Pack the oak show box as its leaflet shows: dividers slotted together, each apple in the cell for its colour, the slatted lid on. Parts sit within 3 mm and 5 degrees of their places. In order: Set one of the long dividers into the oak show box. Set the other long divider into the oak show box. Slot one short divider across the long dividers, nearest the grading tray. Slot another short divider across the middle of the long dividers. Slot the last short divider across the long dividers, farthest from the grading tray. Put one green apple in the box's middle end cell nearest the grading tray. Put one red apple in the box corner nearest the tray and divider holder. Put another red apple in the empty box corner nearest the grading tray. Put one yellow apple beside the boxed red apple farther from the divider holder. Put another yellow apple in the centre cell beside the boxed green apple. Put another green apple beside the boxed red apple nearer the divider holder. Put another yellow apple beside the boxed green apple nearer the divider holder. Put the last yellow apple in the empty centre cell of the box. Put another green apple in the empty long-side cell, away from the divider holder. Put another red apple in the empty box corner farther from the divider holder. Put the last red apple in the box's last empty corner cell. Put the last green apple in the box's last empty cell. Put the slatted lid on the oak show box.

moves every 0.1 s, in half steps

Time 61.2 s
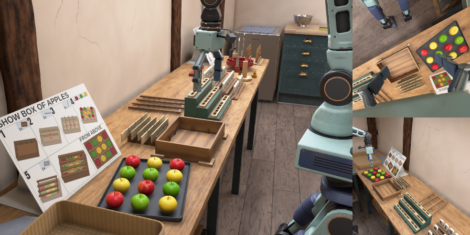C521 R528586544500600500449500414138e609487523

hold
B503498503
B510492511
B520484521
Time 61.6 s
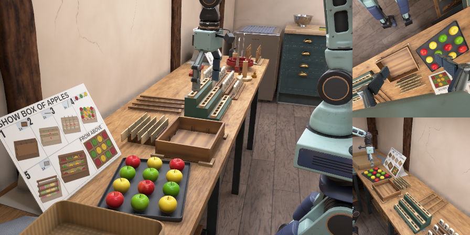C521 R526586545500600500451500413138e608487525

B529477530
B535473535
B538471538
B537472538
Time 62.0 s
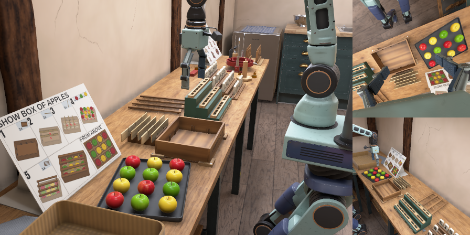C521 R515586552500600500461500408138e599487539

B532475533
B526480526
B517487518
hold
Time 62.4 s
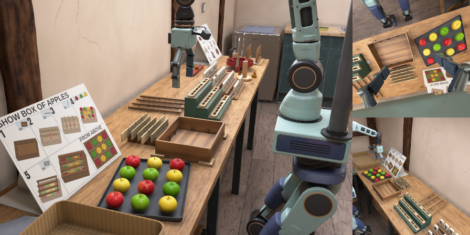C521 R507587555500600499468500405138e591487550

hold
hold
hold
hold
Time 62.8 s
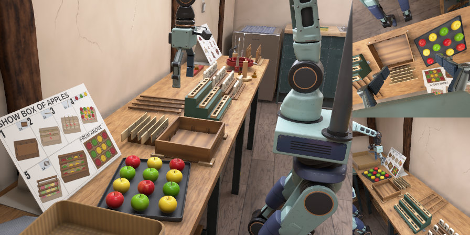C521 R508586555500600500467500406138e591487550

hold
R494508509500496500460
R489516520500490500460
R483524529500480500460
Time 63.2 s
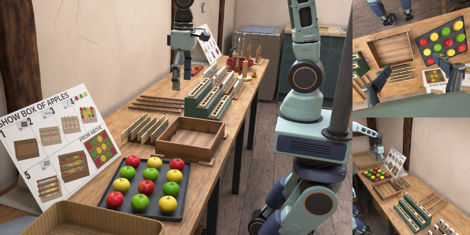C521 R507589557500600500473500404122e590487551

R478528535500470500460
R475534542500458500460
R473536545500448500460
R471536547501442502460
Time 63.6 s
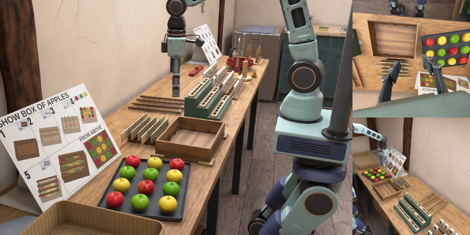C521 R501596567501600499507499400064e582490556

R470538545501440502460
R470538545501438502460
R471538547500438500473
R473536545500438500500
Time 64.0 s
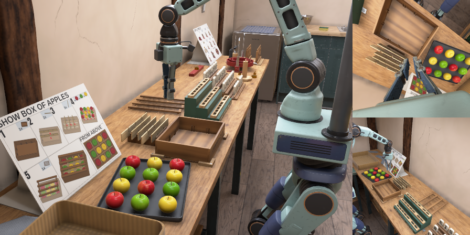C521 R495605577501600499551499414016e573494564

R473538545501436502500
R473538545501438502500
R471538547501442502500
R471540547501448502500
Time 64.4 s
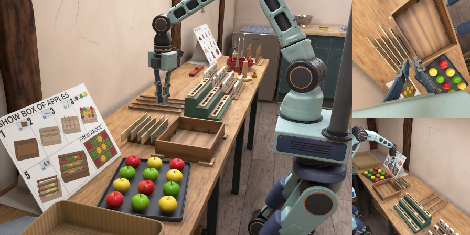C521 R489614587500600500584500446016e566500573

R473542545501456502500
R473546545501466502500
R473554545500478500500
R474564543500488500500
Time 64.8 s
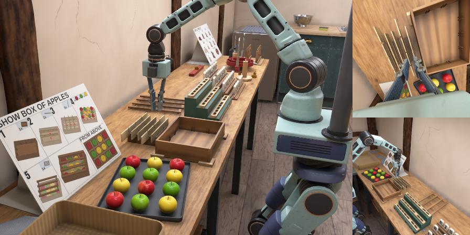C521 R483625597501600499594499466016e559509582

R478566535
R488550521501498502500
R495530506
R500512500
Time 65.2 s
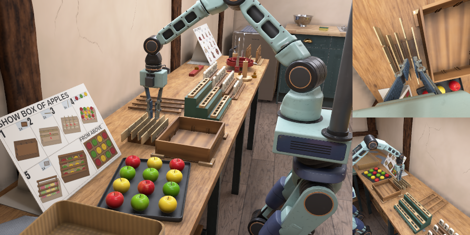C521 R481634601500600500595500468016e553516586

R500504500
hold
hold
R500516500
R501534502
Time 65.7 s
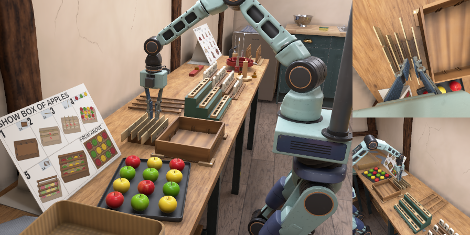C521 R481636601500600500595500468016e553517586

R501546502
R498544501
R500536500
R500522500
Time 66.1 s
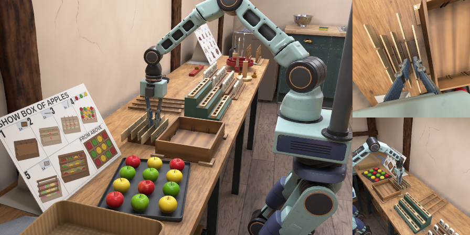C521 R481645601500600500595500468016e550521588

R500510500
hold
R500500500
hold
R500500500500500500484
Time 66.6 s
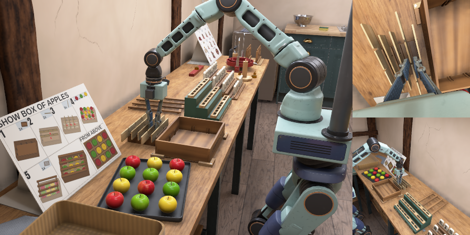C521 R481646601500600500595500468016e549522588

hold
hold
hold
hold
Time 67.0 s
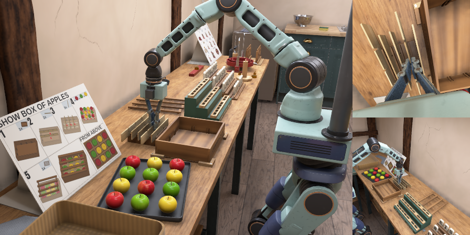C521 R481646601500600500595500468003e549522588

hold
R500496500
R500482500
R502466499
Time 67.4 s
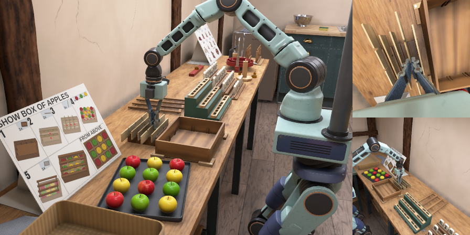C521 R481645601500600500595500468003e550521588

R508452497
R520446494
R550456485500502500500
R581470473500506500500
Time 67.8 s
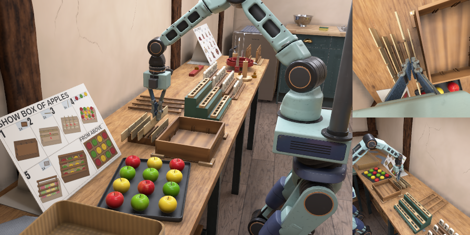C521 R486635600500600500594500467003e557513585

R601484467500512500500
R609494464499518498500
R611502464499520498500
R608504466499518498500
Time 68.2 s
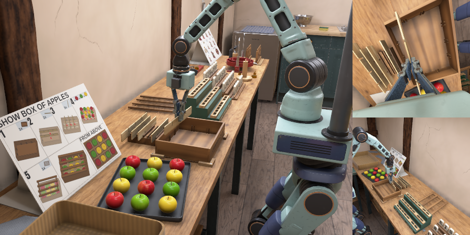C521 R509632591498600501590502456003e571500577

R598508469498514497500
R581512473498510497500
R552516484
R526516492
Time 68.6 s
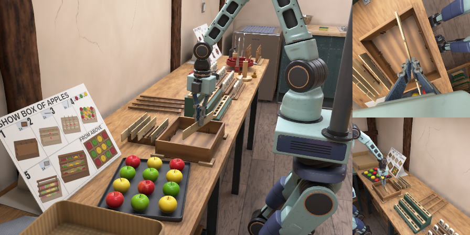C521 R527635586499600500586501449003e579494572

hold
R502502499
hold
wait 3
R500502500
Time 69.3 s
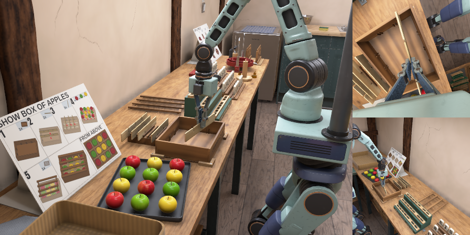C521 R528636585500600500586500449003e578494573

R500506500
R500508500
R500510500
R500512500
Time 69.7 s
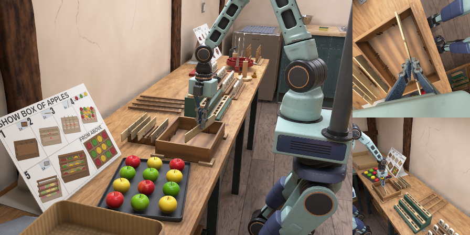C521 R528638585500600500586500449003e577495573

R501512502500496500500
R501510502500490500500
R500510500500484500500
R500510500500480500500
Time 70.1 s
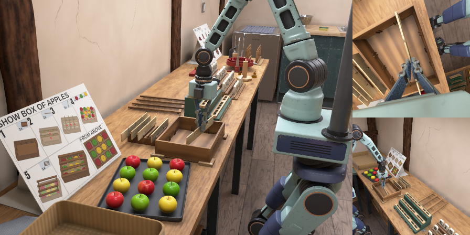C521 R528640585500600500590500456003e576496575

R500510500500480500500
R500512500500482500500
R500512500500488500500
R500510500
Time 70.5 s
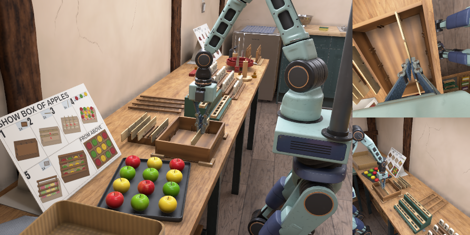C521 R528643585500600499595500467003e574498577

R500510500
R500510500
R500510500
R500510500
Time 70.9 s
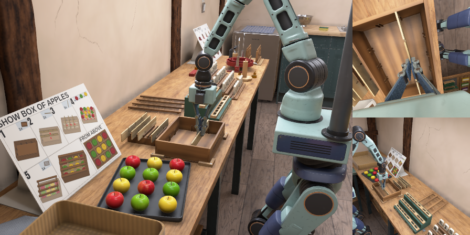C521 R528645585500600499595500468003e573499578

R500512500
R500512500
R500510500
R500510500
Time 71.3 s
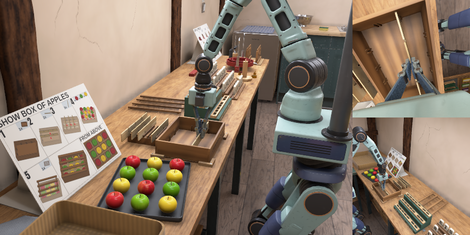C521 R528647585500600500595500468003e571500579

R500512500
R500512500
R500510500500500500500
R500510500
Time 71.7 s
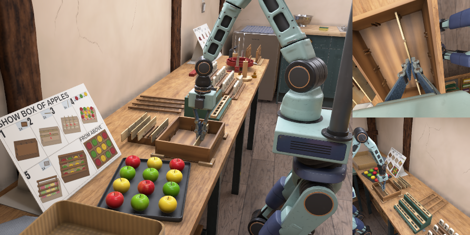C521 R528650585500600500595500468003e569502579

R500510500
R500512500
R500512500
R500510500
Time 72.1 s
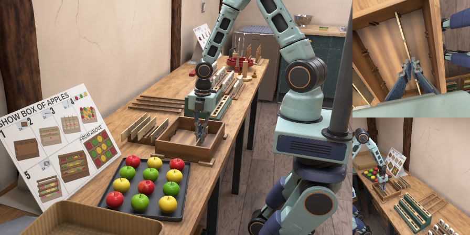C521 R528652585500600500595500468003e567503580

R500500500
hold
hold
hold
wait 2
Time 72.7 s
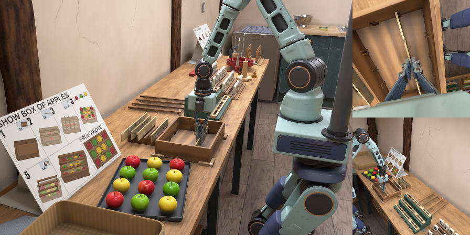C521 R528652585500600500595500468003e567503580

R502500499500500500510
hold
hold
hold
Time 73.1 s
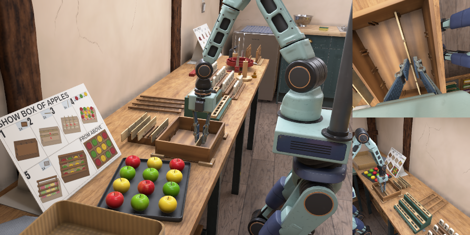C521 R528652585500600500595500468016e567503580

hold
R500486500
R500468500
R494448502
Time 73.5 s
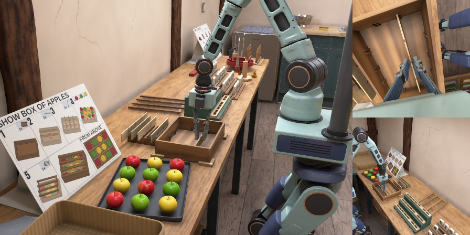C521 R528647585500600500595500468016e570501579

R483434504
R459440514
R430456522
R408476529
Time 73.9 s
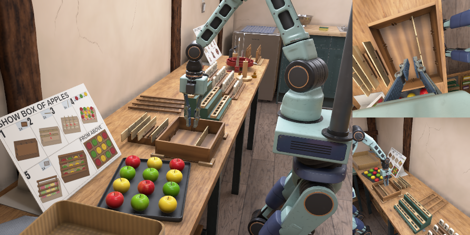C521 R517636589500600500595500468016e574498577

R399492533
R395498534
R395500534
R395500534
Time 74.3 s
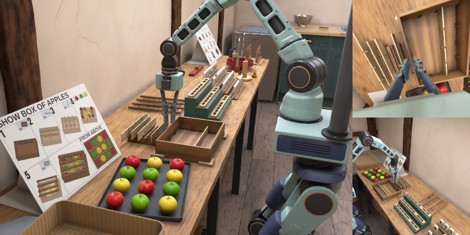C521 R494635597501600499595499468016e562508584

R395500534
R395500534
R395500534
R405506532
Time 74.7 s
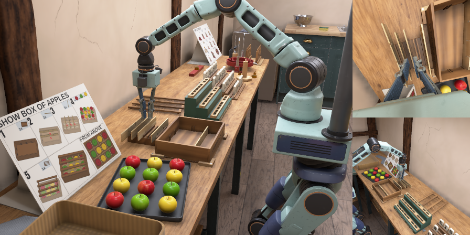C521 R471635605501600499595499468016e548523587

R419510527
R445512519
R472514509
R489508505
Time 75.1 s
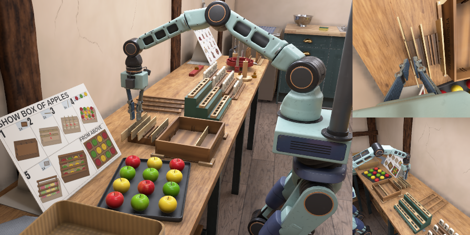C521 R461638608501600499595499468016e540535588

hold
hold
hold
hold
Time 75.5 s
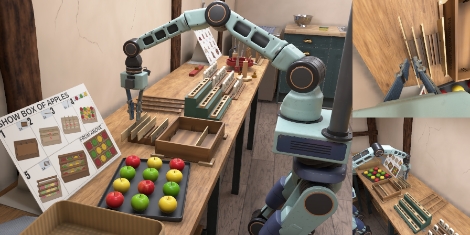C521 R461638608500600500595500468016e540535588

R500512500
R500524500
R500530500
R500528500
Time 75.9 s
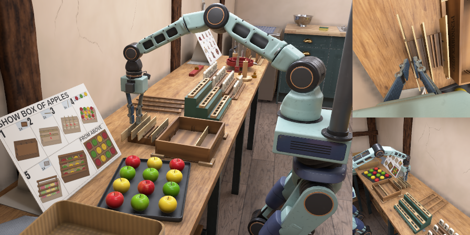C521 R461643608500600500595500468016e539537588

R499520498
R500514500
R500508500
hold
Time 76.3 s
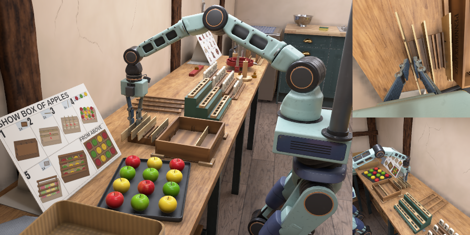C521 R461646608500600500595500468016e538538589

hold
hold
R500498500501500502484
hold
hold
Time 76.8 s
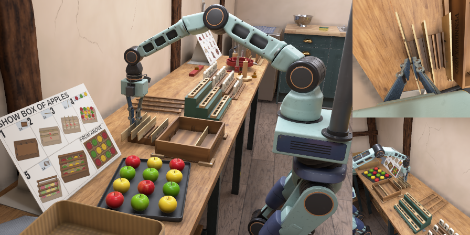C521 R461646608499600500595501468006e539538589

hold
hold
hold
R500492500
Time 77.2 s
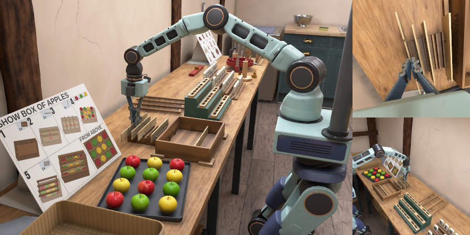C521 R461646608499600500595501468003e539538589

R500474500
R506454498
R514444495
R539448485499502498500
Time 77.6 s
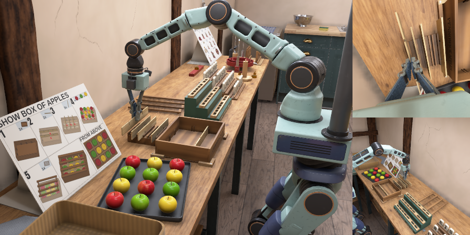C521 R462637608499600501595501468003e542532588

R575464475499504498500
R601480467500510500500
R615492462499516498500
R616500461498518497500
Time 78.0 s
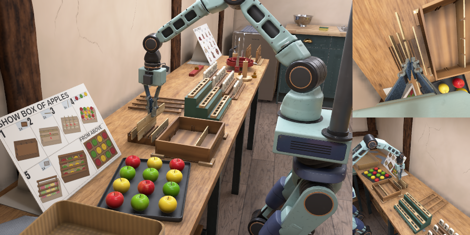C521 R482632601499600501592502461003e555514584

R616502461498518497500
R612504461499516498500
R601508464499512498500
R577514474499508498500
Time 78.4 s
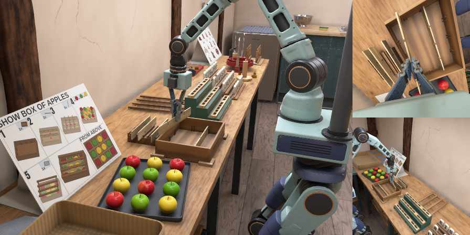C521 R506633592498600500587502451003e569501578

R544518486
R517514493
R503506498
hold
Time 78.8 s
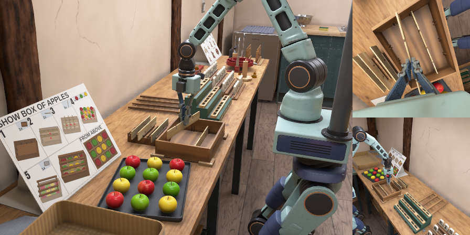C521 R512635590499600500586501449003e570500577

R500500500
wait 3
R501502502
R501504504499500498500
R502506506
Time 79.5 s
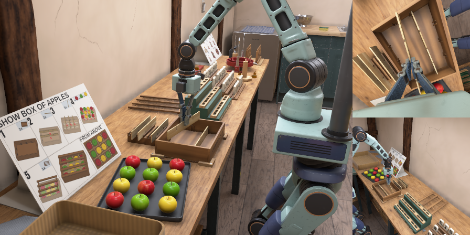C521 R512636590500600500586500449003e570500577

R499508503
R500510500
R500510500
R502510499500494500500
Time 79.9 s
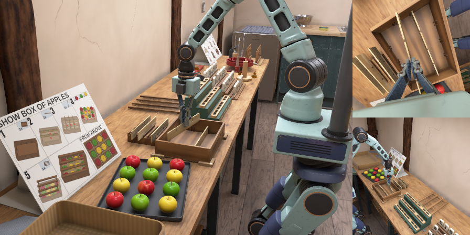C521 R512638591500600499586500449003e569501578

R502512499500488500500
R500512500500484500500
R500510500500482500500
R498510501500480500500
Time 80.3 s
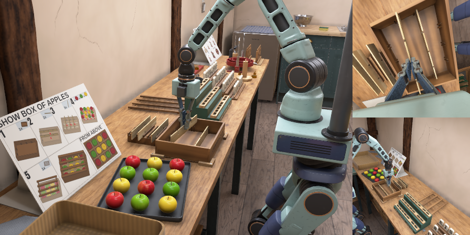C521 R512640591500600499591500459003e568502580

R500510500500482500500
R500512500500488500500
R500512500
R500510500500498500500
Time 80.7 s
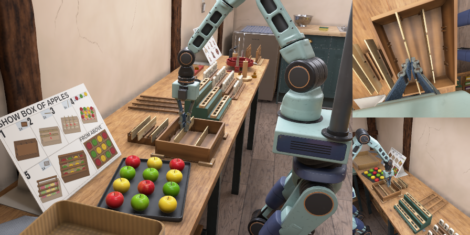C521 R512643591500600499595500468003e566504582

R500510500
R500510500
R500510500
R500512500
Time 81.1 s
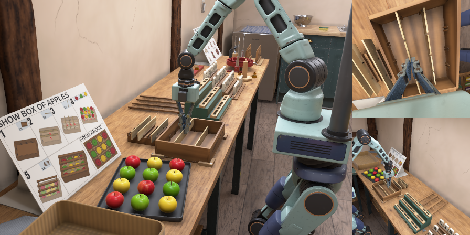C521 R512645591500600499595500469003e565505582

R500512500
R500510500
R500510500
R500512500
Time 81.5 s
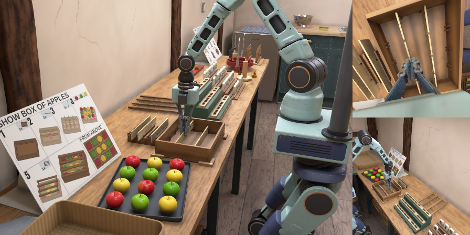C521 R512648591500600499595500468003e564506583

R500512500
R500510500
R500510500
R500510500
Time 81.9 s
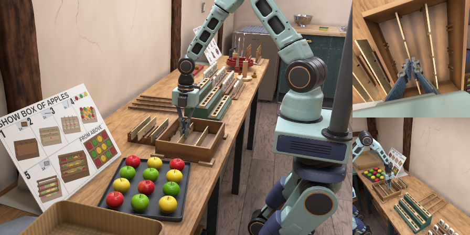C521 R512650591500600499595500469003e562508583

R500510500
R500510500
R500512500
R500512500
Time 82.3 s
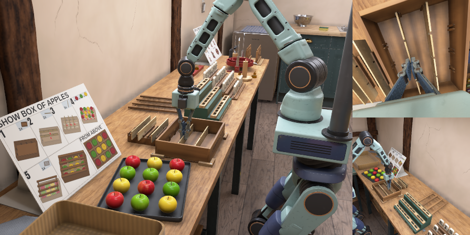C521 R512652591500600499595500468003e561509584

R500500500
hold
hold
hold
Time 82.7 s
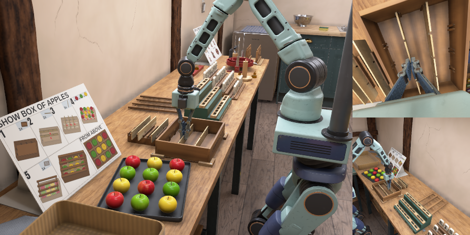C521 R512651591500600499595500469003e561508584

hold
hold
R500500500500500500510
hold
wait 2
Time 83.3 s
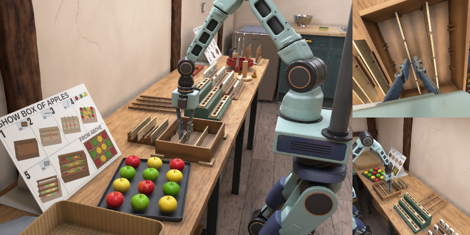C521 R512652591500600499595500469016e561508584

R500492500
R500474500
R496452501
R485434506
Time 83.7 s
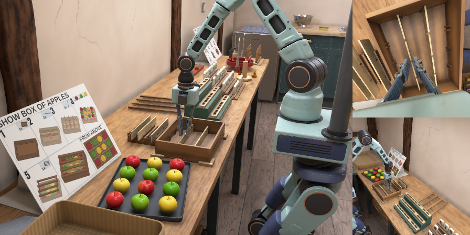C521 R512646591500600499595500468016e565505582

R462436512
R430456522
R408478529500500500500
R408498529
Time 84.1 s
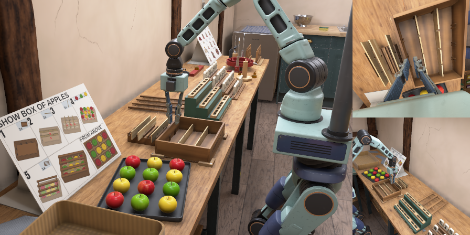C521 R498636595500600499595500468016e563507583

R428508523
R456512514
R480510506
hold
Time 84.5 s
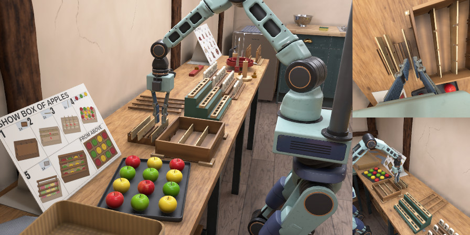C521 R487638599500600499595499469016e556514586

R500502500
hold
hold
hold
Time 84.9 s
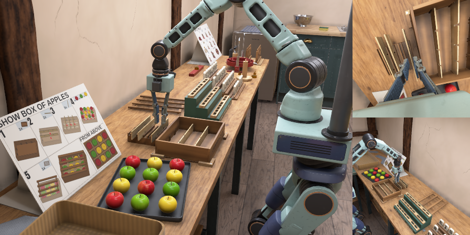C521 R487638599500600499595500468016e556514586

R501512502
R501524502500502500500
R501532502
R500532500
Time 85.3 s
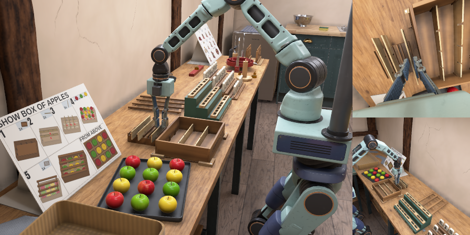C521 R488643599500600500595500468016e554516587

R499524498
R499516498
hold
R500502500
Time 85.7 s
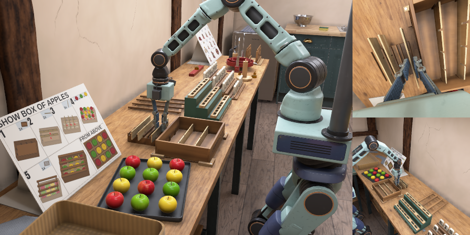C521 R487646599500600499595500468016e553518587

hold
hold
R500500500501500502484
hold
hold
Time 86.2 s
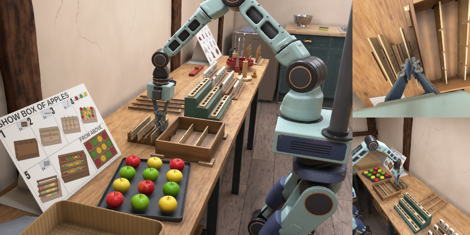C521 R487646599499600500595501468004e553517587

hold
hold
hold
R500496500
R500482500
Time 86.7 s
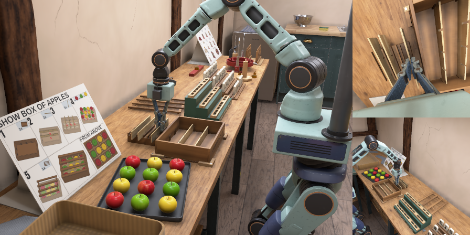C521 R488646599499600500595501468003e553517587

R502464499
R507450495
R514448488
R524460478499504498500
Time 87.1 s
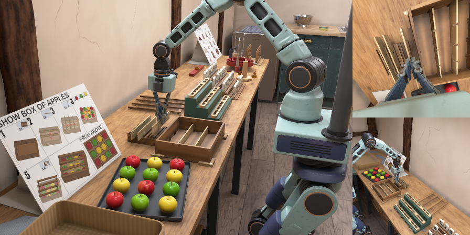C521 R489636598499600500595501468003e558512584

R531474471501512497500
R532486468499524498500
R528494471500534500500
R526498475500546500500
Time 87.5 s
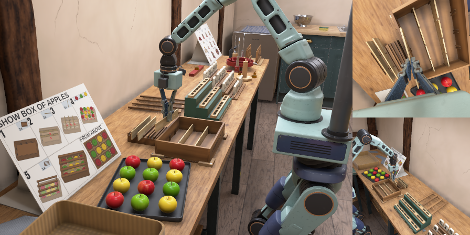C521 R496632591499600500588501452003e562505579

R528498473499556498500
R528498473499560498500
R526500475500562500500
R526500475500562500500
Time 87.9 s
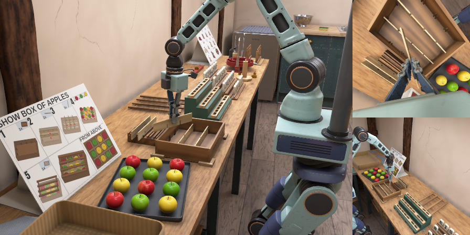C521 R501632585500600500558500419003e564501572

R528500473500562500500
R528500473500560500500
R528502473499558498500
R525502476497552499500
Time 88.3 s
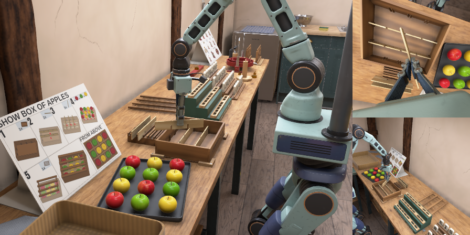C521 R507632579500600500516500401003e567498565

R525504476500542500500
R527506476500528500500
R528510473500514500500
R521514481500506500500
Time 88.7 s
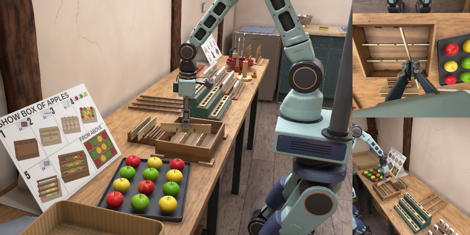C521 R513634574499600500493500400003e569496561

R514514488
R505510494
hold
hold
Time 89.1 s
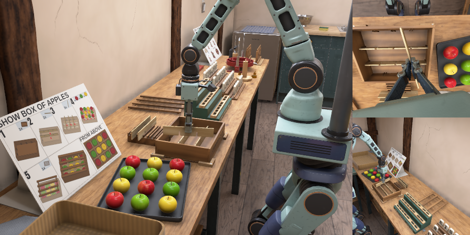C521 R515636572500600500492500400003e568496561

hold
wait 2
R500504500
R499506498
R499510498
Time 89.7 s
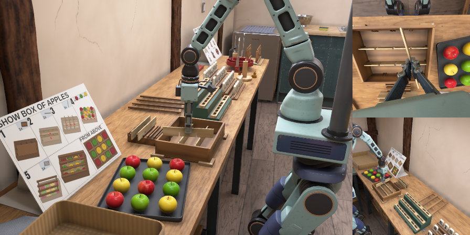C521 R515637572500600500492500400003e568496561

R500510500
R500512500
R500512500500506500500
R500510500500514500500
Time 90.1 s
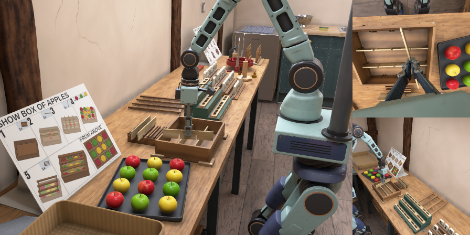C521 R515639572500600500489500401003e566497561

R500510500500520500500
R500510500500522500500
R498510501500522500500
R500512500500520500500
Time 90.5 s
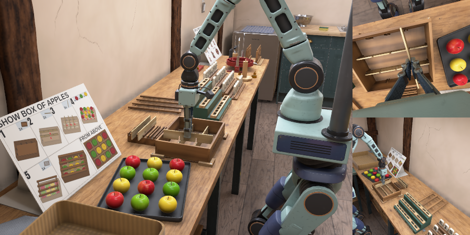C521 R515642572500600500473500404003e564498560

R500512500500514500500
R500510500
R500510500498502501500
R500512500
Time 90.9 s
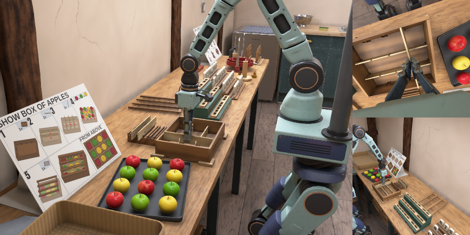C521 R515644572500600500468500405003e562500561

R500512500500500500500
R500510500
R500510500
R500510500
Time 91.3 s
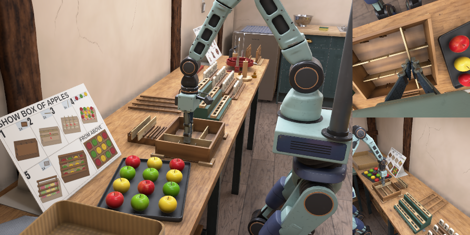C521 R515647572500600500468500405003e560501561

R500510500
R500512500
R500512500
R500510500
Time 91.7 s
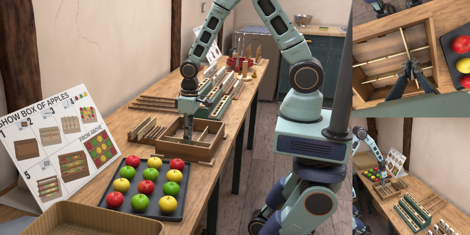C521 R515649572500600500468500405003e558502562

R500510500
R500510500
R500512500
R500512500
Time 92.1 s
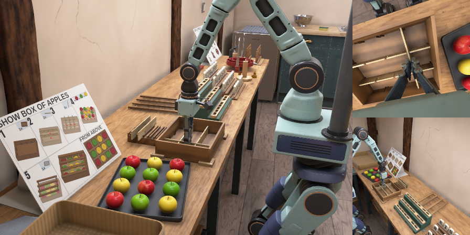C521 R515652572500600500468500405003e556504562

R500510500
R499510498
R499512498
R500500500
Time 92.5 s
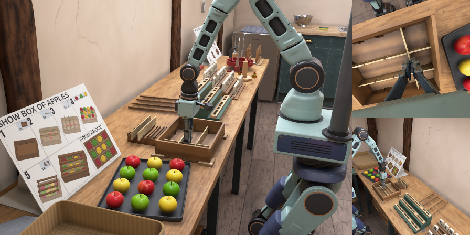C521 R515652572500600500468500405003e555504562

hold
hold
hold
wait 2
R500500500500500500510
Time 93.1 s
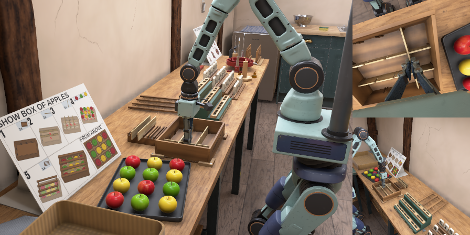C521 R515652572500600500468500405003e556504562

hold
hold
hold
R500490500
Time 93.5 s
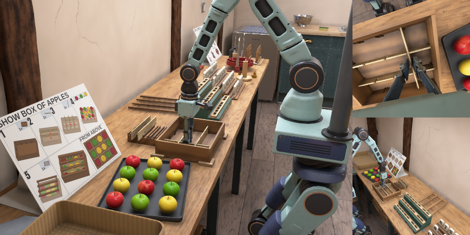C521 R515652572500600500468500405016e556504562

R500470500
R498454501500498500500
R492444506500494500500
R484448511500486500500
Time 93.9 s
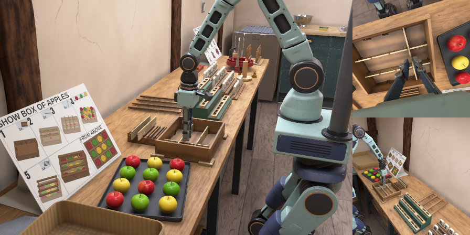C521 R513641573499600500471500404016e562499561

R476462519500476500500
R467474526500464500500
R462484529500452500500
R458490531500444500500
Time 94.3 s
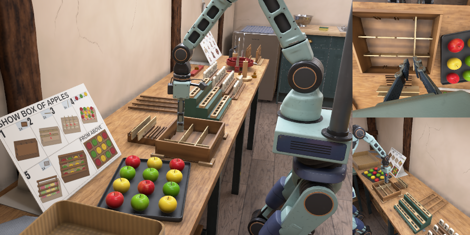C521 R506636579499600500502500400016e564499564

R455494534502438499500
R455498534502436499500
R455500534500434500500
R456500535500434500500
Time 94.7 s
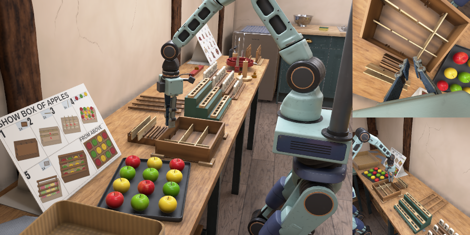C521 R496636586500600500549500413016e560504572

R455500534501436502500
R454500532501436502500
R455500534500438500500
R456500535500444500500
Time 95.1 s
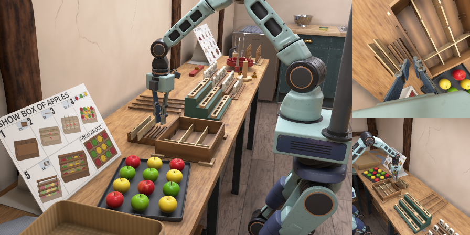C521 R487636594501600500584499446016e556511580

R456500535500454500500
R455502534501466502500
R454506532499478503500
R462510529500486500500
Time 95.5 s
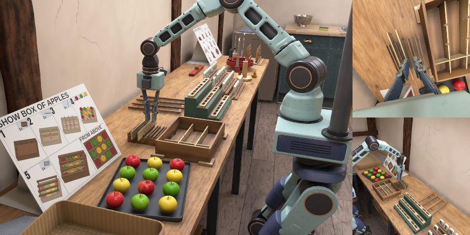C521 R477636601500600500594500466016e551519586

R473512521
R485510510
R493504505
hold
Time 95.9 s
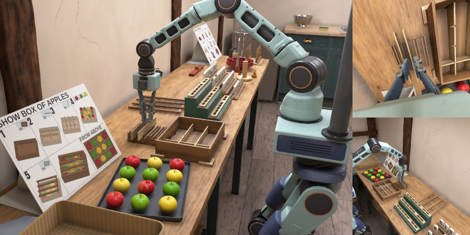C521 R474638604501600500595499468016e548523588

hold
hold
hold
R502512499
R502526499
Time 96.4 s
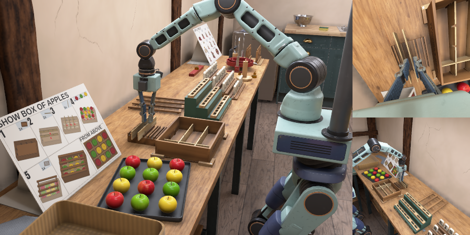C521 R474640603501600500595499468016e548524588

R500532500
R498530501499500503500
R500524500
R500516500
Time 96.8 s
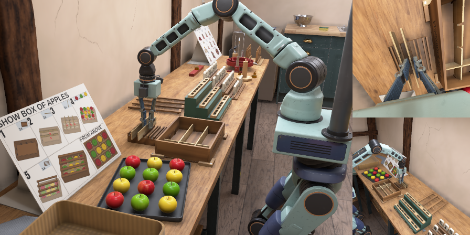C521 R474646604500600500595500468016e546526589

R499508498
hold
R500500500
hold
R500500500500500500484
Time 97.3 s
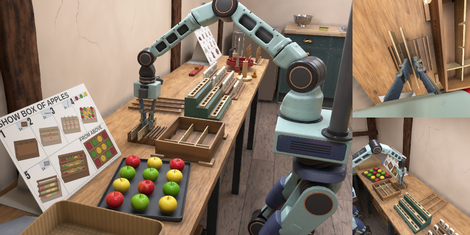C521 R474647603499600500595500468016e546527589

hold
hold
hold
hold
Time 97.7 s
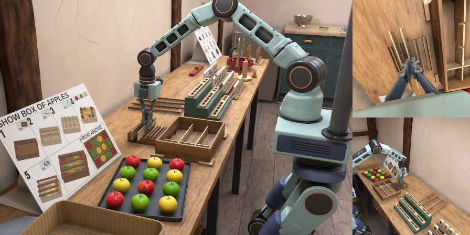C521 R474647603499600500595500468003e546527589

hold
R500496500
R500482500
R502464499
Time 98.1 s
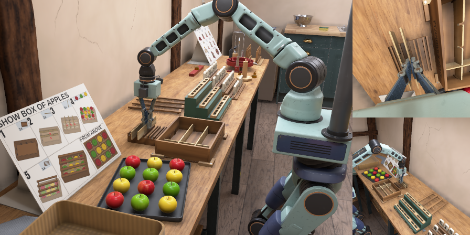C521 R474645603499600500595500468003e547526589

R508450497
R518446495
R536458489500504500500
R552474484499512498500
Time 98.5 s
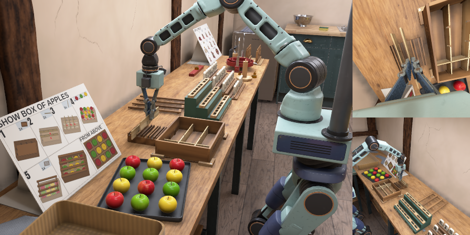C521 R478635602499600500594501467003e552518587

R553486482499522498500
R550492485499534498500
R546498485499546498500
R546500485499556498500
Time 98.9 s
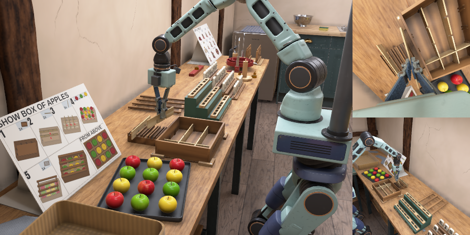C521 R489632598499600500583501444003e559509582

R547500484500560500500
R545500484500562500500
R546500485499562498500
R546500485499562498500
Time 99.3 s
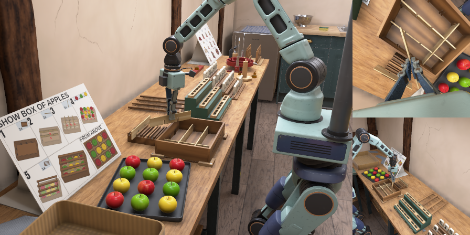C521 R500632595499600500548500412003e563503576

R546500485499562498500
R547502484499558498500
R546504485500550500500
R546504485500540500500
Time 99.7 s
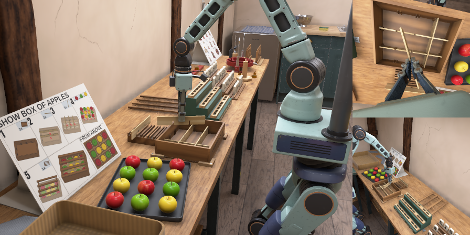C521 R510633591499600500507500400003e568499570

R546506485499528498500
R546510485499516498500
R534512489
R520514494
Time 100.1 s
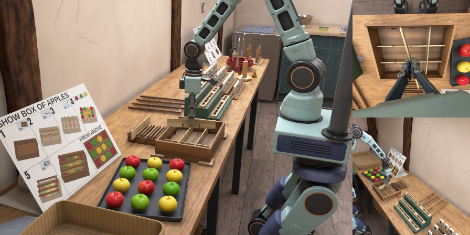C521 R519635588499600500492500400003e571496568

R508510497
hold
hold
R500500500500502500500
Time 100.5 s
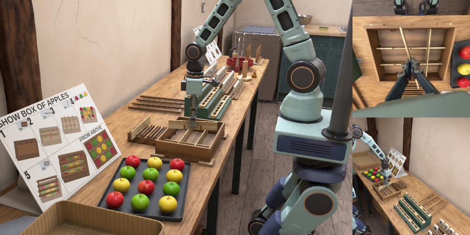C521 R520636588500600500493500400003e571496568

hold
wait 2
R500502500
R501506502
R501508502
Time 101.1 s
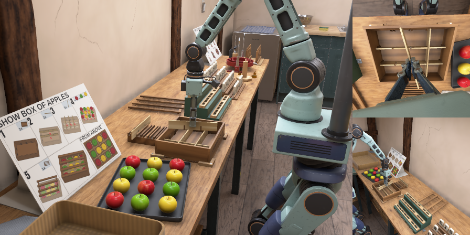C521 R520637588500600500492500400003e570497568

R500510500
R500510500500502500500
R500512500500504500500
R500512500500510500500
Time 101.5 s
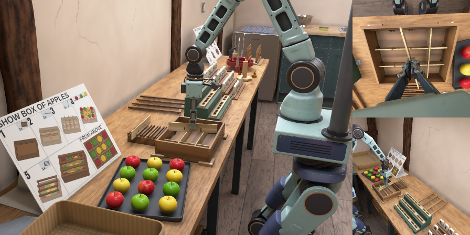C521 R520639588500600500490500400003e569498569

R500510500500516500500
R500510500500520500500
R500510500500522500500
R499512498500522500500
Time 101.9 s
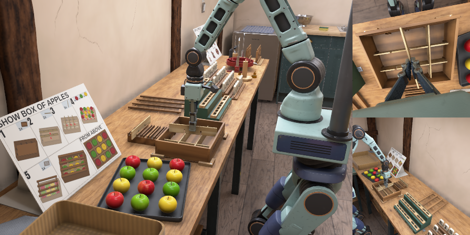C521 R520641588500600500476500403003e567499568

R499512498500518500500
R500510500500510500500
R501510502
R500510500
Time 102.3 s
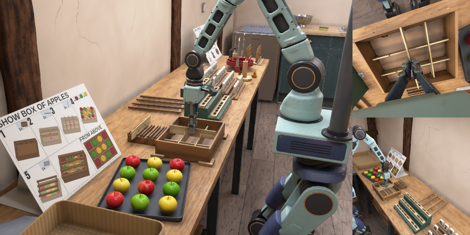C521 R520644588500600500468500405003e565500568

R500512500
R500512500
R500510500
R500510500
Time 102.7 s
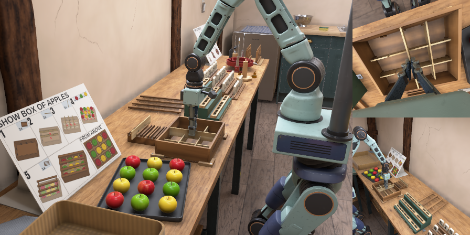C521 R520646588500600500468500405003e563501569

R500510500
R500510500
R500512500
R500512500
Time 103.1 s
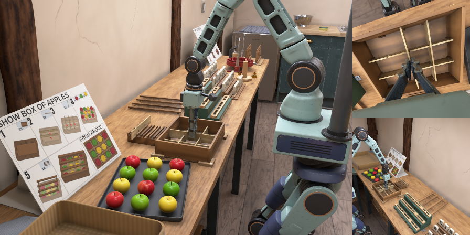C521 R520649588500600500468500405003e561502570

R500510500
R500510500
R500510500
R498512501
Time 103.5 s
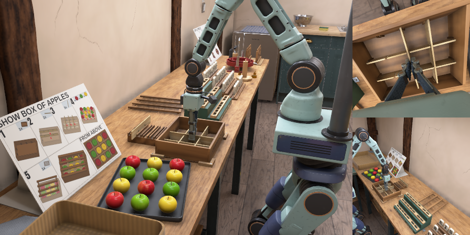C521 R520651588500600500468500405003e560504571

R500510500
R500510500
R500512500
R500500500
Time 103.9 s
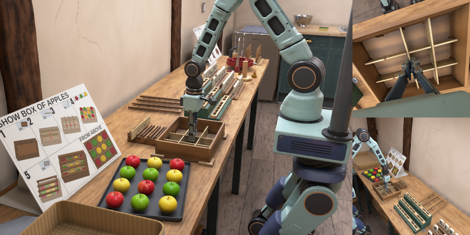C521 R520652588500600500468500405003e559505571

hold
hold
hold
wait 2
R500500500500500500510
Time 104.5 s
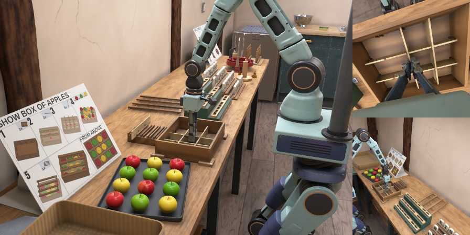C521 R520652588500600500468500405003e559504571

hold
hold
hold
R500494500
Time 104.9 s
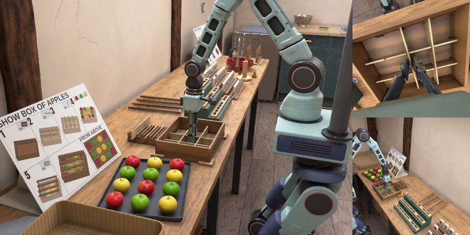C521 R520652588500600500468500405016e559504571

R500474500
R500454500
R492444503500496500500
R482444505500488500500
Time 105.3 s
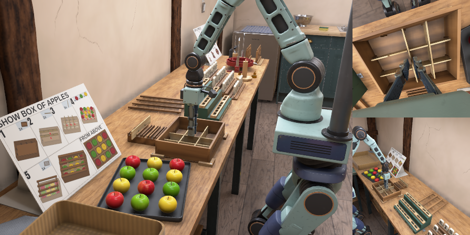C521 R519644588500600500469500405016e565500569

R470456509500476500500
R460470513500466500500
R451482517500454500500
R445488519500444500500
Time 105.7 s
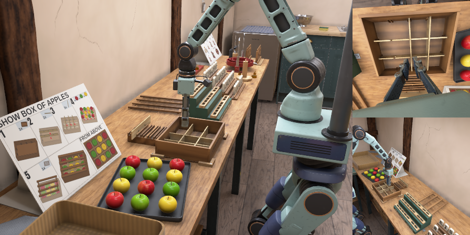C521 R511636591499600500494500400016e566500570

R444494517500440500500
R442498518500438500500
R442500518500434500500
R442500518501434502500
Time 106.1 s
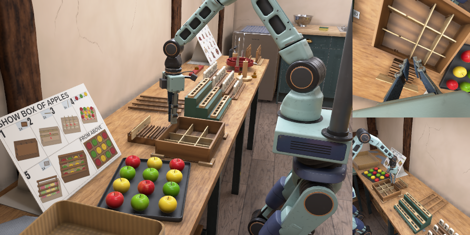C521 R498635595500600499541499409016e560506577

R443500520501436502500
R443500520501436502500
R442500518501438502500
R444500517500442500500
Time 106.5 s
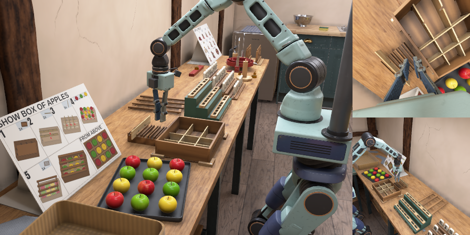C521 R486635600500600500579500439016e555513583

R442502518500450500500
R440504519501462502500
R442506518499476503500
R448508516501486502500
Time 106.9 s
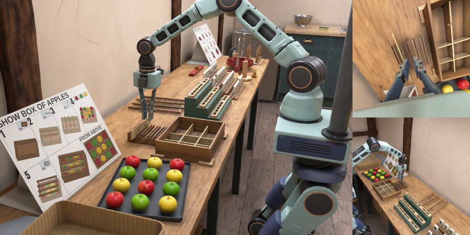C521 R473636604500600499594499465016e548523588

R463512513
R477512506
R492508503
R500502500498500501500
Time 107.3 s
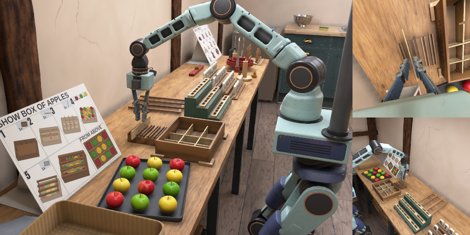C521 R467638606500600500595500468016e544529588

hold
hold
hold
R500512500
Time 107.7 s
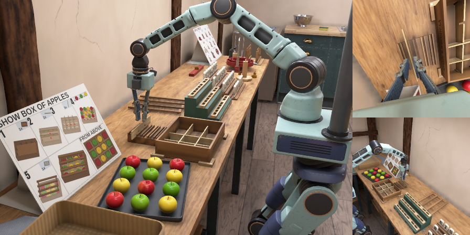C521 R468638606500600499595500468016e545528589

R501524502
R500530500
R500530500503498501500
R500524500
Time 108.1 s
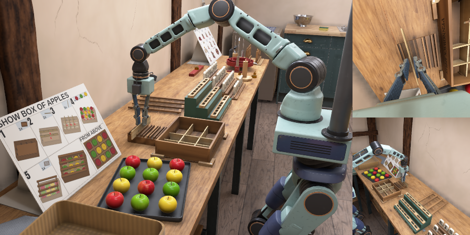C521 R468644606500600500595500468016e543531589

R500514500500500500500
R500506500
hold
hold
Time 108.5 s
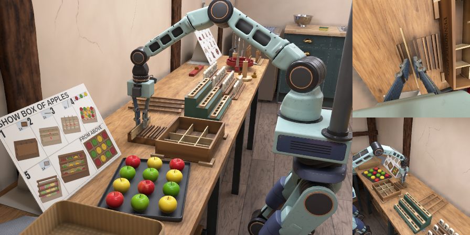C521 R468646606500600500595500468016e542532589

R500500500500500500484
hold
hold
hold
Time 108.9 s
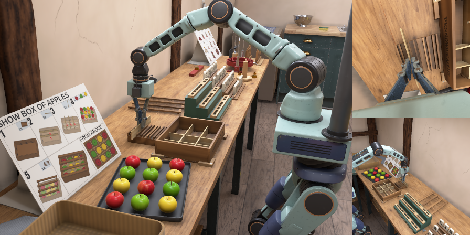C521 R468646606500600500595500468003e542532589

hold
hold
R500496500
R500482500
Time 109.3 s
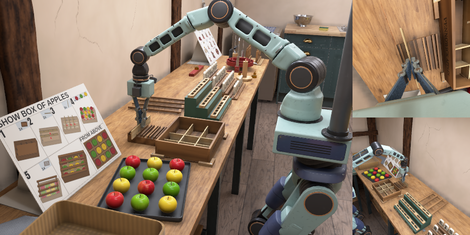C521 R468645606500600500595500468003e543532589

R502466499
R507450500
R519446499
R542456500500504500500
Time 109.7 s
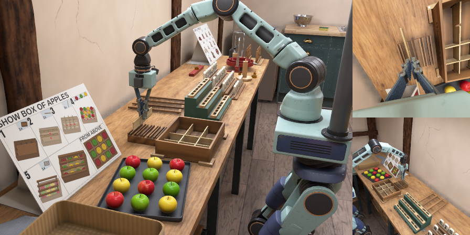C521 R471635605500600500595501468003e546526588

R563472500500512500500
R568484499499524498500
R565494499499534498500
R559500498499546498500
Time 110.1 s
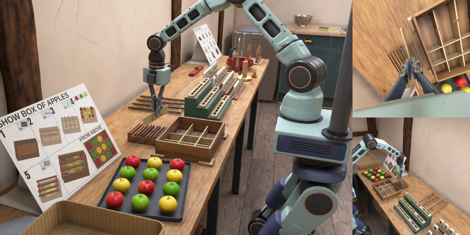C521 R485632605499600500586501449003e556514586

R559500498499556498500
R558500499499560498500
R558500499500562500500
R559500498500562500500
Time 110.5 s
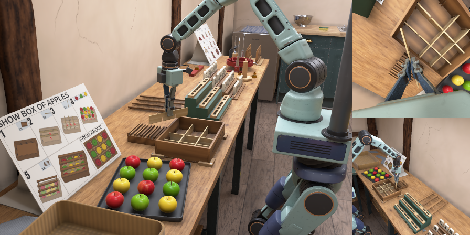C521 R498632605499600500554501416003e562507582

R559500498499562498500
R559500498499562498500
R560500499499560498500
R560502499500550500500
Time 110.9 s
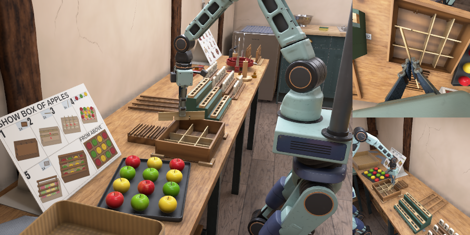C521 R511632604499600500511500401003e568501577

R560504499500540500500
R559506498501528497500
R555510498499516498500
R539514500
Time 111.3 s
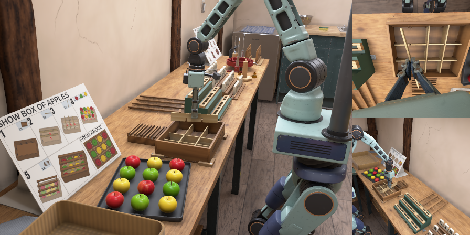C521 R524634604499600500492500400003e573497574

R523514501
R509510499
hold
R500500500502500499500
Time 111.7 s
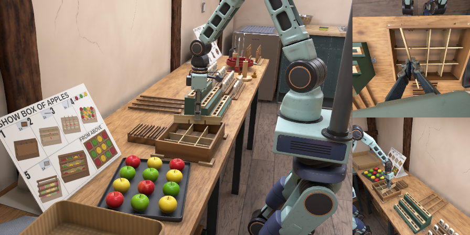C521 R525636604500600500492500400003e574497574

hold
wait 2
R500502500
R500506500
R501508502498502501500
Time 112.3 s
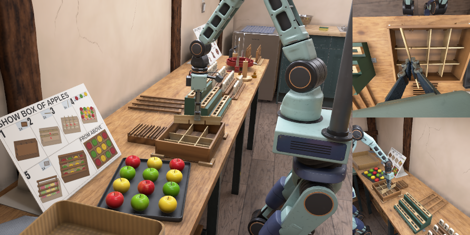C521 R525636604500600500492500400003e573497574

R500510500
R500510500
R500512500
R500512500500508500500
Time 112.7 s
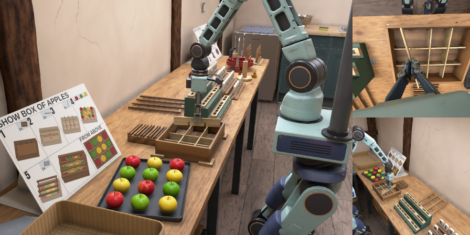C521 R525638604499600500492500400003e572498576

R500512500500516500500
R500510500500522500500
R500510500500524500500
R500510500500522500500
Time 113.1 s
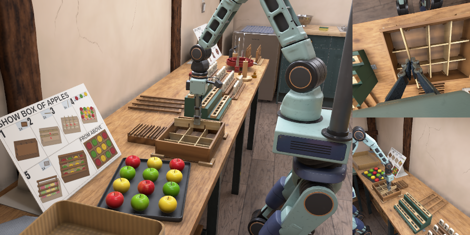C521 R526641604500600500476500403003e570500576

R500510500500518500500
R500510500500510500500
R500512500
R500512500
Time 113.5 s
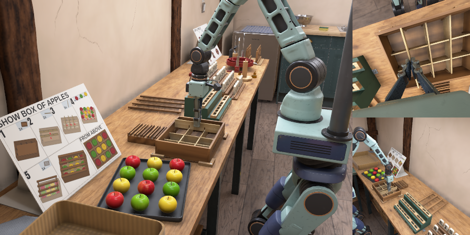C521 R526643604500600500468500405003e568501576

R500510500
R500510500
R500512500
R500512500
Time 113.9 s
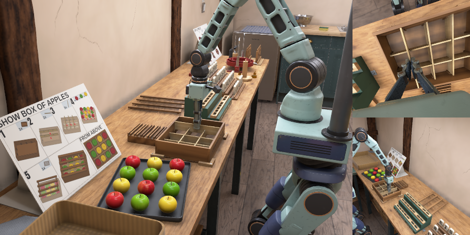C521 R526646604500600500468500405003e566502577

R498510501
R498510501
R500510500
R500512500
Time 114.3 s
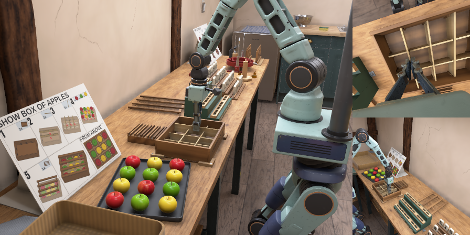C521 R525648604499600500468500405003e565503578

R500500500
hold
hold
hold
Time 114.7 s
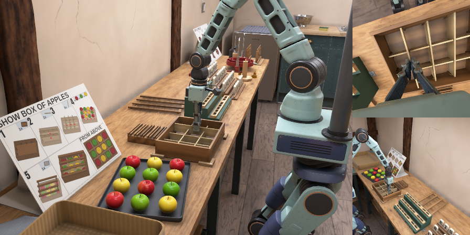C521 R525648604499600500468500405003e565503578

hold
hold
hold
R500506500
R500510500
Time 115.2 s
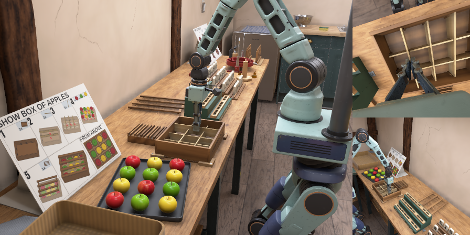C521 R525648604500600500468500405003e565503578

R500510500
R500510500
R500510500
R500510500
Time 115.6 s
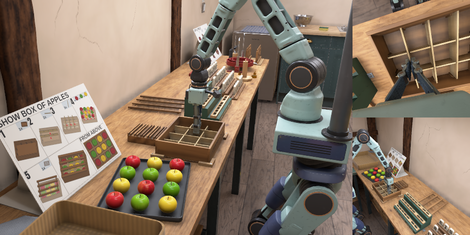C521 R525651604500600500468500405003e563505579

R500510500
R500510500
R500512500
R500514500
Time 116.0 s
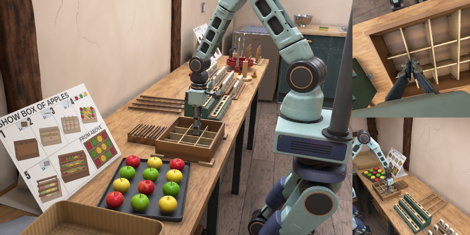C521 R525652604500600500468500405003e562505579

R500500500
hold
hold
hold
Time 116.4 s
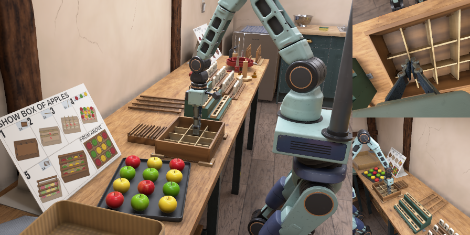C521 R525652604500600500468500405003e563505579

hold
hold
R500502500500500500510
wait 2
R500500500
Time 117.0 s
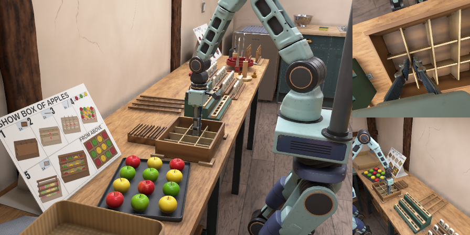C521 R525652604500600500468500405016e563505580

R500494500
R500476500
R499456498
R494440485500498500500
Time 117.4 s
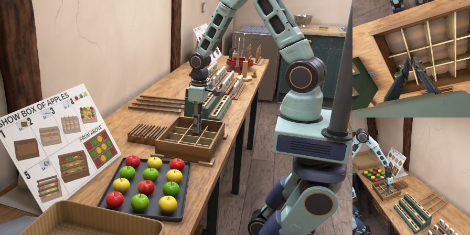C521 R525647604499600500468500405016e566502577

R484436463499492498500
R467452431499480498500
R454474405500468500500
R449490394502456499500
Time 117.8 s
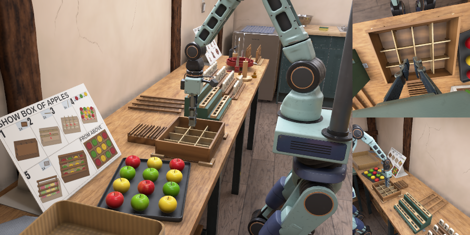C521 R520637593500600500479499402016e569497568

R448496390500448500500
R448500390500444500500
R446500391500442500500
R446502391500442500500
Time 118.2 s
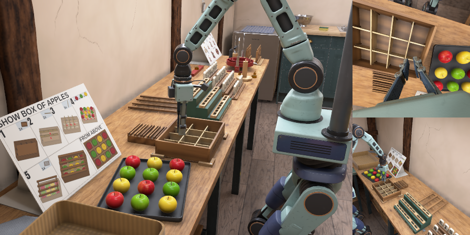C521 R506636566500600501524501403016e564498560

R446502391498440501500
R448500390498440501500
R448498390500444500500
R446500391500452500500
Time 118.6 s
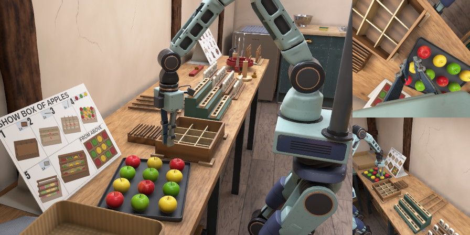C521 R495636541500600501564500423016e555503554

R449502394498462501500
R453508401498472501500
R460514418498484501500
R474518448498492501500
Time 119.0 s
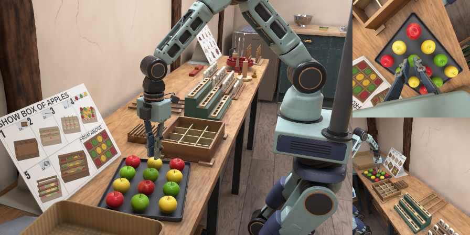C521 R484638520500600501580500439016e546511546

R488518476
hold
R500502500
hold
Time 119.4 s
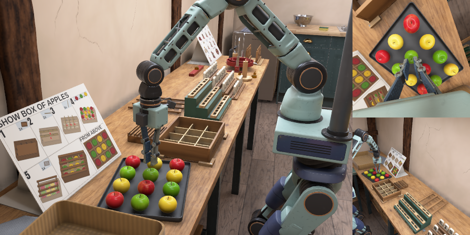C521 R482640517500600500580500440016e544513545

hold
R500502500500500500540
R500512500500500500540
R500524500500502500540
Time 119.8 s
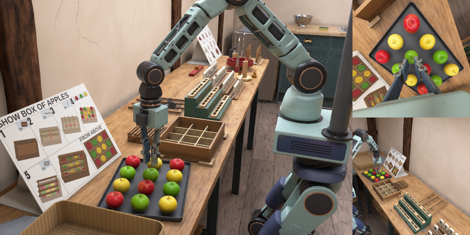C521 R482641517500600500580500440025e543513545

R500534500500502500539
R500536500
R500528500
R498518501
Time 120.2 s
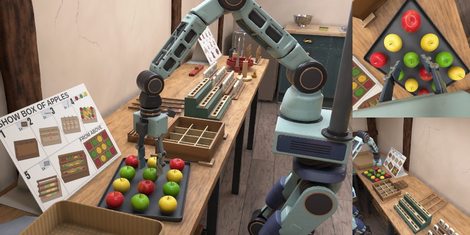C521 R482648517500600500580500440064e540517544

R500508500
hold
hold
hold
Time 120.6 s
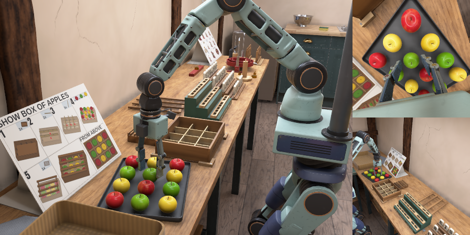C521 R482649517500600500580500440064e540517544

R498500501500500500481
hold
R500500500
hold
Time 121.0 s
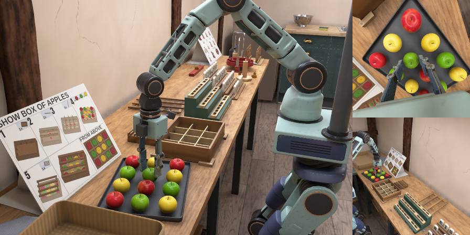C521 R482649517500600500580500440049e540517544

hold
hold
R500496500500500500494
R500478500
R502456503
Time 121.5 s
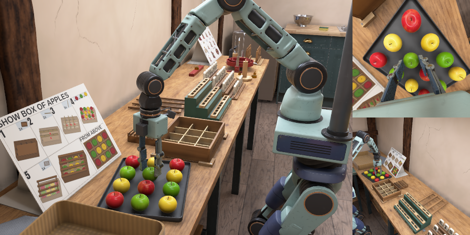C521 R482647517500600500580500440048e541516544

R511430516
R521416534
R538430561
R552458586
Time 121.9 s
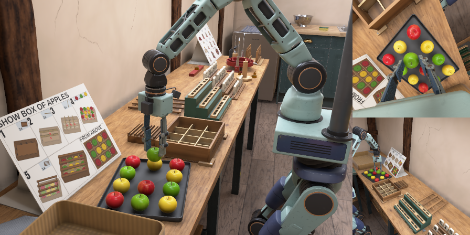C521 R487631525499600500580501440048e552506549

R560482600
R566496605
R565502604501498497500
R562502603
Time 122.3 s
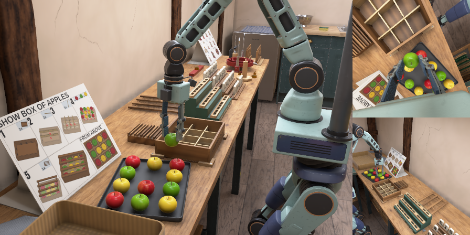C521 R501629547499600500580500440048e564498558

R556510595
R550516582
R531520552
R514520524
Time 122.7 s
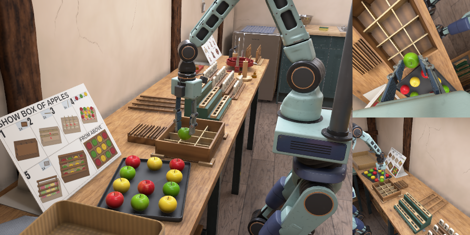C521 R511632563500600499580500440048e570496564

R505512507
hold
hold
hold
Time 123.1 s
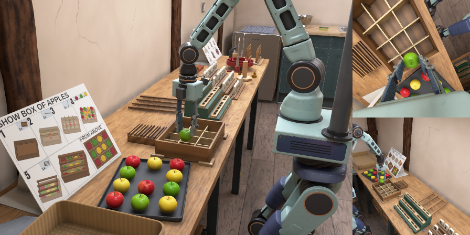C521 R513634565500600500580500440048e569496564

hold
R498518497
R497536495
R498548497
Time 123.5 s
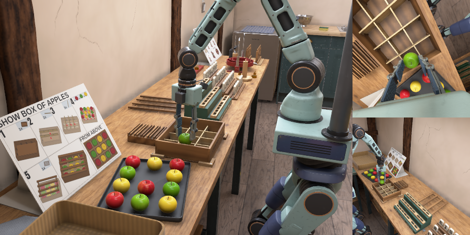C521 R512639564500600500580500440048e566498565

R499546498
R500536500
R500522500
R500510500
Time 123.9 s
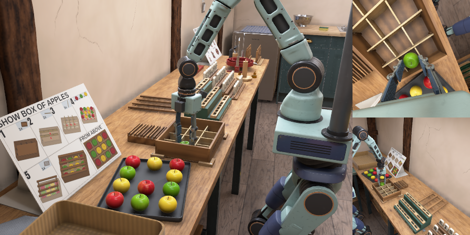C521 R512646564500600500580500440048e560502566

hold
hold
R501500502500500500510
R501500502500500500505
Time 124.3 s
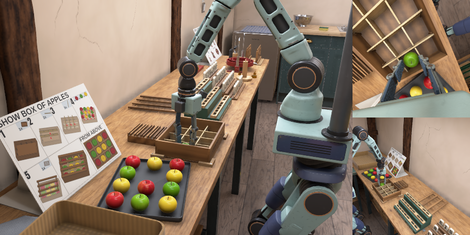C521 R512646564500600500580500440055e560502566

R500500500
hold
R500496500
R500478500
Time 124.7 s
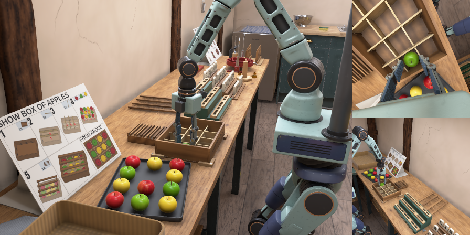C521 R512645564500600500580500440054e560502566

R501462497500502500500
R499458484500506500500
R495462465500514500500
R487474429500536500500
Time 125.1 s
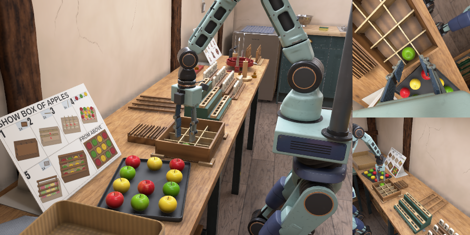C521 R511637559500600500574500433053e566498563

R484490399500554500500
R482504393500554500500
R486512405500544500500
R489518439498526501500
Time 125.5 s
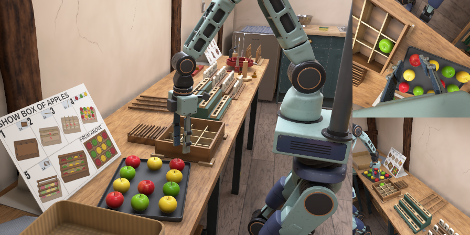C521 R507638537500600501546501411053e562498550

R494518470498510501500
R499512491
hold
hold
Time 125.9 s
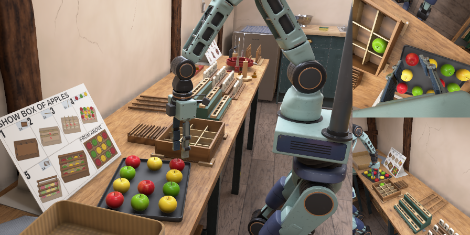C521 R507640535500600500544500410053e559500548

hold
R500512500500500500511
R502524499
R502534499
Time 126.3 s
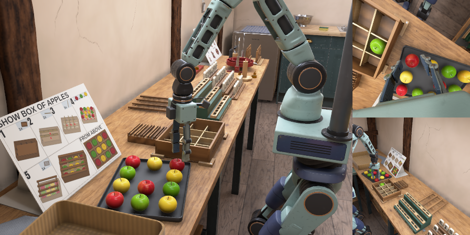C521 R507643535500600500544500410064e558501548

R500536500
R500528500
R500516500
R500506500
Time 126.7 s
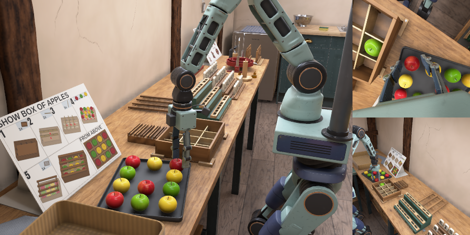C521 R507649535500600500544500410065e553504547

R500502500
hold
hold
R500500500500500500480
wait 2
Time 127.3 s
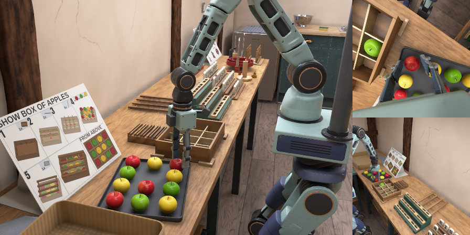C521 R507649535500600500544500410056e553504547

hold
hold
hold
R500490500500500500496
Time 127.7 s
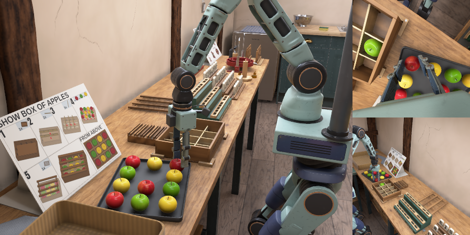C521 R507649535500600500544500410047e553504547

R500472500
R498448508
R496424519
R491422543
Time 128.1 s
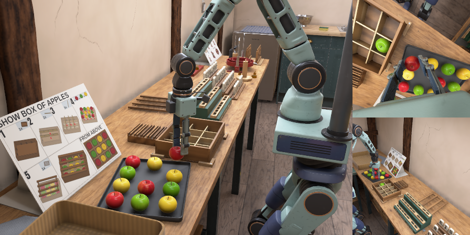C521 R506635538499600500544501410047e561499549

R484440572
R476466595499498498500
R474486606
R476504602
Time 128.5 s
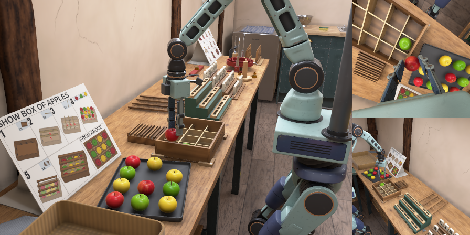C521 R502629559500600499545499411047e565497558

R478516588
R482520566
R491520536
R496514512
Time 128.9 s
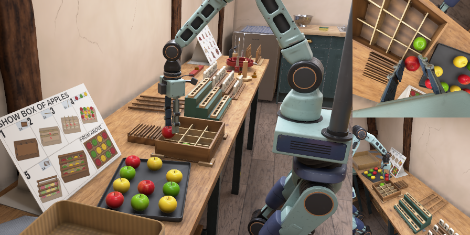C521 R499633571500600499545499411047e561501564

R499506503
hold
hold
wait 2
R500518500
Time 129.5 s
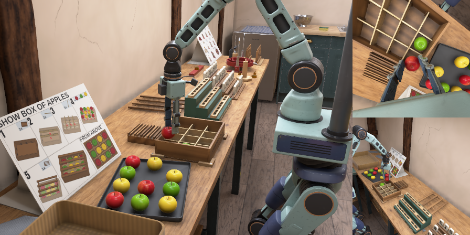C521 R499634571500600500545500411047e561501564

R501536502
R500548500
R500546500
R500536500
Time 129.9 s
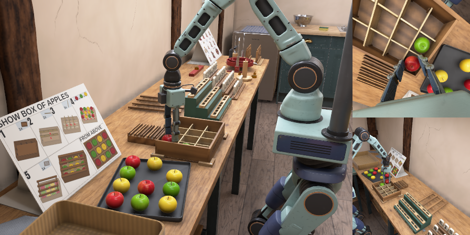C521 R499643571500600500545500411047e555505566

R500524500
R500510500
hold
hold
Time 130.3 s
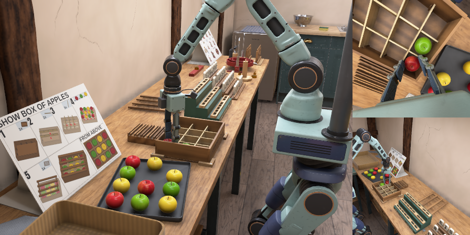C521 R499646571500600500545500411047e554507566

R500500500500500500510
R500500500500500500504
hold
hold
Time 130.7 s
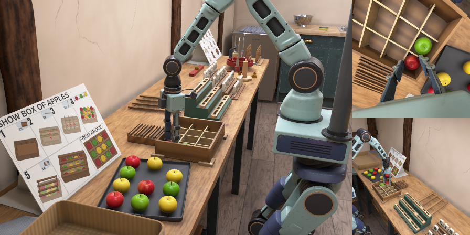C521 R499646571500600500545500411051e554507566

R500496500
R500482500
R499466498
R494460495500502500500
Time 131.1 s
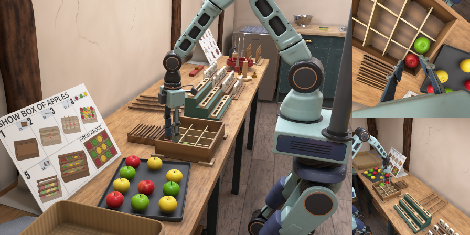C521 R499641571500600500545500411051e556505566

R489464491500504500500
R481478484500510500500
R474486477500520500500
R472492473499530498500
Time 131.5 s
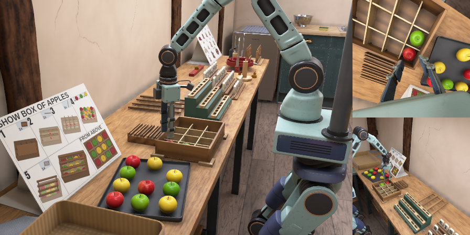C521 R495637568500600500537500407051e557503563

R471496472500540500500
R468498471500550500500
R467498470500556500500
R468500471500560500500
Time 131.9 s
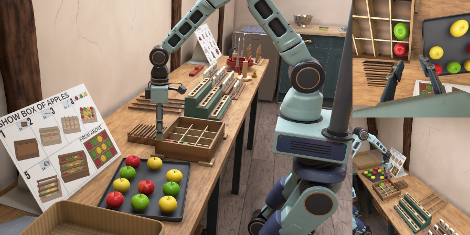C521 R487636561500600500496500400051e552506557

R468500471500562500500
R468500471500560500500
R468500471500560500500
R467498470499562503500
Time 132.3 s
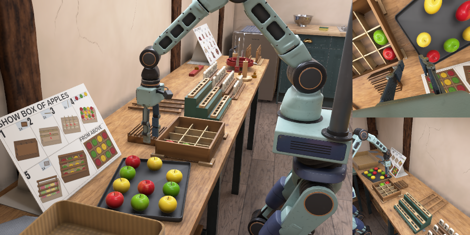C521 R480636554501600500451500413051e548509550

R467500470499562503500
R468500471500560500500
R468502471500554500500
R468504471500544500500
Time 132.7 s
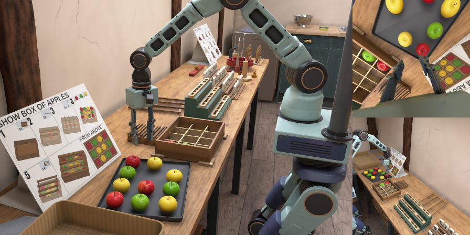C521 R472636548500600500419500442051e544513543

R471504472500534500500
R469508473500524500500
R469512473500514500500
R478516479498506501500
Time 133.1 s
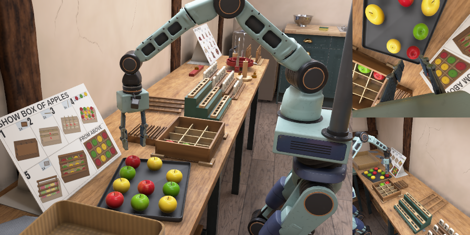C521 R466638542501600500411501455051e539518538

R488514489
R495508496
hold
hold
R500500500
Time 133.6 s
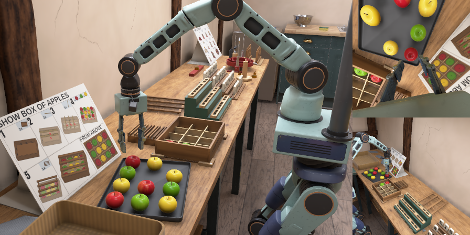C521 R465640541500600499410500455051e538520538

hold
hold
R498512501500500500513
R496524501
R496534501
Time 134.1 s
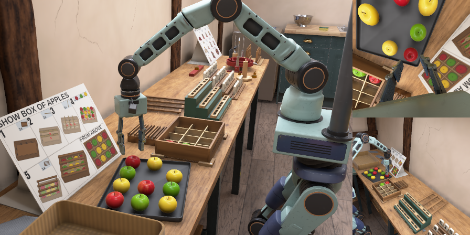C521 R464642541500600499410500455061e537522538

R498538501
R498528501
R500518500
hold
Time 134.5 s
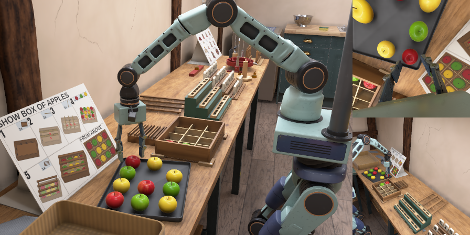C521 R464649541500600499411500455064e534525538

hold
hold
R500500500500500500480
hold
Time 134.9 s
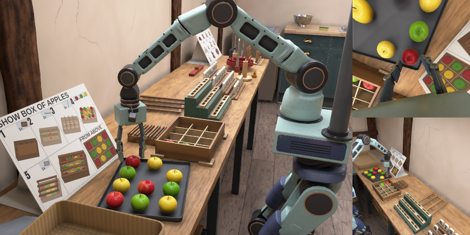C521 R464649541500600499410500455060e534525538

hold
hold
hold
hold
R500490500501500502494
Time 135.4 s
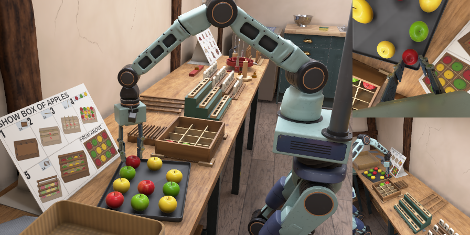C521 R464649541500600500410500455048e534525538

R500470500
R508444504
R523422508501500497500
R547422516
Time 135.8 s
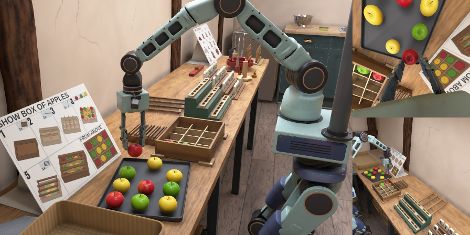C521 R467635543500600500410500456048e540518538

R576442525
R597466535
R608486540
R611498540
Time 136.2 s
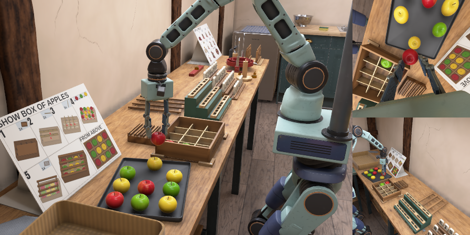C521 R489629550499600500410499456048e555503541

R612502539
R612500539
R611500540
R603506536
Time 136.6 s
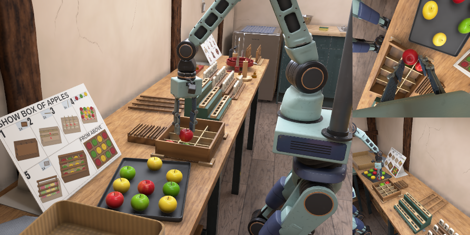C521 R514629558499600500410499456048e570494545

R593516533
R568520524
R535520512
R512516504
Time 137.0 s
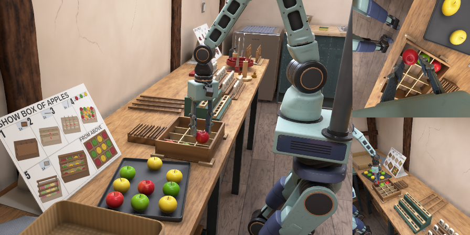C521 R526633562500600500410500456048e576491548

hold
hold
hold
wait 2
R501516497
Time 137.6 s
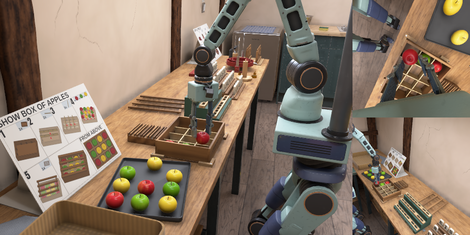C521 R526634562500600500410500456048e575492548

R501536494
R501546497
R500544500
R500534500
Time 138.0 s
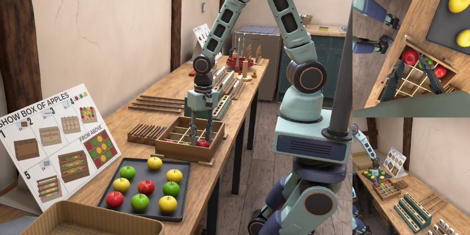C521 R526643562501600500410501456048e567495548

R500520500
R500508500
R500502500
hold
hold
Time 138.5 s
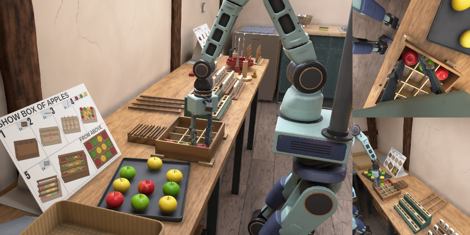C521 R526646562500600500410500456048e564497549

R500500500500500500510
R500500500500500500505
hold
hold
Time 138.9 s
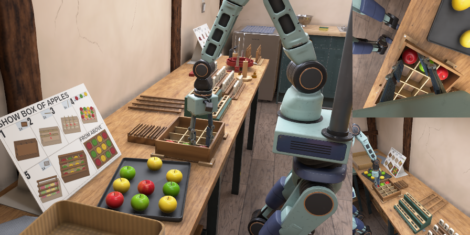C521 R526646562500600500410500456053e564497549

hold
hold
R500490500
R500474500
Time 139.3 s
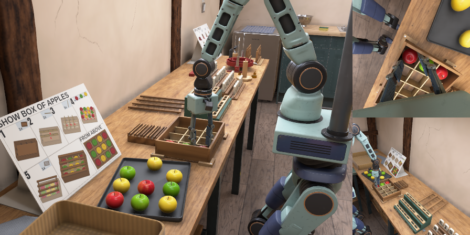C521 R526644562500600500410500456053e565496549

R496462498
R489460491500498500500
R466468480500490500500
R438478463500480500500
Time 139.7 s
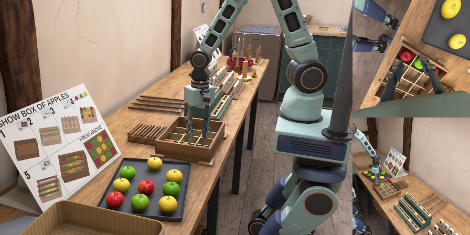C521 R521636559500600500413500451053e570494547

R417488448500472500500
R409496442500466500500
R406500441500462500500
R403502441498462501500
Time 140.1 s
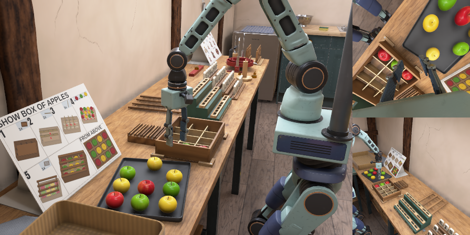C521 R501635546501600500429501430053e561499543

R410506443499466503500
R423512451499476503500
R443516464498488501500
R467518481
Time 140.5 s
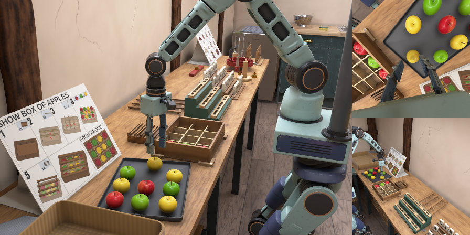C521 R485638537501600500440501420053e550507539

R488512494
R497504499499500503500
hold
hold
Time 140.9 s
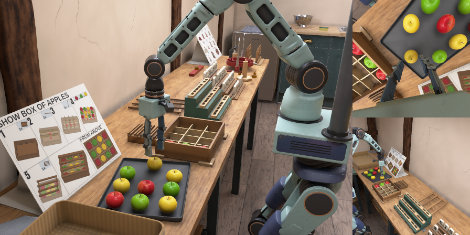C521 R485640536500600500440500420053e549508539

hold
R502512499500500500511
R501526497
R499536498
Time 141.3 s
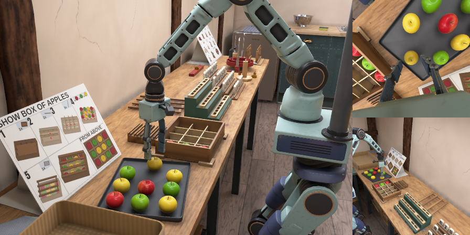C521 R485643536500600500440500420064e547510539

R498536501
R500528500
R500516500
hold
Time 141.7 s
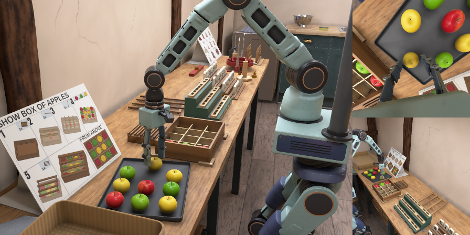C521 R485648536500600500440500420064e544513538

R500502500
hold
hold
R500500500500500500481
hold
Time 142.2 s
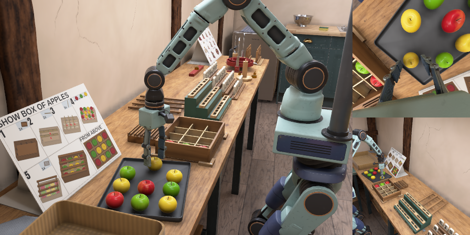C521 R485649536500600500440500420060e544513538

hold
hold
R500500500500500500494
hold
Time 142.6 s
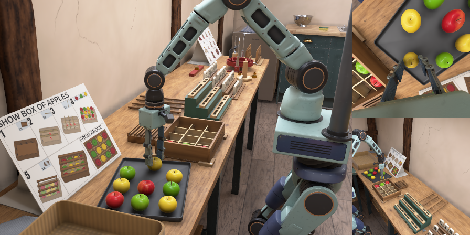C521 R485649536500600500440500420048e544513538

R500490500
R500472500
R506448505
R516424513
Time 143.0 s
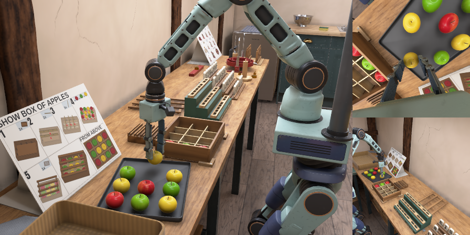C521 R485640537500600500440500420048e547509539

R535420529
R556438546
R574464561
R582486570
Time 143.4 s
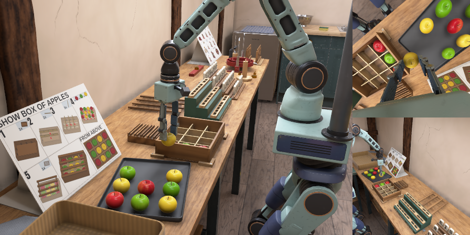C521 R499629548499600500441499420048e562498544

R587498573
R587500573
R586500572
R587502573
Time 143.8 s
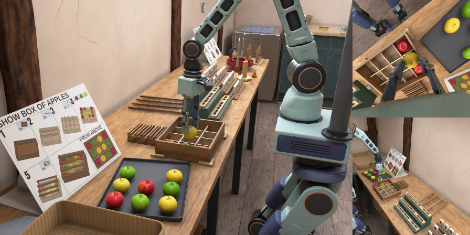C521 R518629564499600499441499420048e574492550

R582508570
R570514559
R551520542
R528520522
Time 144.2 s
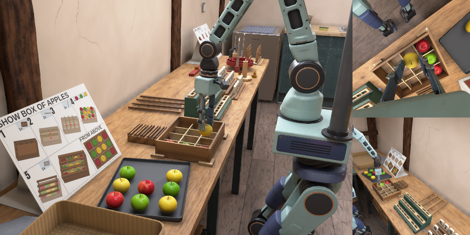C521 R532632575499600499440499420047e580490554

R510514508
R501506502
hold
hold
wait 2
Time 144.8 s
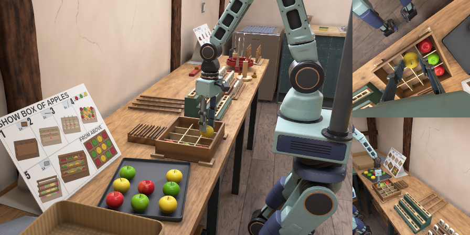C521 R533633575500600500440500420047e579491555

R500518500
R499538498
R499548498
R500546500
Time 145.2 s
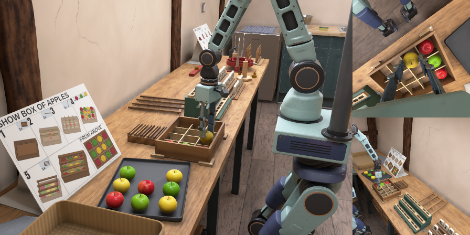C521 R533640575500600500440500420047e572493557

R502534499
R500522500
R500510500
hold
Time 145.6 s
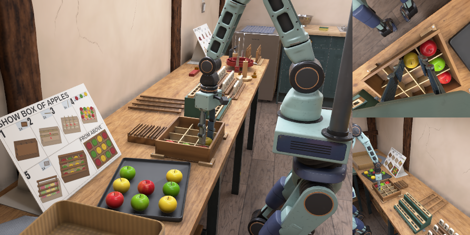C521 R533646575500600500440500420047e567496559

hold
R500500500500500500510
R500500500500500500505
hold
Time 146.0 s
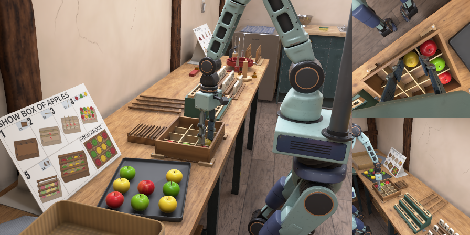C521 R533646575500600500440500420053e567496559

hold
R500498500
R500480500
R499462498
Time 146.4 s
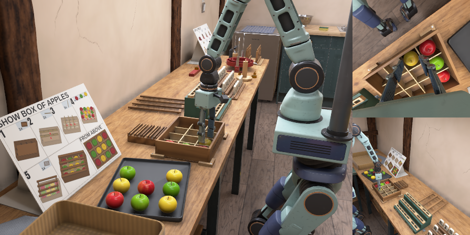C521 R533643575500600500440500420053e569495558

R496458488
R488464472
R469476441
R454486413
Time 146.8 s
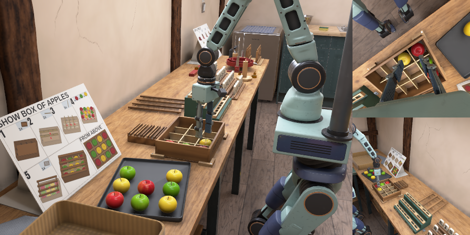C521 R528636566500600500440500420053e575492552

R450494396
R448498393
R446500391
R446500391
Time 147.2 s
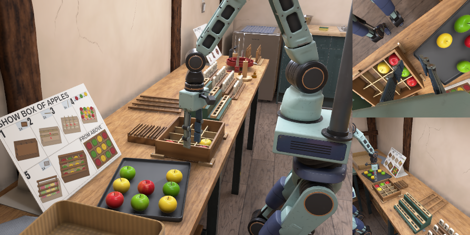C521 R516635542500600500440501420053e569494543

R446500391
R449502394
R452508402
R460514418
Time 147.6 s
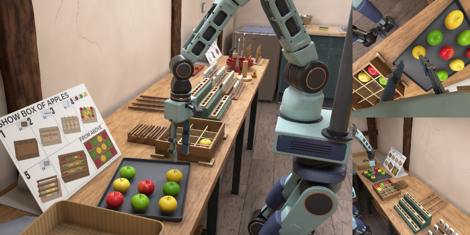C521 R504637520500600501440501420053e562499533

R474518448
R487518477
R495510493
hold
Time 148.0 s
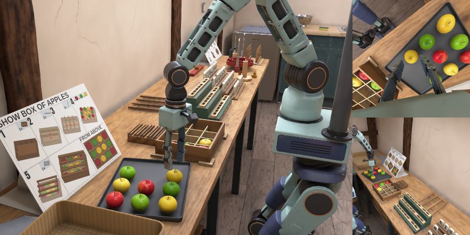C521 R502640515500600500440500420053e558503529

hold
hold
R499512498500500500511
R499524496
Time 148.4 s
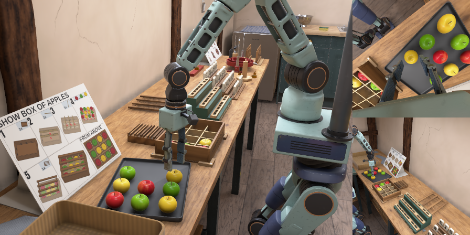C521 R502641514500600500440500420058e557503528

R499534496
R499536498
R500528500
R500518500
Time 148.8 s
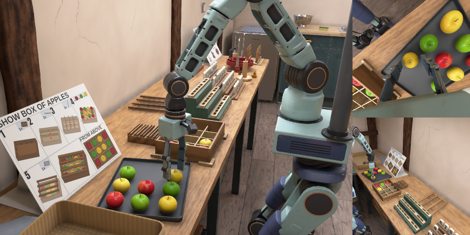C521 R502648514500600500440500420064e553507527

hold
hold
hold
R500500500500500500481
hold
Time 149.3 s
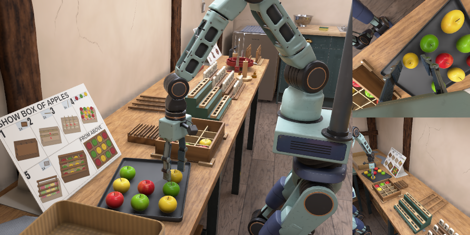C521 R502649514500600500440500420063e553507527

hold
hold
R500500500500500500494
hold
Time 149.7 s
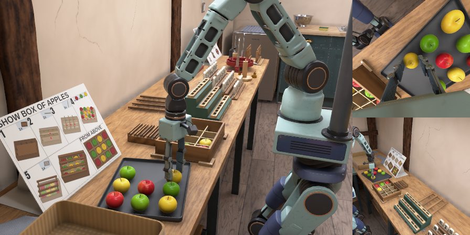C521 R502649514500600500440500420048e553507527

R500488500
R501468502
R502444510
R505422525
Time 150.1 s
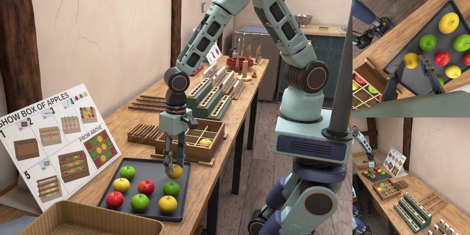C521 R502642515500600500440500420047e557504528

R512420552
R518442582
R522470606
R524488615
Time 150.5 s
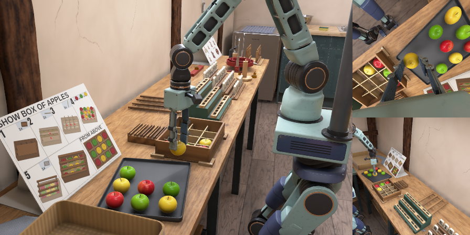C521 R506629531500600500440499420047e567496538

R525498617
R526500618
R526502618
R526502618
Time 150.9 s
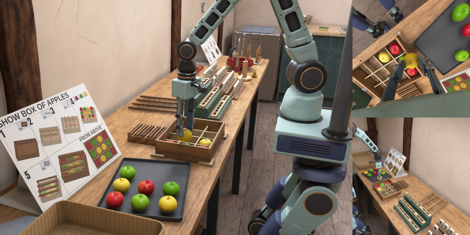C521 R512629557500600499440499420047e571493548

R523506613
R522512602
R515518575
R509520540
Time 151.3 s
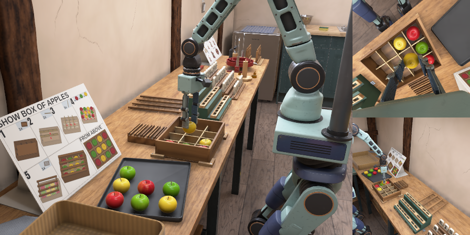C521 R517631579500600499440499420047e570494556

R503516515
R499508503
hold
hold
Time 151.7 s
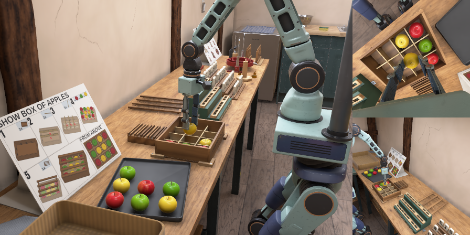C521 R517634581500600500440500420047e568495557

hold
hold
R503518498
R504536495
R502548496
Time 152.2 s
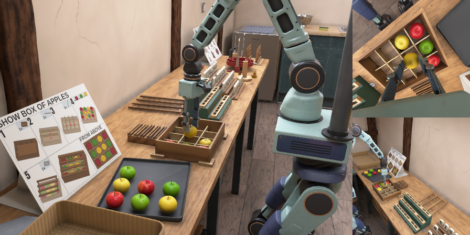C521 R517638580500600500440500420047e566497558

R500548500
R500538500
R500522500
R500508500
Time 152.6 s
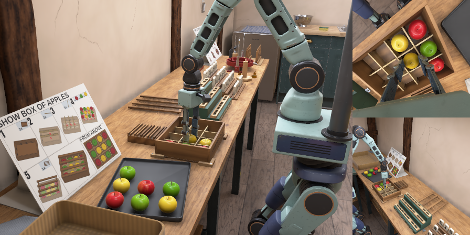C521 R517646580500600500440500420047e560501560

R500502500
hold
hold
R502500499500500500510
R500500500500500500504
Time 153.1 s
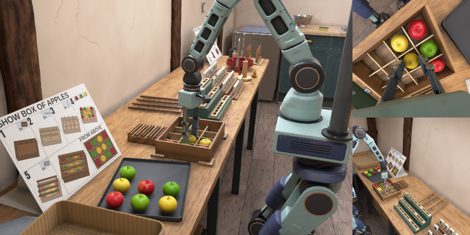C521 R518646580500600500440500420048e559501560

hold
hold
R502496499
R502480499
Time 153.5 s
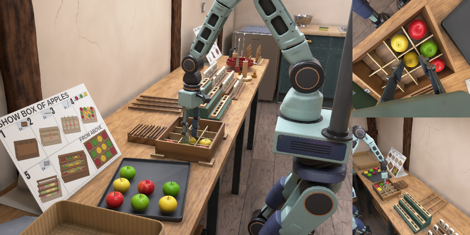C521 R517646580500600500440500420052e560501560

R499464498
R492458491
R478462476
R456474450
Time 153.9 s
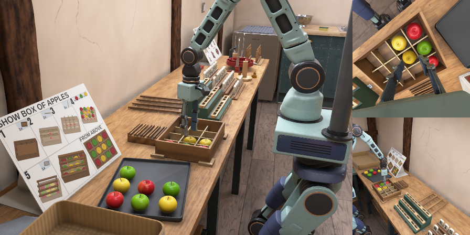C521 R516639579500600500440500420052e565497556

R434486426
R424496412
R422498408
R422500408
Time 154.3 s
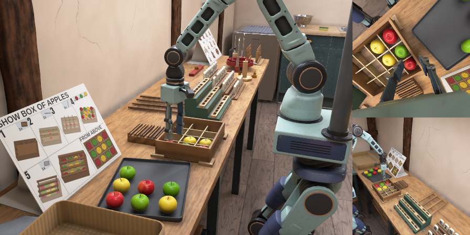C521 R499636560501600500440501420052e558501548

R420500409
R419500408
R420500409
R420500409
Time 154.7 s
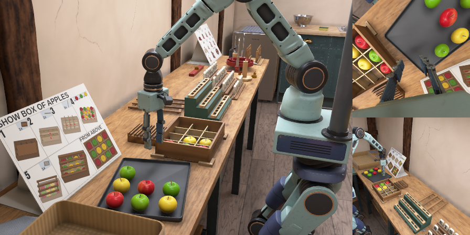C521 R481636540501600500440501420052e549508539

R421502411
R429508418
R439514430
R462518456
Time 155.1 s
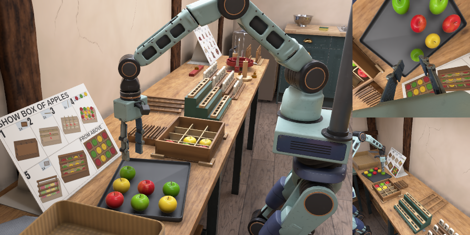C521 R466637522501600501440501420052e539520530

R481518479
R494510495
hold
hold
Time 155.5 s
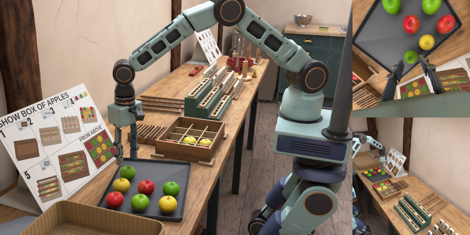C521 R463640519500600500440500420052e537523529

R499512498498500501512
R497524495
R498534497
R499536498
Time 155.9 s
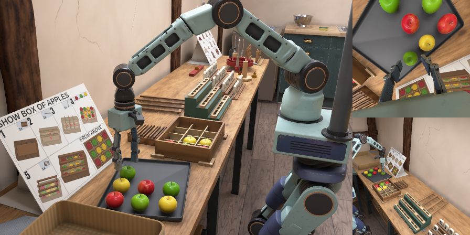C521 R463644518500600500440500420064e536525528

R499528498
R500518500
R500508500
hold
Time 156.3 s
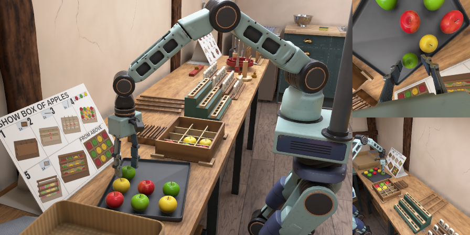C521 R463649518500600500440500420064e534528528

hold
R500500500500500500481
hold
hold
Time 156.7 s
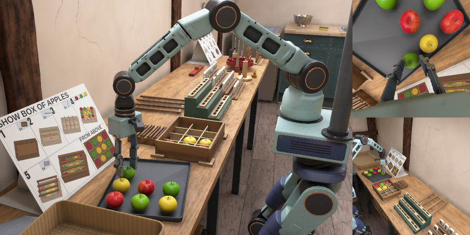C521 R463649518500600500440500420049e534528528

hold
R500496500500500500494
R500480500
R501458502
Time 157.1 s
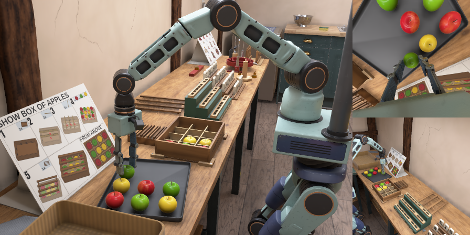C521 R463646518500600500440500420048e535527528

R509432513
R518418529
R532430556
R543454580502500499500
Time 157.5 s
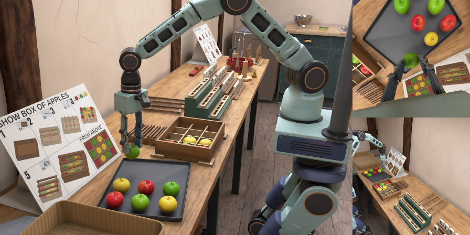C521 R468631527499600500441499420048e542516532

R552478596
R557492599
R556500602
R556500602
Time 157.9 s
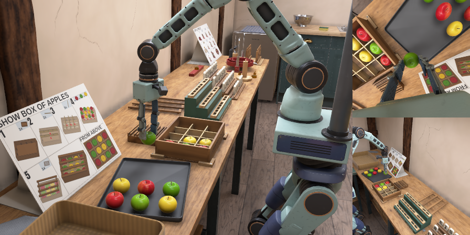C521 R480629549499600500441499420048e551506542

R558500601
R558500601
R556502602
R555504601
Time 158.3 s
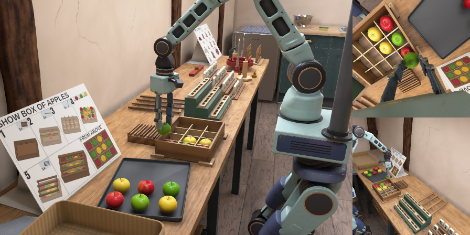C521 R493629572499600500440500420048e557501552

R551510591
R542516575
R526520548
R511518519
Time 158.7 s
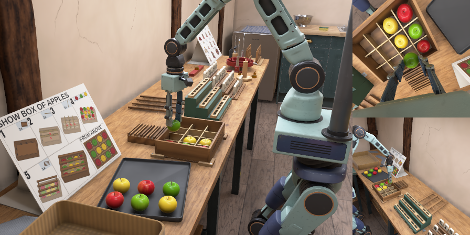C521 R501633585500600500440500420048e559501559

R502510503
hold
R500500500
hold
hold
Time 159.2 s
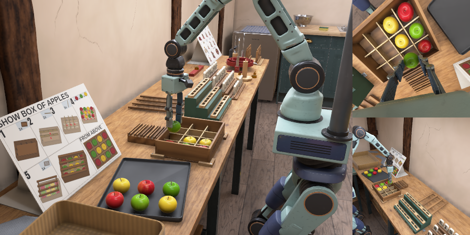C521 R501634586500600500440500420048e559501559

R500518500
R501538502
R500548500
R500546500
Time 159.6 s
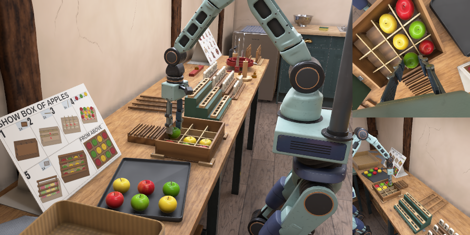C521 R502642586500600500440500420048e555504561

R500536500
R500522500
R500510500
hold
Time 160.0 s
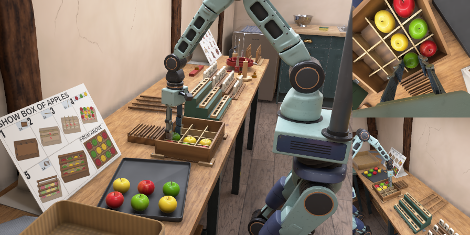C521 R502646586500600500440500420048e552507562

hold
hold
R500500500500500500510
R500500500500500500505
hold
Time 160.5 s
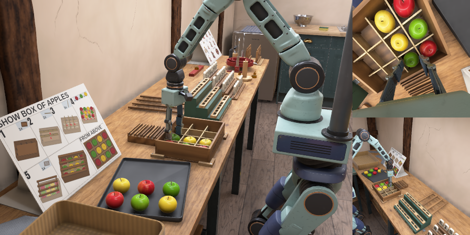C521 R502646586500600500440500420053e552507562

hold
hold
R500486500
R500466500
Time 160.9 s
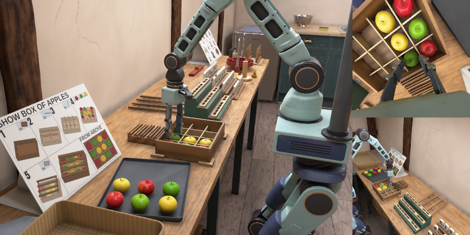C521 R501644586500600500440500420053e552507562

R498456490
R491460477
R476472448
R460482418
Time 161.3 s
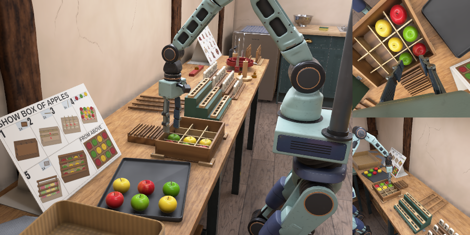C521 R498636578500600500440500420053e556503557

R453492397
R450500389
R447500388
R448500390
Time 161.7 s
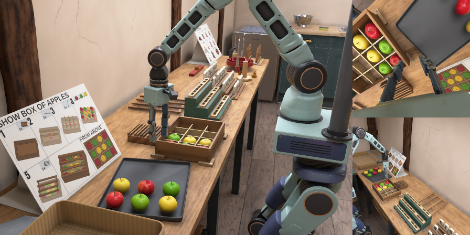C521 R488636557500600501440501420053e552505546

R450500389
R450500389
R448500390
R449500392
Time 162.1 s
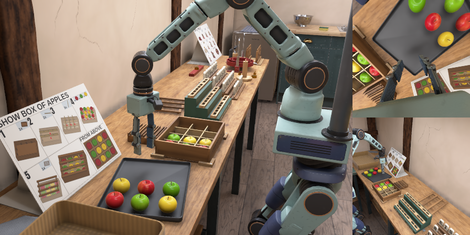C521 R475636529500600501440501420053e546512535

R449500392
R448500390
R453506397
R457514410
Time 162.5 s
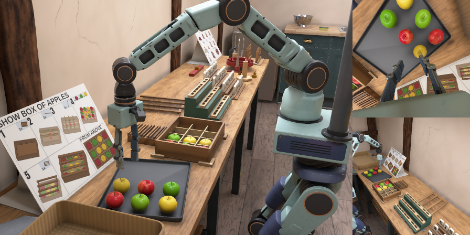C521 R464637506500600501440501420053e540522524

R468518437
R484518467
R495512489
hold
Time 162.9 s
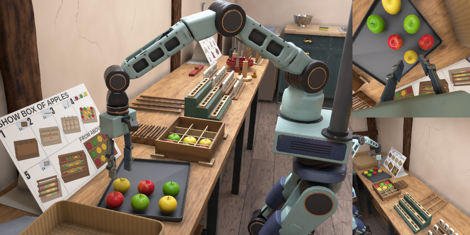C521 R460640499500600501441501420053e536529519

hold
hold
R500500500
hold
R500500500500500500511
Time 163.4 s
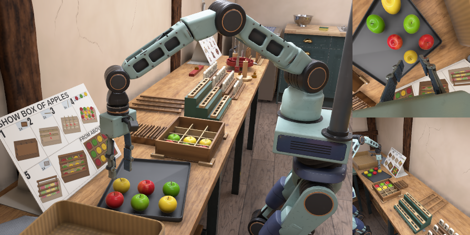C521 R460640499500600500441500420053e536529519

R501508502
R502520503
R501532502
R500536500
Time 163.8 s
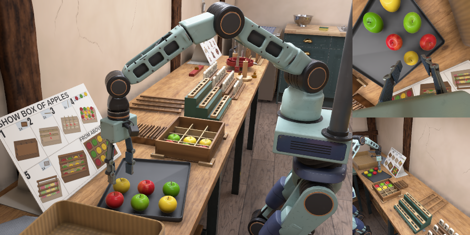C521 R461645500500600500441500420064e535530519

R500532500
R500520500
R500510500
hold
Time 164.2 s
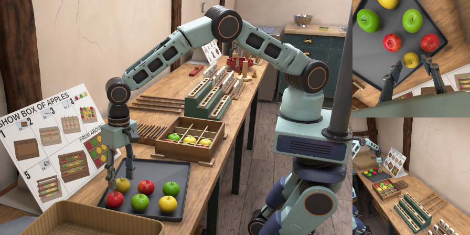C521 R461649500500600500441500420064e534533519

hold
hold
R500500500500500500481
hold
hold
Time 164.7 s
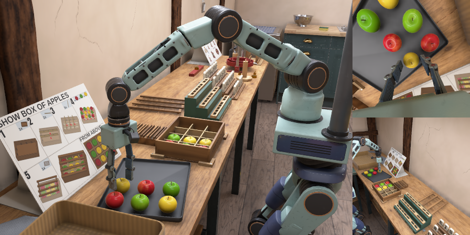C521 R461649500500600500441500420055e534533519

hold
R500500500500500500494
hold
R500494500
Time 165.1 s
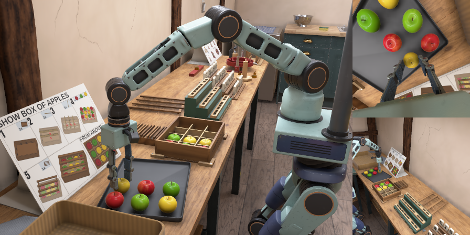C521 R461649500500600500441500420047e534533519

R500478500
R502456503
R507430514
R516420533
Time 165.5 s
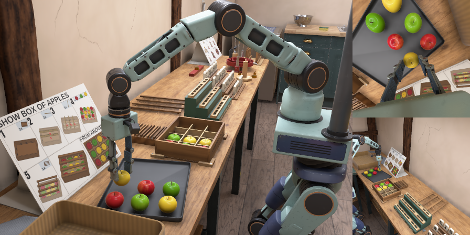C521 R461640501499600500441500420047e537527520

R527432559
R535456583
R540478596
R543494601
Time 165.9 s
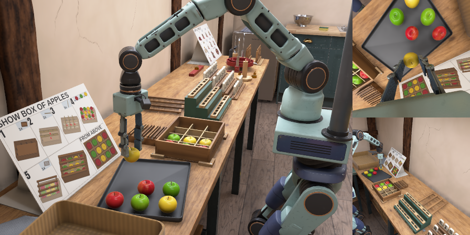C521 R469629518499600500440499420047e545514529

R545500603
R545500603
R546500605
R545500603
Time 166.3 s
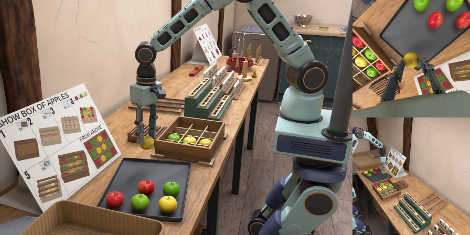C521 R479629540499600500440499420047e551507539

R546500605
R546500605
R546500602
R545500603
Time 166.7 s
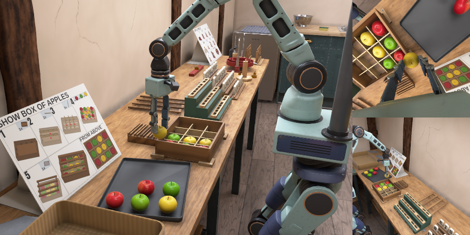C521 R489629563500600500441500420047e556502549

R545500603
R546500605
R545500603
R542504600
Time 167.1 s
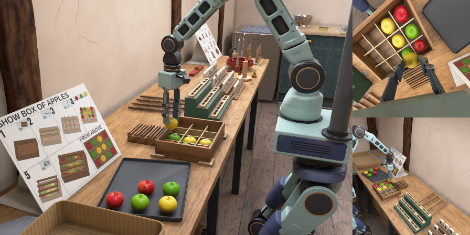C521 R500629586500600500441500420047e560500559

R539512588
R531518569
R517520539
R507516517
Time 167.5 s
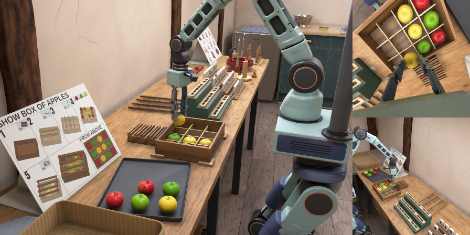C521 R507633601500600500440500420047e561502566

R501508504
hold
R499500498
hold
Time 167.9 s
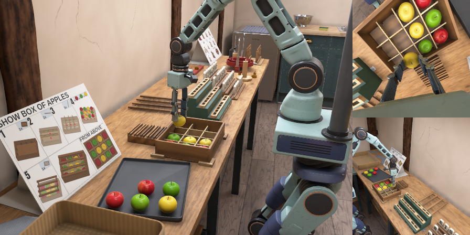C521 R507634601500600500440500420047e560502566

hold
hold
R500518500e487508499
R502536499e478516503
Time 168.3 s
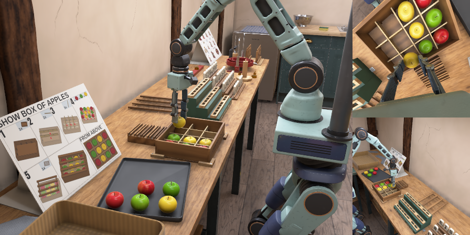C521 R507637601500600500440500420047e559503566

R501546497
R500546500
R500536500
R500524500
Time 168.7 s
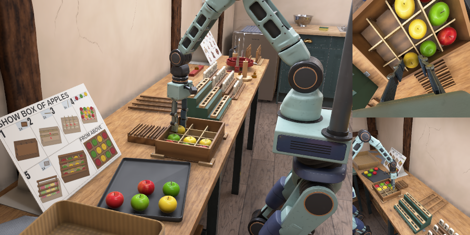C521 R507645601500600500440500420047e554507569

R502510499
hold
hold
R500500500
R500500500500498500510
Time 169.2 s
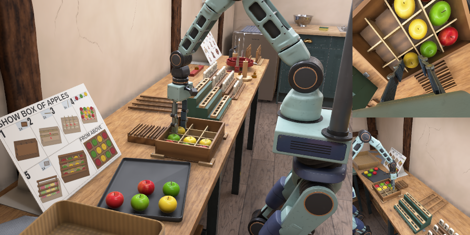C521 R507646601500600500440500420047e553508569

R500500500500498500504
R500496500
R500482500
R499466498
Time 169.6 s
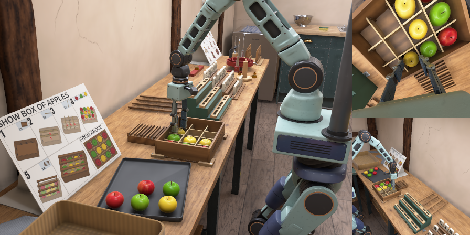C521 R507645601500600500441500419052e554507569

R499460488
R499464474
R497474443
R496482413
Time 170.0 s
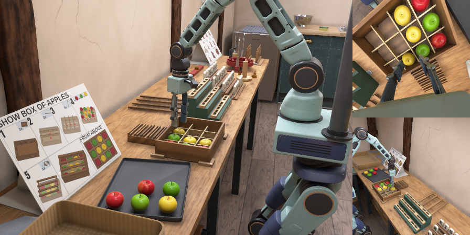C521 R506637595500600500441500419052e558502563

R494492392
R490498388
R492500386
R493500385
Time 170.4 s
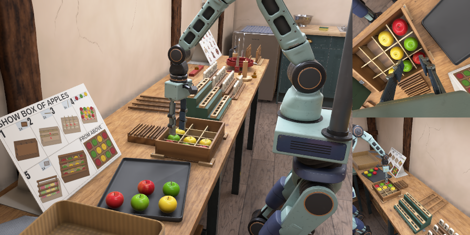C521 R504636570500600501441500419052e560499551

R493500385
R492500386
R493500388
R493500385497500499500
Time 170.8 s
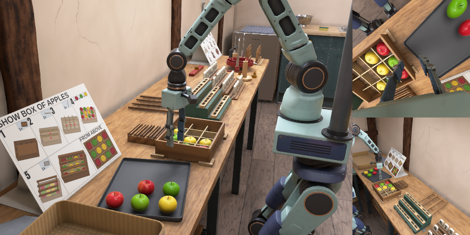C521 R502636545500600501441501419052e561499540

R493500385
R492500386
R492500386
R492500386
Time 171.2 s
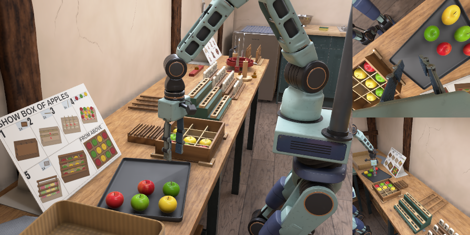C521 R500636520500600500441500419052e560501529

R493500385
R492500384
R492502386
R491502389
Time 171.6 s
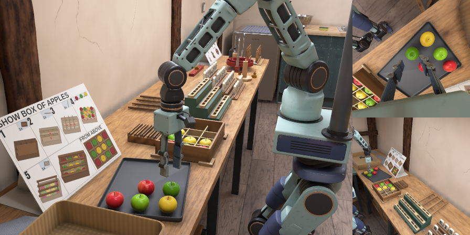C521 R498636494500600500441500419052e559506518

R494508400
R495514416
R495518447
R498516477
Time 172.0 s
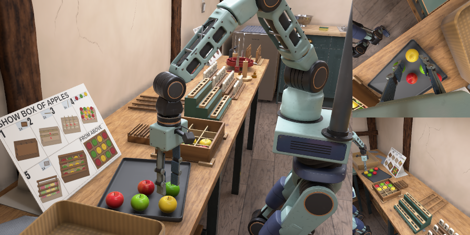C521 R497639476500600500441501419052e557512508

R499508496
hold
R500502500
hold
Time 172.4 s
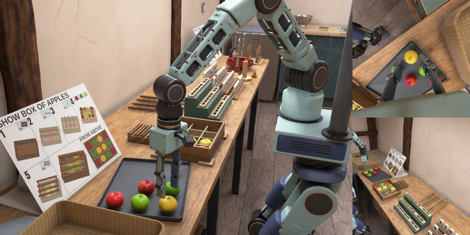C521 R497640475500600500441500419052e556513508

R500500500
hold
R500502500500500500512
R500512500
R501524502
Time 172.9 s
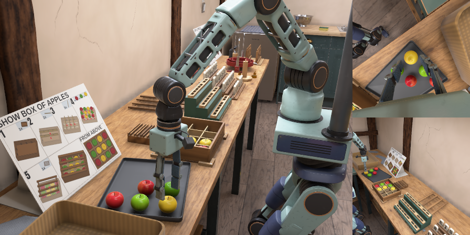C521 R497642475500600500441500419063e556513508

R501532502
R500536500
R500530500
R500516500
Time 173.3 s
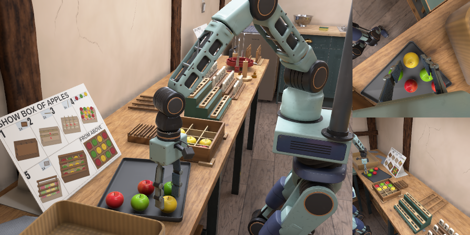C521 R497648476500600500441500419064e553516506

R500506500
R500502500
hold
hold
R500500500500500500481
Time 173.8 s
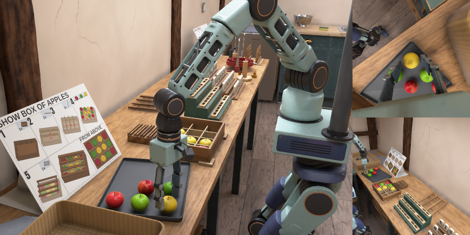C521 R497649476500600500441500419064e553517506

hold
hold
hold
R500496500500500500494
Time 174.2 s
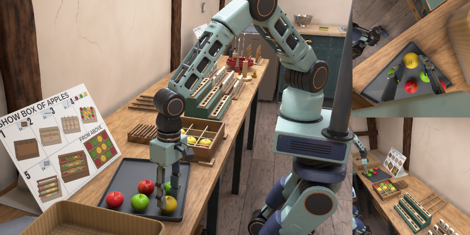C521 R497649476500600500441500419048e553517506

R500478500
R501456504
R504432519
R507418539
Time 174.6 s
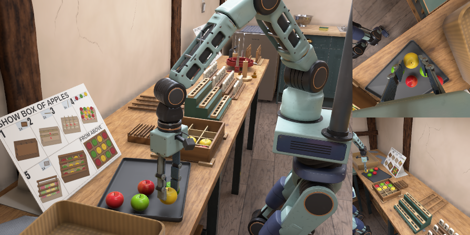C521 R497640477500600500441500419047e557512509

R513430569
R518456597
R521482612
R523494618
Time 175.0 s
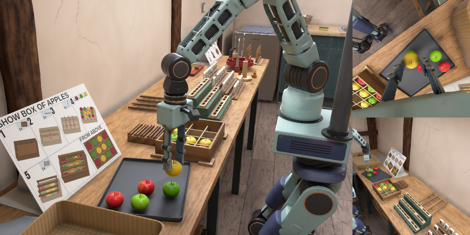C521 R501629497500600499441499419047e564501521

R524500619
R523500618
R524500619
R523500618
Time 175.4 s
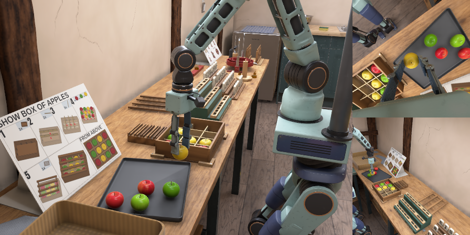C521 R507629523500600499441499419047e568496533

R524500619
R524500619
R524500619
R522500619
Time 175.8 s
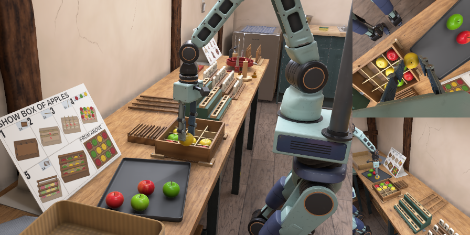C521 R513629549500600499441499419047e571493543

R523500621
R524500619
R524502619
R522502616
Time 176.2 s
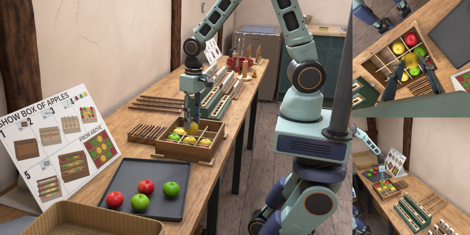C521 R518629575500600499441499419047e572493553

R521510607
R518516590
R511520558
R504518527e483510507
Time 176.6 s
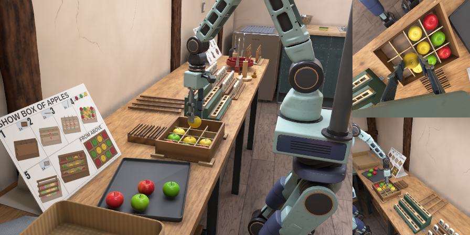C521 R523632595500600499441499419047e569495561

R500512507
hold
R500500500
hold
hold
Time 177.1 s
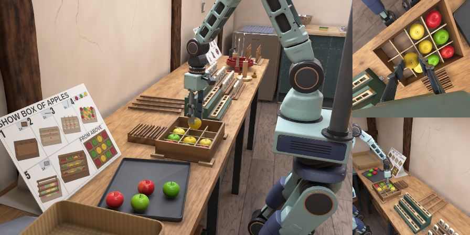C521 R523634596500600500441500419047e568496561

R500518500
R500536500
R500546500
R500544500501502502500
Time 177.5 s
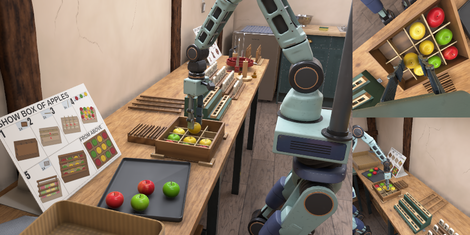C521 R523640596501600500441500419047e563499563

R503536501
R500522500
R500510500
R500502500
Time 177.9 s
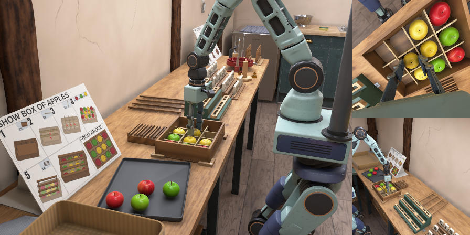C521 R523646596500600500440500420047e560502565

hold
hold
R500500500500500500510
R500500500500500500504
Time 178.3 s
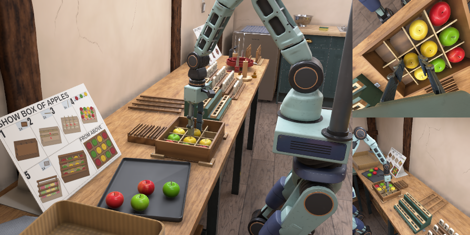C521 R523646596500600500440500420050e560502565

R500496500
R500480500
R499464498
R496460488
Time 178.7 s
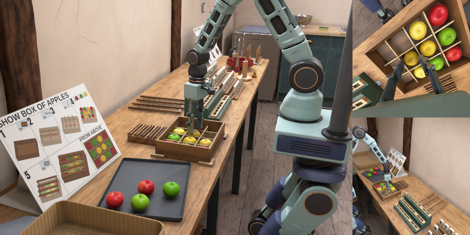C521 R523642596500600500440500420051e563500563

R493464473
R488474440
R482484410
R478494391
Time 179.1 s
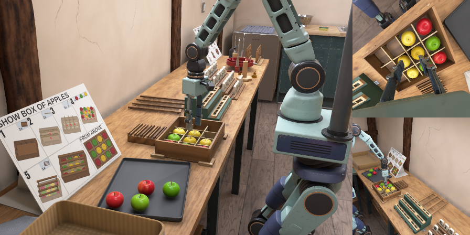C521 R520636584500600500440500420051e567496556

R475498386
R475500386
R475500386
R475500386
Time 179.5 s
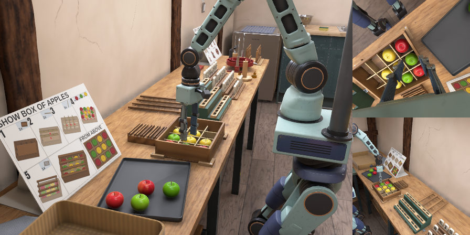C521 R514636559500600501440501420051e567495544

R475500386
R476500388
R475500386
R475500386
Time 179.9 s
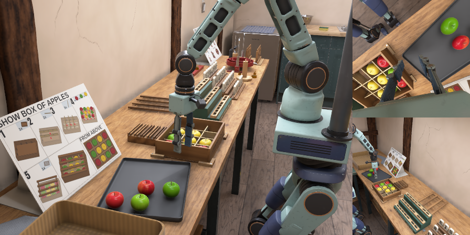C521 R508636533500600501440501420051e565497534

R475500386
R476500388
R476502388
R478508398
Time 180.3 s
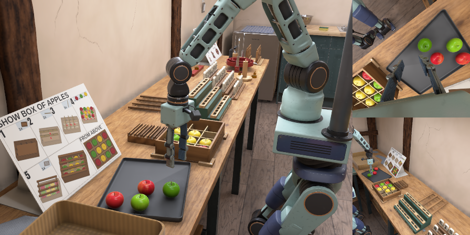C521 R502636508500600501440501420051e562502522

R480514414
R488518448
R495518475
hold
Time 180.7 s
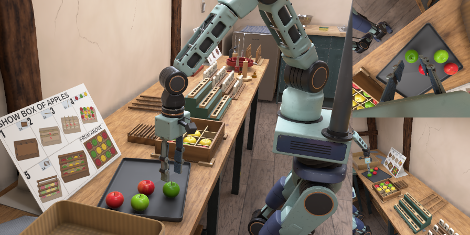C521 R499640495500600501440501420051e559507515

hold
hold
R500500500
hold
hold
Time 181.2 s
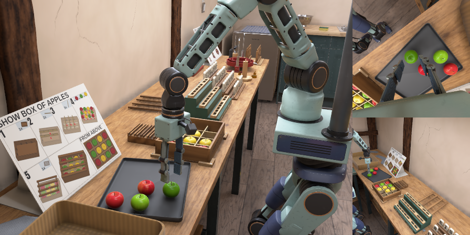C521 R499640495500600500440500420051e559507515

R500512500499500498513
R500526500
R498534501
R499536498
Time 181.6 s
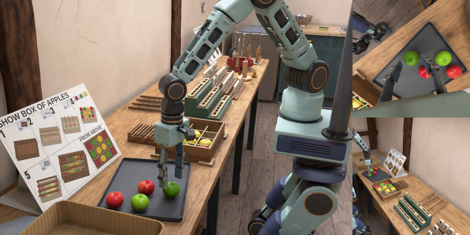C521 R499645495500600500440500420064e556509515

R499528498
R500516500
R500506500
hold
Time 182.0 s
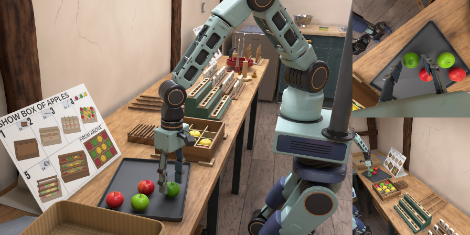C521 R499649495500600500440500420064e554511514

R500500500
hold
R500500500500500500480
hold
hold
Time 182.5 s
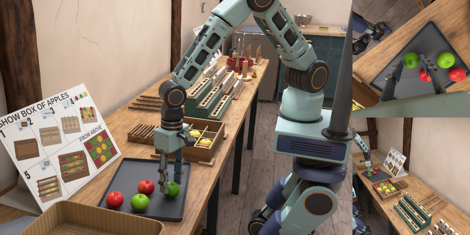C521 R499649495500600500440500420051e554512514

hold
R500496500
R500480500
R502460503500500500494
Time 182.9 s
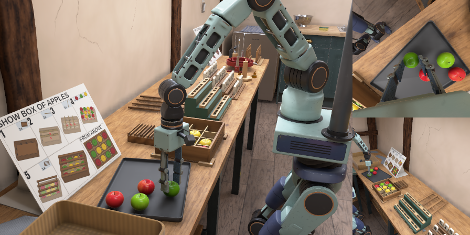C521 R499647495500600500440500420048e554511514

R507434514e539462514
R512418531
R524428559
R533454586
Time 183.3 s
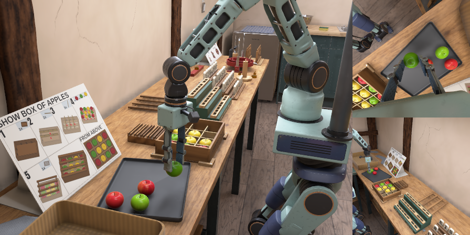C521 R502632502500600500441499420048e564501520

R538478600
R541492608
R542500607
R542502607
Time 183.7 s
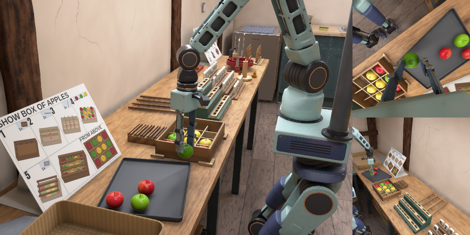C521 R511629525500600499440499420048e572494532

R542502610
R542500610
R544500609
R544500609
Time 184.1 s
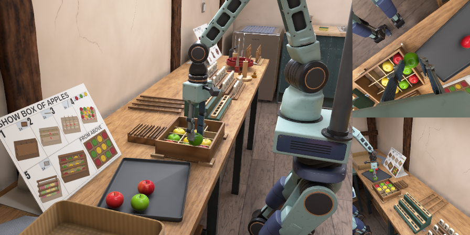C521 R521629549500600499440499420048e577491542

R541500608503500501500
R542500610
R542500610
R540504606
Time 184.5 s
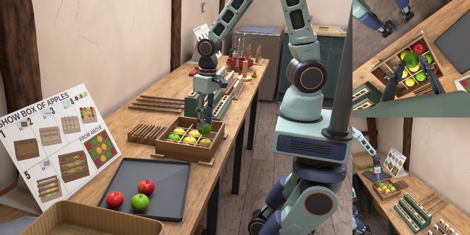C521 R531629573499600499440499420048e581489550

R537510596
R530518579
R518520551
R509518523
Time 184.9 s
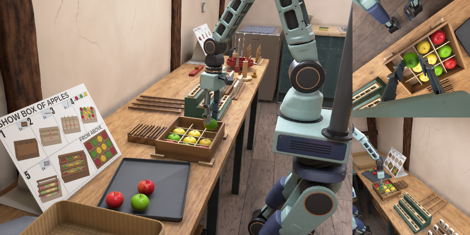C521 R538632590500600499440499420048e578491556

R502510506
R500504500
hold
hold
hold
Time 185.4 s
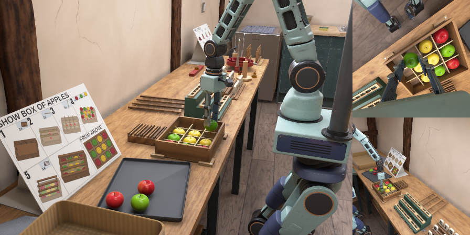C521 R538634591500600500440500420048e576492557

R499518498
R498536497
R499546498
R500546500
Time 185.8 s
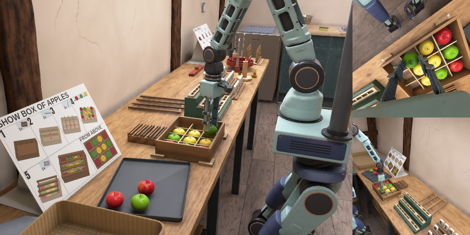C521 R538640591500600500440500420048e571494559

R500536500
R500522500
R502510499
hold
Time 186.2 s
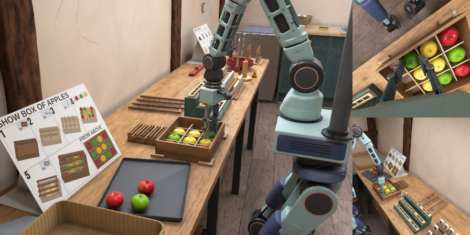C521 R538646591500600500440500420048e566497562

hold
R500500500500500500510
R500500500500500500505
hold
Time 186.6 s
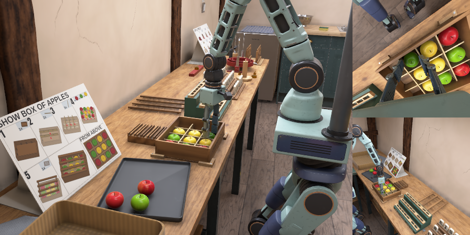C521 R538646591500600500440500420055e566497562

hold
R500496500
R500482500
R499466498
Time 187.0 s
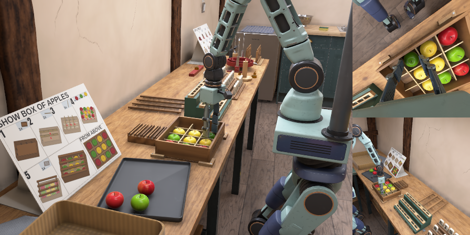C521 R538644591500600500440500420053e568496561

R496460491500498500500
R487462477
R469474451499494498500
R452484427500486500500
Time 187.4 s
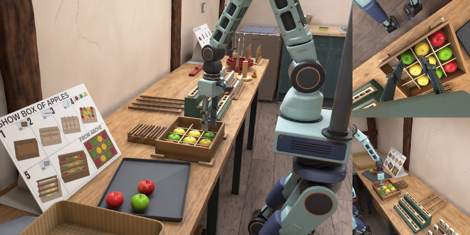C521 R535637585500600500442500418053e573493555

R444492412500478500500
R441496405500472500500
R440500403500466500500e477510460
R439500401498460501500e475512461
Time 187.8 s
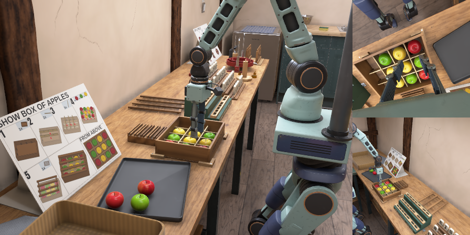C521 R521636565500600501461501408053e570494547

R440500403498458501500
R441500405498456501500
R440500403498456501500
R438500404498456501500
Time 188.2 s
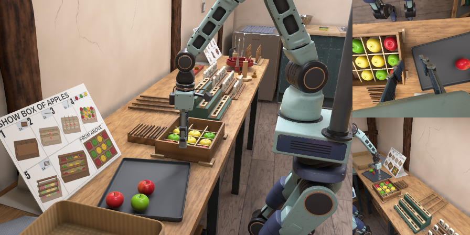C521 R508636544500600500493500400053e564497539

R440500403498458501500
R440500403498458501500
R440500403500460500500
R439500406500462500500
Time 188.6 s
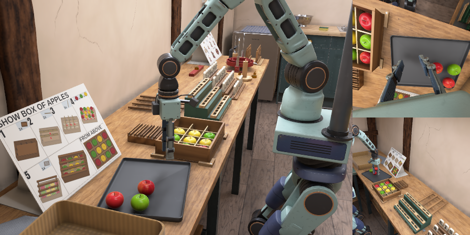C521 R494636522501600501525500403053e556503532

R438500404498468501500
R439502406498476501500
R448508414498484501500
R455514429498490501500
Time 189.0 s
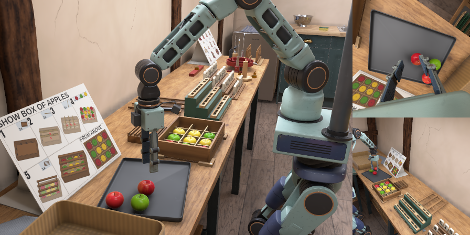C521 R481637502501600500543500410053e547513524

R472518456
R486518480
R497510495
hold
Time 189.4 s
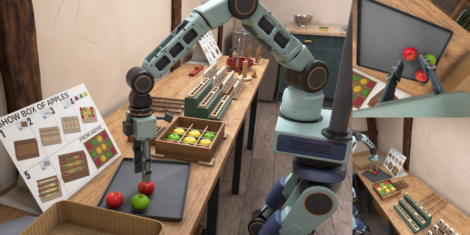C521 R477640496501600500545500411053e544518521

hold
R500512500499500503511
R499524498
R500534500500500500500
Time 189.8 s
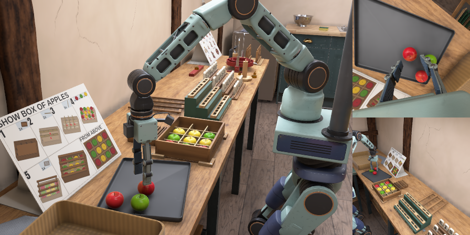C521 R477642496500600500545500411064e543519520

R500536500
R500530500
R500518500
R500508500
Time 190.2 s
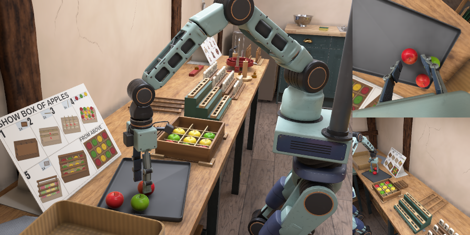C521 R477649496500600500545500411064e541522520

hold
hold
R500498500500500500481
hold
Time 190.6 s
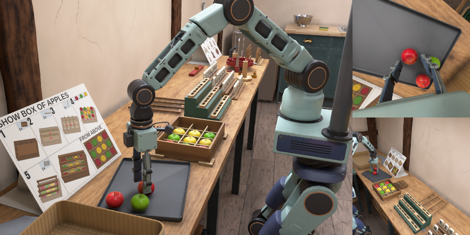C521 R477649496500600500545500411060e541522520

R500500500
hold
R500498500500500500495
R500482500
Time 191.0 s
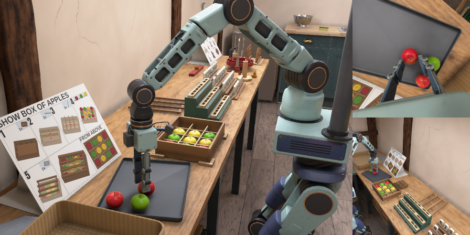C521 R477648496500600500545500411047e541522520

R501460502
R508434512
R517420527
R529428553
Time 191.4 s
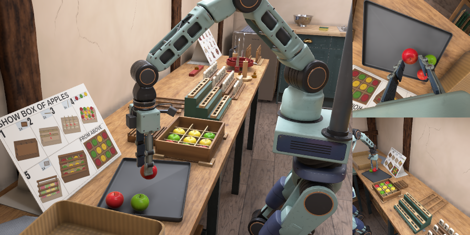C521 R479636498499600500545500411047e547514523

R542450575
R551476591
R553492597
R554500599e538468537
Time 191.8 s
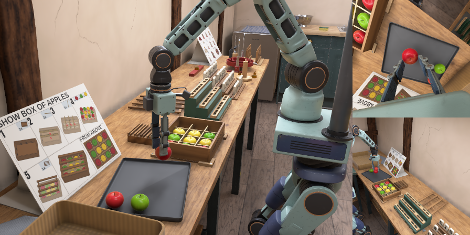C521 R491629520499600499545500411047e557503533

R557500599
R558500601
R556500602
R554500599
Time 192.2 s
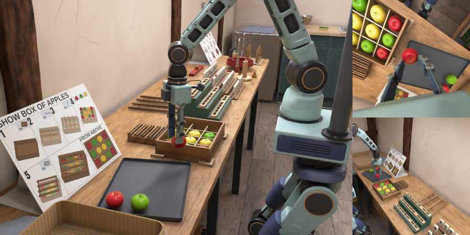C521 R504629542499600499545500411047e565496542

R556500598
R557500599
R555500601
R555500601
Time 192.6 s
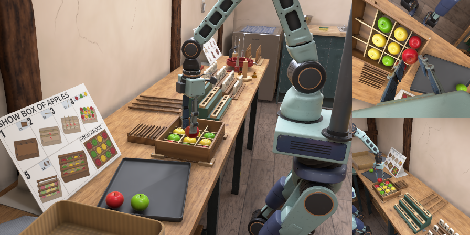C521 R516629564499600499545499411047e573493550

R557500599
R554500599
R555500601
R555502601
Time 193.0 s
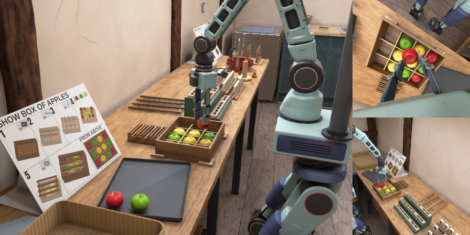C521 R529629586499600499545499411047e578491558

R554504596
R548510586
R540516572
R526520545
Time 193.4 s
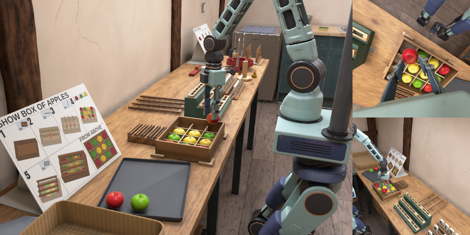C521 R540632603500600499545499411047e580492565

R511518519
R501510504
R500504500
hold
hold
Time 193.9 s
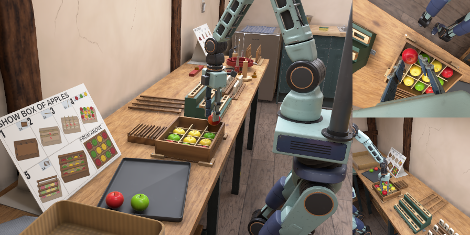C521 R540634605500600500545500411047e578493567

hold
R501518502
R504536502
R503546501
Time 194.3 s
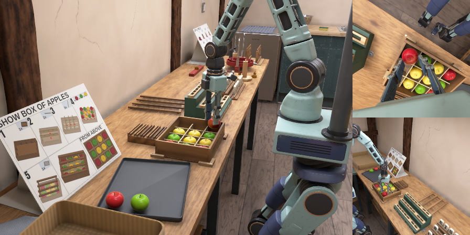C521 R541639605500600500545500411047e576495570

R502546499
R500538500
R498524501
R500510500
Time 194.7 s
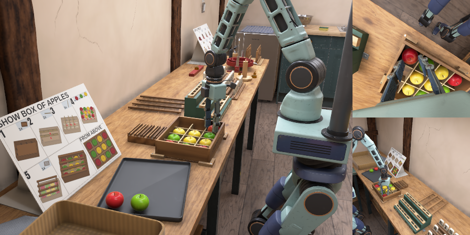C521 R541646605500600500545500411047e570499574

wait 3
R500500500500500500510
R500500500500500500505
hold
hold
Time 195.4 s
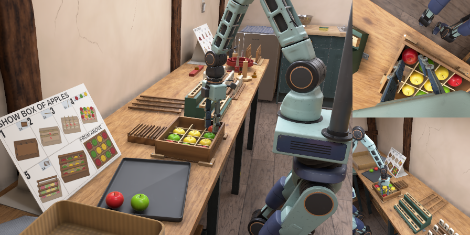C521 R541646605500600500545500411047e570499574

hold
hold
hold
hold
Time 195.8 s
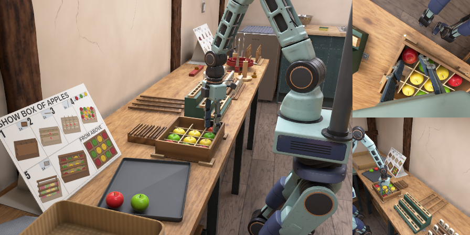C521 R541646605500600500545500411052e570499574

R500490500
R500470500
R495458493
R489458481
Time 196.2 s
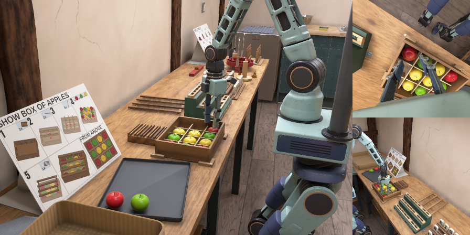C521 R540641604500600500545500411052e574496571

R473470458500504500500
R454482427500510500500
R444490405499514498500
R438496397499520498500e474500445
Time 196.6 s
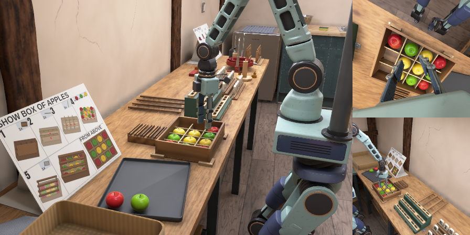C521 R530636587500600500537500407052e574494562

R435500396500526500500
R436502394500532500500
R437500395498538501500
R437498398498540501500
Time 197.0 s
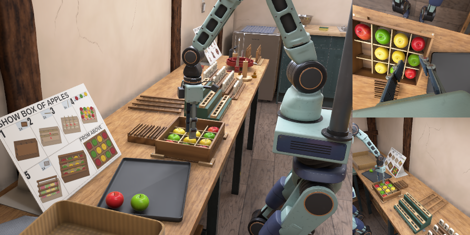C521 R515636564500600501512501401052e567495549

R435500396498542501500
R437500395498542501500
R438500397498542501500
R437500398498542501500
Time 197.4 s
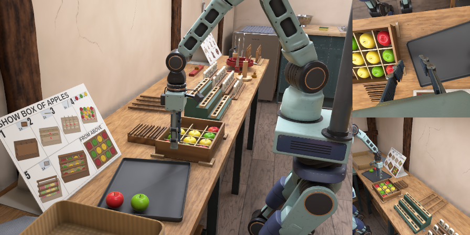C521 R501636542500600501480501402052e561499537

R435500396498542501500
R436500394498544501500e475534432
R437500395498542501500
R437500398498540501500
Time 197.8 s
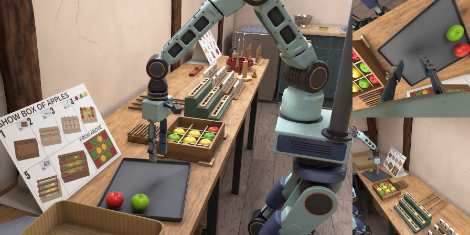C521 R486636518501600500450500413052e554507522

R436500401498538501500
R437500398498534501500
R436500394501530502500
R435500396501524502500
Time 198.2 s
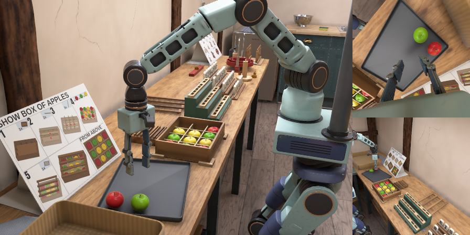C521 R472636496501600501430501428052e548519510

R437504402498518501500
R444512412497512502500
R459516434
R475518461
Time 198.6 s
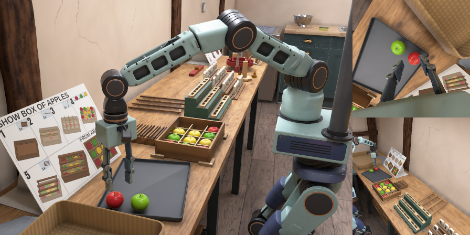C521 R461639479501600500425501434052e541535502

R488514486
hold
hold
hold
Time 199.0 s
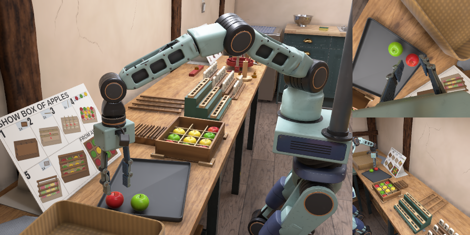C521 R461640478500600500425500433052e540538502

hold
R498512501500500500512
R496524501
R496534501
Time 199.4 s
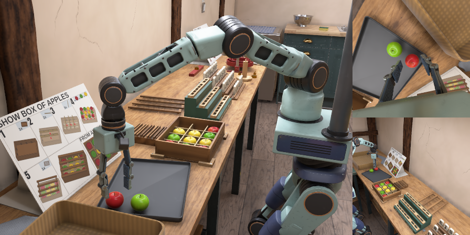C521 R460643478500600500425500433064e539539502

R498536501
R501530502
R500518500
R500508500
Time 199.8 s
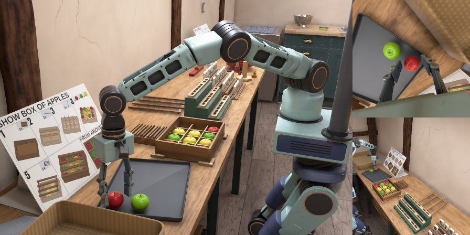C521 R460649478500600500425500433064e538543501

hold
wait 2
R500500500500500500480
hold
hold
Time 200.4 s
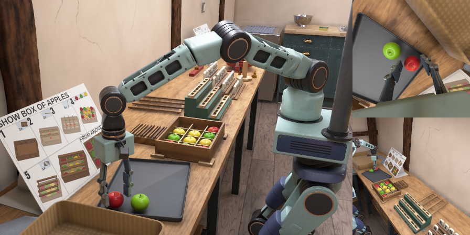C521 R460649478500600500425500433057e538543501

hold
hold
hold
R500488500500500500494
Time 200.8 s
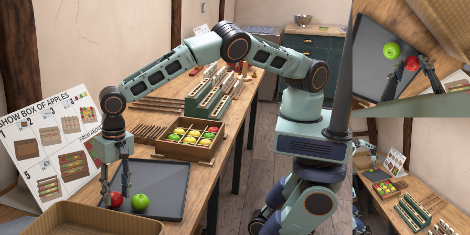C521 R460649478500600500425500433048e538543501

R500468500
R503442508
R509420523
R519420548500502500500e530432516
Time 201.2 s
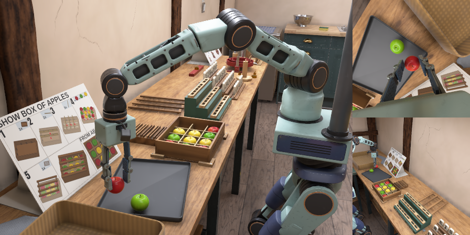C521 R461635482499600499425499434048e540535503

R529442577e534428525
R537468596502502499500e531430537
R541486608502504499500e525438543
R543498614502506499500e522446543
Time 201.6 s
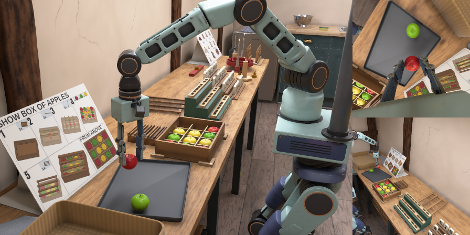C521 R470629503499600500423499436048e548519511

R544502613502508499500e520456542
R542500610502508499500e518462544
R541500612502508499500e516466545
R541498612501508497500e514470544
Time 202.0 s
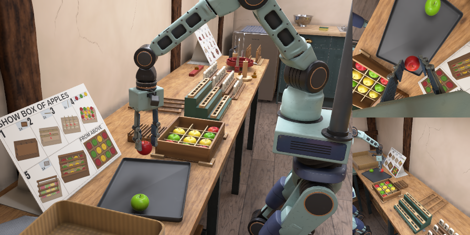C521 R480629528499600500420499440048e552510521

R542500610501508497500
R542500610502508499500
R541500612500510500500
R541500612500510500500
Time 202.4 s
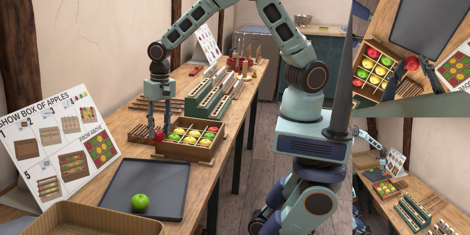C521 R489629553500600499416499446048e555504531

R542500610502508499500
R543500611502508499500
R541500612502508499500
R541500612500508500500
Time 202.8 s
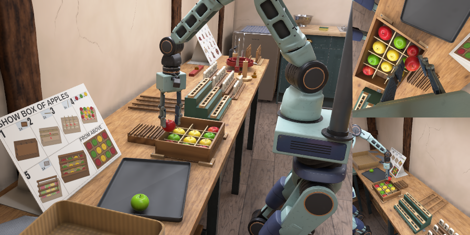C521 R499629577500600500413500451048e557502542

R541498612500506500500
R540498611503506501500
R541500612
R539506605502502499500e491512543
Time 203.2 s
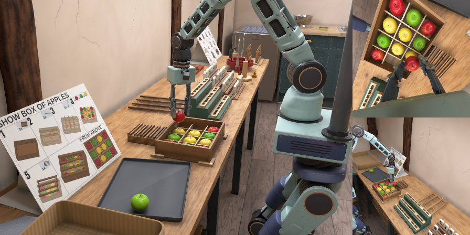C521 R509629602500600500411500455048e557501554

R534514595500502500500
R525520568
R513520537
R506516513
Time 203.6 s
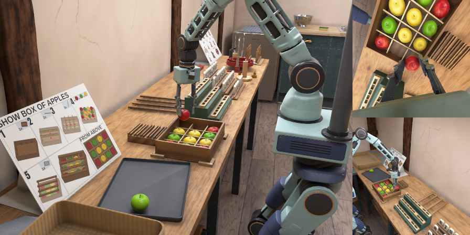C521 R513633614500600499411499455048e555505562

hold
hold
hold
hold
hold
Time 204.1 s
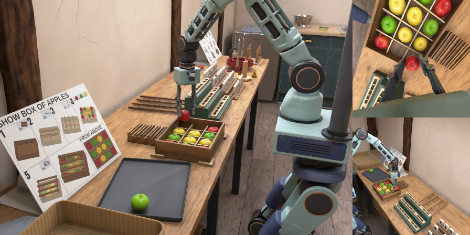C521 R514634614500600500411500455048e555505562

R500518500
R498536501
R498546501
R500546500
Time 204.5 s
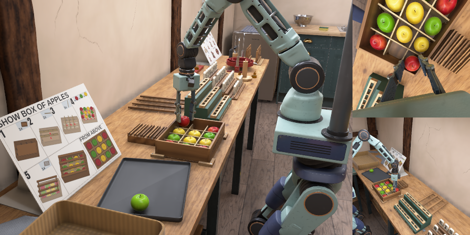C521 R513642615500600500411500455048e551508564

R502536499
R500522500
R500510500
hold
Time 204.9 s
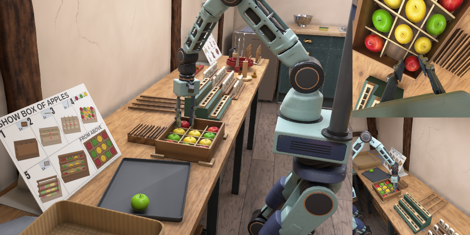C521 R514646614500600500411500455048e549511566

hold
hold
hold
R500500500500500500510
R500500500500500500505
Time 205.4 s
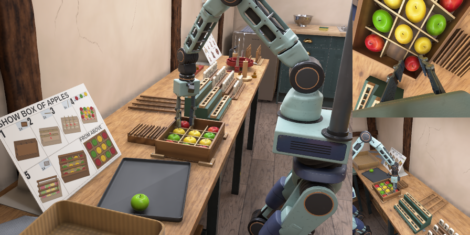C521 R514646614500600500411500455050e549511566

hold
hold
R500492500
R500474500
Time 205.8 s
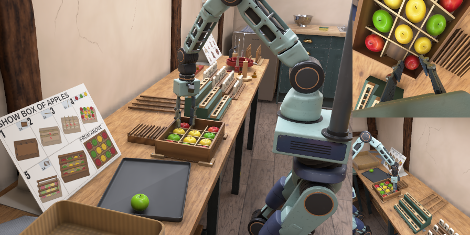C521 R514646614500600500411500455053e549510566

R499462496
R497460485
R490466465500502500500
R482476432
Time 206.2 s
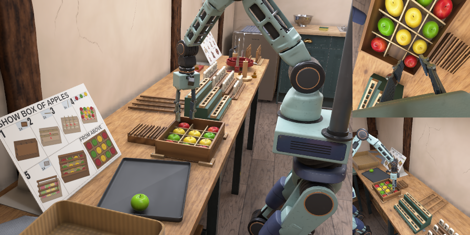C521 R512637611499600500410499456053e553506561

R477488404501504497500
R472496390501508497500
R471500388500510500500
R471500388498510501500
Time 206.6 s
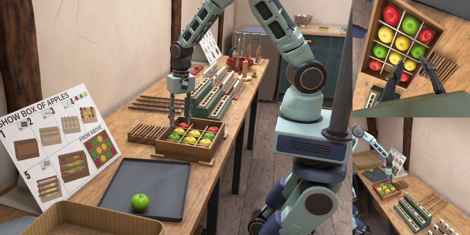C521 R506636588500600501408500460053e555503548

R473500387497512499500e502500436
R471500388499514498500e500504434
R470500387500516500500
R470500387498516501500
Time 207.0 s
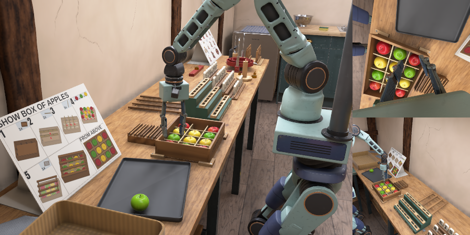C521 R500636563500600501404500470053e556503534

R471500388498514501500
R472500386500514500500
R473500387499516498500
R473500387497516499500
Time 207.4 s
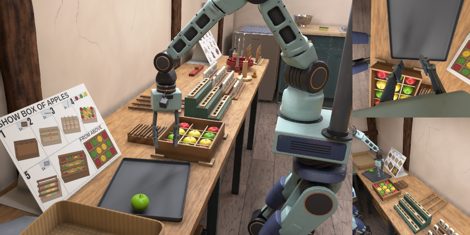C521 R493636538500600501402500482053e556506521

R471500388498514501500
R470500387500514500500
R472502386500514500500
R470500387498514501500e499534442
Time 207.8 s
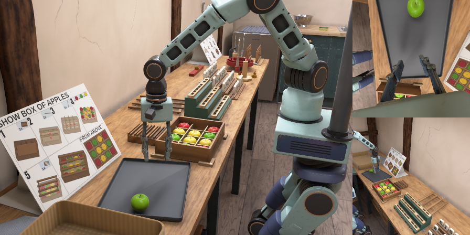C521 R486636513501600501400501493053e556512509

R470500387498512501500
R471500388498508501500
R473504395498506501500
R476510405
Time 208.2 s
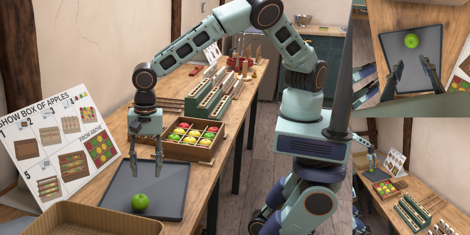C521 R481636492500600500400500499053e555521498

R479516424498502501500
R488518455
R495516482
hold
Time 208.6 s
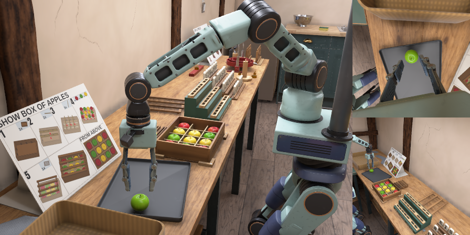C521 R477640477500600500400500501053e553528493

hold
hold
hold
R498512501500500500511
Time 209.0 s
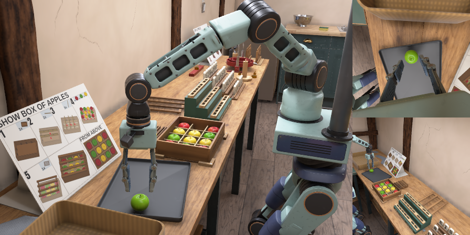C521 R477640478500600500400500501053e553527493

R498526501
R498534501
R500536500
R500528500
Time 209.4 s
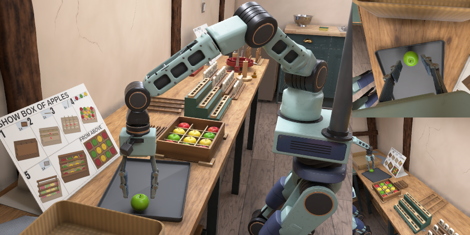C521 R477646478500600500400500501064e551531493

R500518500
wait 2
R500500500
hold
R500500500500500500480
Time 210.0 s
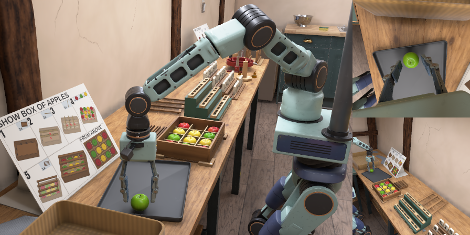C521 R477649478500600500400500501064e550532492

hold
hold
hold
hold
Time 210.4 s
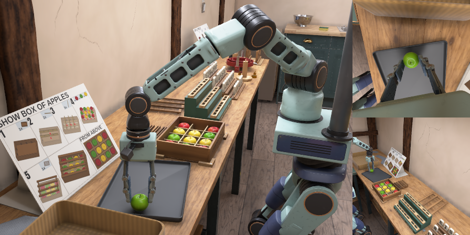C521 R477649478500600500400500501048e550532492

hold
R500496500500500500494
R500480500
R501458502
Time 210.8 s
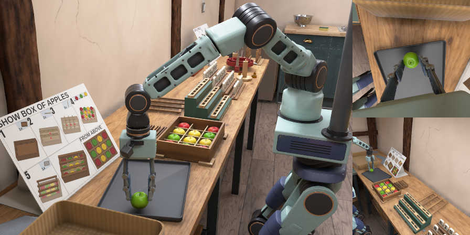C521 R477646478500600500400500501048e551531493

R505432514
R512418531
R523428562
R533454586e530442533
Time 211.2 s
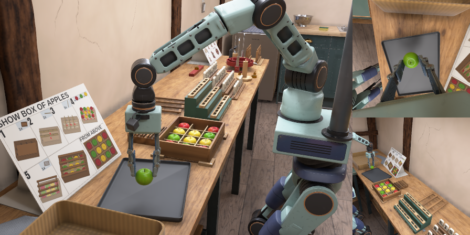C521 R480631488499600499400499501048e557519498

R536478601
R540494606
R540500611
R540500611
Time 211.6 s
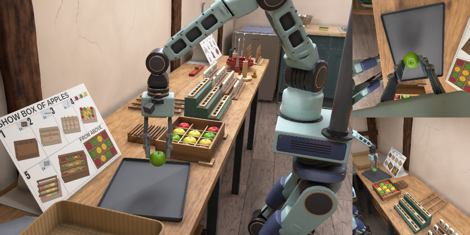C521 R489629511499600499400499501048e562508508

R540500611
R540500611
R540500611
R540500611
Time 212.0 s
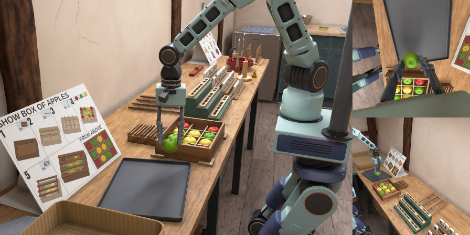C521 R499629536500600499400500501048e564501519

R540500611
R539500609
R540500611
R540500611e501492540
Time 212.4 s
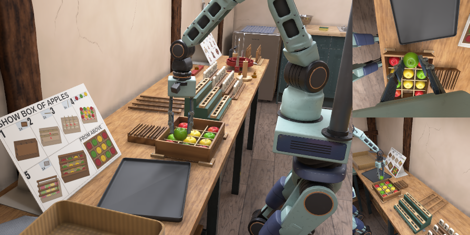C521 R508629560500600499400500501048e565498531

R539500609
R540500611
R541500612
R540500611
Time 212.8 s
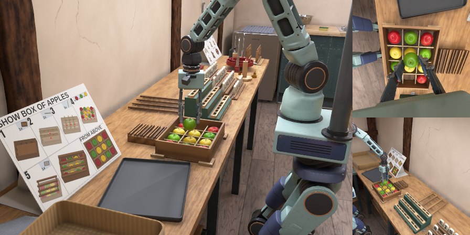C521 R518629585500600499400500501048e564497541

R540500611
R538502607503500501500
R536510597
R531516583
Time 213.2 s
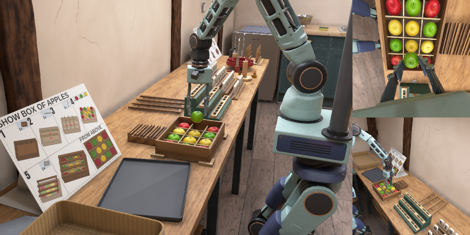C521 R526631607500600500400500501048e562499553

R518520551
R508518521
R502510506
hold
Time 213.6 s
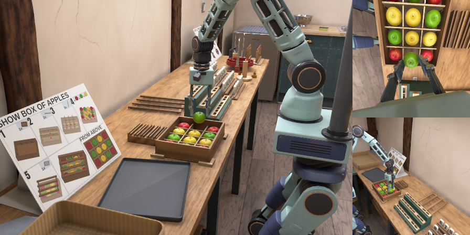C521 R528634612500600500400500501048e559501558

hold
hold
hold
R500518500
R500536500
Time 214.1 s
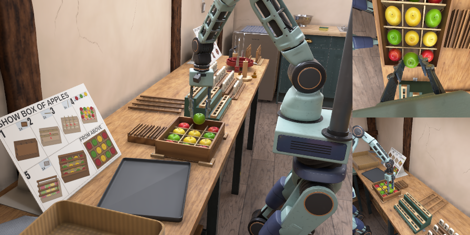C521 R528636612500600500400500501048e558502558

R500548500
R498546501
R500536500
R499522498
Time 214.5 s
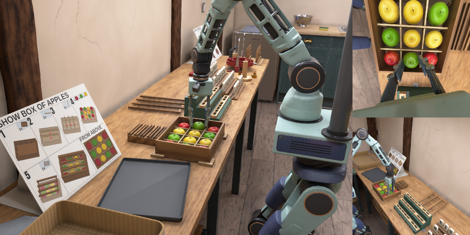C521 R528645612500600500400500501048e553506562

R500510500
hold
hold
R500500500500500500510
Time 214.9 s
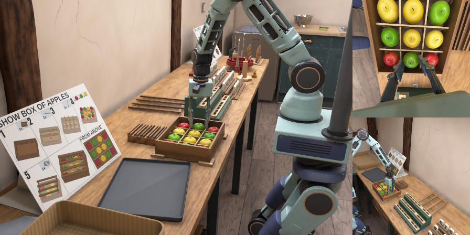C521 R528646612500600500400500501048e552507562

R500500500500500500505
hold
hold
R500496500
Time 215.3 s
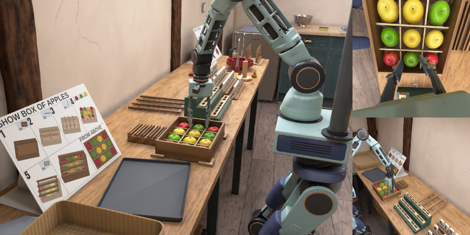C521 R528646612500600500400500501053e552507562

R500486500
R500472500
R502456499
R502450499e523478477
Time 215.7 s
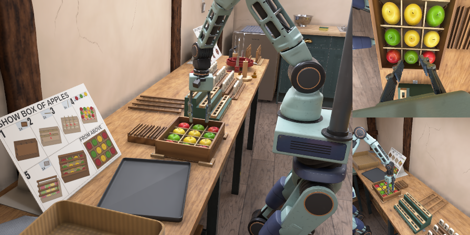C521 R528639612500600500400500501053e556504560

R500462500e516486481
R500478500e509492492
R500492500e503498498
R500498500
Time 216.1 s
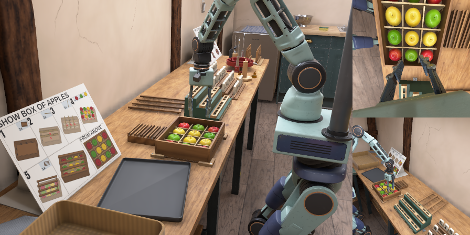C521 R528634612500600500400500501053e558501557

hold
hold
R486498507500494500482
R467496516500486500500
R445496523500476500500
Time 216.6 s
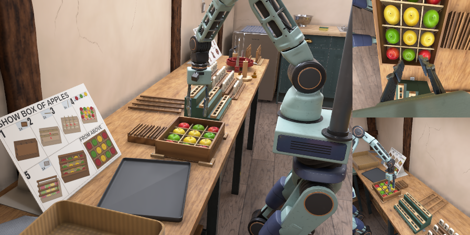C521 R524634614500600500400500496045e557503558

R431498531500466500500
R422498535500454500500
R418498540500444500500
R419500544501438502500
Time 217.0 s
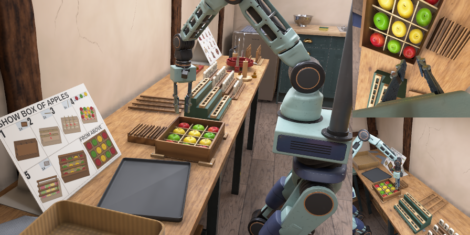C521 R508633621501600500407501463035e549510564

R424500548499438503500
R426500554499438503500
R433500561501440502500
R442500572501440502500
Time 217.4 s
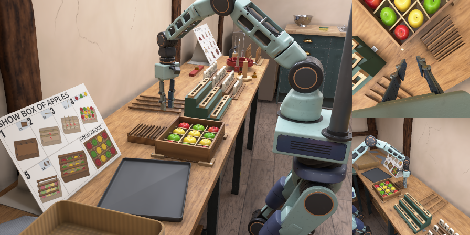C521 R492634633501600500435500424035e543521576

R453498579501442502500
R464500586499450503500
R471500588499460503500
R479504585502472503500
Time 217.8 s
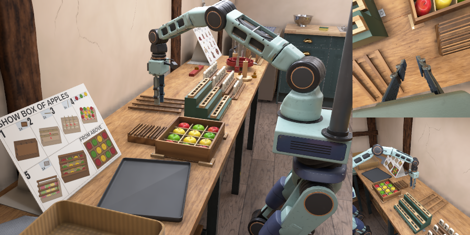C521 R484634652501600499468499405035e541537591

R482506576502482503500
R488508552
R493512529
R494506509
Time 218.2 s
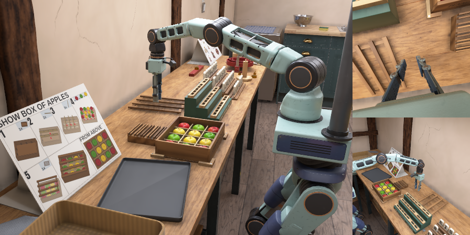C521 R482636663500600499476499403035e541551601

R497500502
hold
hold
hold
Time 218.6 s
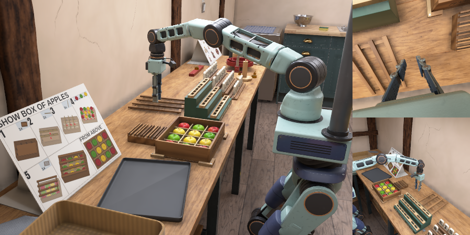C521 R481636664500600500476500403035e541551601

B501496500
B503490500
B506484500
B509478500
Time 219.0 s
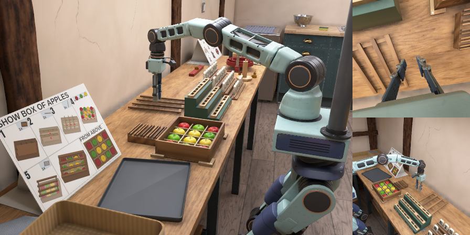C521 R481636668500600500476500403035e541551605

B510473500
B511469500
B511467500
B512466500
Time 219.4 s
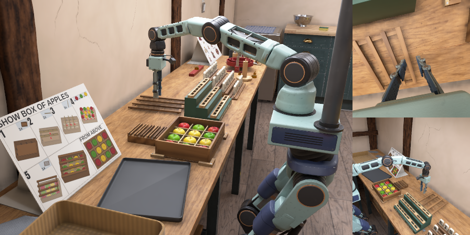C521 R481636682500600500476500403035e541551619

B512468500
B511470500
B510473500
B508477500
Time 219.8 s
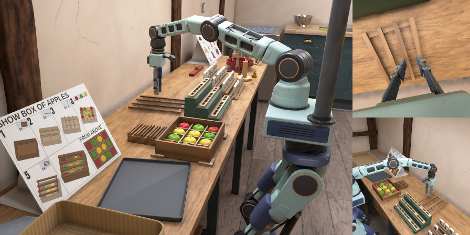C521 R481636696500600500476500403035e541551633

B506483500
B503490500
hold
hold
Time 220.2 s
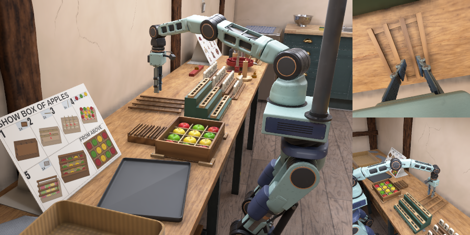C521 R481636701500600500476500403035e541551639

hold
hold
hold
R502518499
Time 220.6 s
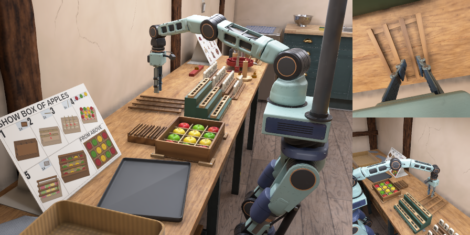C521 R481636701500600500476500403035e541551638

R501538497
R499556498500498500500
R499562498
R500562500
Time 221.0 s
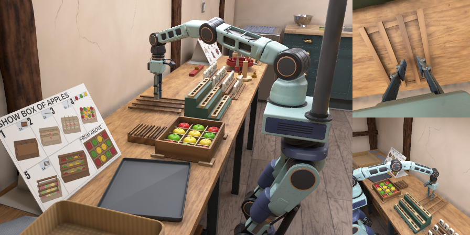C521 R481647701500600500476500403035e540555639

R500558500
R500544500
R501526502
R501510502
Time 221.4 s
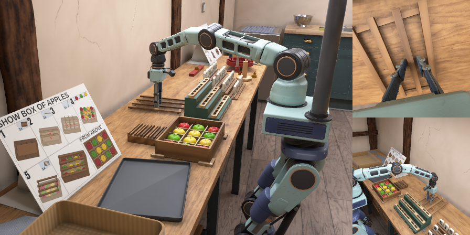C521 R481657701500600500476500403035e539560640

hold
hold
R500500500
R500500500500500500477
hold
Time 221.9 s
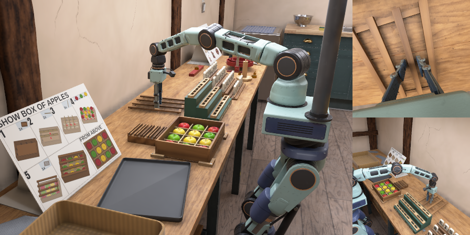C521 R481657701500600500476500403034e539561640

hold
hold
hold
hold
R500496500
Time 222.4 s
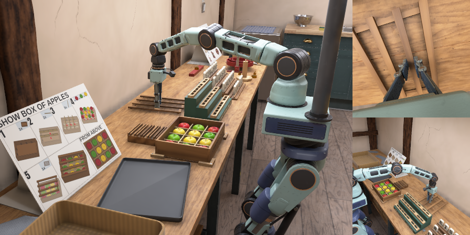C521 R481657701500600500476500403019e539561640

R500482500500500500490
R500464500
R500436500
R499414496
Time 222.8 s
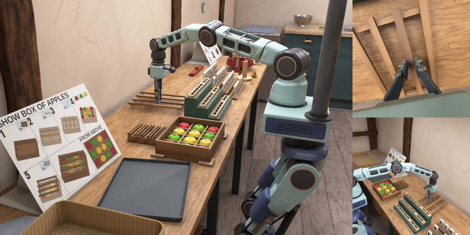C521 R481649701500600500476500403019e540556639

R496404481502498499500
R493414461502496499500
R486438434499492498500
R483460412499486498500
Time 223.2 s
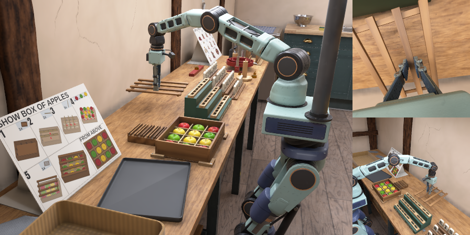C521 R479631693500600500479500402019e540541632

R480482402500480500500
R481492399500476500500
R481500399499470498500
R478500398499464498500e496468445
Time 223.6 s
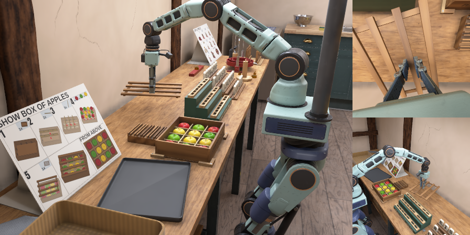C521 R474629671500600500498500400019e540528619

R484498399500460500500
R490498398500456500500
R500498398500456500500
R510500398499456498500
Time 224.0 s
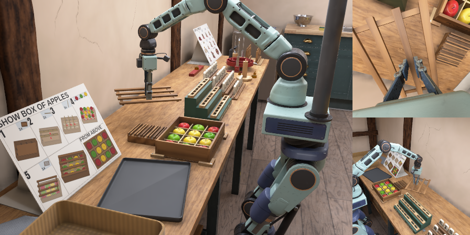C521 R472629648500600500530501405019e541520608

R523500399499456498500
R535500403499456498500
R547498409500458500500
R556498415500458500500
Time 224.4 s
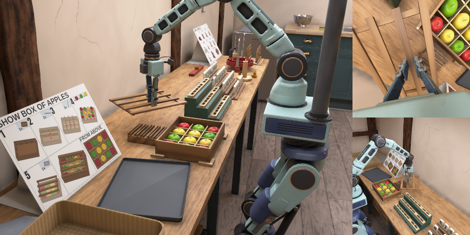C521 R479629627500600500560501420019e548510600

R566498423499458498500
R572500425499456498500
R580500433499458498500
R583498440499462498500
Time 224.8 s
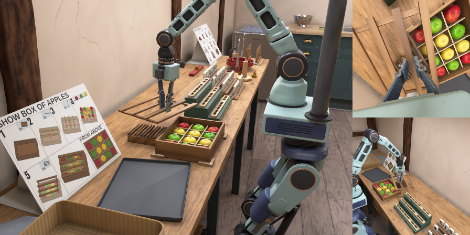C521 R494629610499600500583501444019e559500594

R585498441499468498500
R584500442499474498500
R584500442499478498500
R583500440499484498500
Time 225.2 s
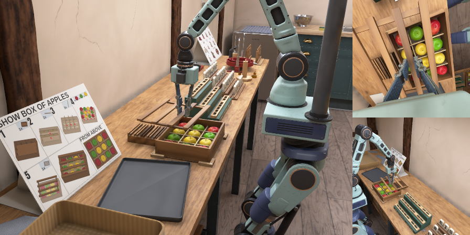C521 R513629597500600500593500463019e572493590

R576504445500490500500
R569508452502494499500
R546510468
R523510484
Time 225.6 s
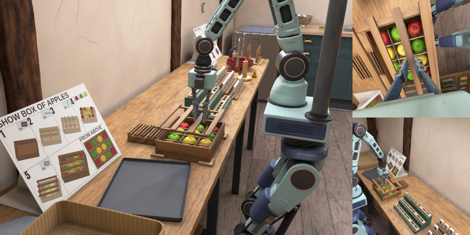C521 R527630586500600501595501468019e580490586

R507506495
R502502499497500499500
hold
hold
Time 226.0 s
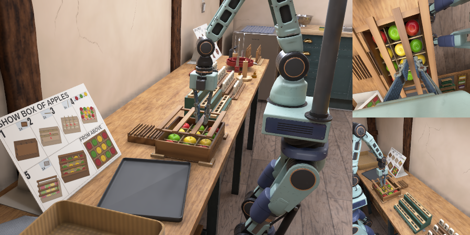C521 R528631586500600499595500468019e580490586

hold
R500502500
R497506499
R497508499
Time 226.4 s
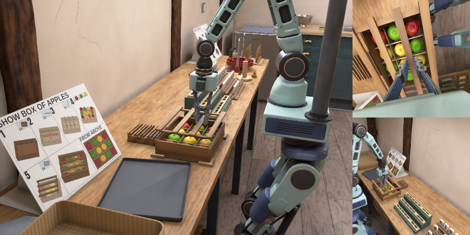C521 R528632586500600499595499468019e579490586

R497508499
R497508499498500501500
R497510499
R499510498
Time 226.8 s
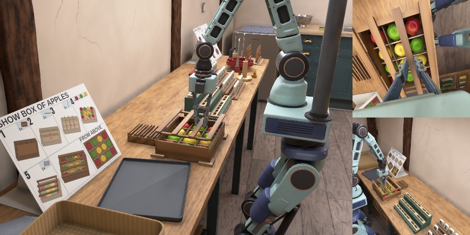C521 R527635585500600499595499468019e576491587

R502510499
R500508500
R500508500
R500510500
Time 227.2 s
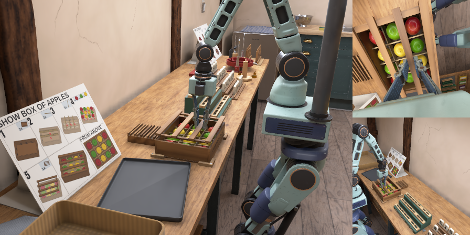C521 R527637585500600499595500468019e574492587

R500510500
R500510500
R500510500
R500510500
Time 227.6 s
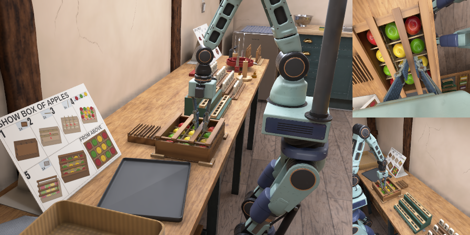C521 R527639585500600499595500468019e572493587

R500508500
R500508500
R500510500
R500510500e488504494
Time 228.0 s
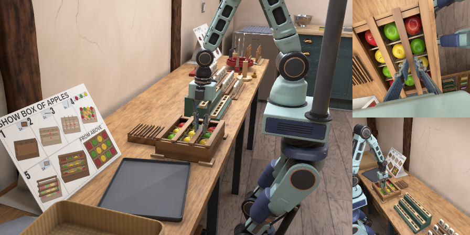C521 R527641586500600499595500468019e570494588

R500510500e488504494
R499508498e493504500
R500500500e501500502
Re502500503
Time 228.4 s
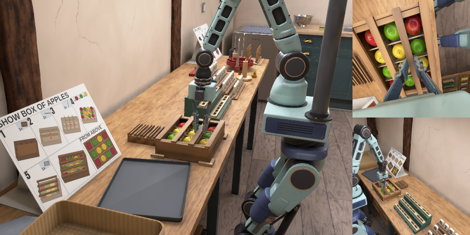C521 R527642586500600499595500468019e569494586

hold
hold
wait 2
R501500497500500500536
hold
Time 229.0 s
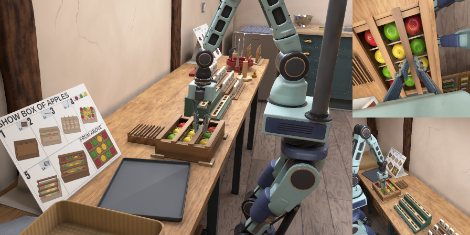C521 R527642585500600499595500468021e569494587

R500500500
hold
hold
hold
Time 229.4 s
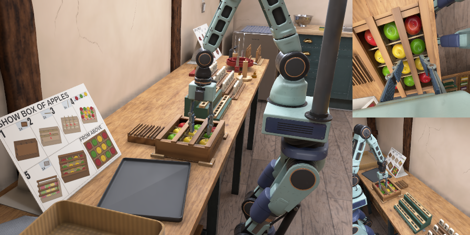C521 R527642585500600499595500468055e569494587

R500488500
R500470500
R500442500
R500416500
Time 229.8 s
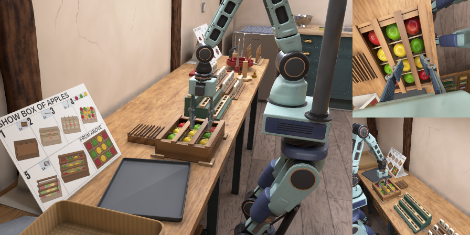C521 R527635585500600499595500468055e576491586

R503404501
R502406499
R500424500
R500452500499500498500
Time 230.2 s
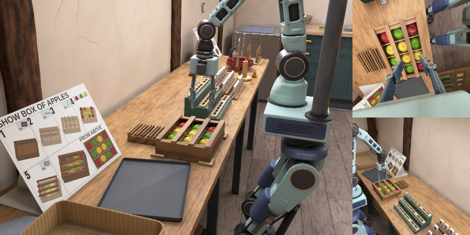C521 R527615585499600499595500468055e594486585

R500476500
hold
hold
hold
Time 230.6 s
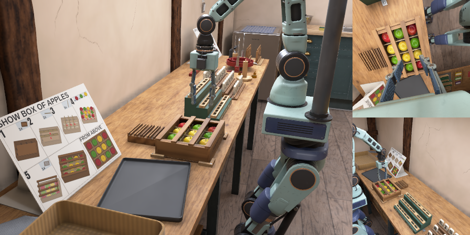C521 R527612585500600498595499468055e596486584

hold
hold
hold
hold
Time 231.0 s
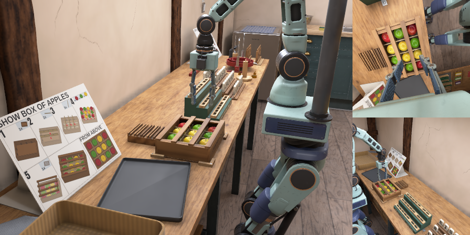C521 R527612585500600498595499468055e596486584

hold
hold
hold
hold
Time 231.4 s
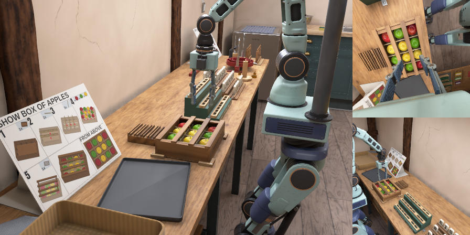C521 R527612585500600498595499468055e596486584

done
